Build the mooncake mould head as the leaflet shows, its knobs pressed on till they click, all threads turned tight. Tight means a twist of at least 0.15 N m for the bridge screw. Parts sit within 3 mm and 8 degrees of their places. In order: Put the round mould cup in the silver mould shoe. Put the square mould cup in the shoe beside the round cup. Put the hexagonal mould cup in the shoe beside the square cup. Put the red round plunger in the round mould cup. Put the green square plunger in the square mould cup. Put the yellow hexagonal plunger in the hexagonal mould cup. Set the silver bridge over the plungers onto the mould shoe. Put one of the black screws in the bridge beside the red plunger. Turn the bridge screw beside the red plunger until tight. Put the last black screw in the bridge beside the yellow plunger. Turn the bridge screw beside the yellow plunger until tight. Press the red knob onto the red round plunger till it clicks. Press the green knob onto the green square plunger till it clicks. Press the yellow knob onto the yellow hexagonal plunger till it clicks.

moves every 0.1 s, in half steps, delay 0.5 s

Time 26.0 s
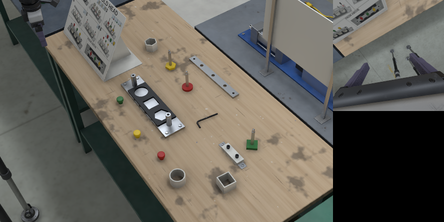C548 R361776602500600500531500405110e278749618

hold
B501499500
B503496501
B506491502
B509486503
B512481504
B515477505
B518473505
B520470506
B522466507
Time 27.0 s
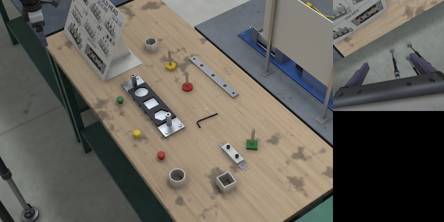C548 R362776602500600500531500405110e279749617

B524463508
B526460508
B528459508
B529457508
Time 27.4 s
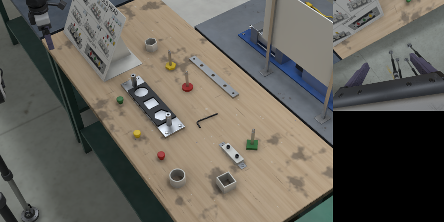C548 R370776596500600500532500405110e286749610

B530456509
B530454510
B530454510
B530454509
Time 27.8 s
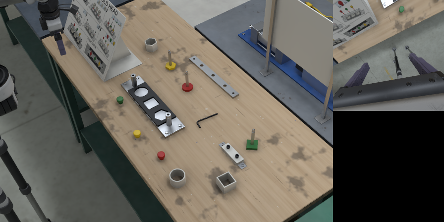C548 R380776588500600500534500406110e298749599

B530456509
B529457509
B528458508
B527460508
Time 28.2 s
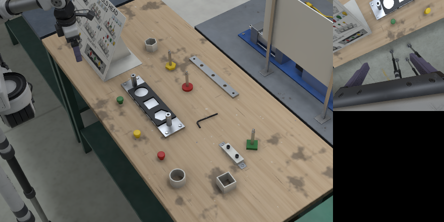C548 R396776578500600500536500407110e314749587

B525463508
B523466507
B520469506
B518472505
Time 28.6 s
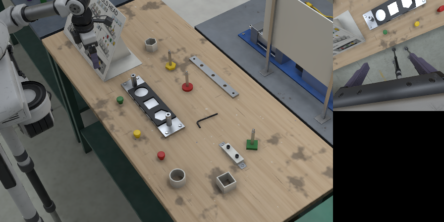C548 R414776566500600500539500408110e330749574

B515476505
B513481504
B510486503
B507490502
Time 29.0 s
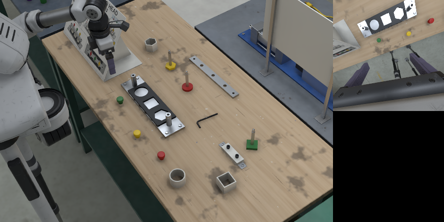C548 R427776559500600500541500409110e343749564

B503494501
hold
hold
hold
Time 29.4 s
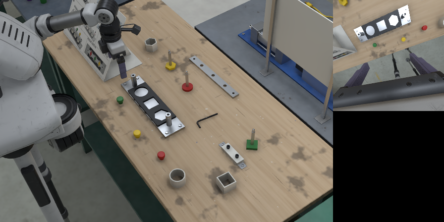C548 R437776553500600500542500409110e352749558

hold
hold
hold
hold
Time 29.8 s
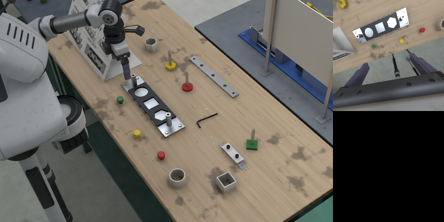C548 R440776551500600500543500410110e355749556

R506510487500500500465
R516520472500498500500
R527534454
R536546440500496500500e530484509
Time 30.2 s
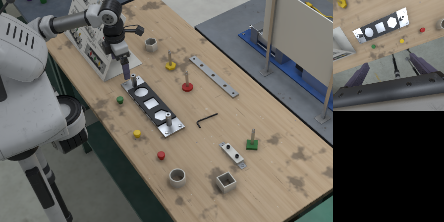C548 R439776551500600500543500410110e355749556

R542554428e539478511
R545558423500496500500e559494525
R548560420500496500500e575510539
R548560420497496499500e589522543
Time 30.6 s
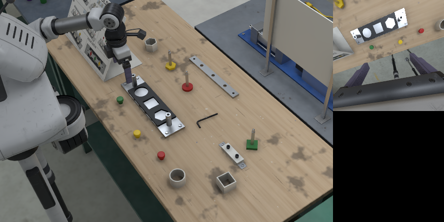C548 R442779547500600500544500410110e356748557

R548560420497496499500e598518538
R546558420500496500500e610522534
R546558420500496500500e617520525
R548560420500496500500e621514516
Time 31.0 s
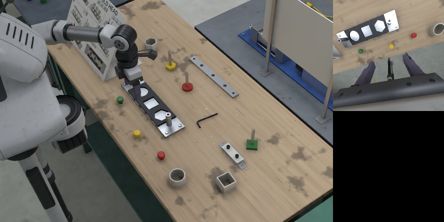C548 R449788535500600501545501411075e364745560

R548558420499496498500e626522508
R548558420499496498500e627522497
R548560422499496498500
R546558422500496500500
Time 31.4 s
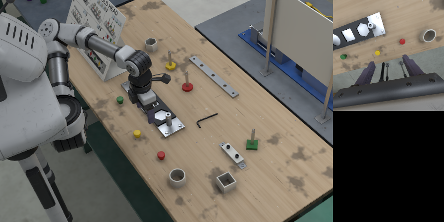C548 R461802516500600500548501412075e385749568

R543554425500496500500
R543550430
R536542442499498498500
R529534453499498498500
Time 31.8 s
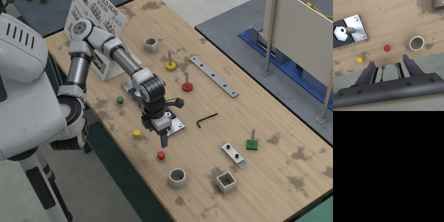C548 R471815499500600500551500414075e411753570

R521524466497498499500
R514518479
R507508489
hold
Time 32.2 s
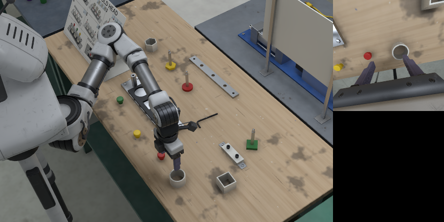C548 R479825486499600501553501415075e435753563

hold
hold
R500514500
R501528497502500499500
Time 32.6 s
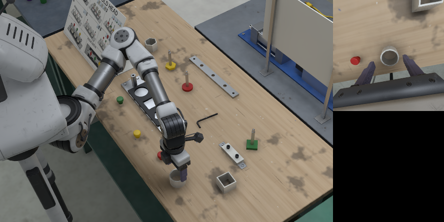C548 R484831478500600500554500416075e446755558

R501536497
R500534500
R498528501
R500520500
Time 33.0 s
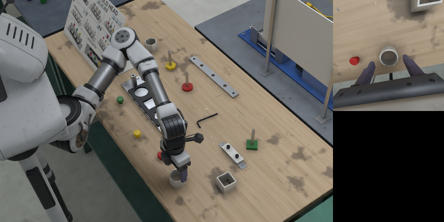C548 R484831478500600500554500416075e446755558

R500512500
hold
hold
hold
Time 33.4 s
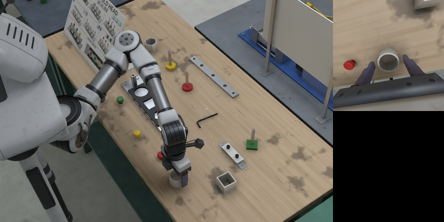C548 R484838477500600501554500416075e449758557

R500498500500500500475
hold
R500500500
hold
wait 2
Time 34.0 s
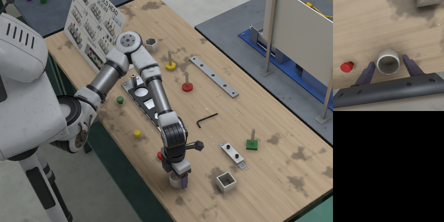C548 R484840477500600501554500416075e449759557

hold
hold
R500492500
R500476500500498500500
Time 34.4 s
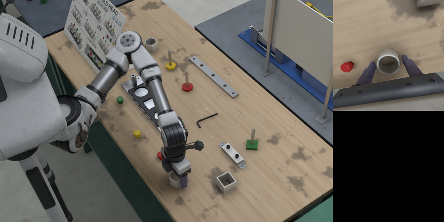C548 R484840477500600501554500416064e449759557

R495458512500492500500
R489446531500484500500
R482448554500476500500
R472466578500472500500
R467482594500472500500
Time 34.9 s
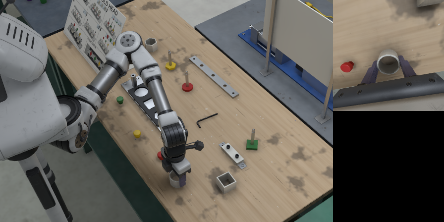C548 R484840477500600501554500416054e449759557

R467488601500470500500
R467488601501470502500
R465490600501470502500
R465490600500470500500
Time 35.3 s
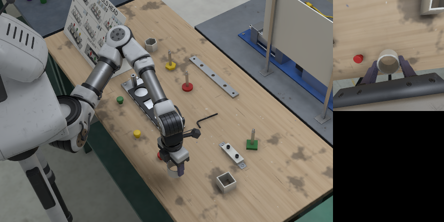C548 R482830483501600501562500422054e440754561

R467490601500470500500
R469488600500470500500
R469490600503472501500
R467490601503472501500
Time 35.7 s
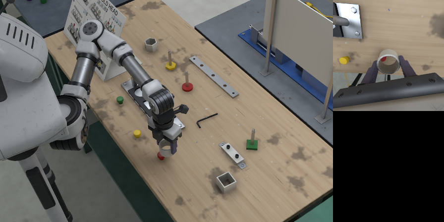C548 R475827503501600500578500437054e415753569

R467488601500470500500
R467488601500470500500
R469488600500470500500
R472490601503470501500e450496482
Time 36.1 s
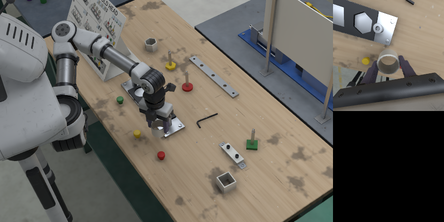C548 R468824524501600500589499455054e391755571

R470490602503470501500e458494482
R470490602500470500500e464498484
R470492602500470500500
R474506595502472499500
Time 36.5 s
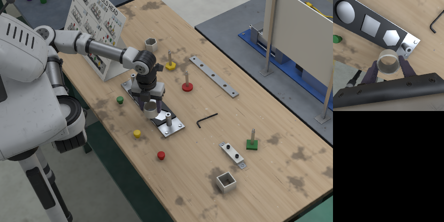C548 R461822543500600500596500472054e373756568

R478528581502474499500
R485544557500478500500
R492552534500482500500
R497548516503486501500
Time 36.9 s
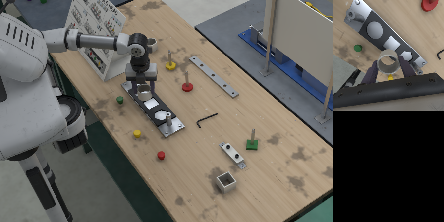C548 R454820566500600500600500496054e364756564

R499536504502492499500
R500520500500496500500
R499508498
hold
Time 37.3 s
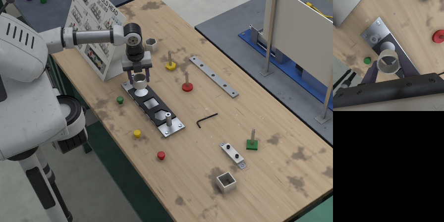C548 R449825583500600500599500515054e361760564

hold
R500500500
R500502500
R500508500
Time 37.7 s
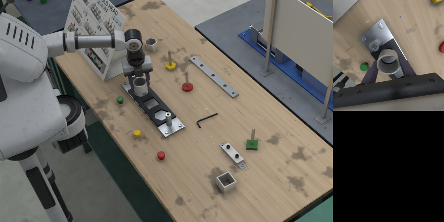C548 R448832585500600500598500522054e361763565

R501510497
R501512497
R500512500
R500512500
R500510500
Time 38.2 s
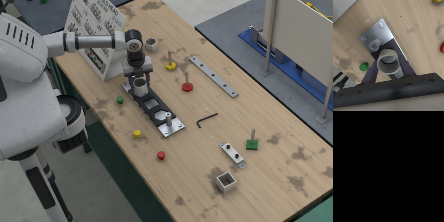C548 R448833585500600500598500522054e361763565

R500506500
R500506500
R500506500
hold
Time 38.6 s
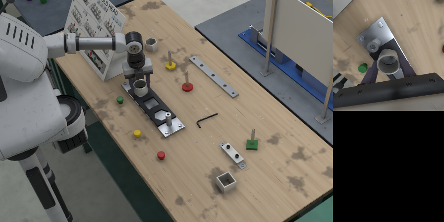C548 R448835585500600500598500522054e361764565

hold
R500502500500500500515
hold
hold
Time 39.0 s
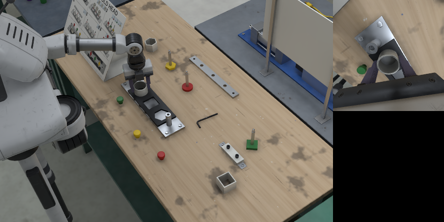C548 R448837585500600500598500522054e361765565

hold
hold
hold
R500492500
R500476500
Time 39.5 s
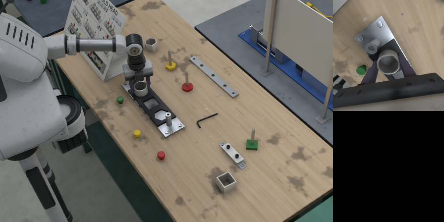C548 R448837585500600500598500522056e361765565

R503454497500496500500
R507436489500488500500
R520436471500478500500
R536456442500468500500
R550480421500464500500
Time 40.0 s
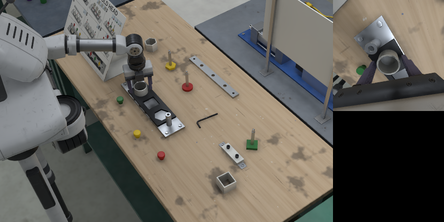C548 R448837585500600500598500522069e361765565

R556496413500462500500
R558502412498462501500e556492518
R558504412497460499500e562510522
R558502412499460498500e567508520
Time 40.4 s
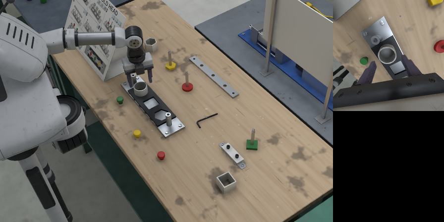C548 R449827583500600501596500528069e362759564

R558502412500462500500
R556502413500462500500e582500514
R557504415500462500500e585516515
R559504414499462498500e589510509
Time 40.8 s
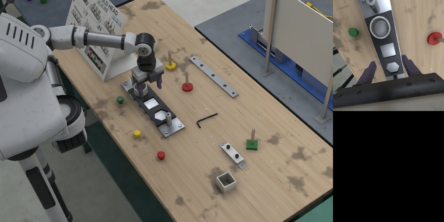C548 R462823565499600500584500554069e372754567

R558504412500460500500
R556502413500460500500
R558502412499462498500e597500488
R559502414499462498500e599522489
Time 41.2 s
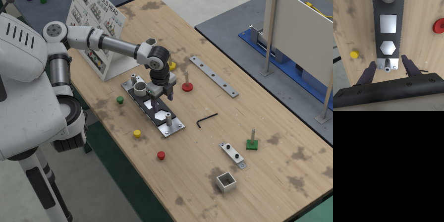C548 R472824549500600500569500573069e388754570

R559502414500462500500e601518482
R558502412500460500500e600500470
R556502413500460500500e596486459
R558502412499462498500
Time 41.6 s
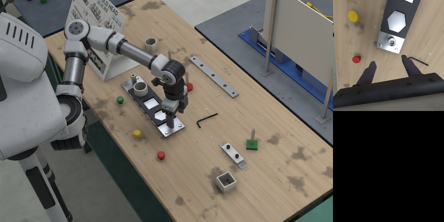C548 R485825531499600500546500589069e407753571

R558502412499462498500
R558504412500462500500
R558502412500462500500
R557502415499462498500
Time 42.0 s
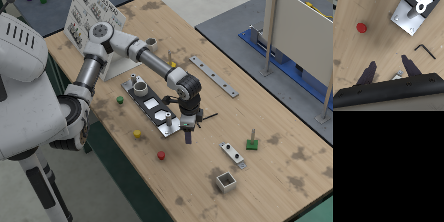C548 R497825513500600500520500598069e429755567

R552502420499464498500
R547506430499468498500
R537514446500474500500
R526522462500480500500
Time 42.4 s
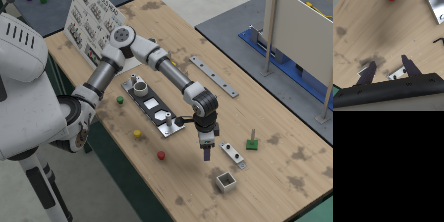C548 R509826495500600500492500600069e448753556

R513524481500486500500
R504520492499492498500
hold
hold
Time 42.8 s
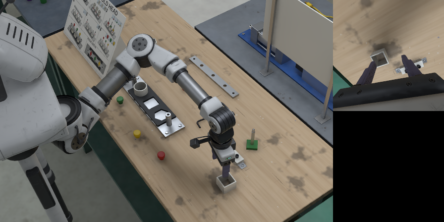C548 R521826478500600500466500594069e463752543

R501500502
hold
hold
R500514500
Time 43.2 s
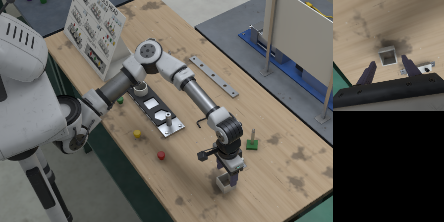C548 R525831471500600500453500589069e468755538

R500526500
R500536500
R500534500
R500528500
R500520500
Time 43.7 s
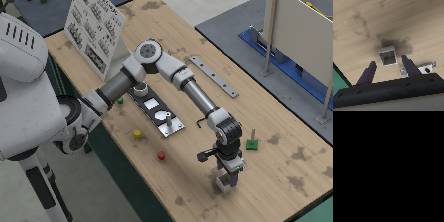C548 R526831471501600500453500588069e468755538

R500510500
hold
R500500500500498500500
hold
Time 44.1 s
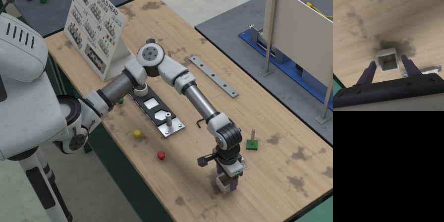C548 R525838471500600500453500588069e469758538

hold
R500500500500500500474
hold
hold
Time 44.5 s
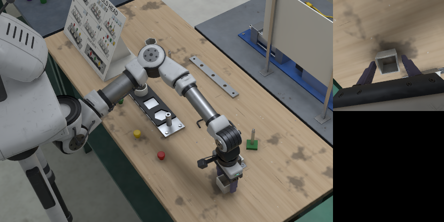C548 R525840471500600500453500588069e469759538

hold
hold
hold
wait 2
R500498500
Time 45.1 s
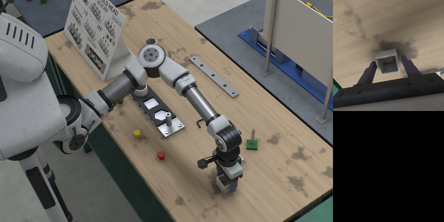C548 R526840471500600500453500588067e469759538

R500484500
R497466503500496500500
R483448514500486500500
R467442527500476500500e465482534
R445454545500468500500e449496556
R428472559501464502500e435498567
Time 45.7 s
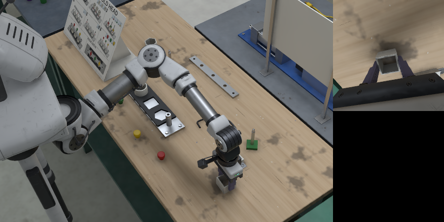C548 R526840471500600500453500588048e469759538

R421482567501464502500e426510572
R419484568501464502500e419508568
R421486569500462500500e410496560
R423486573501462502500
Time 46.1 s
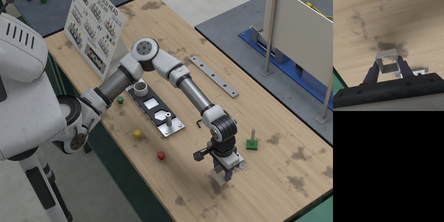C548 R521830475501600500442500582048e465754541

R428486576501464502500
R431486581501464502500e396506548
R437486585500464500500e393526547
R442486588500462500500e390522537
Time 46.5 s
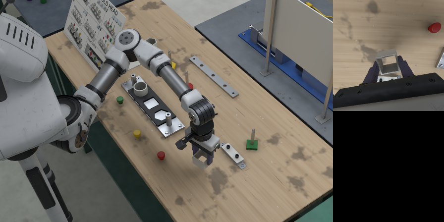C548 R505826488501600500423500564048e450756556

R447486590501462502500
R451484591501464502500
R455484594500464500500
R457486596500464500500
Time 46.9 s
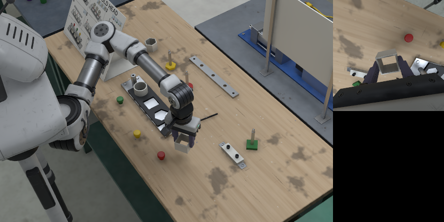C548 R489822504501600500409500541048e428753566

R460486597500464500500
R462486596501464502500
R462486598501464502500e425504490
R462488596500464500500e433506488
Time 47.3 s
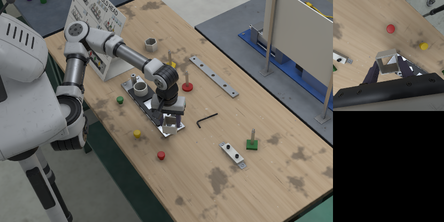C548 R478819523500600500401500516048e405756572

R463498596502462499500e439508488
R462514592502462499500
R470538577500466500500
R478558555500470500500
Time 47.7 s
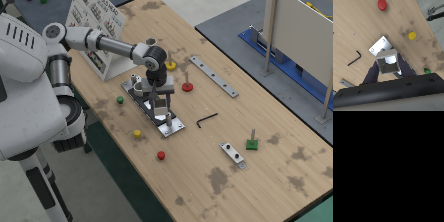C548 R470816543500600500401500489048e385755570

R489562531503474501500
R496556514503480501500
R499542504500486500500
R498528501
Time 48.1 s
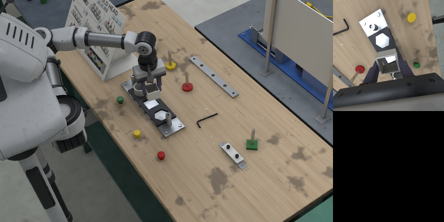C548 R462817560501600500406501466048e372757568

R500514500
R500506500500498500500
hold
R500498500500500500500
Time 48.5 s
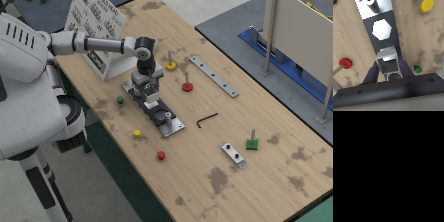C548 R459830569500600501415500448048e369762568

R500500500
R500504500
R500510500
R500510500
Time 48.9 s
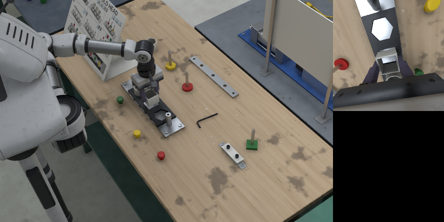C548 R459833569500600500416500446048e369764568

R500512500
R500512500
R500512500
R500508500
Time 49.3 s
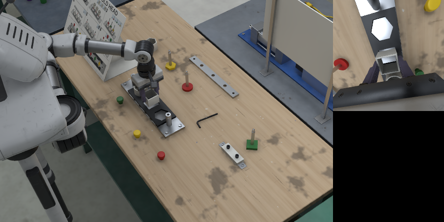C548 R459833569500600500416500446048e369764569

R500506500
R500506500
R500506500
hold
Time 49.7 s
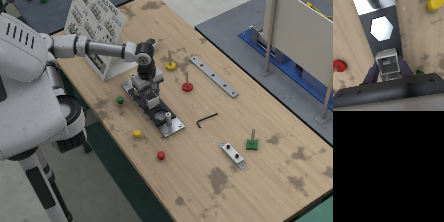C548 R459836569500600500416500446048e370765569

hold
R500502500500500500523
hold
hold
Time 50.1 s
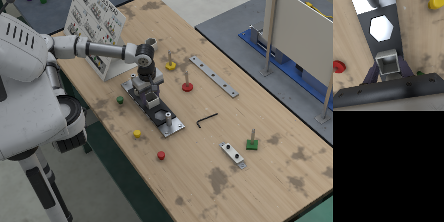C548 R459837569500600500416500446048e370766569

hold
hold
hold
R500496500
R500482500
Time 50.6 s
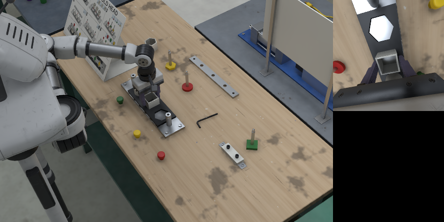C548 R459837569500600500416500446062e370766569

R501462502503500501500
R503440510505502503500
R510430526508504506500
R524442555511506509500
R538460580516506510500
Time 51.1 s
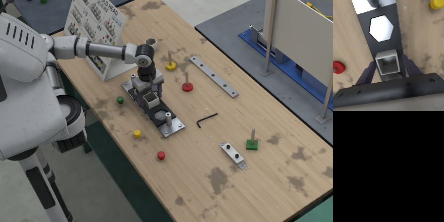C548 R459837569500600500416500446071e370766569

R555476587518508509500e574488514
R565482584518508509500
R565484584518508509500
R554484590517508507500
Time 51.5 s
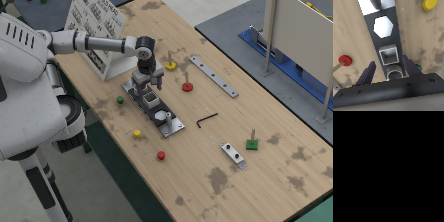C548 R459828570499600503415501447071e371759568

R525484599517510507500
R496484606519508507500
R477482610520508508500
R468484609520508508500
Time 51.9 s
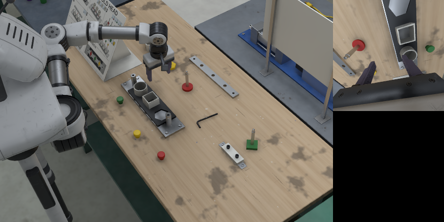C548 R470820588492599515412500452071e385756570

R461484607519508507500
R458486606519508507500
R454486605519508507500
R458492604519510507500
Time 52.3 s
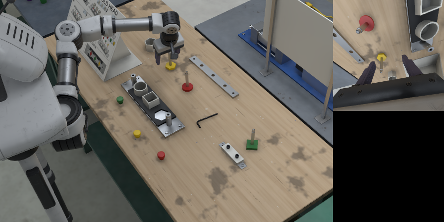C548 R476816608487596527410500457071e396754571

R457508602521510506500
R461528594519508507500
R469552575518508505500
R481566552516508503500
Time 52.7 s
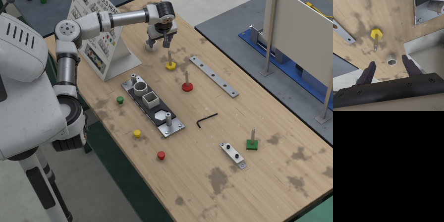C548 R468813630484591539407500462071e395754571

R489568531514506504500
R495558516511504503500
R500542506509504501500
R501528502
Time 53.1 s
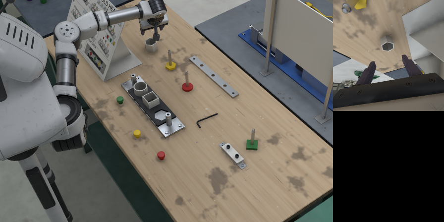C548 R459814650482584552405499468071e394756572

R498514501
hold
R500500500
hold
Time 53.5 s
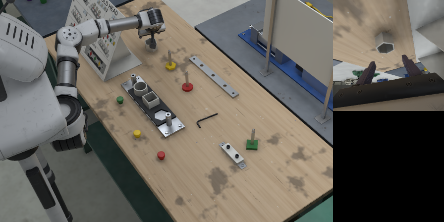C548 R456827658482578560404499472071e393763573

R500502500
R501514502502502499500
R503528501
R503536501
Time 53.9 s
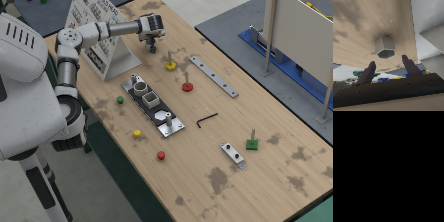C548 R456831659483577562404500473071e393765574

R502534499
R500528500
R500520500
hold
hold
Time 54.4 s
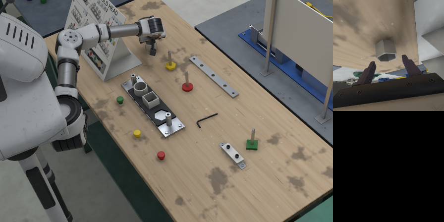C548 R456834659483576563403500474071e393766574

hold
R500500500500500500474
R500500500
hold
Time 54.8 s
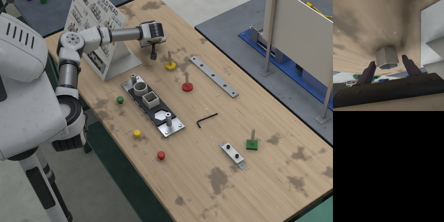C548 R456840659483576563403500474071e393769575

hold
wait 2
R500496500
R500480500
R502460499
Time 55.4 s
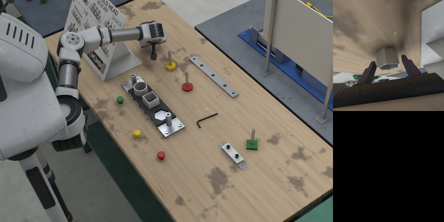C548 R456840659483576563403500474069e393770575

R504434494
R506416486
R512408471
R516412457
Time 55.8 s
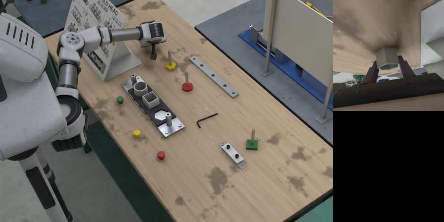C548 R456839659483576563403500474051e393770575

R521430447
R524450444501504502500
R528470443501518502500e475490493
R530480444500532500500e459506496
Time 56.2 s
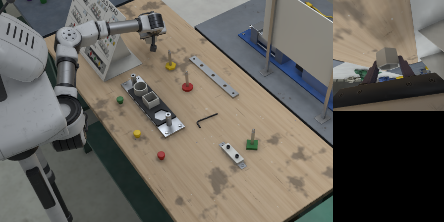C548 R457827658484576563403501474051e392763573

R529488447500538500500
R531494446500540500500
R530500444498540501500
R530504442498540501500
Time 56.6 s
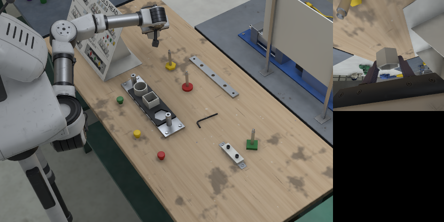C548 R462811646485576564403500477051e391753570

R530506442500540500500
R529506440500540500500
R529506440498540501500
R527508439498538501500
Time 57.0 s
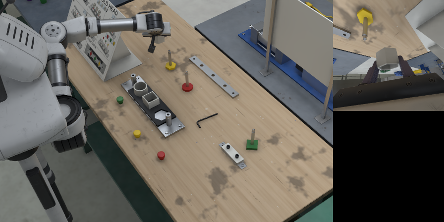C548 R468809636500575566400500500051e383753569

R524508438499538498500
R522506436499540498500
R518506438500540500500
R513508437500540500500
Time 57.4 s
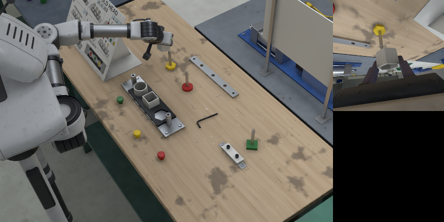C548 R474810624518576563404499529051e376753568

R506508435498540501500
R496508436498540501500e462504485
R480506443500538500500
R466506448500538500500
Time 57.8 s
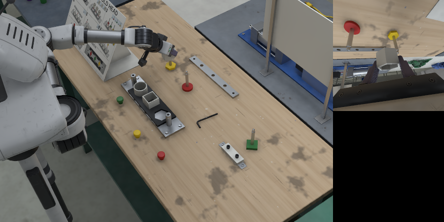C548 R479811611535576555416500554051e370755566

R463506449498540501500
R466508446498540501500
R473508441500540500500
R480508437500540500500
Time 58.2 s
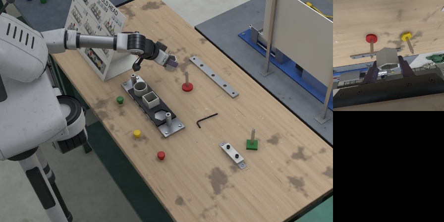C548 R481813598549576542435500576051e363757564

R488506435498540501500
R493506433498540501500
R497506432500540500500
R499508431500540500500
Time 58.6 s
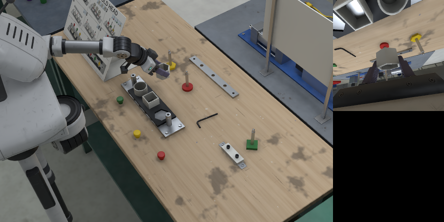C548 R473815585559576525461499592051e351760558

R500514435500540500500
R499522437498540501500
R499534444498540501500
R497544453500540500500
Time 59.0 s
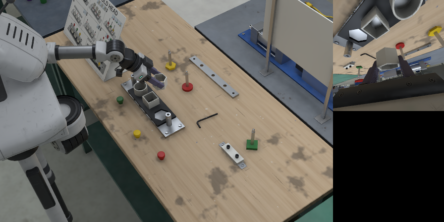C548 R471816571564576507489500599051e345766555

R500550466500538500500
R497552478500534500500
R498542488500524500500
R499530496500514500500
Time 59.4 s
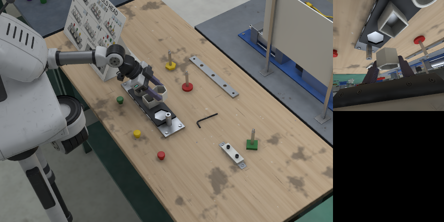C548 R471819559564576491514500599051e344774556

hold
R498504501501502502500
hold
R500500500500500500500
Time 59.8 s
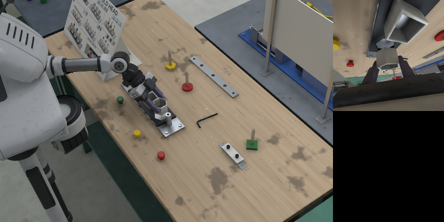C548 R471828552559576474540500592051e346784559

hold
R501506502
R501510502
R501512502
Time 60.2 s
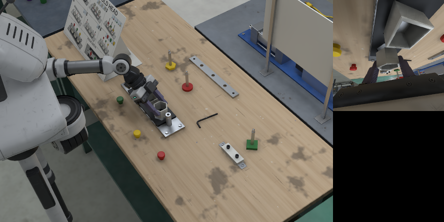C548 R471832551557577470546500589051e348787559

R501512502
R500510500
R500508500
R500508500
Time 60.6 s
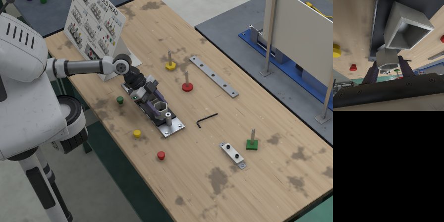C548 R471833551557577470546500589051e348788559

R500506500
R500506500
hold
hold
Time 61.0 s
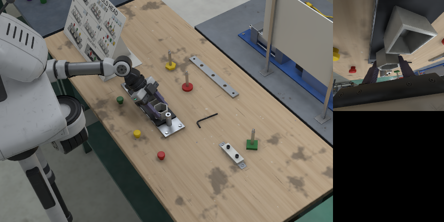C548 R471835551557577470546500589051e348789559

R500500500499500498513
hold
hold
hold
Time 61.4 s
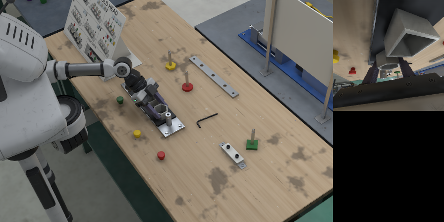C548 R471837551557576470546500589051e348789559

hold
R500490500
R500474500
R501454502503502503500
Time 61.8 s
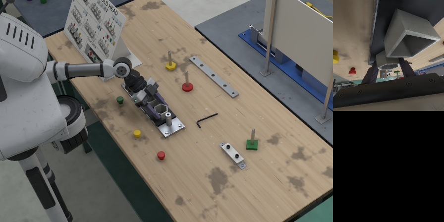C548 R471837551558576470546500589060e347790559

R502436506505508509500
R511436520509514516500
R522446537513518521500
R534462552516520524500
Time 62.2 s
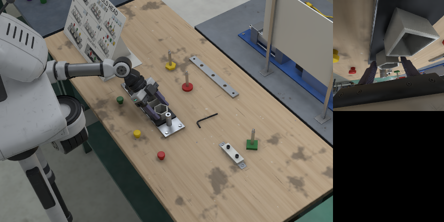C548 R471835551558576470546500589064e347790559

R540474561518522524500
R544482566518524524500
R545486568520522523500
R545486568522522522500
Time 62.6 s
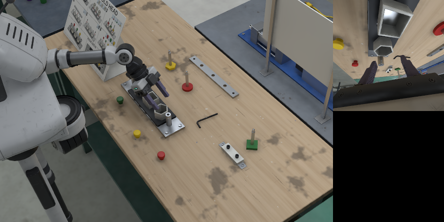C548 R472823554549582470552500585064e352781562

R545484568524522522500
R545484569523522520500
R543484570524522517500
R539492563522520516500
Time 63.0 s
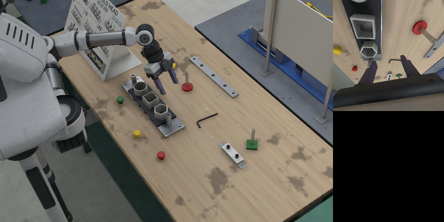C548 R479818565532591474564500577064e371769570

R532504553521516514500
R520516538516512510500
R511522520513508506500
R502518508508506504500
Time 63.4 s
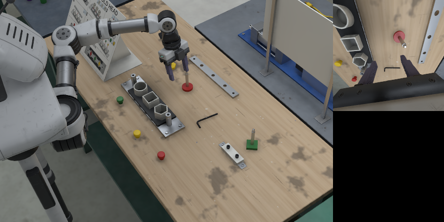C548 R488815579514598484575500566064e392761573

hold
R500502500
hold
R500500500500500500469
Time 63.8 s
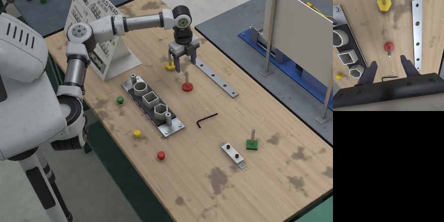C548 R495816591502600497583500556064e406758572

R500512500
R500532500
R502548499
R502556499
R500550500
R500538500
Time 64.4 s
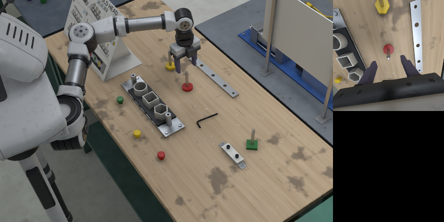C548 R495817591500600500584500554064e407759572

R500520500
R500508500
hold
hold
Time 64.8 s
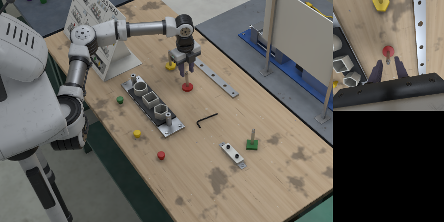C548 R496826591500600500584500554033e407763573

R500500500500500500474
hold
hold
hold
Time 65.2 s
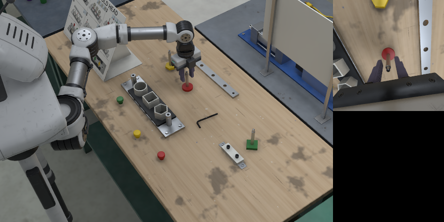C548 R496831591500600500584500554033e407765574

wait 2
R500496500
R500482500
R496464499500502500500
R479446498500510500500
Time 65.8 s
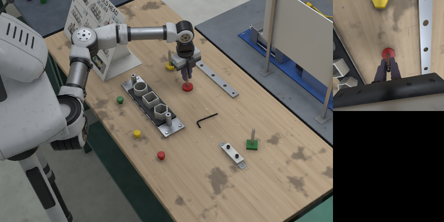C548 R496831591500600500584500554011e407765574

R458436494500520500500
R432442492500524500500
R412458488500526500500
R400468488500526500500
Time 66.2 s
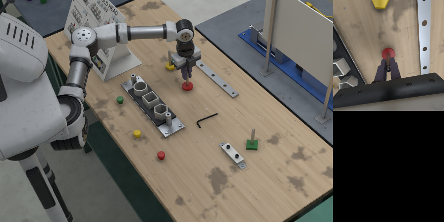C548 R496830591500600500584500554011e407765574

R397468487498526501500
R399468486498528501500
R401470487498528501500e409484470
R406478488501524502500
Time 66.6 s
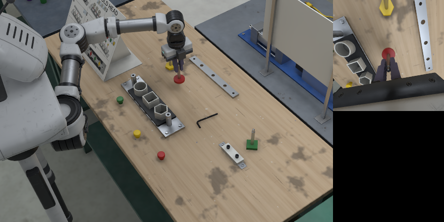C548 R485817590500600500591499542011e399759573

R417490489501522502500
R443516493500518500500
R467534496498514501500
R485536499498510501500
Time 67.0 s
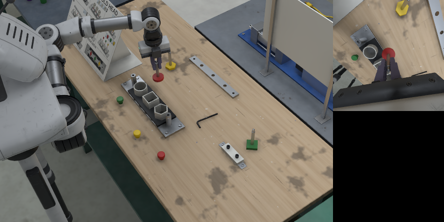C548 R467812587501600500597499526011e378755569

R494526500500506500500
R498514501
hold
hold
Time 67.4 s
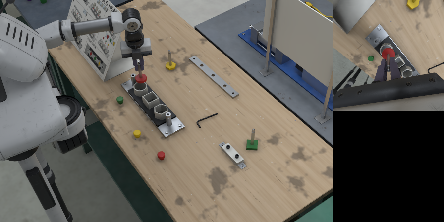C548 R450811585501600500600499509011e362755563

R502500499
R502502499
R500508500
R500510500
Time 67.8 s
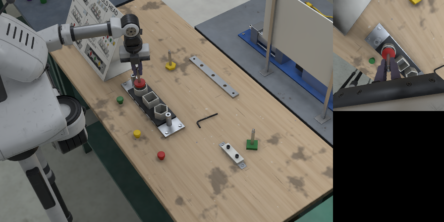C548 R448816585501600500600499505011e360758563

R500512500501500502500
R500512500
R500512500
R500512500
R500512500
R500512500
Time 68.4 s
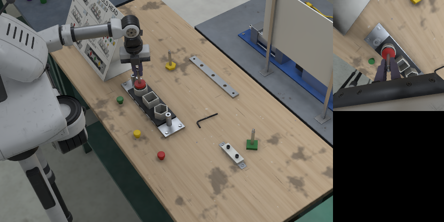C548 R448817585501600500600499505011e360759563

R500510500
R500510500
R500512500
R500512500
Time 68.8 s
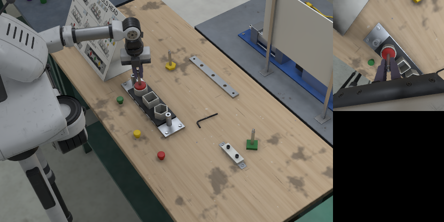C548 R448819585500600500600500505011e361760564

R500512500
R500512500
R500512500
R500510500
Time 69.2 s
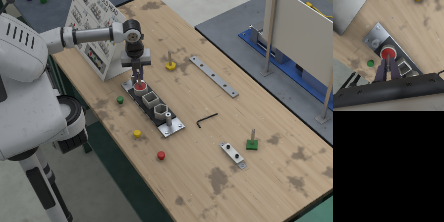C548 R448822585500600500600500505011e361761564

R500510500
R500512500
R500512500
R500510500
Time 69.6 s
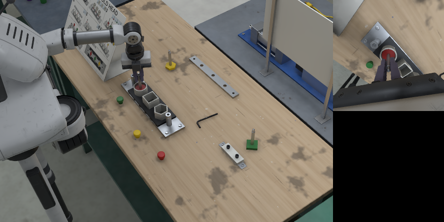C548 R448825585500600500600500505011e361762564

R500508500
hold
hold
R500500500
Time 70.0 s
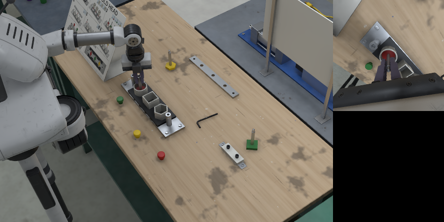C548 R448827585500600500600500505011e361763565

hold
hold
hold
R500500500500500500521
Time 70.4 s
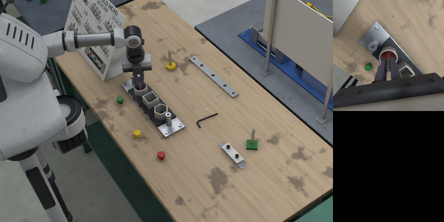C548 R448828585500600500600500505011e361764565

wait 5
R500494500
R500480500
R500460500
R500436500
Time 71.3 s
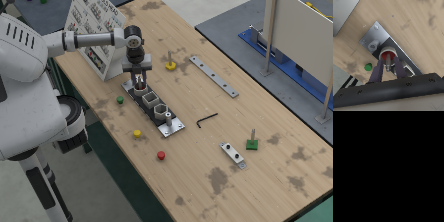C548 R448828585500600500600500505032e361764565

R512424492500496500500
R536432474500492500500
R560454458500490500500
R577480446500488500500
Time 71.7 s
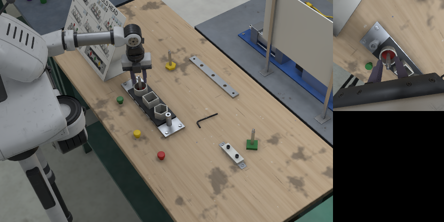C548 R449827585500600500600500505032e361763565

R584498440500488500500
R587508438500488500500
R587508438500488500500e586514525
R587508438500488500500e590522524
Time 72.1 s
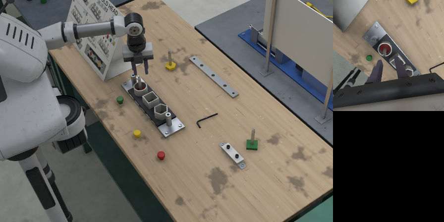C548 R453812581500600500600500509032e363756564

R587508438499488498500
R585506439499488498500
R585506439500488500500
R587506438500488500500
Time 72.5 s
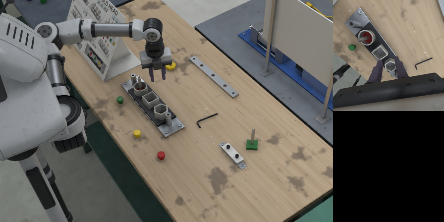C548 R468811571500600501599500516032e379752568

R587508438499488498500
R587508438499488498500
R585506439500488500500
R587506438500488500500
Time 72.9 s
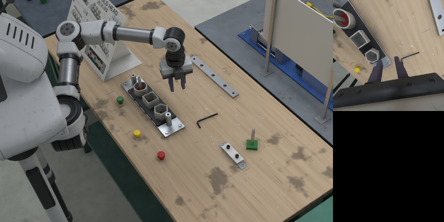C548 R487812558500600500597500525032e398754571

R587506438499488498500
R585508439499488498500
R585508439499486498500
R587506438502486499500
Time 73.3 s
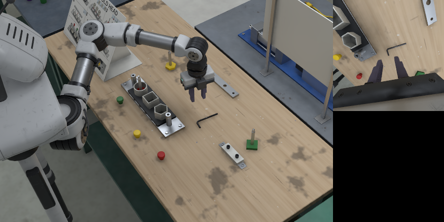C548 R507814544500600500594500534032e418754569

R585506439502488499500
R578506443499490498500
R569506453499490498500
R557504461499492498500
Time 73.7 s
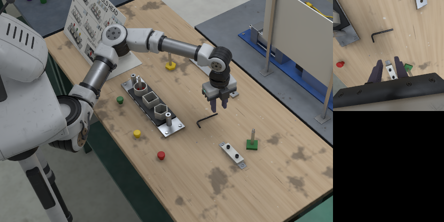C548 R523815533500600500591500541032e438755562

R547504468499494498500
R533504477500496500500
R520502485
hold
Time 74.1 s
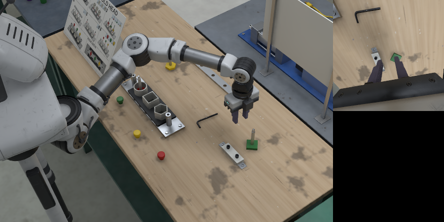C548 R543817520500600500586500550032e456757551

hold
hold
hold
R502520499
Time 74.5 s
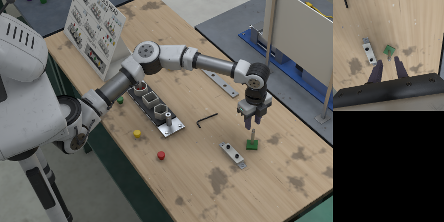C548 R551818514500600500584500554032e465759543

R502540499501500497500
R501554497
R500554500
R500546500
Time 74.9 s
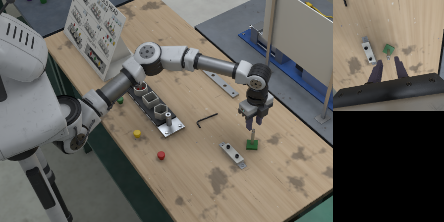C548 R552818513500600500584500554032e466760542

R500530500
R500514500
hold
hold
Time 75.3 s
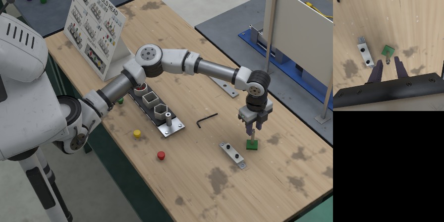C548 R552826513501600500584499554032e467762543

R500500500500500500475
hold
hold
hold
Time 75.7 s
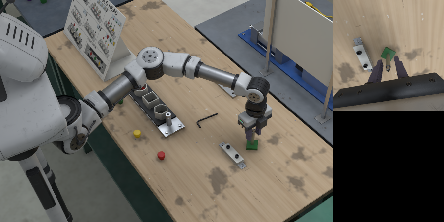C548 R552831513501600500584499554032e467766543

hold
hold
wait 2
R500498500500500500496
R500484500
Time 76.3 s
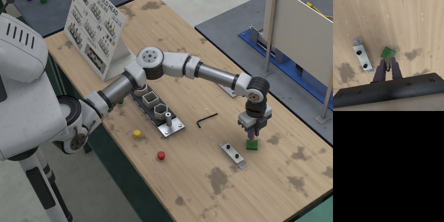C548 R552831513501600500584499554012e467766543

R497464503500502500500
R481446512500508500500
R460442525500516500500
R435454540500520500500
R417472550500522500500
R408482555500522500500
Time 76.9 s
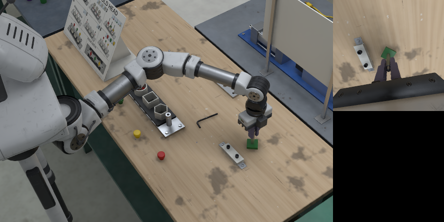C548 R552829513501600500584499554011e467765543

R405484558499522503500
R405486558499522503500
R407486557501524502500
R406486555500524500500
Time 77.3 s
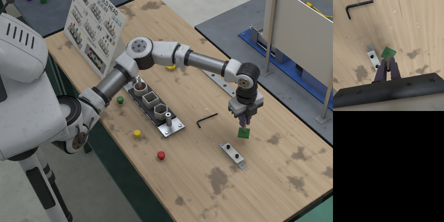C548 R542819519501600501590498544011e459759549

R406486555501522502500
R407486557499522503500
R407486557499522503500
R407486557500522500500
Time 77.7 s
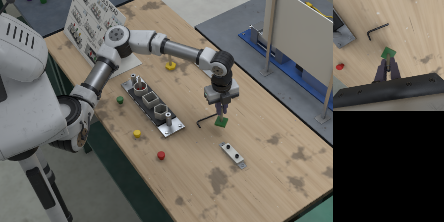C548 R523816531501600500596499529011e440756561

R406486555500522500500
R408486555500522500500
R409486556501522502500
R407484557501524502500
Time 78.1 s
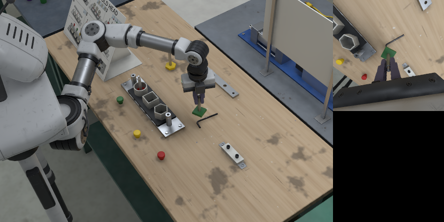C548 R503813542501600500599499513011e420754569

R408486555499522503500
R414492553500520500500
R425502547500520500500e421514483
R446520534500518500500
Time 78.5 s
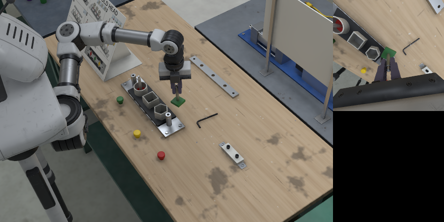C548 R484810553502600500600498497011e397756572

R466538519501512502500
R484540509501508502500
R495530504
R501514502500502500500
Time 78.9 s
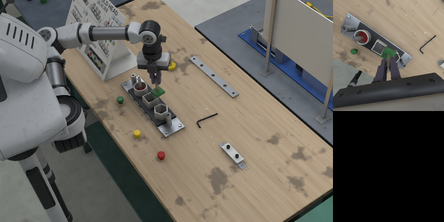C548 R465808564501600500598499481011e377759570

hold
R500500500
hold
R499502498
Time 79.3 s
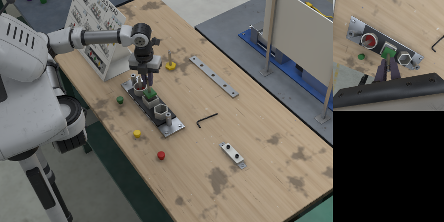C548 R459814568501600500596499473011e369763568

R500506500
R500510500500502500500
R502510499
R502512499
R500512500
R500512500
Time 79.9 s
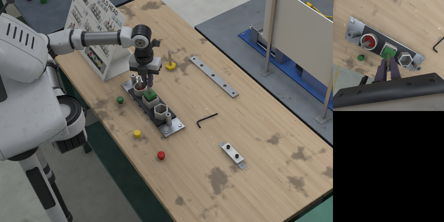C548 R459816568501600500596499472011e369764568

R500510500
R500510500
R500512500
R500512500
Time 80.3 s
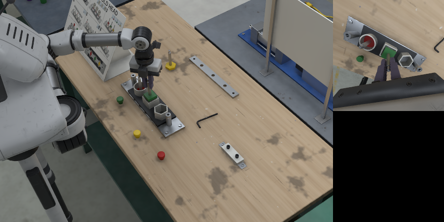C548 R459818568501600500596499471011e369765569

R500512500
R500512500
R500512500
R500512500
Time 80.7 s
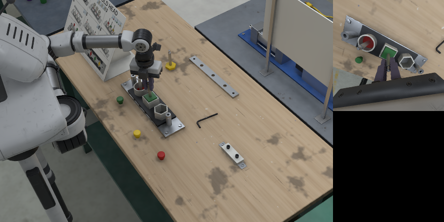C548 R459820568501600500596499471011e369767569

R500512500
R500512500
R500510500
R500510500
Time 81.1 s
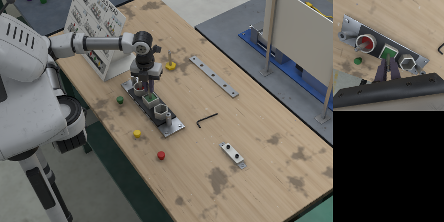C548 R459823568501600500596499471011e369768569

R500512500
R500510500
R500508500
R500506500
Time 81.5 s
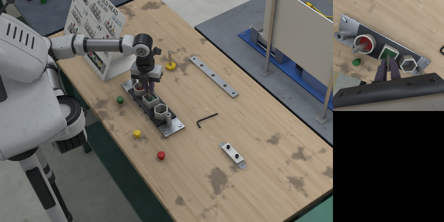C548 R459825568501600500596499471011e368769569

hold
hold
R500500500
hold
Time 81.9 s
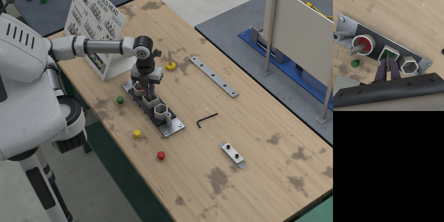C548 R459828568501600500596499471011e368770569

hold
hold
R500500500500500500521
hold
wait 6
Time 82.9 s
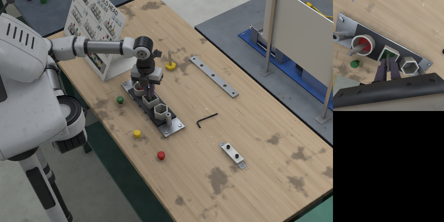C548 R459828568501600500596499471011e369770569

R500494500
R500480500
R500460500
R501436502
R505426515
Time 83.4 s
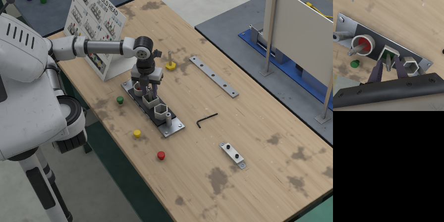C548 R459828568501600500596499471032e369770569

R516436543
R527460571
R532488588
R534508598
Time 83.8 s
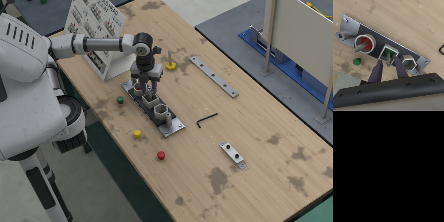C548 R459822568501600500596499471032e369768569

R534516600
R537516602502502499500
R536518600
R536518598
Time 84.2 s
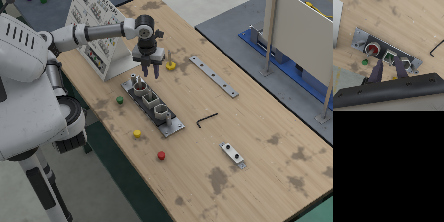C548 R462811576501600500596499471032e372763569

R532516593
R529512583
R524512568
R520510555
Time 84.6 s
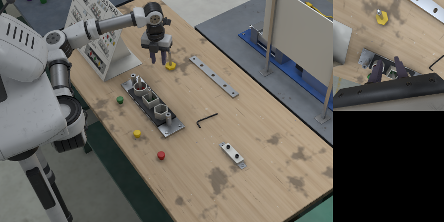C548 R469813597500600499596499471032e382765572

R515508539
R510506524
hold
R501500504
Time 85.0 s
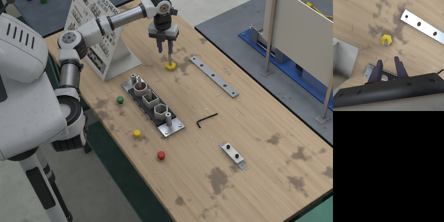C548 R476816617500600499596499470032e395768574

hold
hold
R500520500
R500540500501500502500
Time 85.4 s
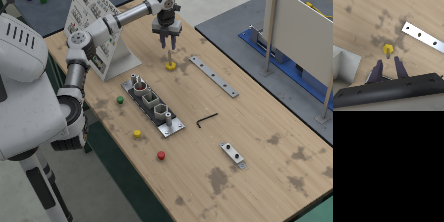C548 R478818624500600499596500470032e403769575

R498556501
R500554500
R500544500
R501528502
R500516500
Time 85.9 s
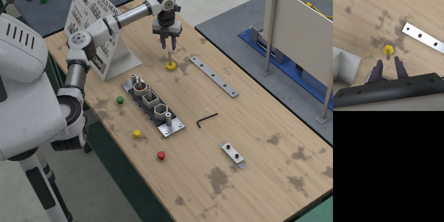C548 R478820625500600500596500471032e403770575

R500506500
hold
hold
R500500500500500500475
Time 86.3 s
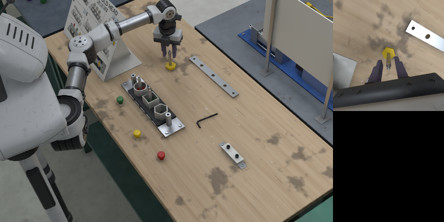C548 R478830625499600500596501470032e403775575

hold
hold
hold
hold
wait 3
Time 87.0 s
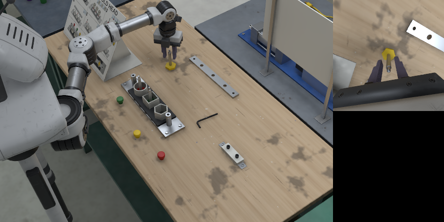C548 R478832625500600500596500470032e403776576

R500496500500500500496
R499482498
R499466496
R497448478500496500500
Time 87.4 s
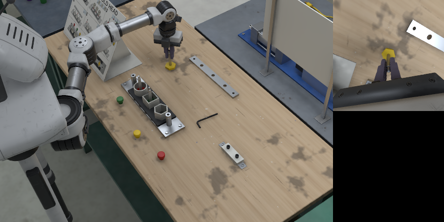C548 R478832625500600500596500470011e403776576

R494440456500492500500
R491448427500490500500
R487466407500490500500
R485476395498490501500
R485478394498490501500
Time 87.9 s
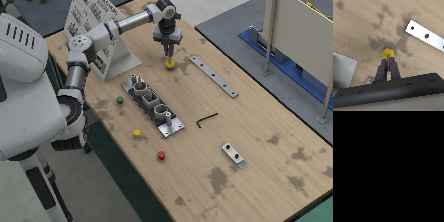C548 R478827624500600500596500471011e403774575

R485478394498490501500
R484478392498490501500
R485478394498490501500
R487478393498490501500
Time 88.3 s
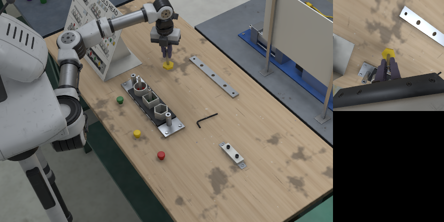C548 R476818608500600501597500477011e394768574

R487480393498490501500
R485482394498490501500
R487486399498490501500
R488494411498490501500
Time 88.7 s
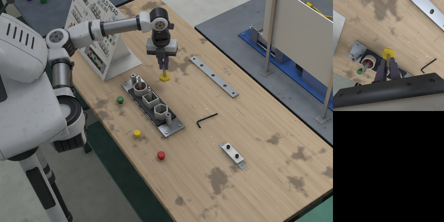C548 R473813586500600501599500484011e386764573

R492516435498492501500
R495534459499494498500
R498538482
R500530494500498500500
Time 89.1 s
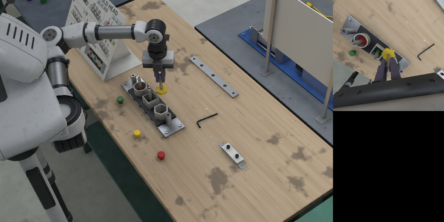C548 R471809567500600501600500491011e382759571

R502516499
hold
R500500500
hold
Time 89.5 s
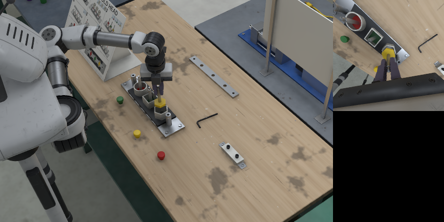C548 R469813552500600500600500497011e381758570

hold
R500504500
R500510500500502500500
R500512500
R501512502500502500500
R501512502
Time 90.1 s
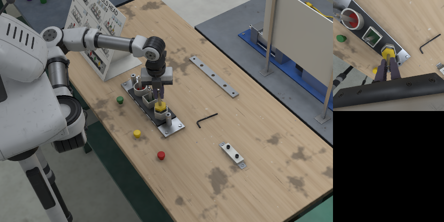C548 R469816552500600500600500497011e381760571

R500512500
R500510500
R500510500
R500512500
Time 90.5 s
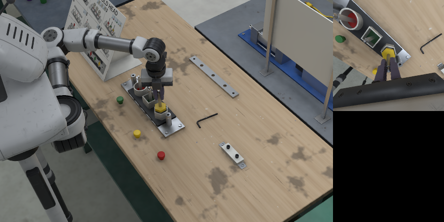C548 R469817552500600500600500496011e382761571

R499512498
R500512500
R500512500
R500512500
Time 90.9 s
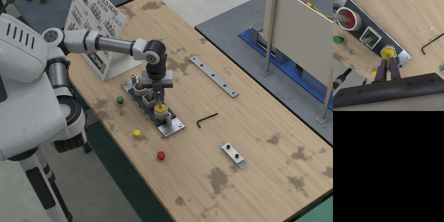C548 R470820552500600500600500496011e382762571

R500512500
R500512500
R500510500
R500510500
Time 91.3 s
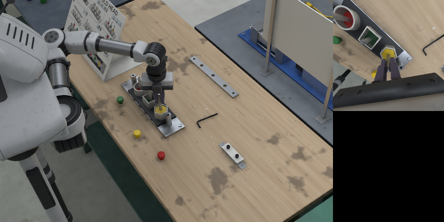C548 R470822552500600500600500496011e382763572

R500512500
R500512500
R500510500
R500508500
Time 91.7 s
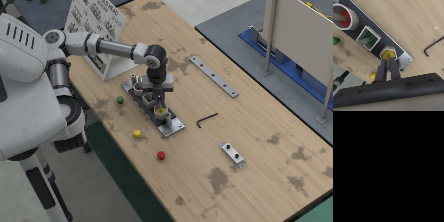C548 R470825552500600500600500496011e382764572

R500506500
hold
hold
R500502500498500501540
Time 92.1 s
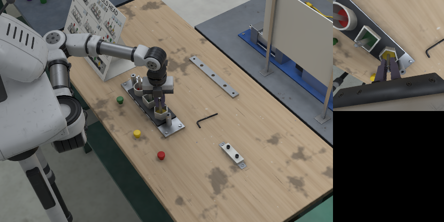C548 R470827552500600500600500496011e382765572

R500502500498500501540
R500502500500500500540
R500502500500500500540
R500502500500500500540
R500502500500500500529
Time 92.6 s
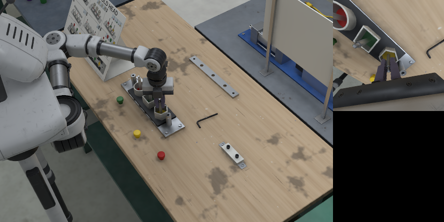C548 R469828552500600500600500496011e382766572

hold
hold
R500490500
R500474500
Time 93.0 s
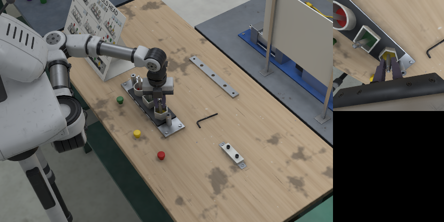C548 R469828552500600500600500496016e382766572

R500450500
R501430502500498500500
R514430517500492500500
R537448536500484500500
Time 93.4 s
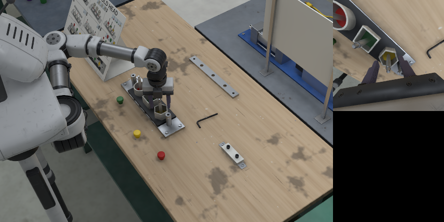C548 R470829552500600500600500496053e382766572

R558480557500480500500
R569510566500478500500
R573528571500478500500
R573534571500476500500
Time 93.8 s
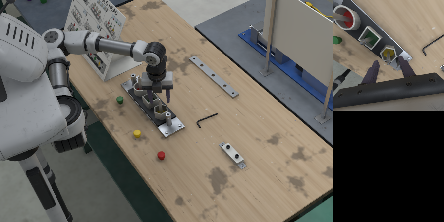C548 R470822552500600500600500496053e381762571

R574536573502476499500
R576536572502476499500
R576536572502478499500
R573536571502478499500
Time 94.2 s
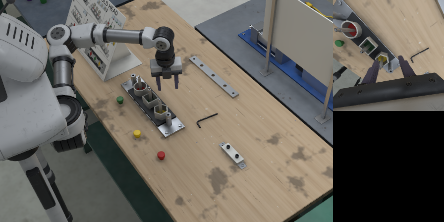C548 R480814563500600500600500509053e390759572

R573536571501478497500
R574536573501476497500
R573536569502478499500
R569532564502480499500
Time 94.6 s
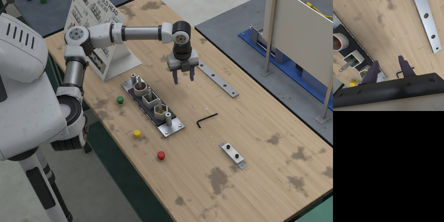C548 R495821578499600500597501526053e405763574

R555532554502482499500
R541534542502484499500
R528536527502488499500
R515532514502492499500
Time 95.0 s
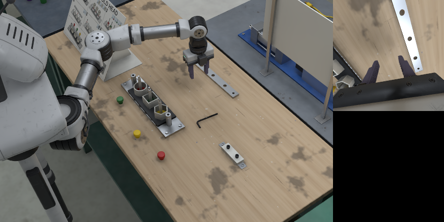C548 R508827591500600499592501539053e422769572

R506522504
R501510502
hold
hold
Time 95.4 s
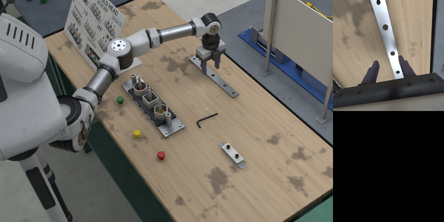C548 R521834604499600499585501553053e439775566

hold
R500514500
R499528498
R499532498
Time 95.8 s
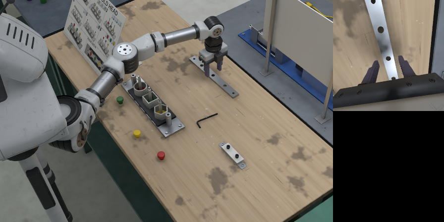C548 R523839606500600500583500556053e442778565

R500522500
R500512500
R500504500
hold
hold
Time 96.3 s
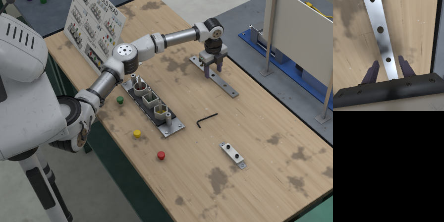C548 R523842606500600500583500556053e442779565

R500500500500500500468
hold
R500500500
hold
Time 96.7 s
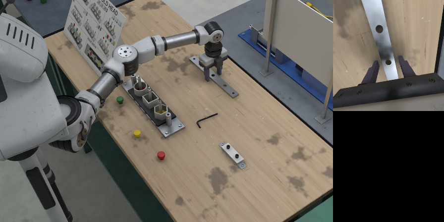C548 R523845605500600500583500556053e442781565

hold
hold
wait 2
R500490500
R500474500
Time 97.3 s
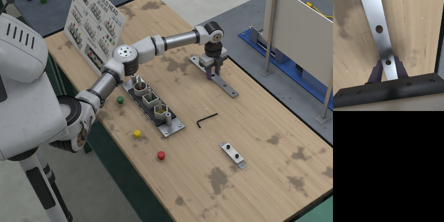C548 R523845605500600500583500556032e442780565

R489452493
R472434484
R447428471
R426438459
R413452450498502501500
R408460448
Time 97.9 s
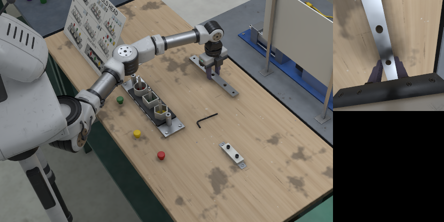C548 R523844605500600500583500556032e442779565

R407460446
R407458446
R407458446498502501500
R408458448
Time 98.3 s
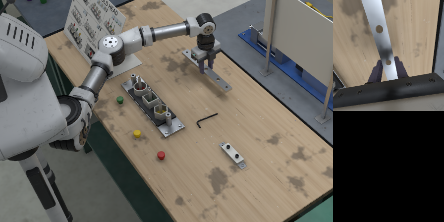C548 R515831601500600501583500556032e427771571

R408460448
R408460448
R410462447
R415466452500502500500
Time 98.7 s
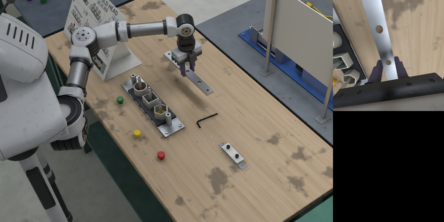C548 R497823590500600500583500555032e405764574

R428486460
R448514470
R471532482
R489534493
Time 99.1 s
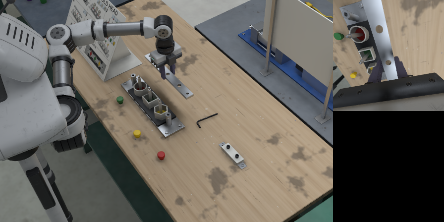C548 R478815579500600500584500555032e385758571

R497522499
hold
R500500500
hold
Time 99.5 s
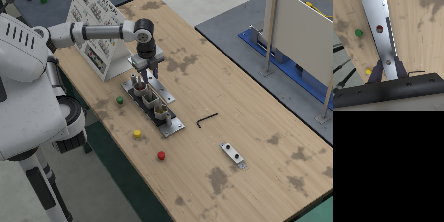C548 R461811569501600501584499554032e370756566

hold
R500502500
R500506500
R500508500
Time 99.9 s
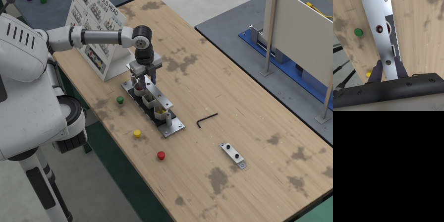C548 R459816568500600500584500554032e369758567

R500510500
R500510500
R500510500
R500510500
R500512500
R500512500
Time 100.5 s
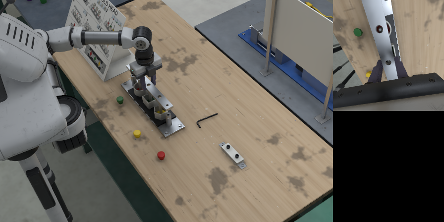C548 R459817568500600500584500554032e369759567

R499510498
R500510500
R500510500
R500510500
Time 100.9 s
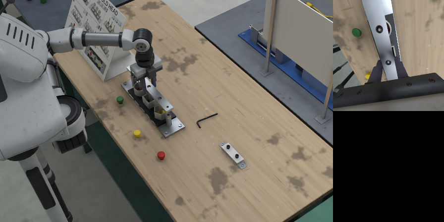C548 R459820568500600500584500554032e369760567

R500510500
R498510501
R500510500
R500510500
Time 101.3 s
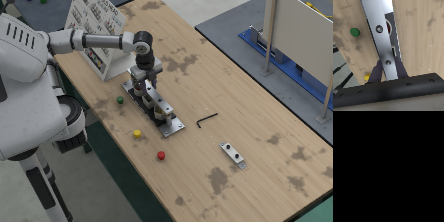C548 R459822568500600500584500554032e369761568

R500510500
R500508500
R500506500
hold
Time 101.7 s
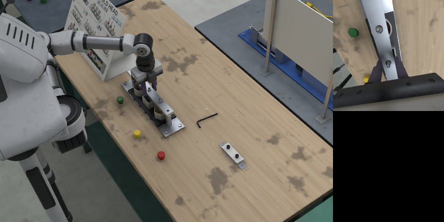C548 R459825568500600500584500554032e369762568

R500498500
hold
hold
hold
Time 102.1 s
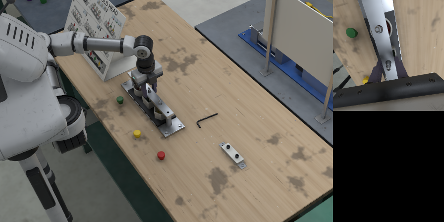C548 R459827568500600500584500554032e369763568

hold
hold
R500498500500500500512
R500500500
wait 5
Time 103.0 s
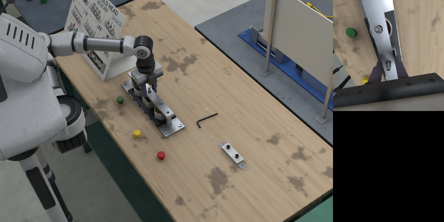C548 R459827568500600500584500554032e369763568

R500490500
R500472500
R502448499501498502500
R503426497501494502500
R523432480500486500500
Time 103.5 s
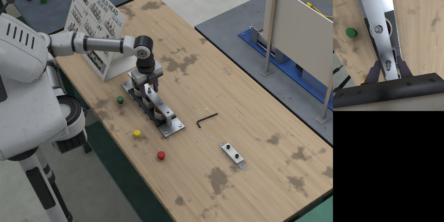C548 R459827568500600500584500554044e369763568

R549456455500476500500
R570488438498470501500
R579510433500468500500
R581522430500468500500e597516521
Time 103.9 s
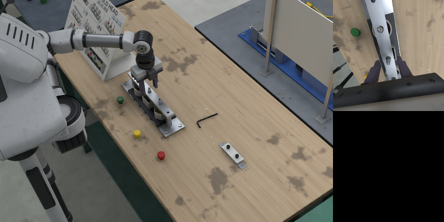C548 R459822568500600500584500554044e369761568

R582524428500468500500e601524520
R582524428500468500500
R581524430500468500500
R581522430500466500500
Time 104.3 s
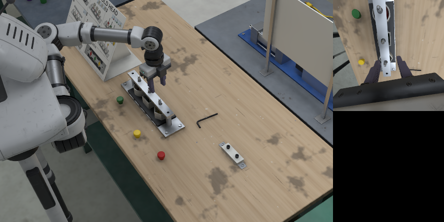C548 R468812561500600500575500566044e378753568

R581524430500466500500
R580524428499468498500
R580522428499468498500
R581522430499468498500
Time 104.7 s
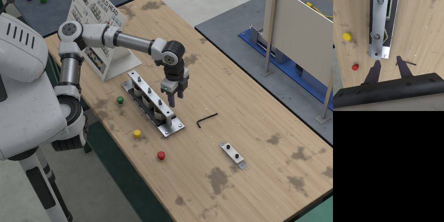C548 R485817546499600500558500582044e399755571

R581524430502468499500
R579524433502468499500
R574520436500470500500
R561522447499476498500
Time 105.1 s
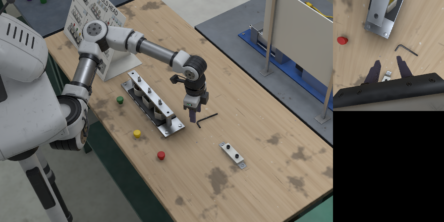C548 R502822532499600500537501593044e421754568

R546528460499480498500
R528530474499484498500
R513528488500488500500
R503520497
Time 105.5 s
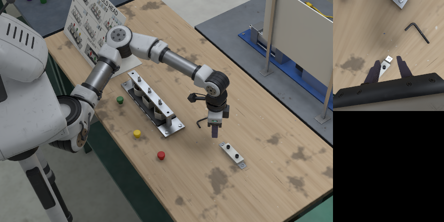C548 R519827517499600500514500599044e442755561

hold
hold
hold
R503512501499500498483
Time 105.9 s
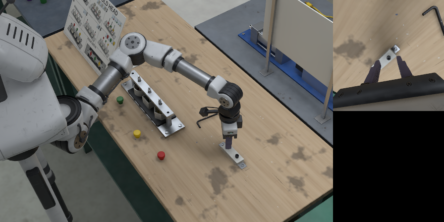C548 R530833508499600500498500600044e453758554

R505524503499498498500
R503526503499498498500
R501520502
hold
R500504500
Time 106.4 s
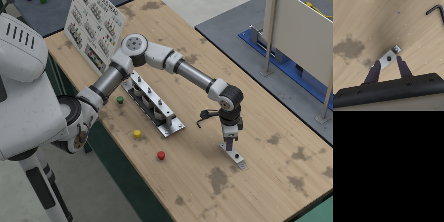C548 R530835508499600500496500600044e454759554

hold
hold
hold
hold
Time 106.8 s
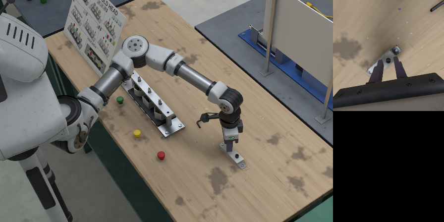C548 R530839508500600500495501600029e454762554

R500500500500500500473
hold
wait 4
R500490500
R500474500
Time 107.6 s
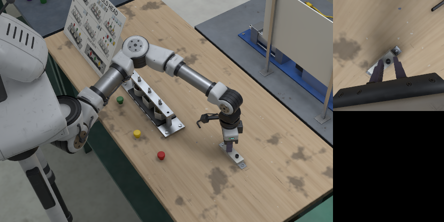C548 R530840509500600500495500600025e454762554

R496454506500494500500
R484438516500484500500
R466438532500476500500
R446454553500468500500e433472534
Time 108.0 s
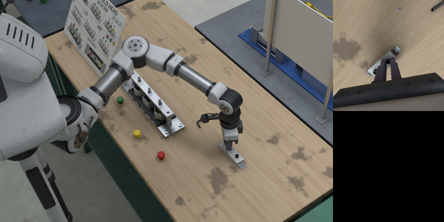C548 R530840509500600500495500600012e454762554

R432472570500466500500e418504552
R426482576500464500500e410510552
R426484576501464502500
R425484574501464502500
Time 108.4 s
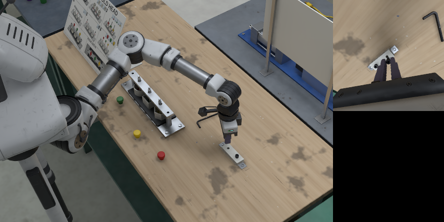C548 R528829510501600500488501599012e452757555

R427484574501466502500e406512534
R428484576498466501500e405520530
R426486576498464501500e404508520
R425484574501464502500
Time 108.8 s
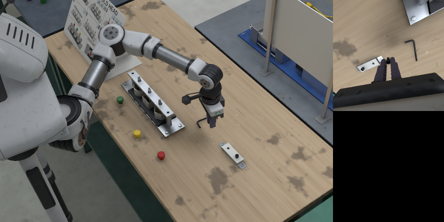C548 R514823525502600500464501593012e435755564

R425484574501464502500
R426484576500466500500
R426486576500466500500
R425484574501466502500
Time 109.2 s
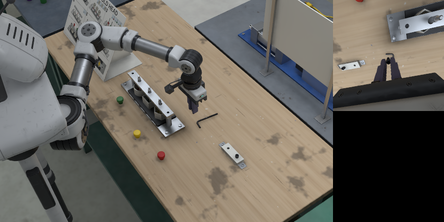C548 R501820538501600500444501583012e416756570

R427484574501464502500
R427484574500464500500
R426484576500464500500
R426484576500464500500
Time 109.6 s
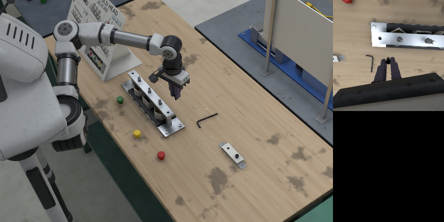C548 R485817554501600500425501566012e395754571

R428484576500464500500
R427484574501466502500
R428488571501468502500
R433496568500468500500e459508484
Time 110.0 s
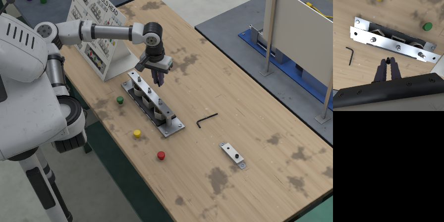C548 R467813571501600500409501542012e378752568

R448512554500472500500
R467532534500478500500
R483540518501484502500
R494534508502490499500
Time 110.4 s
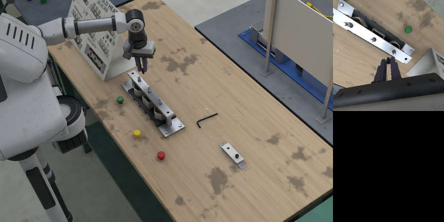C548 R451810586501600500402501518012e365751562

R499522503500494500500
R499510498500498500500
hold
hold
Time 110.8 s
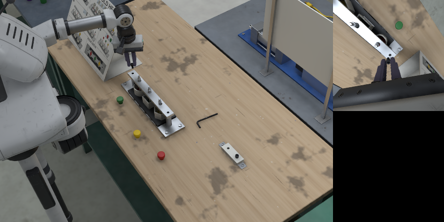C548 R442814596501600500400501499012e358753560

hold
R500502500
R501506502
R501510502
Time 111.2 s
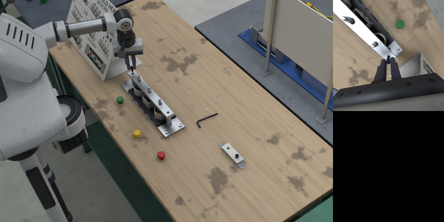C548 R441818596501600500400501496012e358755560

R501512502
R500512500
R500512500
R500512500
R500512500
R500512500
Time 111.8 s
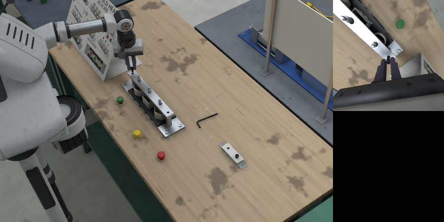C548 R441819597501600500400501496012e358755561

R500512500
R500508500
R500506500
R500500500
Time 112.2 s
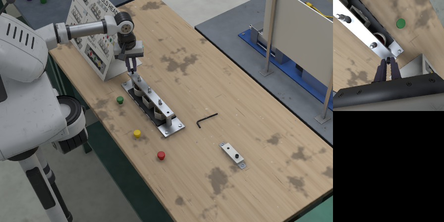C548 R441821597501600500400501496012e358756561

hold
hold
hold
hold
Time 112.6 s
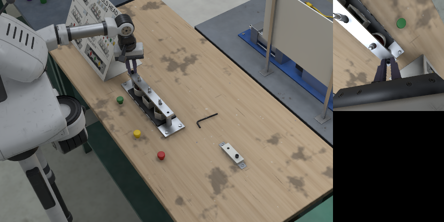C548 R441823597501600501400501496012e358757561

hold
R500500500500542500500
R500500500502584499500
R500500500502606499500
R498500501502606499500
R498500501501606502500
R498500501501606502500
R498500501501608502500
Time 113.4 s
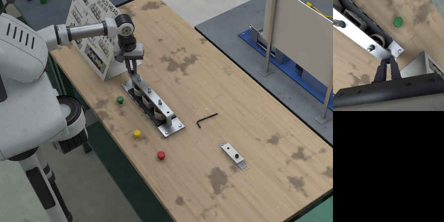C548 R441823597501600500401501515012e358758561

R498500501502608499500
R498500501502606499500
R499500503503606501500
R497500503503606501500
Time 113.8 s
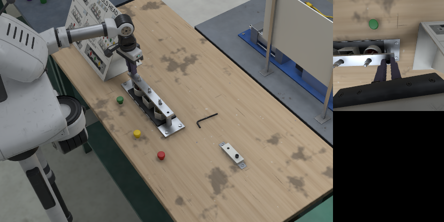C548 R441823596501600500439500579012e357762562

R497500503503606501500
R497500503503606501500
R497498503503608501500
R499498504502608499500
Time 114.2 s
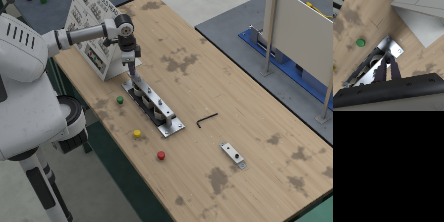C548 R441823596501600500510500599012e356767563

R499498504502606499500
R499498504504606499500
R499498504504606499500
R499498504502606499500
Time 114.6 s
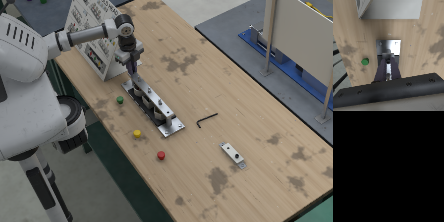C548 R441824596501600500576499565012e357770564

R499498504502606499500
R499498504504608499500
R499498504504600499500
R501498504502564499500
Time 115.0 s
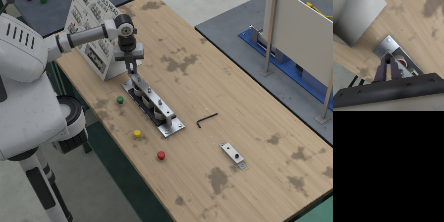C548 R441824596501600500600499494012e357773564

R501498504
R501498504502504499500
hold
hold
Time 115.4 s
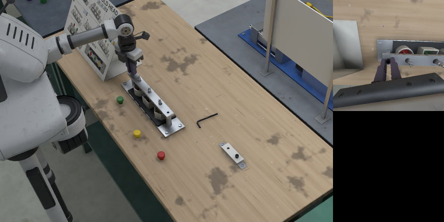C548 R441824596501600500568499426012e357775565

R500500500500500500500
hold
hold
hold
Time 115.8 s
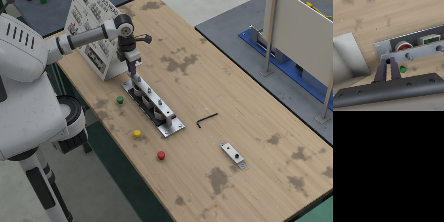C548 R441824596501600500552499415012e357776565

R500500500500500500510
R500500500500500500507
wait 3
R501502502500494500500
R503506501502486499500
R503506501502456499500
R500502500500420500500
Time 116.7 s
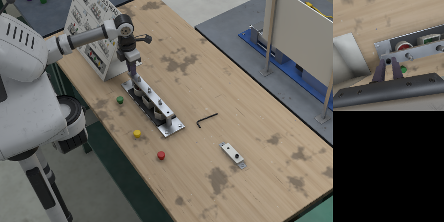C548 R441824596501600500552499414019e357776565

R500500500498398501500
R500500500498394501500
R500500500500394500500
R500500500500394500500
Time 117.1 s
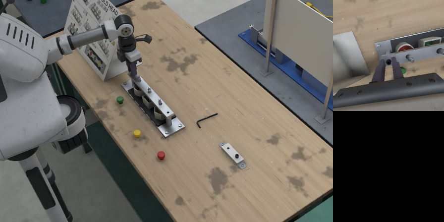C548 R441824596501600501558500419019e357776565

R500500500499394498500
R500500500499392498500
R500500500500392500500e499490498
R500500500498394501500
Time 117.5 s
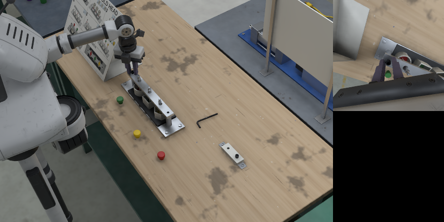C548 R441825596501600500594500467019e357774565

R500500500497394499500
R500498500499394498500
R500500500500394500500
R500500500500392500500
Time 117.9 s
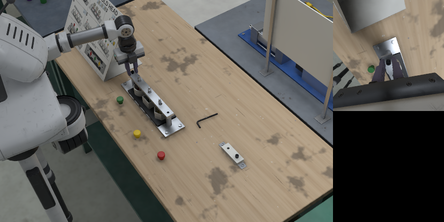C548 R441825596501600501591499541019e356771564

R500500500498392501500
R500500500500394500500e499490498
R500500500499394498500
R500500500499394498500
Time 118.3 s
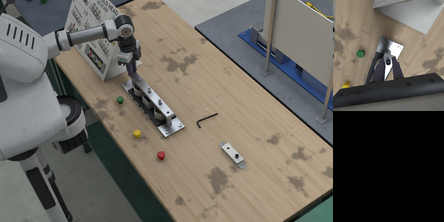C548 R441824596501600501529499596019e356769564

R500500500498392501500
R502500499500392500500
R500500500500394500500
R500498500500396500500
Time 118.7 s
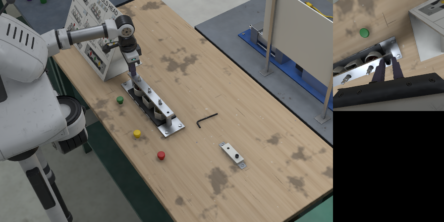C548 R441825596500600501454499589019e357765563

R500500500500428500500
R500500500500468500500
hold
hold
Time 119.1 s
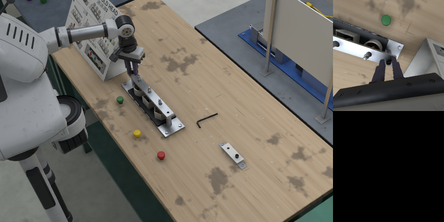C548 R441825596501600501409500541019e357761562

R500500500500506500489
R500500500500518500500
R500500500500552500500
R500500500500586500500
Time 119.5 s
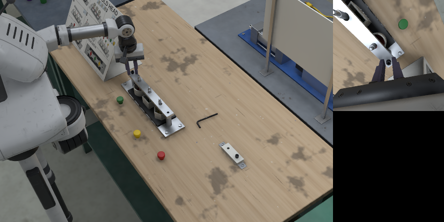C548 R441825596500600501400500491019e358758562

R500500500500604500500
R500500500500606500500
R500500500500606500500
R500500500502608499500
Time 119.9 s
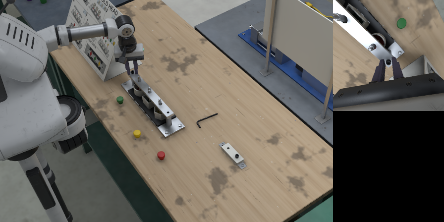C548 R441824596500600501400500496019e358758562

R500500500502608499500
R500500500500608500500
R500500500501606502500
R500500500502606499500
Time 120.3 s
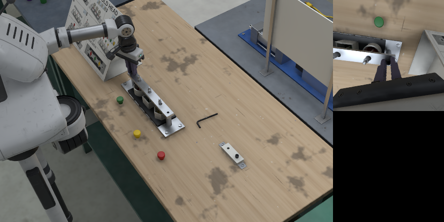C548 R441824596501600500419500559012e357762562

R500500500502608499500
R500500500500608500500
R500500500501608502500
R500500500503606501500
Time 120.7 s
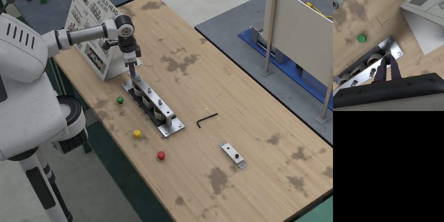C548 R441824596501600500492500600012e357766563

R500500500502606499500
R500500500500606500500
R500500500500608500500
R500500500500608500500
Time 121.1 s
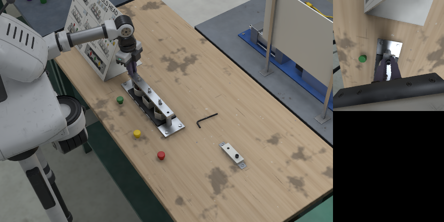C548 R441825596501600500564499577012e356770564

R500500500501608502500
R501500502503606501500
R501500502502606499500
R500498500502600499500
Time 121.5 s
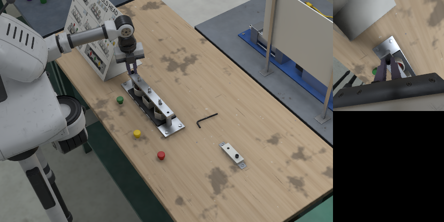C548 R441825596501600501598499521012e356773564

R500498500500566500500
R500498500500526500500
hold
hold
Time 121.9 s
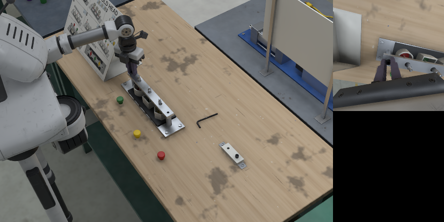C548 R441825596500600501580500440012e357775565

hold
hold
hold
hold
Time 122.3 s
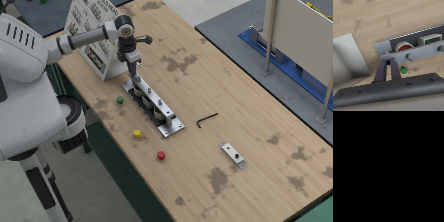C548 R441825596501600500551500414012e357776565

R500496500500494500510
R500496500500482500507
R500496500500450500500
R500496500500416500500
R500498500500398500500
R500502500500394500500e500498500
R500502500499392498500
R500500500499392498500
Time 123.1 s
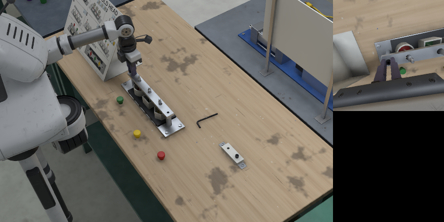C548 R441825596501600500559500419012e357776565

R500500500498392501500
R500500500498394501500
R500500500500394500500
R500500500499394498500
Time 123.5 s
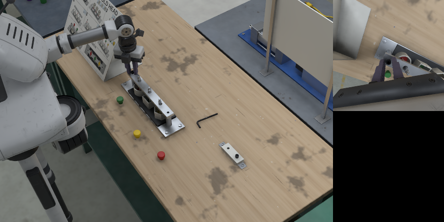C548 R441824596500600501595500469019e357774565

R500500500499392498500
R500500500500392500500
R500500500498394501500
R500500500499394498500
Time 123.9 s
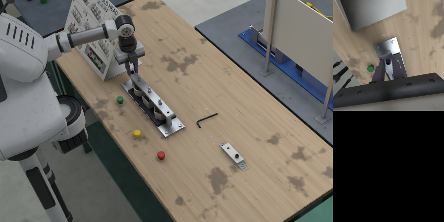C548 R441824596500600501585499552019e357772564

R500500500499392498500
R500500500500392500500
R500500500498394501500
R500500500498394501500
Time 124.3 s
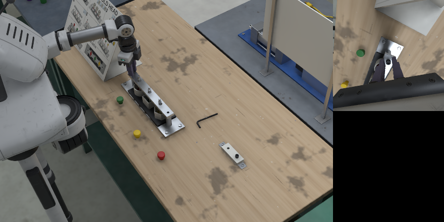C548 R441824596500600501525499597019e357769564

R500498500500394500500e501488497
R500500500500394500500
R500500500499392498500
R500500500500400500500
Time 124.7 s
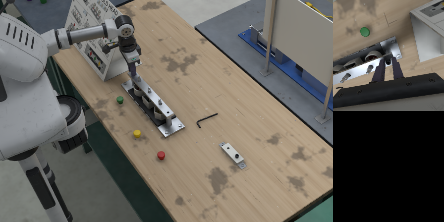C548 R441824596501600501451500587019e357765563

R500500500500436500500
R500500500500474500500
hold
hold
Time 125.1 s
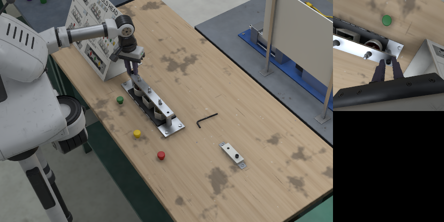C548 R441824596500600501408500539019e357762562

hold
hold
hold
R500502500
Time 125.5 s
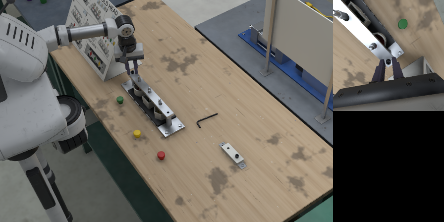C548 R441824596501600501400501491019e358758562

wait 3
R500500500500506500489
R500500500500518500500
R500500500500550500500
R500500500500584500500
R500500500500604500500
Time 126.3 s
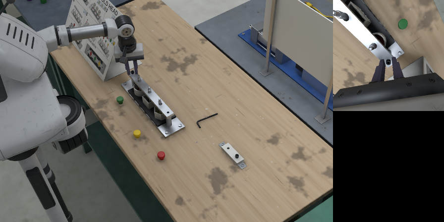C548 R441824596501600501400501492019e358758562

R500500500502606499500
R500500500502606499500
R500500500502608499500
R500500500501608502500
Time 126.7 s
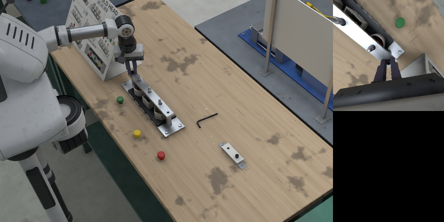C548 R441825596501600501400501501013e357759562

R500500500501606502500
R500500500500606500500
R500498500502606499500
R500498500502608499500
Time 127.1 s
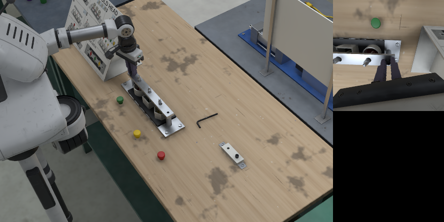C548 R441825596501600501432500573012e357764563

R500498500500608500500
R500498500500606500500
R500498500502606499500
R500498500502608499500
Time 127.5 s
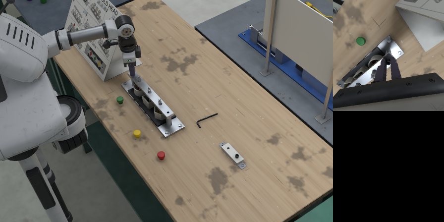C548 R441825596501600500502500600012e357768563

R500498500503608501500
R500498500501606502500
R500498500500606500500
R500498500500606500500
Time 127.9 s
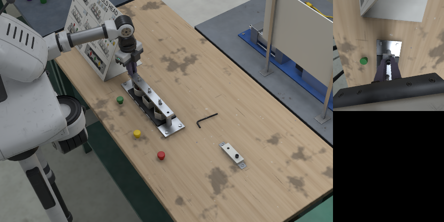C548 R441825596501600500571499571012e356771564

R501498502502608499500
R501498502502608499500
R501498502502600499500
R500498500502564499500
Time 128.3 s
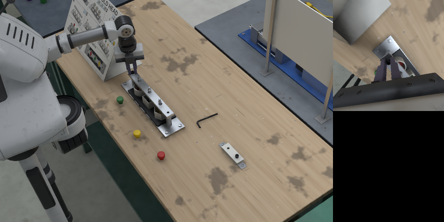C548 R441825596500600501600500502012e357773564

hold
R500498500500504500500
hold
hold
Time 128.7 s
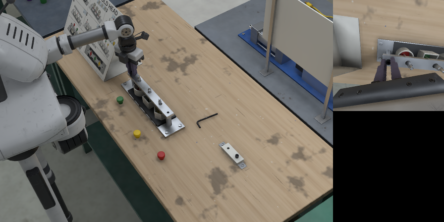C548 R441825596501600500573500432012e357776565

hold
hold
hold
R500496500
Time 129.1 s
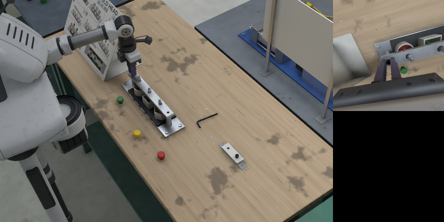C548 R441825596501600501551500414012e357777565

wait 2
R500496500500494500510
R500496500500482500507
R500496500500448500500
R500496500500416500500
R500498500500398500500
R500500500498394501500
R500502500497392499500e500498500
R500502500499392498500
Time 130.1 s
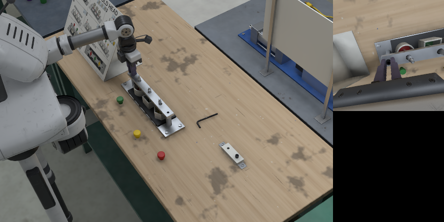C548 R441825596501600501559500419015e357776565

R500500500500394500500
R500500500498394501500
R500500500498394501500
R500500500500392500500
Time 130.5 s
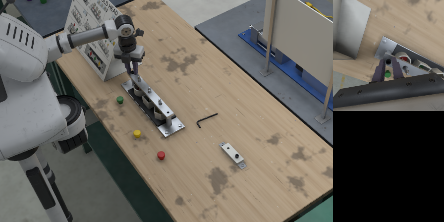C548 R441824596500600501598500479019e357774564

R500500500500392500500
R500500500499394498500
R500500500499394498500
R500500500500392500500
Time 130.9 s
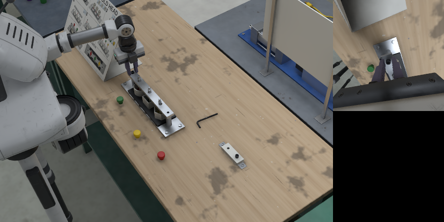C548 R441824596501600500585499552019e357772564

R500500500498392501500
R500500500500394500500
R500500500500394500500
R500498500499394498500
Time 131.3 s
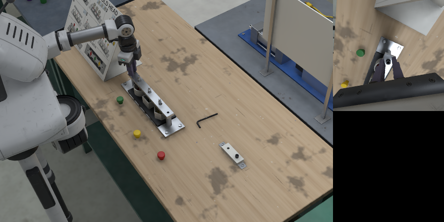C548 R441824596501600501526499597019e357769564

R500498500499392498500e501486496
R500500500500392500500
R500500500498394501500
R500500500500400500500
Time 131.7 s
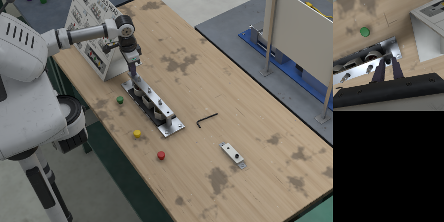C548 R441824596500600501460500592019e357765563

R500500500500436500500
R500500500500474500500
hold
hold
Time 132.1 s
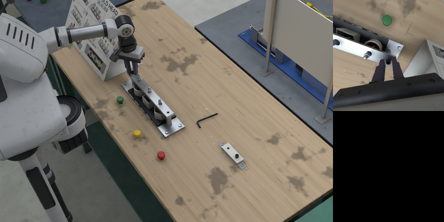C548 R441824596501600501407500538019e357761562

hold
hold
hold
R499502498
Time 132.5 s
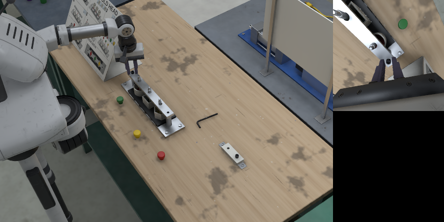C548 R441824596500600501400500491019e358758562

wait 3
R501500502500506500489
R501500502500518500500
R500500500500552500500
R500500500500584500500
R500500500500602500500
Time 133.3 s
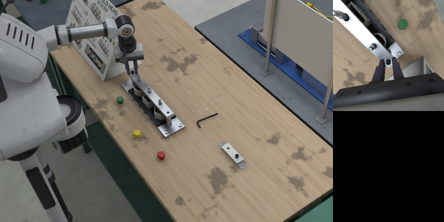C548 R441824596500600501400501491019e358758561

R500500500500606500500
R500500500502608499500
R500500500502608499500
R500500500500606500500
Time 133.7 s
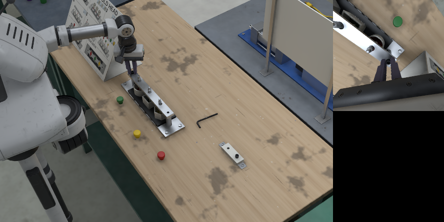C548 R441824596501600501401501516013e358759562

R500500500501606502500
R500500500502608499500
R500500500502608499500
R500500500500606500500
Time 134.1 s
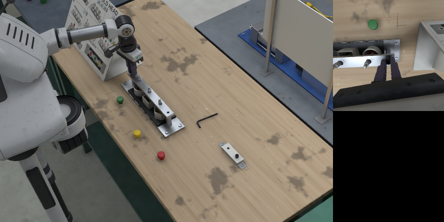C548 R441824596501600501432500573012e357763563

R500500500501606502500
R500500500503608501500
R500500500502608499500
R501498502500606500500
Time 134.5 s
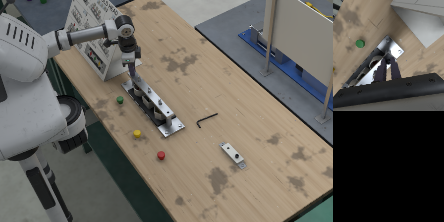C548 R441825596501600501512499599012e357767563

R501498502500606500500
R501498502502608499500
R501498502502608499500
R501498502502606499500
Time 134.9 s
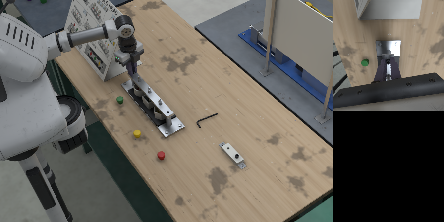C548 R441825596501600501571499571012e357770564

R501498502502606499500
R501498502502608499500
R501498502502600499500
R501498502502564499500
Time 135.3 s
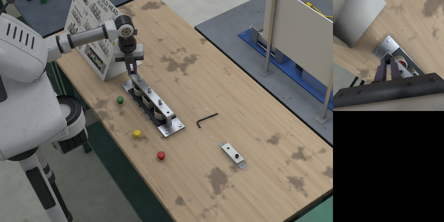C548 R441825596501600500600499492012e357773564

R501498502502526499500
hold
hold
R501498502500492500510
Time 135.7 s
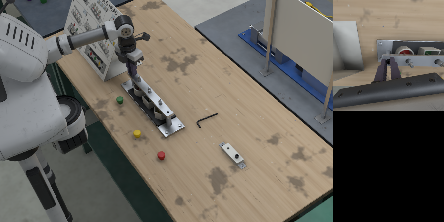C548 R441825596501600500567500426012e357776565

R501498502500480500507
R501498502500448500500
R501498502500414500500
R501498502500394500500e497494499
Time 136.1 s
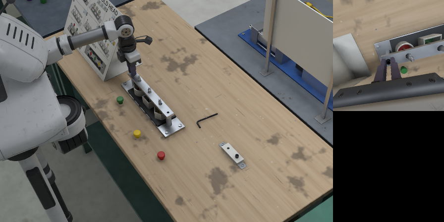C548 R441825596501600501551500414012e357776565

R500500500500392500500
R501500497500392500500
R499500498499392498500
R500500500499392498500
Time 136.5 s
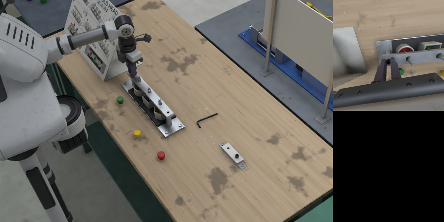C548 R441825596500600500570500428016e357776565

R500500500500394500500
R500500500498394501500
R500500500499392498500
R500500500499392498500
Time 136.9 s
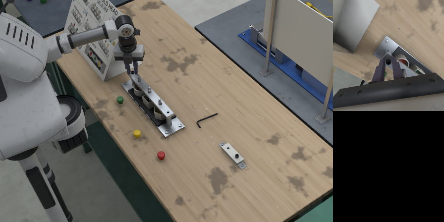C548 R441824596500600501600500498019e357774565

R500500500500394500500
R500500500498394501500
R500500500499392498500
R500500500499392498500e499488496
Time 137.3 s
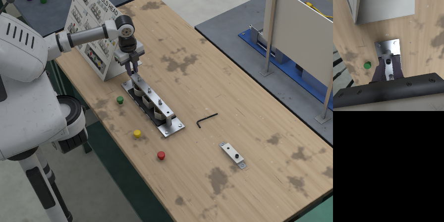C548 R441824596500600501574499568019e357771564

R500500500500394500500
R500500500498394501500
R500500500498392501500
R500500500499392498500
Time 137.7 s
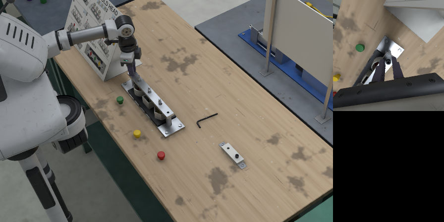C548 R441824596500600501506499600019e357767564

R502500499500394500500e499486496
R500500500500394500500
R500500500500400500500
R500500500500434500500
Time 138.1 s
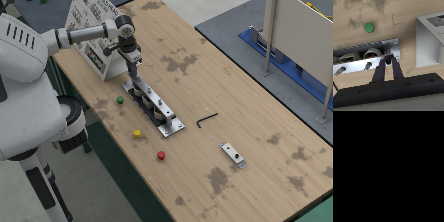C548 R441824596500600500435500576019e357764563

hold
hold
hold
R500500500500506500489
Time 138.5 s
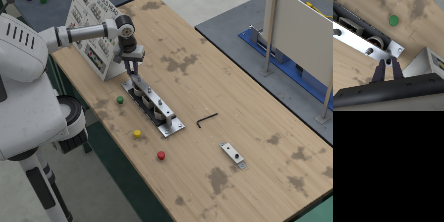C548 R441824596500600501402500520019e357760562

R500500500500518500500
R500500500500552500500
R500500500500584500500
R500500500500602500500
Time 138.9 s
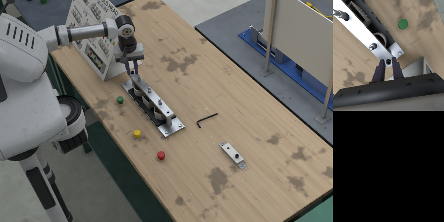C548 R441825596500600501400500491019e358758562

R500500500500606500500
R500500500500608500500
R500500500502608499500
R500500500502608499500
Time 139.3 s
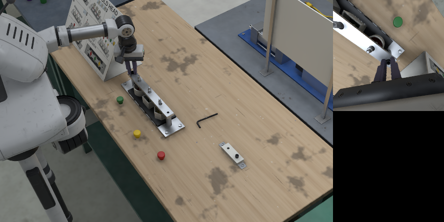C548 R441825596500600501401500516012e358759562

R500498500500608500500
R500498500500606500500
R500498500500606500500
R500498500500608500500
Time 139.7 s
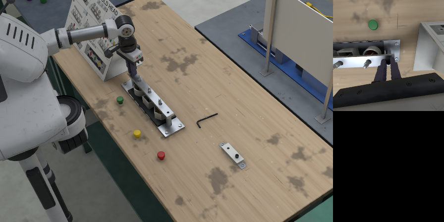C548 R441825596500600500439500579012e357764563

R500498500502608499500
R500498500502608499500
R500498500503606501500
R500498500501606502500
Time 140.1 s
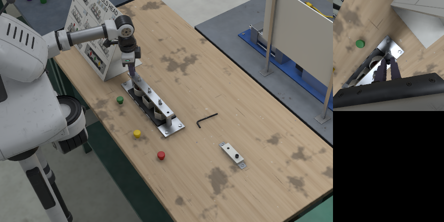C548 R441825596501600501511499599012e356768563

R500498500500608500500
R500498500500608500500
R500498500502606499500
R500498500502606499500
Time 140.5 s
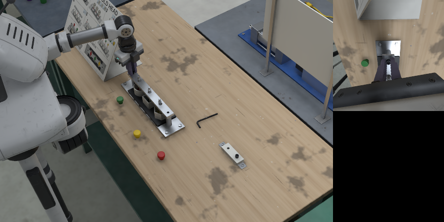C548 R441825596501600501571499571012e356771564

R500498500500608500500
R500498500501608502500
R500498500503600501500
R500498500502564499500
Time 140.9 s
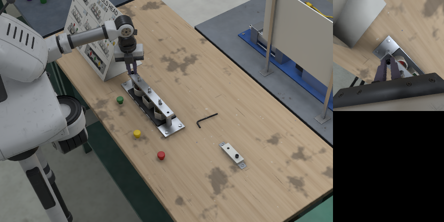C548 R441825596501600500600499492012e357774564

R500498500500526500500
hold
hold
hold
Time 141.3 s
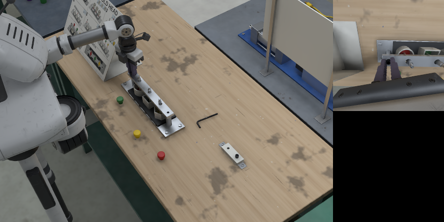C548 R441825596500600500567500426012e357776565

hold
hold
R500496500
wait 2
R500496500500494500510
R500496500500482500507
R500496500499448498500
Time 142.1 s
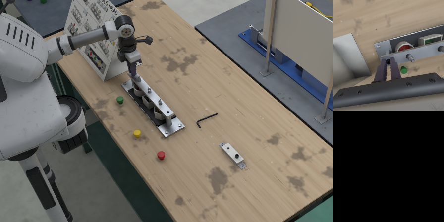C548 R441825596500600501551500414012e357776565

R500496500499416498500
R500500500500398500500
R500502500498394501500
R500500500498392501500e500496500
R500500500500392500500
R500500500500394500500
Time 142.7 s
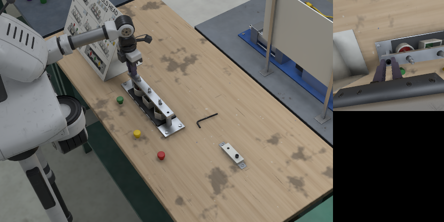C548 R441824596501600501565500424022e357776565

R500500500499394498500
R500500500499392498500
R500500500500392500500
R500500500498394501500
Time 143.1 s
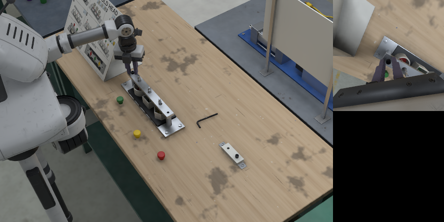C548 R441824596500600500599500488019e357774565

R500500500497394499500
R500500500499394498500
R500500500500394500500
R499500498500392500500
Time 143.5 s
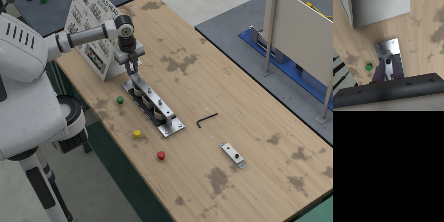C548 R441824596501600501580499560019e356771564

R500500500500392500500
R500500500500394500500
R500500500499394498500e501488497
R500500500499392498500
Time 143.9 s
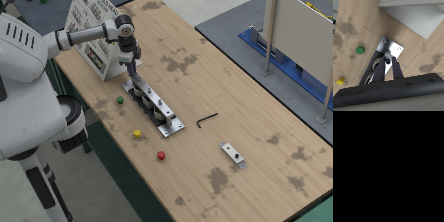C548 R441824596501600501516499599019e357768564

R500500500497392499500
R500500500498394501500
R500500500500400500500
R500500500500436500500
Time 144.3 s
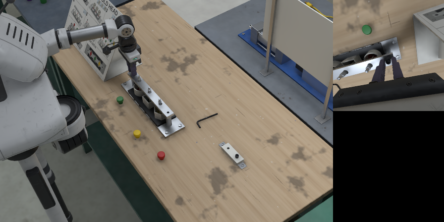C548 R441824596500600501444499583019e357764563

R500498500500474500500
hold
hold
hold
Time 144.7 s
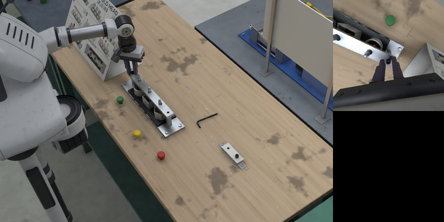C548 R441824596501600500402501520019e357760562

hold
R500502500
hold
R500502500
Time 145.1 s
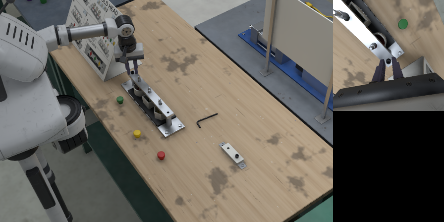C548 R441824596501600501400501491019e358758562

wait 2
R500500500500506500481
R500500500500518500500
R500500500500552500500
R500500500500584500500
R500500500500602500500
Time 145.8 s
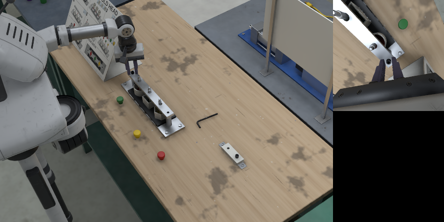C548 R441824596501600501400501492019e358758562

R500500500502606499500
R500500500502608499500
R500500500500608500500
R500500500501606502500
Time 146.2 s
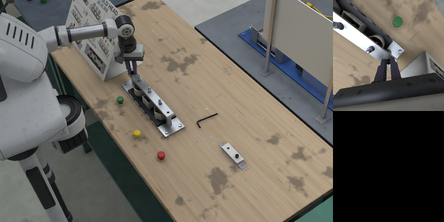C548 R441824596501600501400501508012e357759562

R500500500503606501500
R500500500502608499500
R500500500500608500500
R500500500500606500500
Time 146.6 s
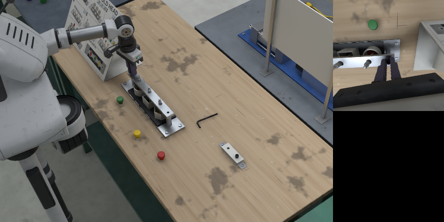C548 R441825596501600501440500580012e357764563

R500500500500606500500
R500498500500606500500
R500498500502608499500
R500498500502608499500
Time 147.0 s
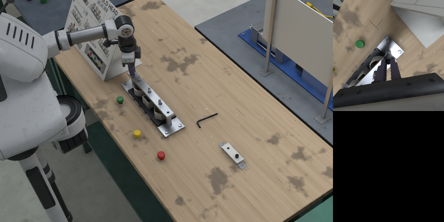C548 R441825596501600501512499599012e356767563

R500498500502606499500
R500498500503606501500
R500498500503608501500
R500498500500608500500
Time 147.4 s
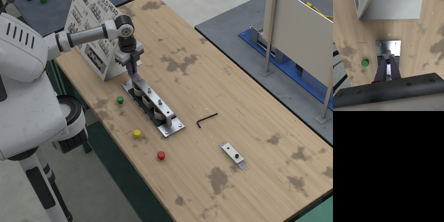C548 R441825596501600500577499564012e356771564

R500498500500606500500
R500498500500606500500
R500498500502600499500
R500498500502566499500
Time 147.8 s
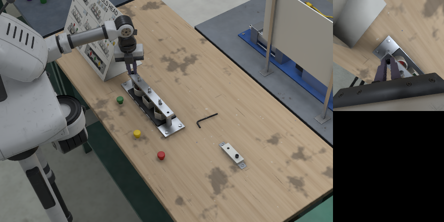C548 R441825596501600501600499492012e356773564

hold
hold
hold
hold
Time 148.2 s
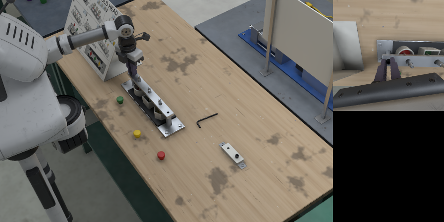C548 R441825596501600500574500432012e357776565

hold
R500496500
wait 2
R500496500501494502510
R500496500500482500508
R500496500500448500500e500500500
R500496500500412500500
R500500500498392501500
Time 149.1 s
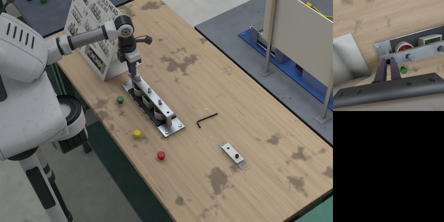C548 R441825596501600500551500414011e356776565

R500502500500390500500
R500500500500390500500
R500500500499388498500
R500500500497388499500
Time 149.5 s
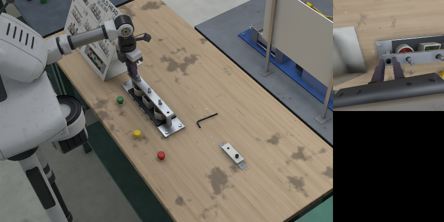C548 R441824596501600501571500430020e357776565

R500500500498388501500
R500500500500388500500
R500500500500388500500
R500500500499388498500e499492498
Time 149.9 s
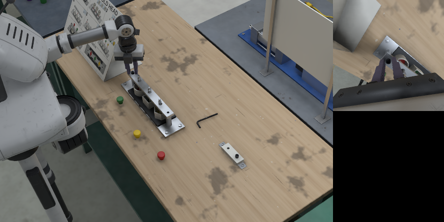C548 R441824596500600501600500501020e357774564

R500500500499396498500
R500500500500434500500
R500500500500474500500
hold
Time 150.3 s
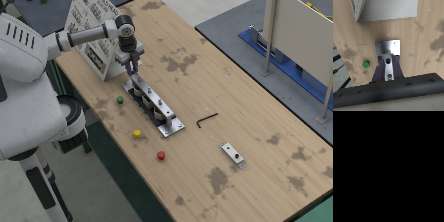C548 R441824596500600501569499573020e357770564

hold
hold
hold
hold
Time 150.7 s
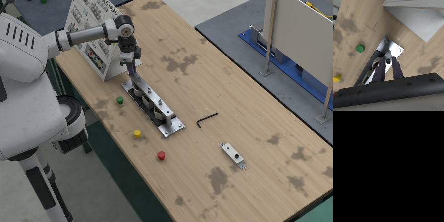C548 R441824596501600501518499598019e357768564

R500502500
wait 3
R500500500500506500481
R500500500500518500500
R500500500500552500500
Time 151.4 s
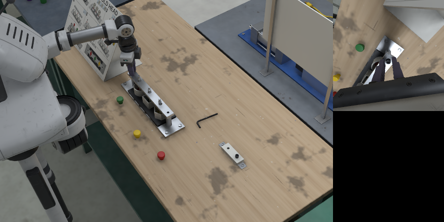C548 R441824596501600501516499599019e357768564

R500500500500588500500
R500500500501608502500
R500500500503612501500
R501500502502612499500
R501500502500612500500
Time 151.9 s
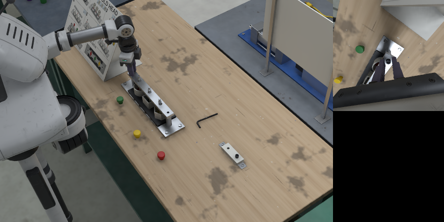C548 R441824596501600501525499597019e356769564

R501500502500614500500
R500500500500468500500
hold
hold
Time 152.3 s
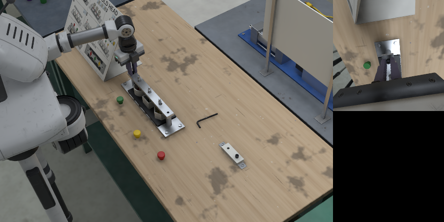C548 R441825596501600501585499553012e357771564

hold
hold
R500500500500524500500
R500500500500552500500
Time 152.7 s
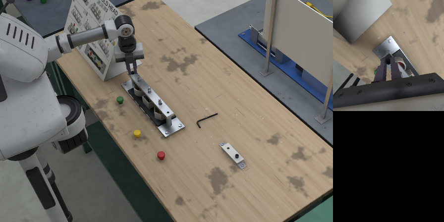C548 R441825596501600500599499513013e357773564

R500500500500574500500
R500500500500584500500
R500500500502592499500
R500500500502588499500
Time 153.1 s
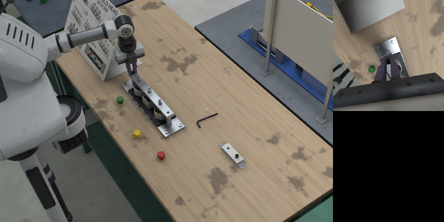C548 R441825596501600501592499539012e356772564

R500500500501556502500
R500500500501522502500
hold
hold
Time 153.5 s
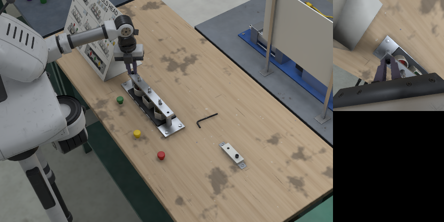C548 R441824596501600500599499487013e356774564

R500500500500500500516
hold
hold
hold
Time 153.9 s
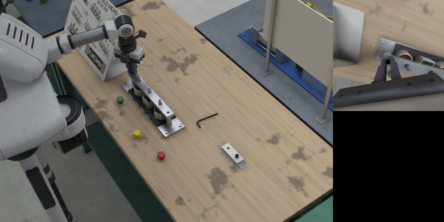C548 R441824596501600501589500455012e357775565

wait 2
R500498500
R500484500
R501466497500496500500
R506442492500486500500
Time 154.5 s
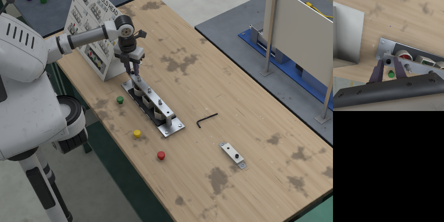C548 R441824596501600501589500455028e357775565

R515430482500476500500
R535434464500470500500
R553452443500466500500
R566480431500464500500
R570504425498464501500
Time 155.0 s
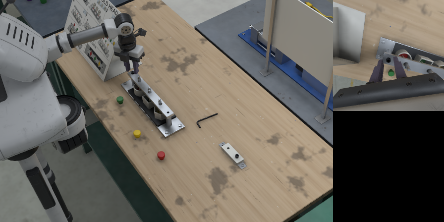C548 R441822596501600501589500455028e357773564

R570518423498464501500
R570522423500464500500
R570524425499464498500
R572524424499464498500
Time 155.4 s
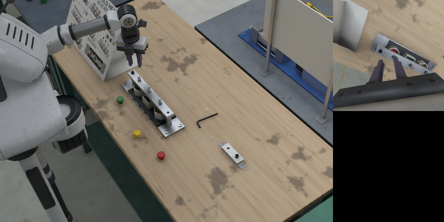C548 R446809591501600501596500471028e362765565

R570522425500464500500
R570522425500464500500
R570522425497464499500
R572522424497464499500
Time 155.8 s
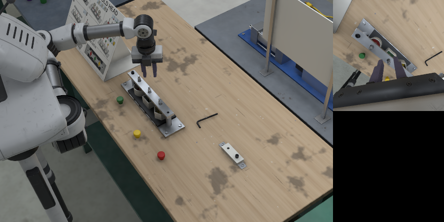C548 R463811574500600501600500500028e373761569

R572522424500464500500
R570522425500464500500
R570522425499464498500
R570524425499464498500
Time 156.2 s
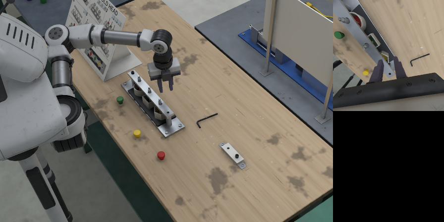C548 R478815558500600501597500526028e389758572

R572522424499464498500
R570522425500464500500
R570522425500464500500
R570522425499466498500
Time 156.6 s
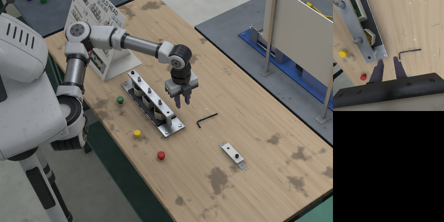C548 R493820542500600501587500549028e408756572

R572522424499466498500
R571522427500464500500
R566520431500466500500
R560520437499470498500
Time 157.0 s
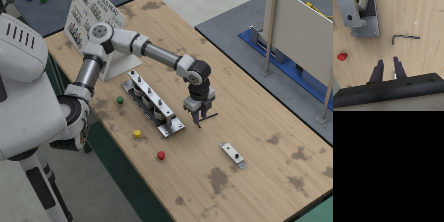C548 R506824529500600500574500568028e428756567

R550516446499476498500
R541512457499480498500
R530508469499486498500
R520506479500490500500
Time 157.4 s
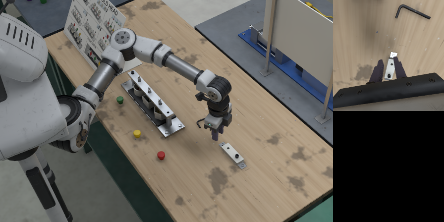C548 R523830512500600500551500586028e447758558

R509504489
hold
R501500502
hold
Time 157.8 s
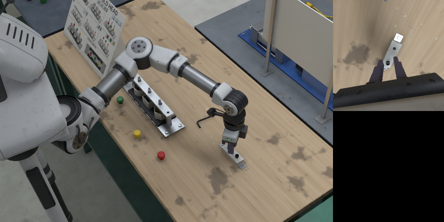C548 R534833500500600500534500594028e459760549

R500502500
R501514502
R503526503
R503528503
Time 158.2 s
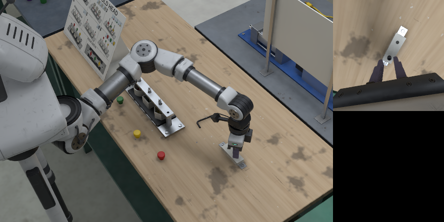C548 R537834497500600500530500595028e462761547

R503522501501500497500
R501512502
hold
hold
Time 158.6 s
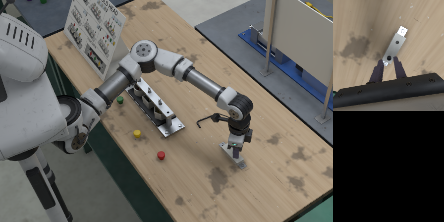C548 R537835498500600500530500595028e462761547

hold
R500500500500500500473
hold
hold
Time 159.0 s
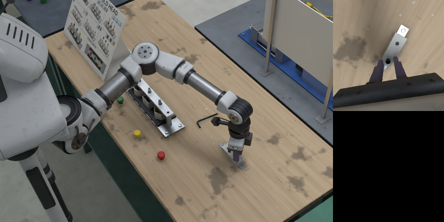C548 R537840498501600500530499595028e463764547

hold
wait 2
R500490500
R500474500
R495452504500492500500
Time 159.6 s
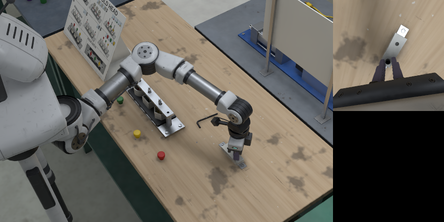C548 R537840498501600500530499595013e463764547

R485438511500478500500
R469438522500468500500
R454452534500462500500
R442466542500460500500e440482542
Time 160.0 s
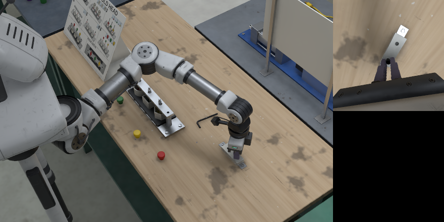C548 R537838498501600501530499595012e463763547

R435474546501460502500e436502550
R434478549499462503500e433500547
R436480548498462501500e431492541
R433480547500460500500e429504542
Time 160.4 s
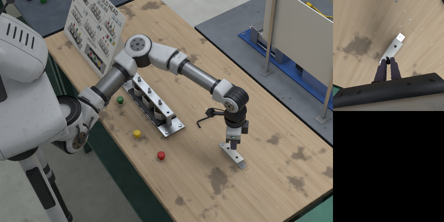C548 R534828500501600501517499598012e458756549

R433480547501460502500e430506537
R434480549501462502500e426494530
R436480548501462502500e424490524
R435478546500460500500e424508526
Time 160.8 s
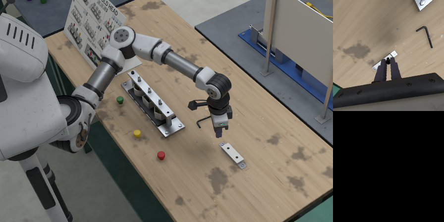C548 R519821511501600501486500599012e445754558

R436480548500460500500e422514525
R434480549501462502500e420504519
R434480549501462502500e417488510
R433482547501460502500
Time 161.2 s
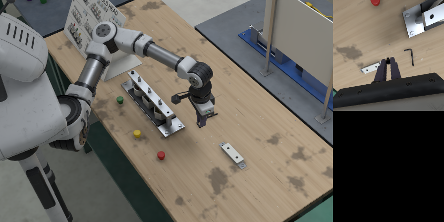C548 R505817520501600501459500591012e430754566

R436486548500460500500
R444502541500464500500
R457524530498468501500
R476538516499476503500
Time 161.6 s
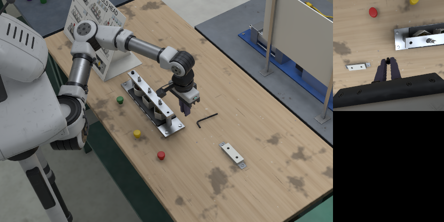C548 R493813529501600501437500578012e413755570

R490536507501484502500
R499522503502492499500
R500510500
hold
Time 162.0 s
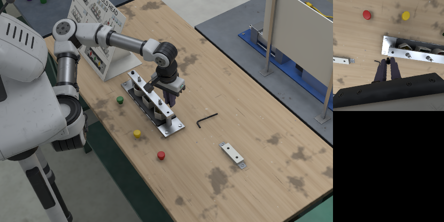C548 R480811538501600501418500557012e396752570

hold
hold
R500502500
R501506502
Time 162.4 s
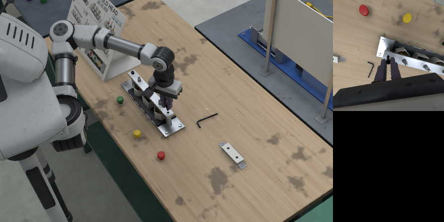C548 R477817541500600502411499546012e392754571

R501510502
R503512501
R502512499
R500512500
R498512501
R500512500
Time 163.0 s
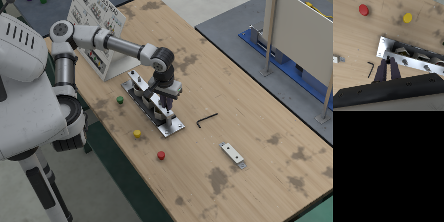C548 R477818541500600502411500546012e392754571

R500512500
R500512500
R500510500
R500506500
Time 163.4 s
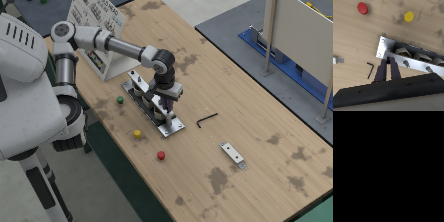C548 R477821541500600501411500546012e393755571

R500500500
hold
hold
hold
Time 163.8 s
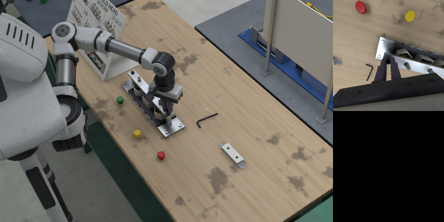C548 R477823541500600502411499546012e393756572

hold
hold
R501500502498544501500
R501500502498588501500
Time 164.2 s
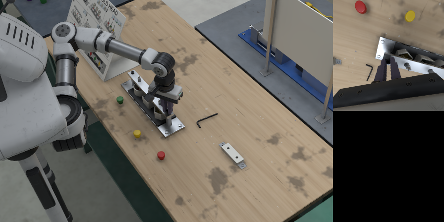C548 R477823541500600502411499546012e393756572

R501500502500610500500
R501500502500612500500
R501500502501614502500
R501500502501614502500
R501500502500614500500
R501500502500612500500
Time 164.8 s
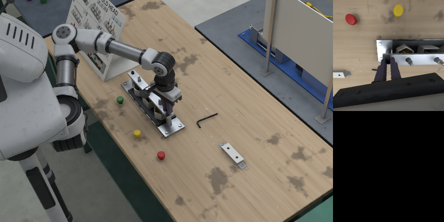C548 R477823541500600501436500577012e393759572

R501500502500612500500
R501500502500612500500
R501500502501614502500
R501498504503614501500
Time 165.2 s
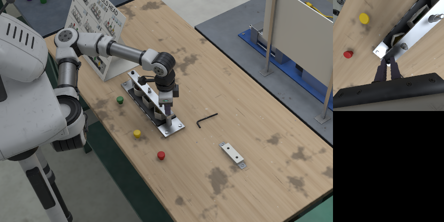C548 R477823541500600501512499599012e393765574

R501498504500614500500
R501498504500612500500
R501498504502612499500
R501498504502612499500
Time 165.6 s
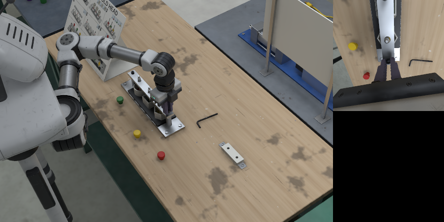C548 R477823540500600501573499568012e394770575

R501498504502612499500
R501498504503614501500e500496500
R503498503503614501500e500486500
R503498503502612499500
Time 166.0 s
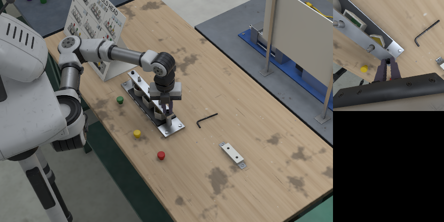C548 R477823540500600500599500484012e394774575

R503498503500612500500
R503498503500606500500
R503498503502568499500
R503498503502526499500
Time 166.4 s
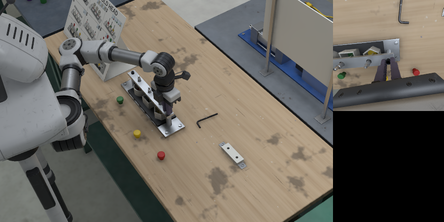C548 R477824540500600501556500417012e395777576

hold
R503498501501500497500
hold
hold
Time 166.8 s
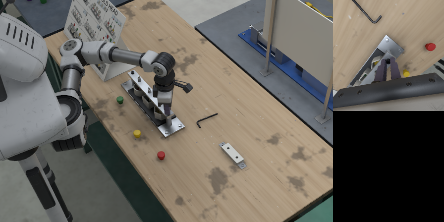C548 R477824541500600500491500400012e395778576

R500500500500500500500
hold
hold
hold
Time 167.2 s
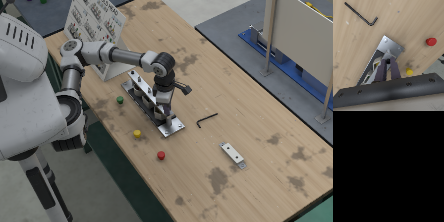C548 R477824541500600501479501402012e395779576

R500500500500500500510
R500500500500500500508
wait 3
R501502502500494500500
R501506502500486500500
R503506501502454499500
R502502499502416499500
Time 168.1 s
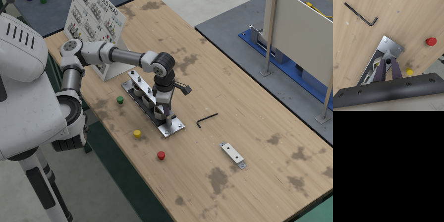C548 R477824541500600501479501402022e395779576

R500500500499392498500
R498500501499386498500
R500500500499386498500
R502500499500386500500
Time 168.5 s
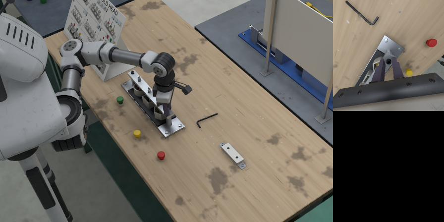C548 R477824541500600501481501402020e395779576

R500500500500386500500
R500500500499386498500e497484497
R498500501499386498500
R500500500499386498500
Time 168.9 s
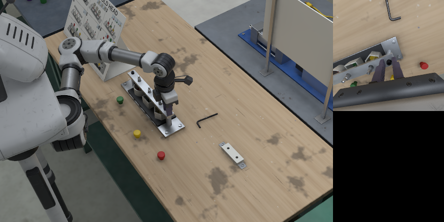C548 R477824541500600501549501413020e394775575

R500500500500386500500
R500500500500388500500
R500500500499388498500e499482496
R500500500501386497500
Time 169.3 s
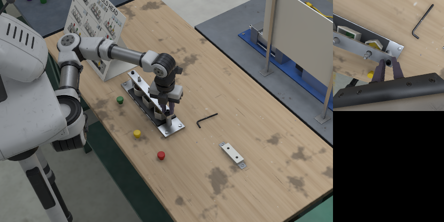C548 R477824541500600501594500466020e394771575

R500500500499386498500
R500500500500386500500
R500498500500386500500
R500500500500386500500
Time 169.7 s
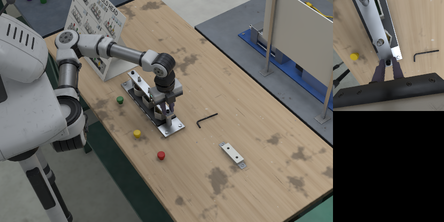C548 R477825541500600501584500554020e393766574

R500500500499386498500
R500500500501386497500
R500500500502386499500e500498500
R500500500500386500500e501512504
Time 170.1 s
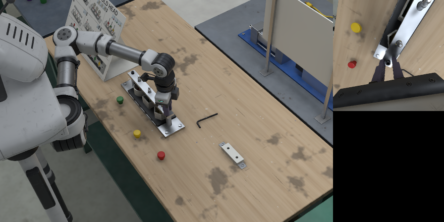C548 R477825541500600501519499598020e393761573

R500500500499386498500
R500500500499386498500e497496499
R500500500499386498500e501508502
R500500500500386500500
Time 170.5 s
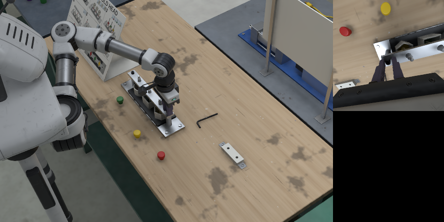C548 R477824541500600501450499587020e393754571

R500500500500386500500
R500498500500390500500e503468489
R500500500500424500500
R500500500500466500500
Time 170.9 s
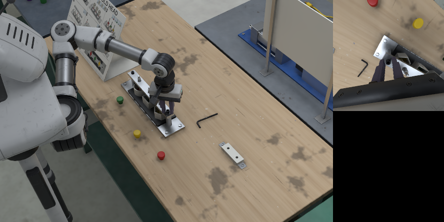C548 R477824541500600501401500513020e393754571

hold
R500500500
R500500500500502500489
R500500500500506500500
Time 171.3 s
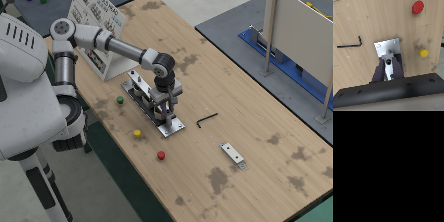C548 R477824541500600501416501445020e393750570

R500500500500512500500
R500500500500544500500
R501500502500584500500
R501500502500608500500
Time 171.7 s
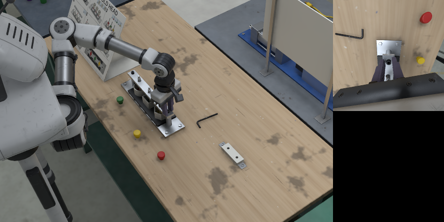C548 R477824541500600501432501426020e393749569

R501500502500614500500
R501500502500614500500e501536510
R501500502501612502500
R501500502501612502500
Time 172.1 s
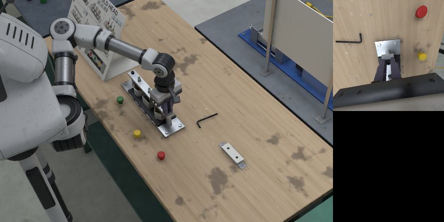C548 R477824541500600501418501443012e393750570

R501500502500614500500
R501500502500614500500
R501500502500614500500
R501500502500614500500
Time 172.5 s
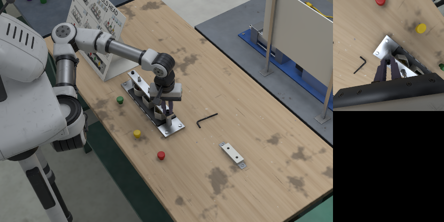C548 R477824541500600501402500520012e393757572

R501500502501612502500e504532507
R501500502501612502500
R501500502500614500500
R501500502500614500500
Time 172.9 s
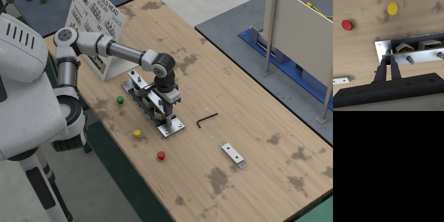C548 R477824541500600501439499579012e393763573

R501500502500614500500
R501498502501614502500
R501498502501612502500
R501498504500612500500
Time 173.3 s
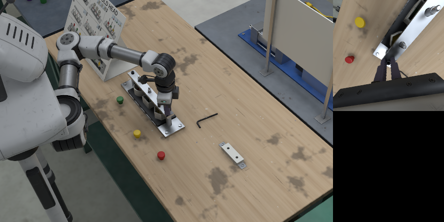C548 R477824541500600501514499599012e394769575

R501498504500614500500
R501498504500614500500
R501498504502612499500
R501498504502612499500e502502499
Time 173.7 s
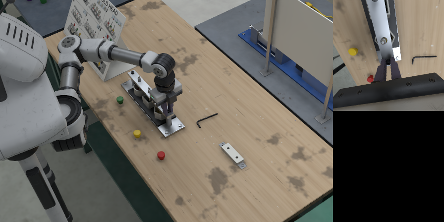C548 R477825540500600501587500549012e394774575

R501498504503614501500e496478499
R501498504501614502500
R501498504501612502500
R501498504500612500500
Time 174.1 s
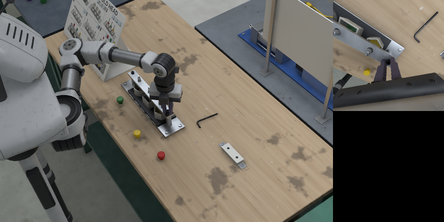C548 R477825540500600500596500470012e395778576

R501498504502610499500
R501498502502578499500
R501498502502534499500
hold
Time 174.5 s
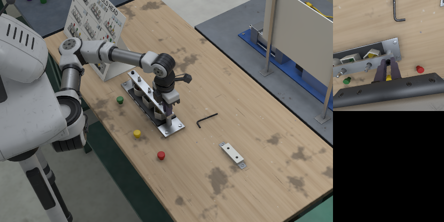C548 R477825541500600501553501415012e395777575

hold
R501498502500494500510
R501498502500482500507
R501498502502446499500
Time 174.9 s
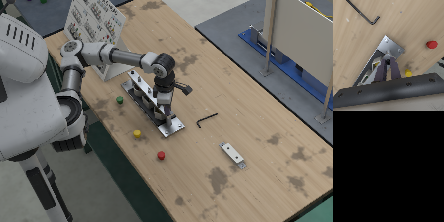C548 R477825541500600501482501402012e395780576

R501498502501408497500
R501498502499388498500
R500500500499386498500
R500500500500388500500
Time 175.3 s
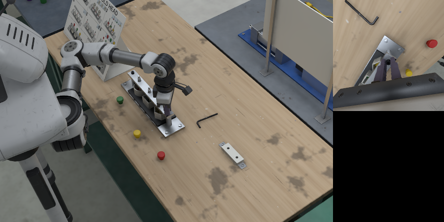C548 R477825541500600501484501401012e395780576

R499500498500388500500
R500500500500386500500
R500500500499386498500
R500500500499386498500e497482497
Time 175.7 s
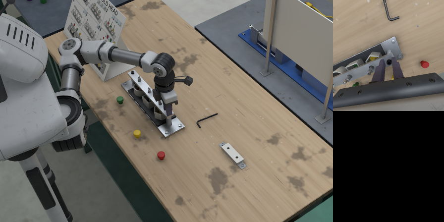C548 R477824541500600501546501411019e394777576

R500500500499388498500
R500500500500388500500
R500500500500386500500
R500500500499386498500e499482496
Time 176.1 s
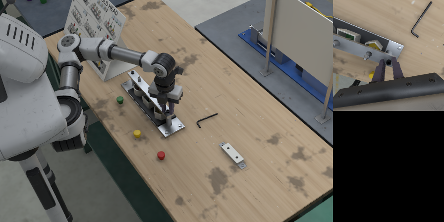C548 R477824541500600501596500471019e394772575

R500500500501386497500
R500500500500388500500
R500500500500388500500
R500500500499386498500
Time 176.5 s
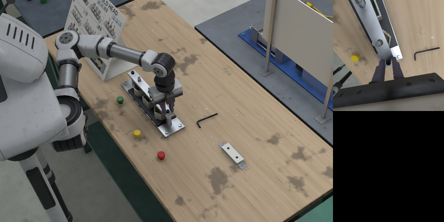C548 R477824541500600501587500549019e393768574

R500500500499386498500
R500500500499386498500
R500500500502388499500
R500500500500388500500e502480493
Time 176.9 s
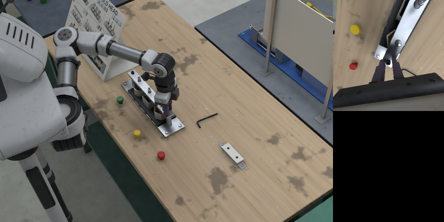C548 R477824541500600501524499597019e393763573

R500500500500386500500e501506502
R500500500499386498500e498504501
R500500500499388498500e499496498
R500500500500388500500e501506502
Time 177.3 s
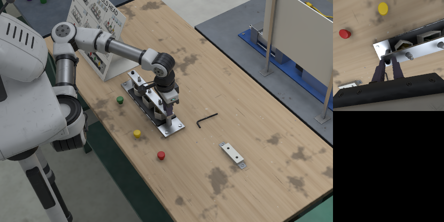C548 R477824541500600501455499589019e393756572

R500500500500386500500e502500499
R500500500502386499500
R500498500502394499500
R500498500500432500500e500482494
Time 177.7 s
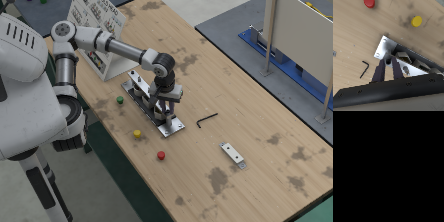C548 R477824541500600501402500519019e393754571

R500500500
R500502500500496500500
R500500500500500500500
R500500500500500500489
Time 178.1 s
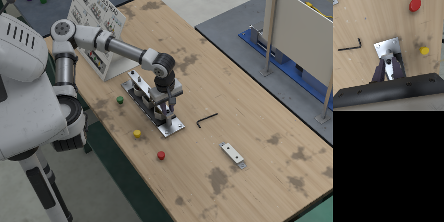C548 R477824541500600502418501443019e393752570

R500500500500506500500
R500500500500518500500
R500500500500554500500
R501500502500590500500
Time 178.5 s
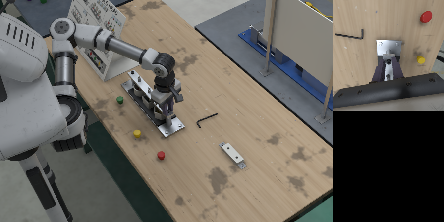C548 R477824541500600501432501427019e393750569

R501500502500608500500
R501500502500612500500
R501500502500614500500
R501500502501614502500
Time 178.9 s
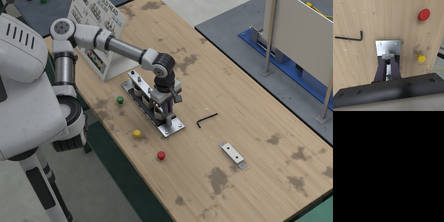C548 R477824541500600501425501434012e393751570

R501500502501612502500e503534510
R501500502501612502500
R501500502500614500500
R501500502500614500500
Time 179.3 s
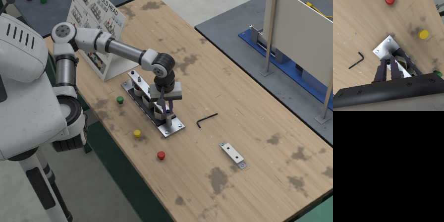C548 R477824541500600501400500494012e393756572

R501498502500614500500
R501498502501612502500
R501498502501612502500
R499498503500614500500
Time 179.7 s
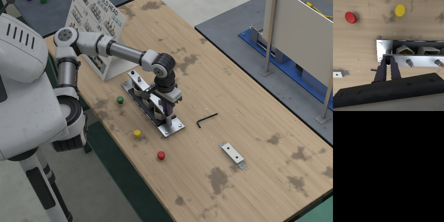C548 R477825541500600501427499568012e393763573

R499498503500614500500
R499498503500612500500
R501498502501612502500
R501498504503614501500
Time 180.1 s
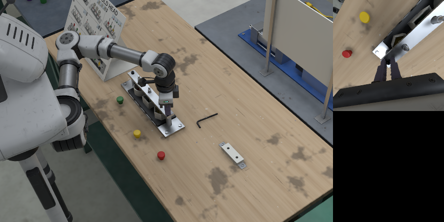C548 R477825541500600501509499600012e394768574

R501498504503614501500
R501498504500612500500
R501498504500612500500
R501498504500614500500
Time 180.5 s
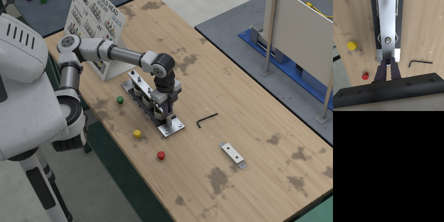C548 R477825540501600500578499563012e394773575

R501498504502614499500e499486498
R501498504502612499500
R501498504502612499500
R501498504503614501500
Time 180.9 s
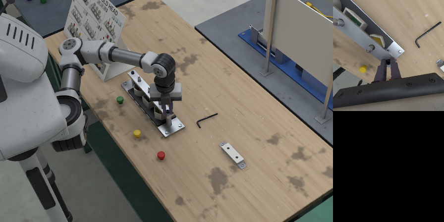C548 R477825540500600501600500497012e395777575

R501498504503614501500
R501498504500606500500
R501498504500568500500
hold
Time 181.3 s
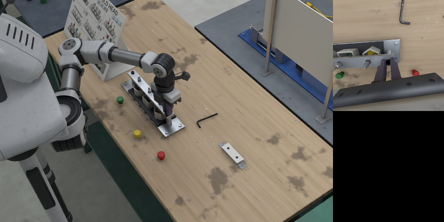C548 R477825540500600501566500425012e394777576

R501498502502504499500
hold
R500500500500500500500
hold
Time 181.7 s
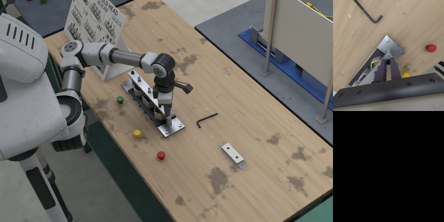C548 R477825541500600500486500401012e395780576

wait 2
R501498502500492500510
R501498502502480499507
R501498504502446499500
R501498502502410499500
R500500500499390498500
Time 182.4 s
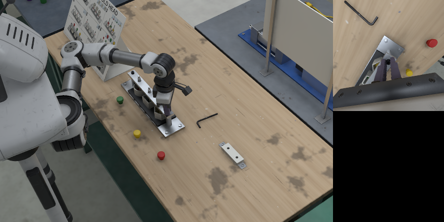C548 R477825541500600501481501402012e395781576

R499500498499388498500
R500500500499388498500
R500500500500386500500
R500500500500386500500
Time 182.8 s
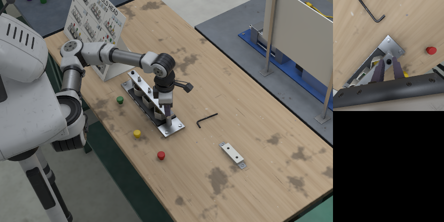C548 R477824541500600501507501400020e395779576

R500500500499386498500e497484497
R500500500499386498500
R500500500499388498500
R500498500500388500500
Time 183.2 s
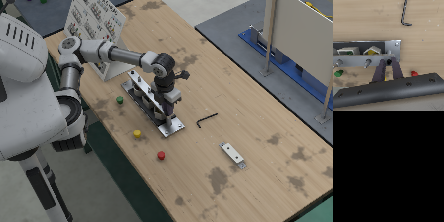C548 R477824541500600501577500436019e394775575

R500500500500386500500e499482498
R500500500499386498500
R502500499499388498500
R500500500500388500500
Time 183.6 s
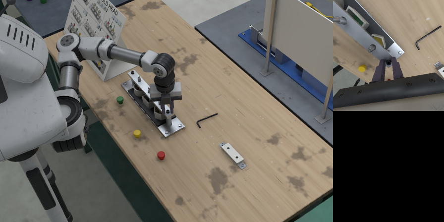C548 R477825541500600501600500502019e394771575

R500500500500386500500
R500500500502386499500
R500500500501386497500
R500500500499386498500
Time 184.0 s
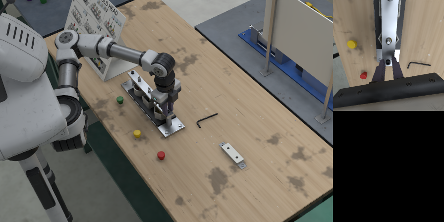C548 R477824541500600501560499580019e393767574

R500500500499386498500
R500500500500388500500e499474492
R500500500500388500500e501504502
R500500500500386500500e499510504
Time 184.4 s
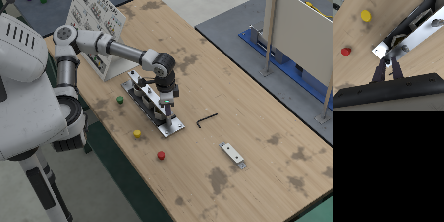C548 R477824541500600501483499599019e393761573

R500500500501386497500
R500500500502388499500e500500500
R500498500500388500500e501508502
R500500500499386498500
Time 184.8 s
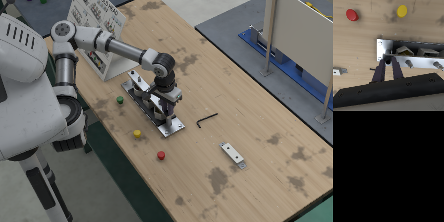C548 R477825541500600501417499556019e393754571

R500500500499394498500
R499500498500432500500
R500500500500472500500
hold
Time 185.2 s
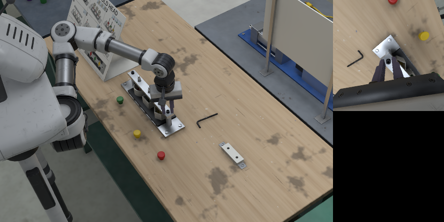C548 R477824541500600501402500479019e393754571

hold
R500500500500508500489
R500500500500520500500
R500500500500554500500
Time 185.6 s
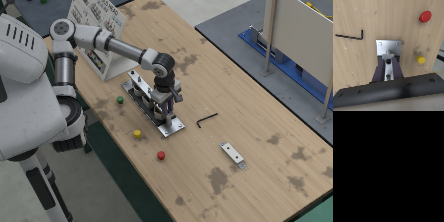C548 R477824541500600501432501427019e393751570

R500500500501588502500e502532512
R501500502501608502500
R501500502500614500500
R501500502500614500500
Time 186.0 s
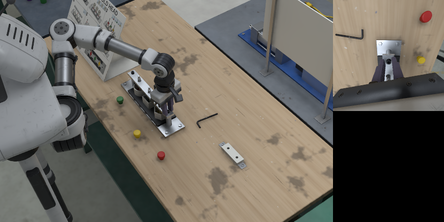C548 R477824541500600501430501429019e393751570

R500500500500614500500
R500498500501614502500
R500498500501614502500
R501498502501612502500
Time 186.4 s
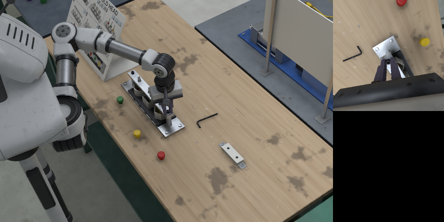C548 R477824541500600501404500473012e393756572

R501498502500612500500e502530506
R499498503500614500500
R499498503501614502500
R499498503501614502500
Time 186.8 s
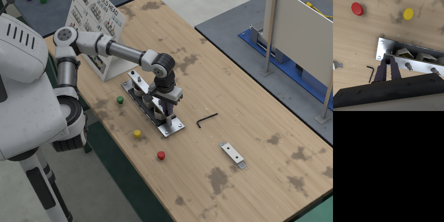C548 R477825541500600501415500552012e393762573

R499498503501614502500
R499498503501612502500
R499498503501612502500
R499498504501614502500
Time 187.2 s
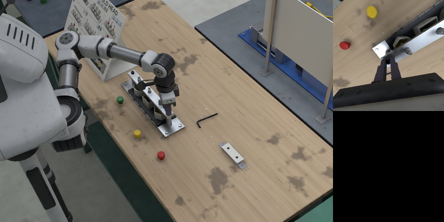C548 R477825541501600501489499599012e393768574

R499498504500614500500
R499498504500614500500
R499498504503612501500
R501498504503612501500
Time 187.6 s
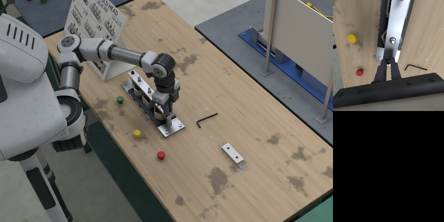C548 R477825540500600501564499577012e394773575

R501498504503614501500e498488501
R501498504500614500500
R501498504500612500500
R501498504500612500500
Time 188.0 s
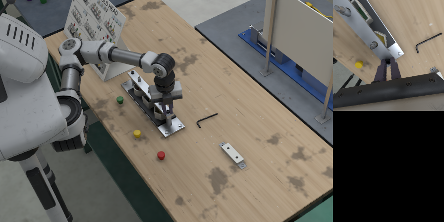C548 R477825540500600500600500506012e394777575

R501498504502614499500
R501498504502614499500
R501498504502606499500
R501498504502568499500
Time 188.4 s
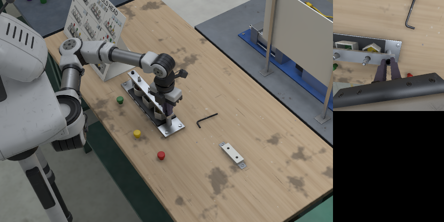C548 R477825540500600501579500439012e395777576

hold
R501498502502504499500
hold
R500500500500500500500
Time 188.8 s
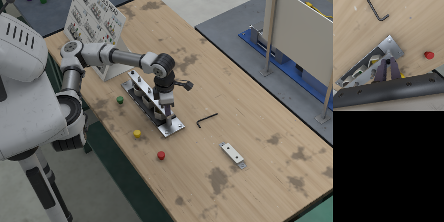C548 R477825541500600501501501400012e395780576

hold
hold
hold
R501498502500492500510
R501498502500480500507
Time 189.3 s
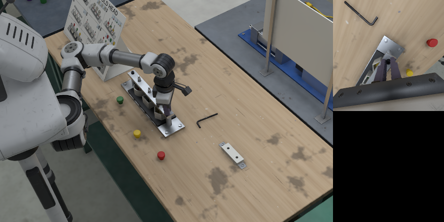C548 R477825541500600501480501402012e395781576

R501498504500446500500
R501498502500410500500
R500500500500392500500
R500500500502388499500
R500500500501386497500
R500500500499386498500e499490498
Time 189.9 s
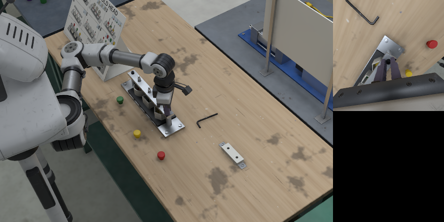C548 R477825541500600501486501401019e395781576

R500500500499386498500
R499500498499386498500
R499500498499386498500
R500498500500388500500
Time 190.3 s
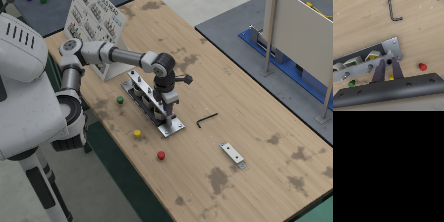C548 R477824541500600501553501415019e395777576

R501500502500388500500
R500500500499386498500
R500500500499386498500
R500500500499386498500
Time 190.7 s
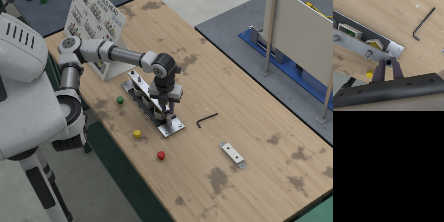C548 R477825541500600501598500481019e394774575

R500500500499388498500e499484496
R500500500500388500500
R500500500500386500500
R500500500499386498500
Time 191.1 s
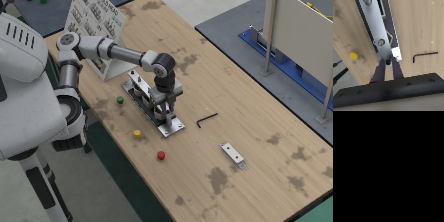C548 R477824541500600501582499558019e394769575

R500500500501386497500
R500500500500386500500
R500500500500388500500
R500500500499388498500e499470490
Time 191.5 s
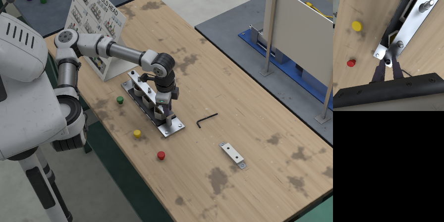C548 R477824541500600501515499599019e393765574

R500500500499386498500e499472490
R500500500500386500500e500500500
R500498500500386500500e501506502
R500500500500386500500
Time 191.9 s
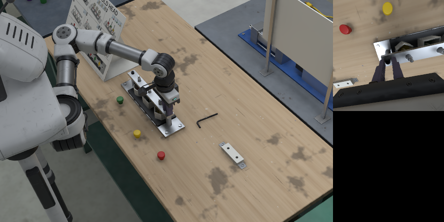C548 R477824541500600501446499584019e393759572

R500500500502386499500e501472491
R500500500502394499500
R500500500499432498500
hold
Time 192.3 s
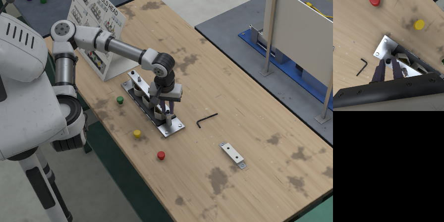C548 R477824541500600501400500509019e393754571

R500500500500496500500
hold
hold
R500500500500506500481
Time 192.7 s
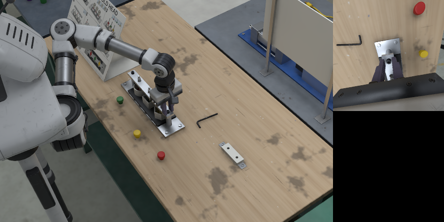C548 R477824541500600501424501435019e393750570

R500500500500518500500
R500500500500554500500
R500500500500590500500
R501500502500608500500
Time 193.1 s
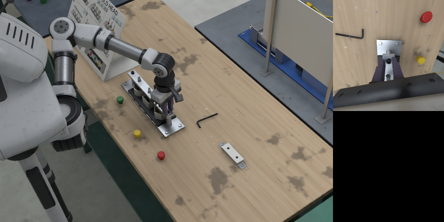C548 R477824541500600501432501427019e393749569

R501500502501612502500
R501500502501614502500e502538512
R501500502501614502500
R501500502500614500500
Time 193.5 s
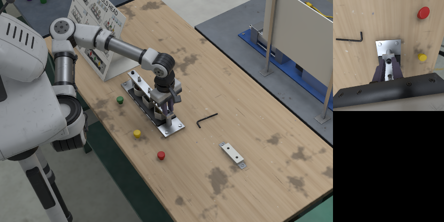C548 R477824541500600501420501440013e393751570

R501500502500614500500
R501500502501612502500
R501500502501612502500
R501500502501614502500
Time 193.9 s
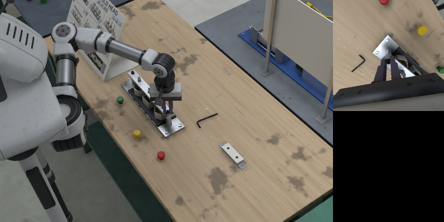C548 R477824541500600501401500514012e393758572

R499500503500614500500
R499498503500612500500
R499498503501612502500
R499498503501614502500
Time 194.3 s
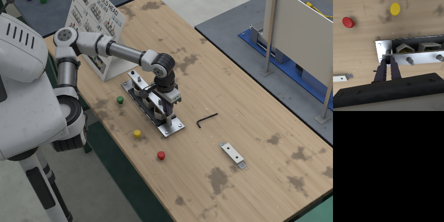C548 R477824541500600501442499581012e393764574

R499498503501614502500
R499498503501614502500
R499498504501612502500
R499498504501612502500
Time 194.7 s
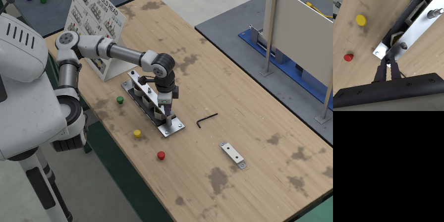C548 R477825541501600501519499598012e393769575

R499498504503614501500
R501498504503614501500
R501498504501612502500
R501498502500614500500
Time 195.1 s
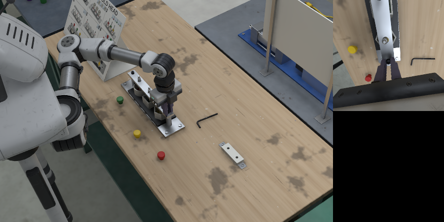C548 R477825540500600501584499554012e394773575

R500498500500610500500e496486499
R500500500500496500500e500498500
Re504508501
hold
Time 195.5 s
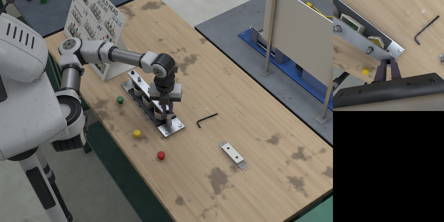C548 R477825541500600501597500476012e395777576

hold
hold
R500500500500522500500
R500500500500548500500
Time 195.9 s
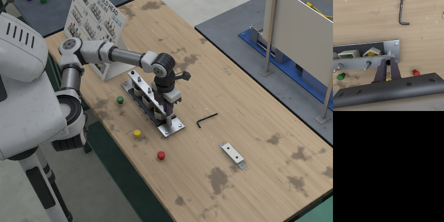C548 R477825541501600501573500431012e395777576

R500500500500572500500e497492499
R498500501500586500500e495472497
R498500501501592502500
R498500501501588502500
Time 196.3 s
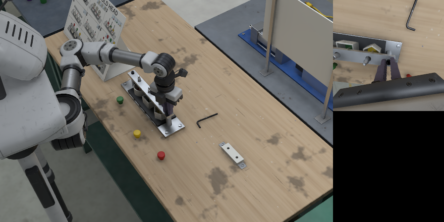C548 R477825541500600501581500442012e395779576

R498500501501558502500
hold
hold
hold
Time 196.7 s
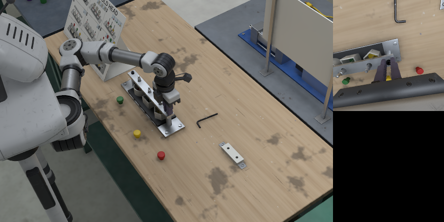C548 R477825541501600501555500416012e394777576

R499500503502500499534
hold
hold
hold
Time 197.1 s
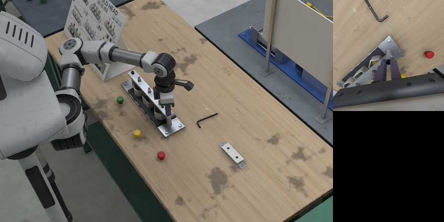C548 R477825541500600500508500400012e395777576

hold
hold
hold
hold
R500492500
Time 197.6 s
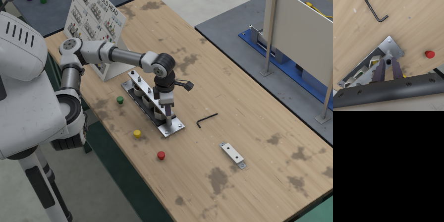C548 R477825541500600501508501400026e395777576

R500476500
R502462487500496500500
R505458463500494500500
R512474438500492500500
R516502417500490500500
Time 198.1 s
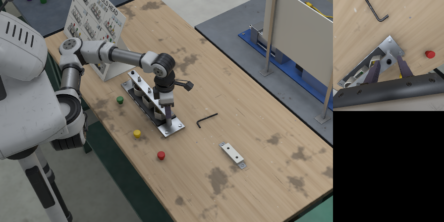C548 R477825541500600501508501400046e395777576

R515524409498488501500
R514530412498488501500
R512530427500490500500
R508534447500494500500
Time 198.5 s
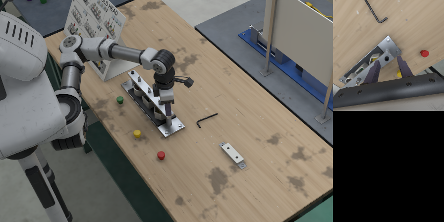C548 R478818538500600501510501401046e397773575

R506534467499496498500
R503530484497496499500
R502520493
R499508498500498500500
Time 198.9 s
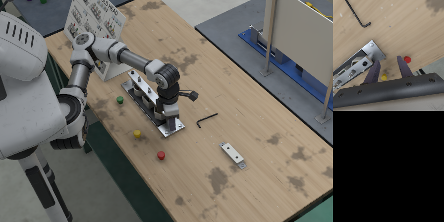C548 R481820522500600501517501401046e410771575

hold
hold
R501500502
hold
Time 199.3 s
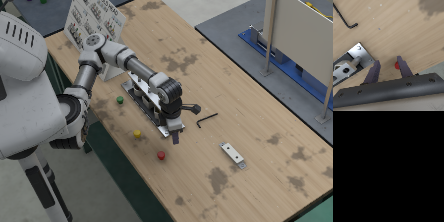C548 R482827512501600501522501402046e417773574

hold
R501500502
hold
hold
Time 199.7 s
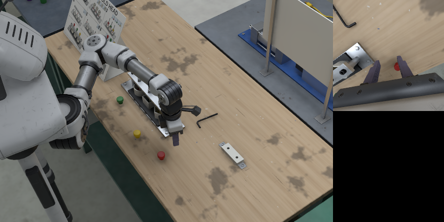C548 R482828512501600501523501403046e417773574

hold
B496500500
B483498499
B469497499
B461496499
B466497499
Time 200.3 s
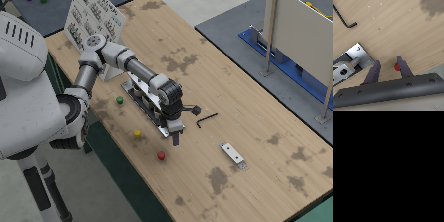C548 R483828512501600501523501403046e417773574

B480498499
hold
hold
hold
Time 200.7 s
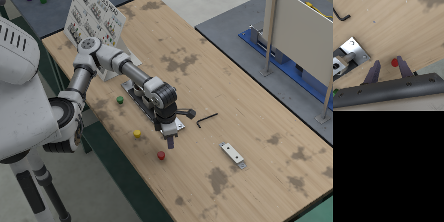C548 R476829508500600501523501403046e412773571

hold
hold
hold
R501520497
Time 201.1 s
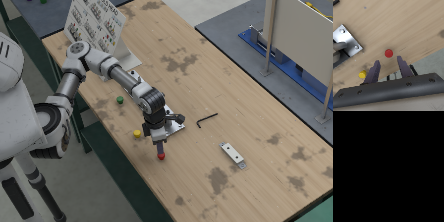C548 R469828503501600501522501403046e404773565

R501542497
R501556497498500501500
R501556497
R499546498
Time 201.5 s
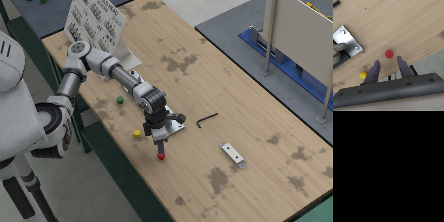C548 R470828504501600501522501403046e404773566

R499532498
R499516498
R500504500
hold
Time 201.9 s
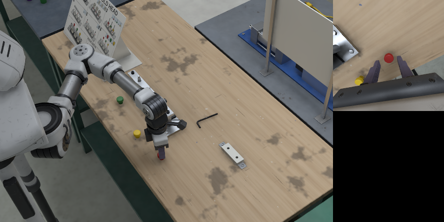C548 R470837503500600500522500403046e405777566

hold
hold
R500500500500502500468
hold
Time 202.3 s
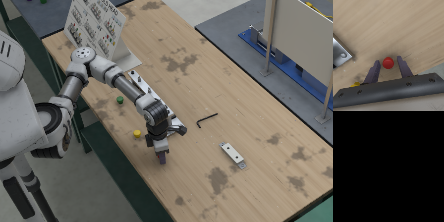C548 R470843503500600500522500403046e405780566

R500500500500500500500
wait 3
R500498500
R500482500500498500500
R499464504500494500500
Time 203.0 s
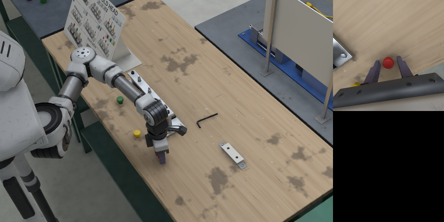C548 R470843503500600500522500402045e405780566

R494444521500486500500
R491436543500478500500
R485440570500470500500
R478452589500466500500
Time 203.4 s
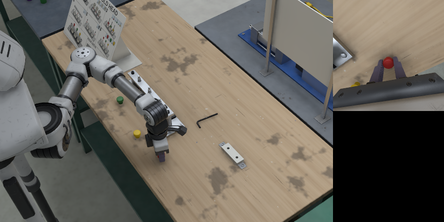C548 R470843503500600500522500402026e405780566

R475460600500466500500
R474464603501466502500
R476466602501466502500
R476464602500468500500
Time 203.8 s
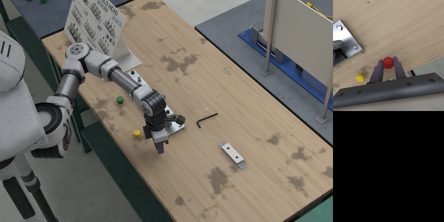C548 R469832507501600500531500405026e400775567

R476464602502468499500
R476464602502466499500
R476464602500466500500
R476464602500466500500
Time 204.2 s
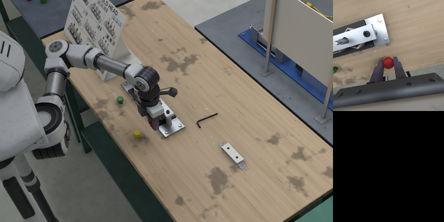C548 R463823527500600500553500415026e383771567

R476464602501466502500
R475464600503466501500e482468489
R477468598502468499500e483458487
R478478589502472499500e488466489
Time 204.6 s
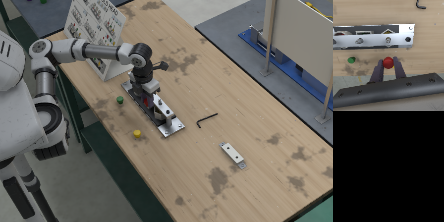C548 R458816548500600500572500430026e370768565

R484506568500476500500
R491530543500480500500
R496538520500486500500
R498530507502492499500
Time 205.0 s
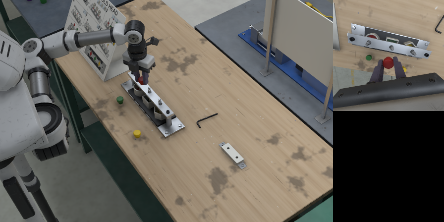C548 R453808569500600500587500450026e364764563

R500516500
hold
hold
hold
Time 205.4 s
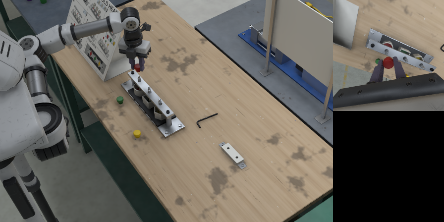C548 R449809584500600500594500466026e362762562

hold
hold
R501500497
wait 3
R498510501
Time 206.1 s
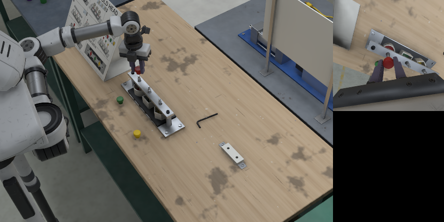C548 R449812585500600500595500470026e362763562

R496518501
R498520501
R500516500
R500518500
R500518500
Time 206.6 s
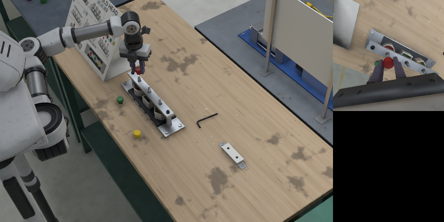C548 R449812585500600500595500470026e362763562

R500522500
R500522500
R500522500
R500528500
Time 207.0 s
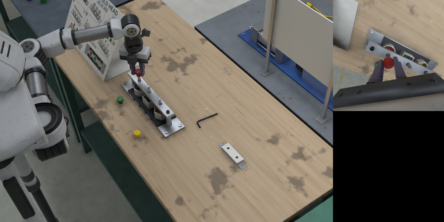C548 R448816585500600500595500470026e361765563

R500530500
R500528500
R500516500
R500504500
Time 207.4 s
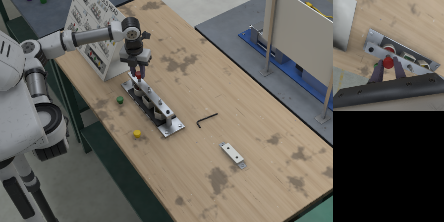C548 R448819585501600501595500470026e361766563

R500502500
hold
hold
R498512501
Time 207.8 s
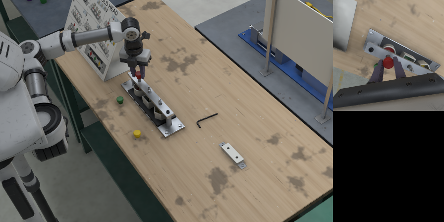C548 R448819585501600501595500470026e361767563

R498522501
R498532501499500503500
R498540501
R498542501
R498538501
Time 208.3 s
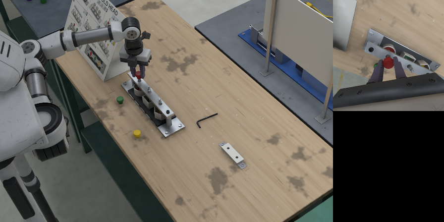C548 R448819585500600501595500470026e361766563

R498522501
R500508500
R500504500
hold
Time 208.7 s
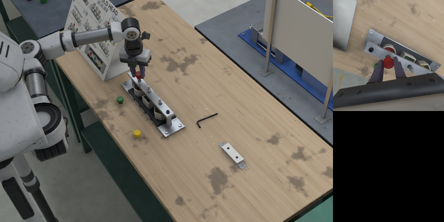C548 R448819585501600501595500470026e361767563

hold
R500500500500500500500
hold
hold
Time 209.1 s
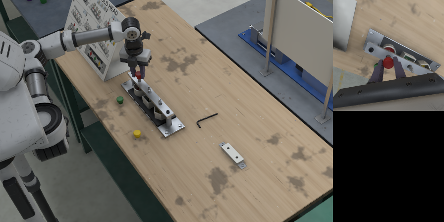C548 R448819585500600501595500470026e361767563

hold
R500500500500500500520
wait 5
R500496500
R500482500
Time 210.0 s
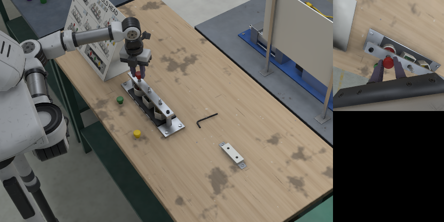C548 R448819585500600501595500470026e361766563

R493466498500502500500
R480450492500508500500
R463454482498514501500
R436482472498518501500
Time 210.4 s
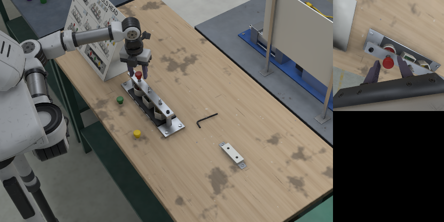C548 R448819585500600500595500470046e361766563

R422518466500520500500
R424552467500522500500
R443570474500522500500
R464580484499520503500
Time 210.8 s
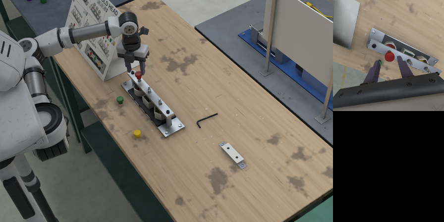C548 R446811583500600500594500466046e360763562

R480576492498518501500
R490566495500516500500
R495552497500512500500
R497536499500508500500
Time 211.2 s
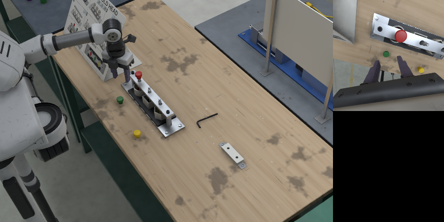C548 R431816577500600500588500452046e346766557

R500524500500504500500
hold
hold
hold
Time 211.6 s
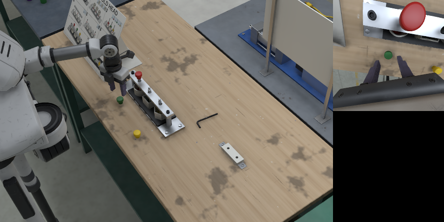C548 R427830575500600500582500443046e340775554

R499518503
R499536503500502500500
R500540500
R500530500
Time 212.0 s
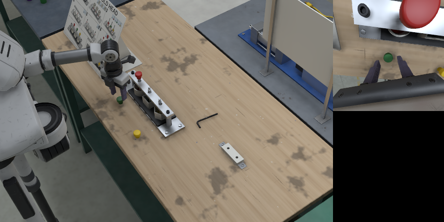C548 R427835575500600500580500440046e340777555

R500516500
hold
R500500500
hold
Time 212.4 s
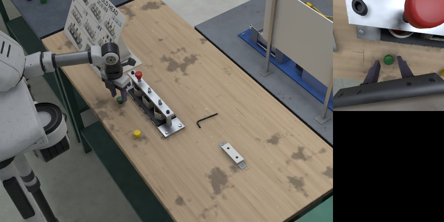C548 R427840575500600500579500439046e339779555

R500500500500500500468
hold
hold
hold
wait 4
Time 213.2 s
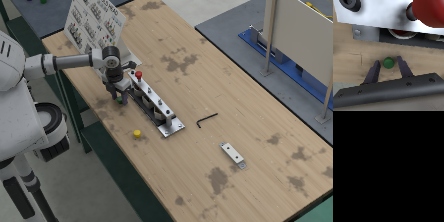C548 R427843575500600500579500439046e339781555

R500496500
R500482500500498500500
R502462499
R514440498500492500500
R529424493500486500500
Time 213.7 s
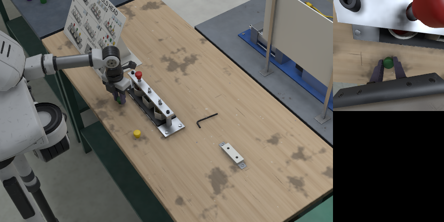C548 R427843575500600500579500439026e339781555

R553418487500480500500
R570420484500478500500
R581424483500478500500
R580426481500480500500
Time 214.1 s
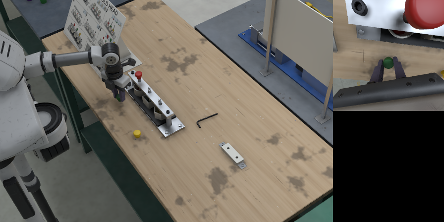C548 R427837575500600500580500440026e340779555

R576430482500480500500
R570442484500482500500
R559474487500484500500
R543508490499488498500
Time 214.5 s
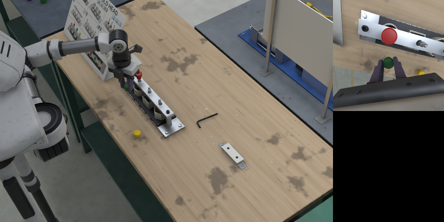C548 R439821573500600500588500452026e348770558

R523526495499492498500
R508528498500494500500
R500516500
hold
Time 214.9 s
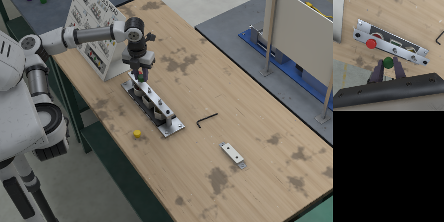C548 R455807569499600500593501464026e364761562

hold
hold
hold
R502512499
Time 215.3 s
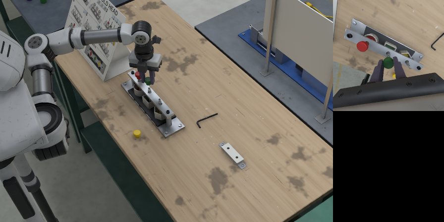C548 R459812568500600500595500470026e369761564

R502520499
R501522497
R500516500
R500516500
R500518500
R500522500
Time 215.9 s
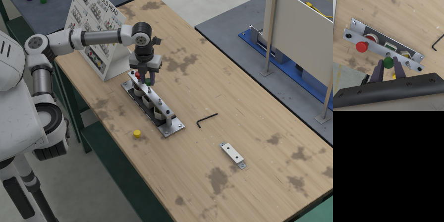C548 R459814568500600500595500470026e369762564

R500524500
R500530500
R500538500
R500538500498500501500
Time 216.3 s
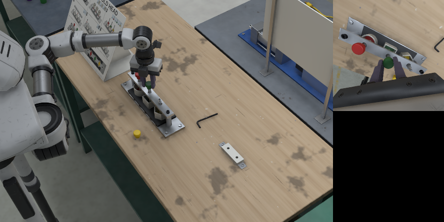C548 R459817568500600500595500470026e369764564

R500536500
R500520500
R500504500
R500500500
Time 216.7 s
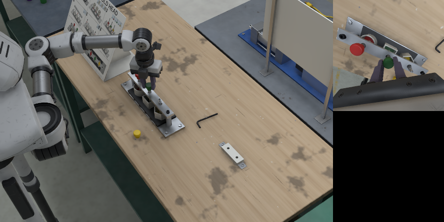C548 R459819568500600501595500470026e369765565

hold
hold
hold
R500500500500500500520
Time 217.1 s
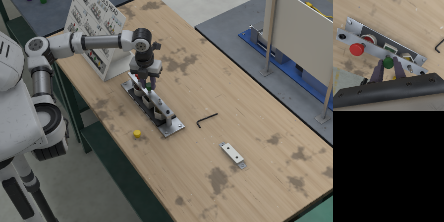C548 R459819568501600500596499470026e369765565

hold
hold
hold
hold
hold
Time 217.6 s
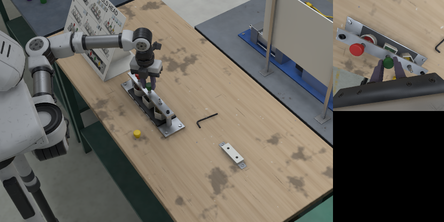C548 R459819568500600500595500470026e369765564

R500498500
R500482500
R499466496
R493456479
R484462457
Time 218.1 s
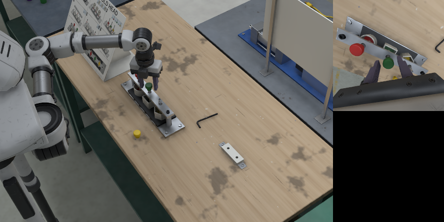C548 R459819568500600500595500470046e369765564

R477500434
R472542421
R471566415
R471568415
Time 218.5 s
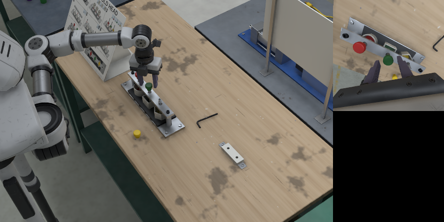C548 R459814568500600500596500470046e369763564

R471564417
R471558423
R475548436
R481540447
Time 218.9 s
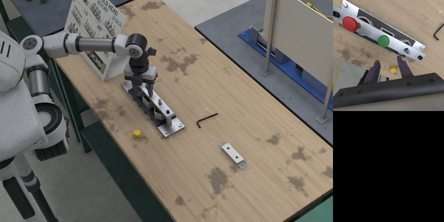C548 R455815556500600500595500470046e365762563

R488528462
R491520473
R496510489
hold
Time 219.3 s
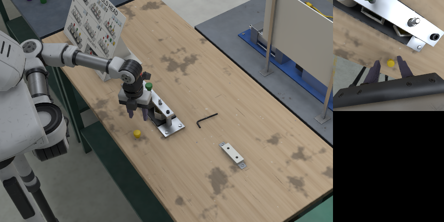C548 R449829537501600500595500470046e362766563

R500500500
hold
R500502500
R501512502
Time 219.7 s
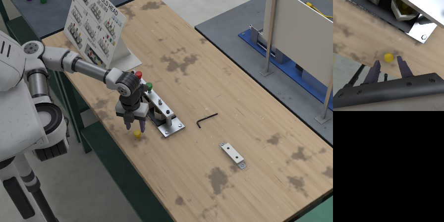C548 R446835530501600500595499470046e363768564

R501522502501500502500
R501530502
R503530501
R502524499
R500518500
R500510500
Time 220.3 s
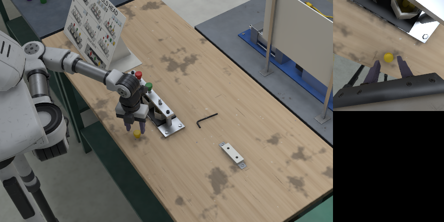C548 R446836530500600500595500470046e363769564

hold
hold
R500500500500500500468
hold
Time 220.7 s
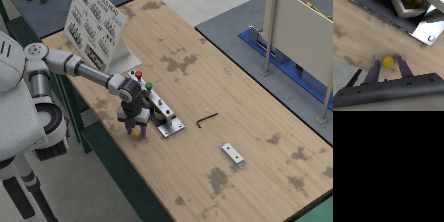C548 R447842530500600500596500470046e364772564

hold
hold
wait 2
R500496500
R500482500
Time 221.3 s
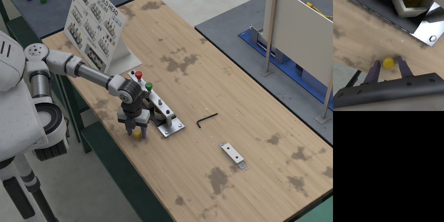C548 R447843530500600500595500470046e364772565

R501464502
R509440510
R521424520
R539418536
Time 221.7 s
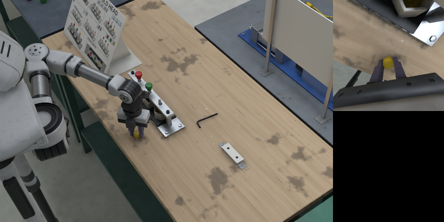C548 R447843530500600500595500470026e364772565

R553422546
R559424554
R559426554
R557430553
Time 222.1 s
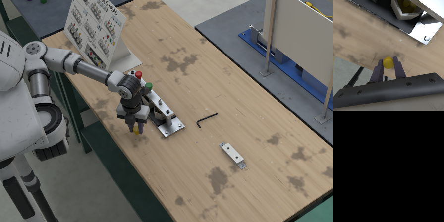C548 R447836531500600500595500470026e364769564

R554440550
R543474541
R531508530502502499500
R518528515
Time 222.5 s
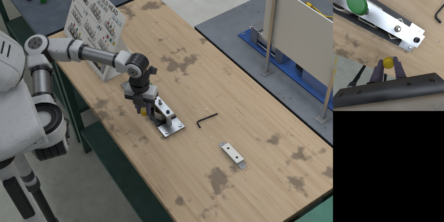C548 R457819540500600500595500470026e370761564

R506526506
R500516500
hold
R500502500
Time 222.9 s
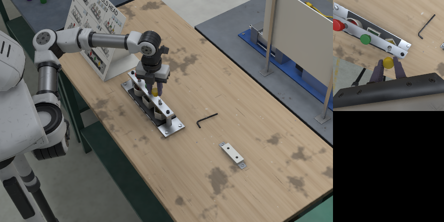C548 R467808550499600500596500470026e379757564

hold
R500502500
R500510500
R498518501
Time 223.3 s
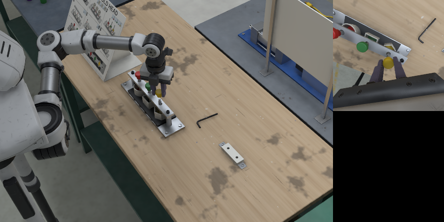C548 R470812552500600501595500469026e381760565

R498520501498500501500
R500516500
R500516500
R500518500
R500522500
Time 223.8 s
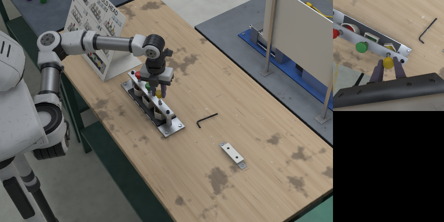C548 R469814552500600501595501470026e381760565

R500524500
R500530500
R500538500
R500538500
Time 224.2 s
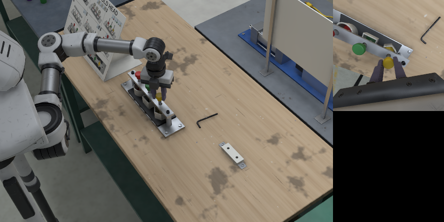C548 R469818552499600500595500469026e381762565

R500536500
R500520500
R500506500
R500502500
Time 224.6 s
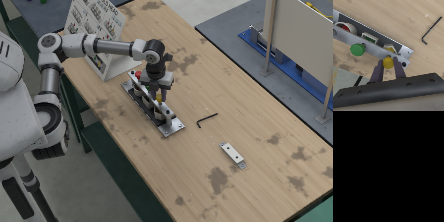C548 R469819552500600500595500470026e381763566

hold
hold
R500502500500500500532
hold
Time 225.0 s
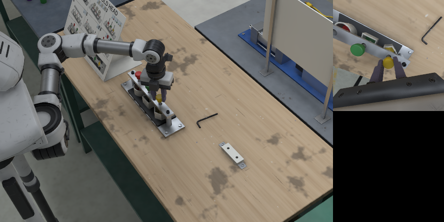C548 R469819552500600500595500470026e381763566

hold
hold
hold
hold
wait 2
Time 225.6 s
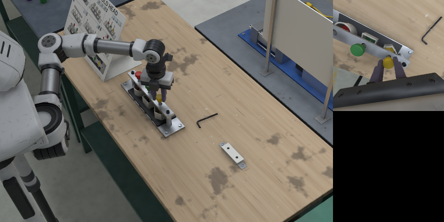C548 R469819552500600500595500470026e380763566

R500490500
R500472500
R497446499
R495424497
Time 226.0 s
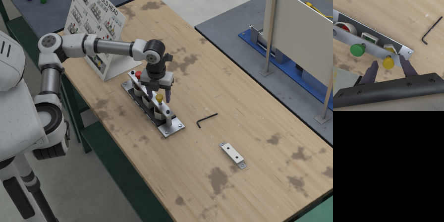C548 R469819552500600500595500470058e380763566

R482416489
R461422477
R447444466
R445468465
R453488471
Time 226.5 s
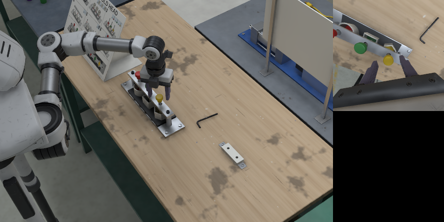C548 R469813552500600500595500470058e380760565

R464498480
R479500488
R492500494
hold
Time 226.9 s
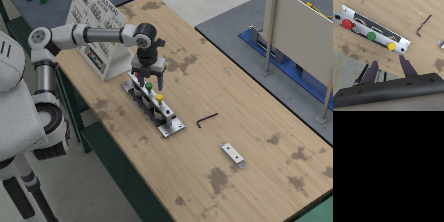C548 R463798548500600500595500470058e375753562

hold
R500502500
hold
hold
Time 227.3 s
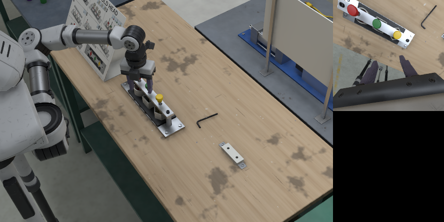C548 R455796543500600500595500470058e368753561

hold
hold
hold
hold
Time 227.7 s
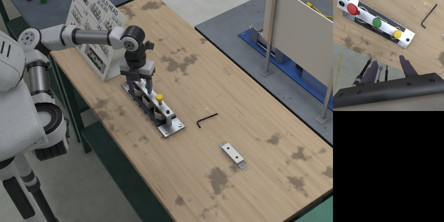C548 R455796543500600500595500470058e368753561

hold
hold
hold
hold
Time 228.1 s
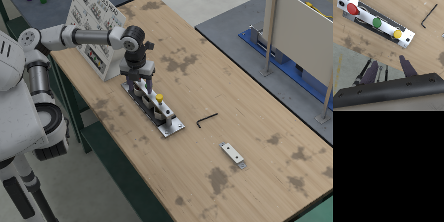C548 R455796543500600500595500470058e368753561

hold
hold
hold
hold
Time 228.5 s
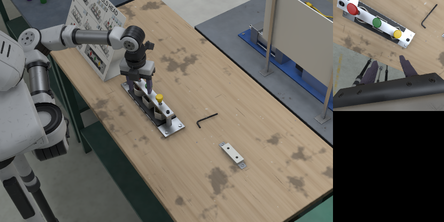C548 R455796543500600500595500470058e368753561

done
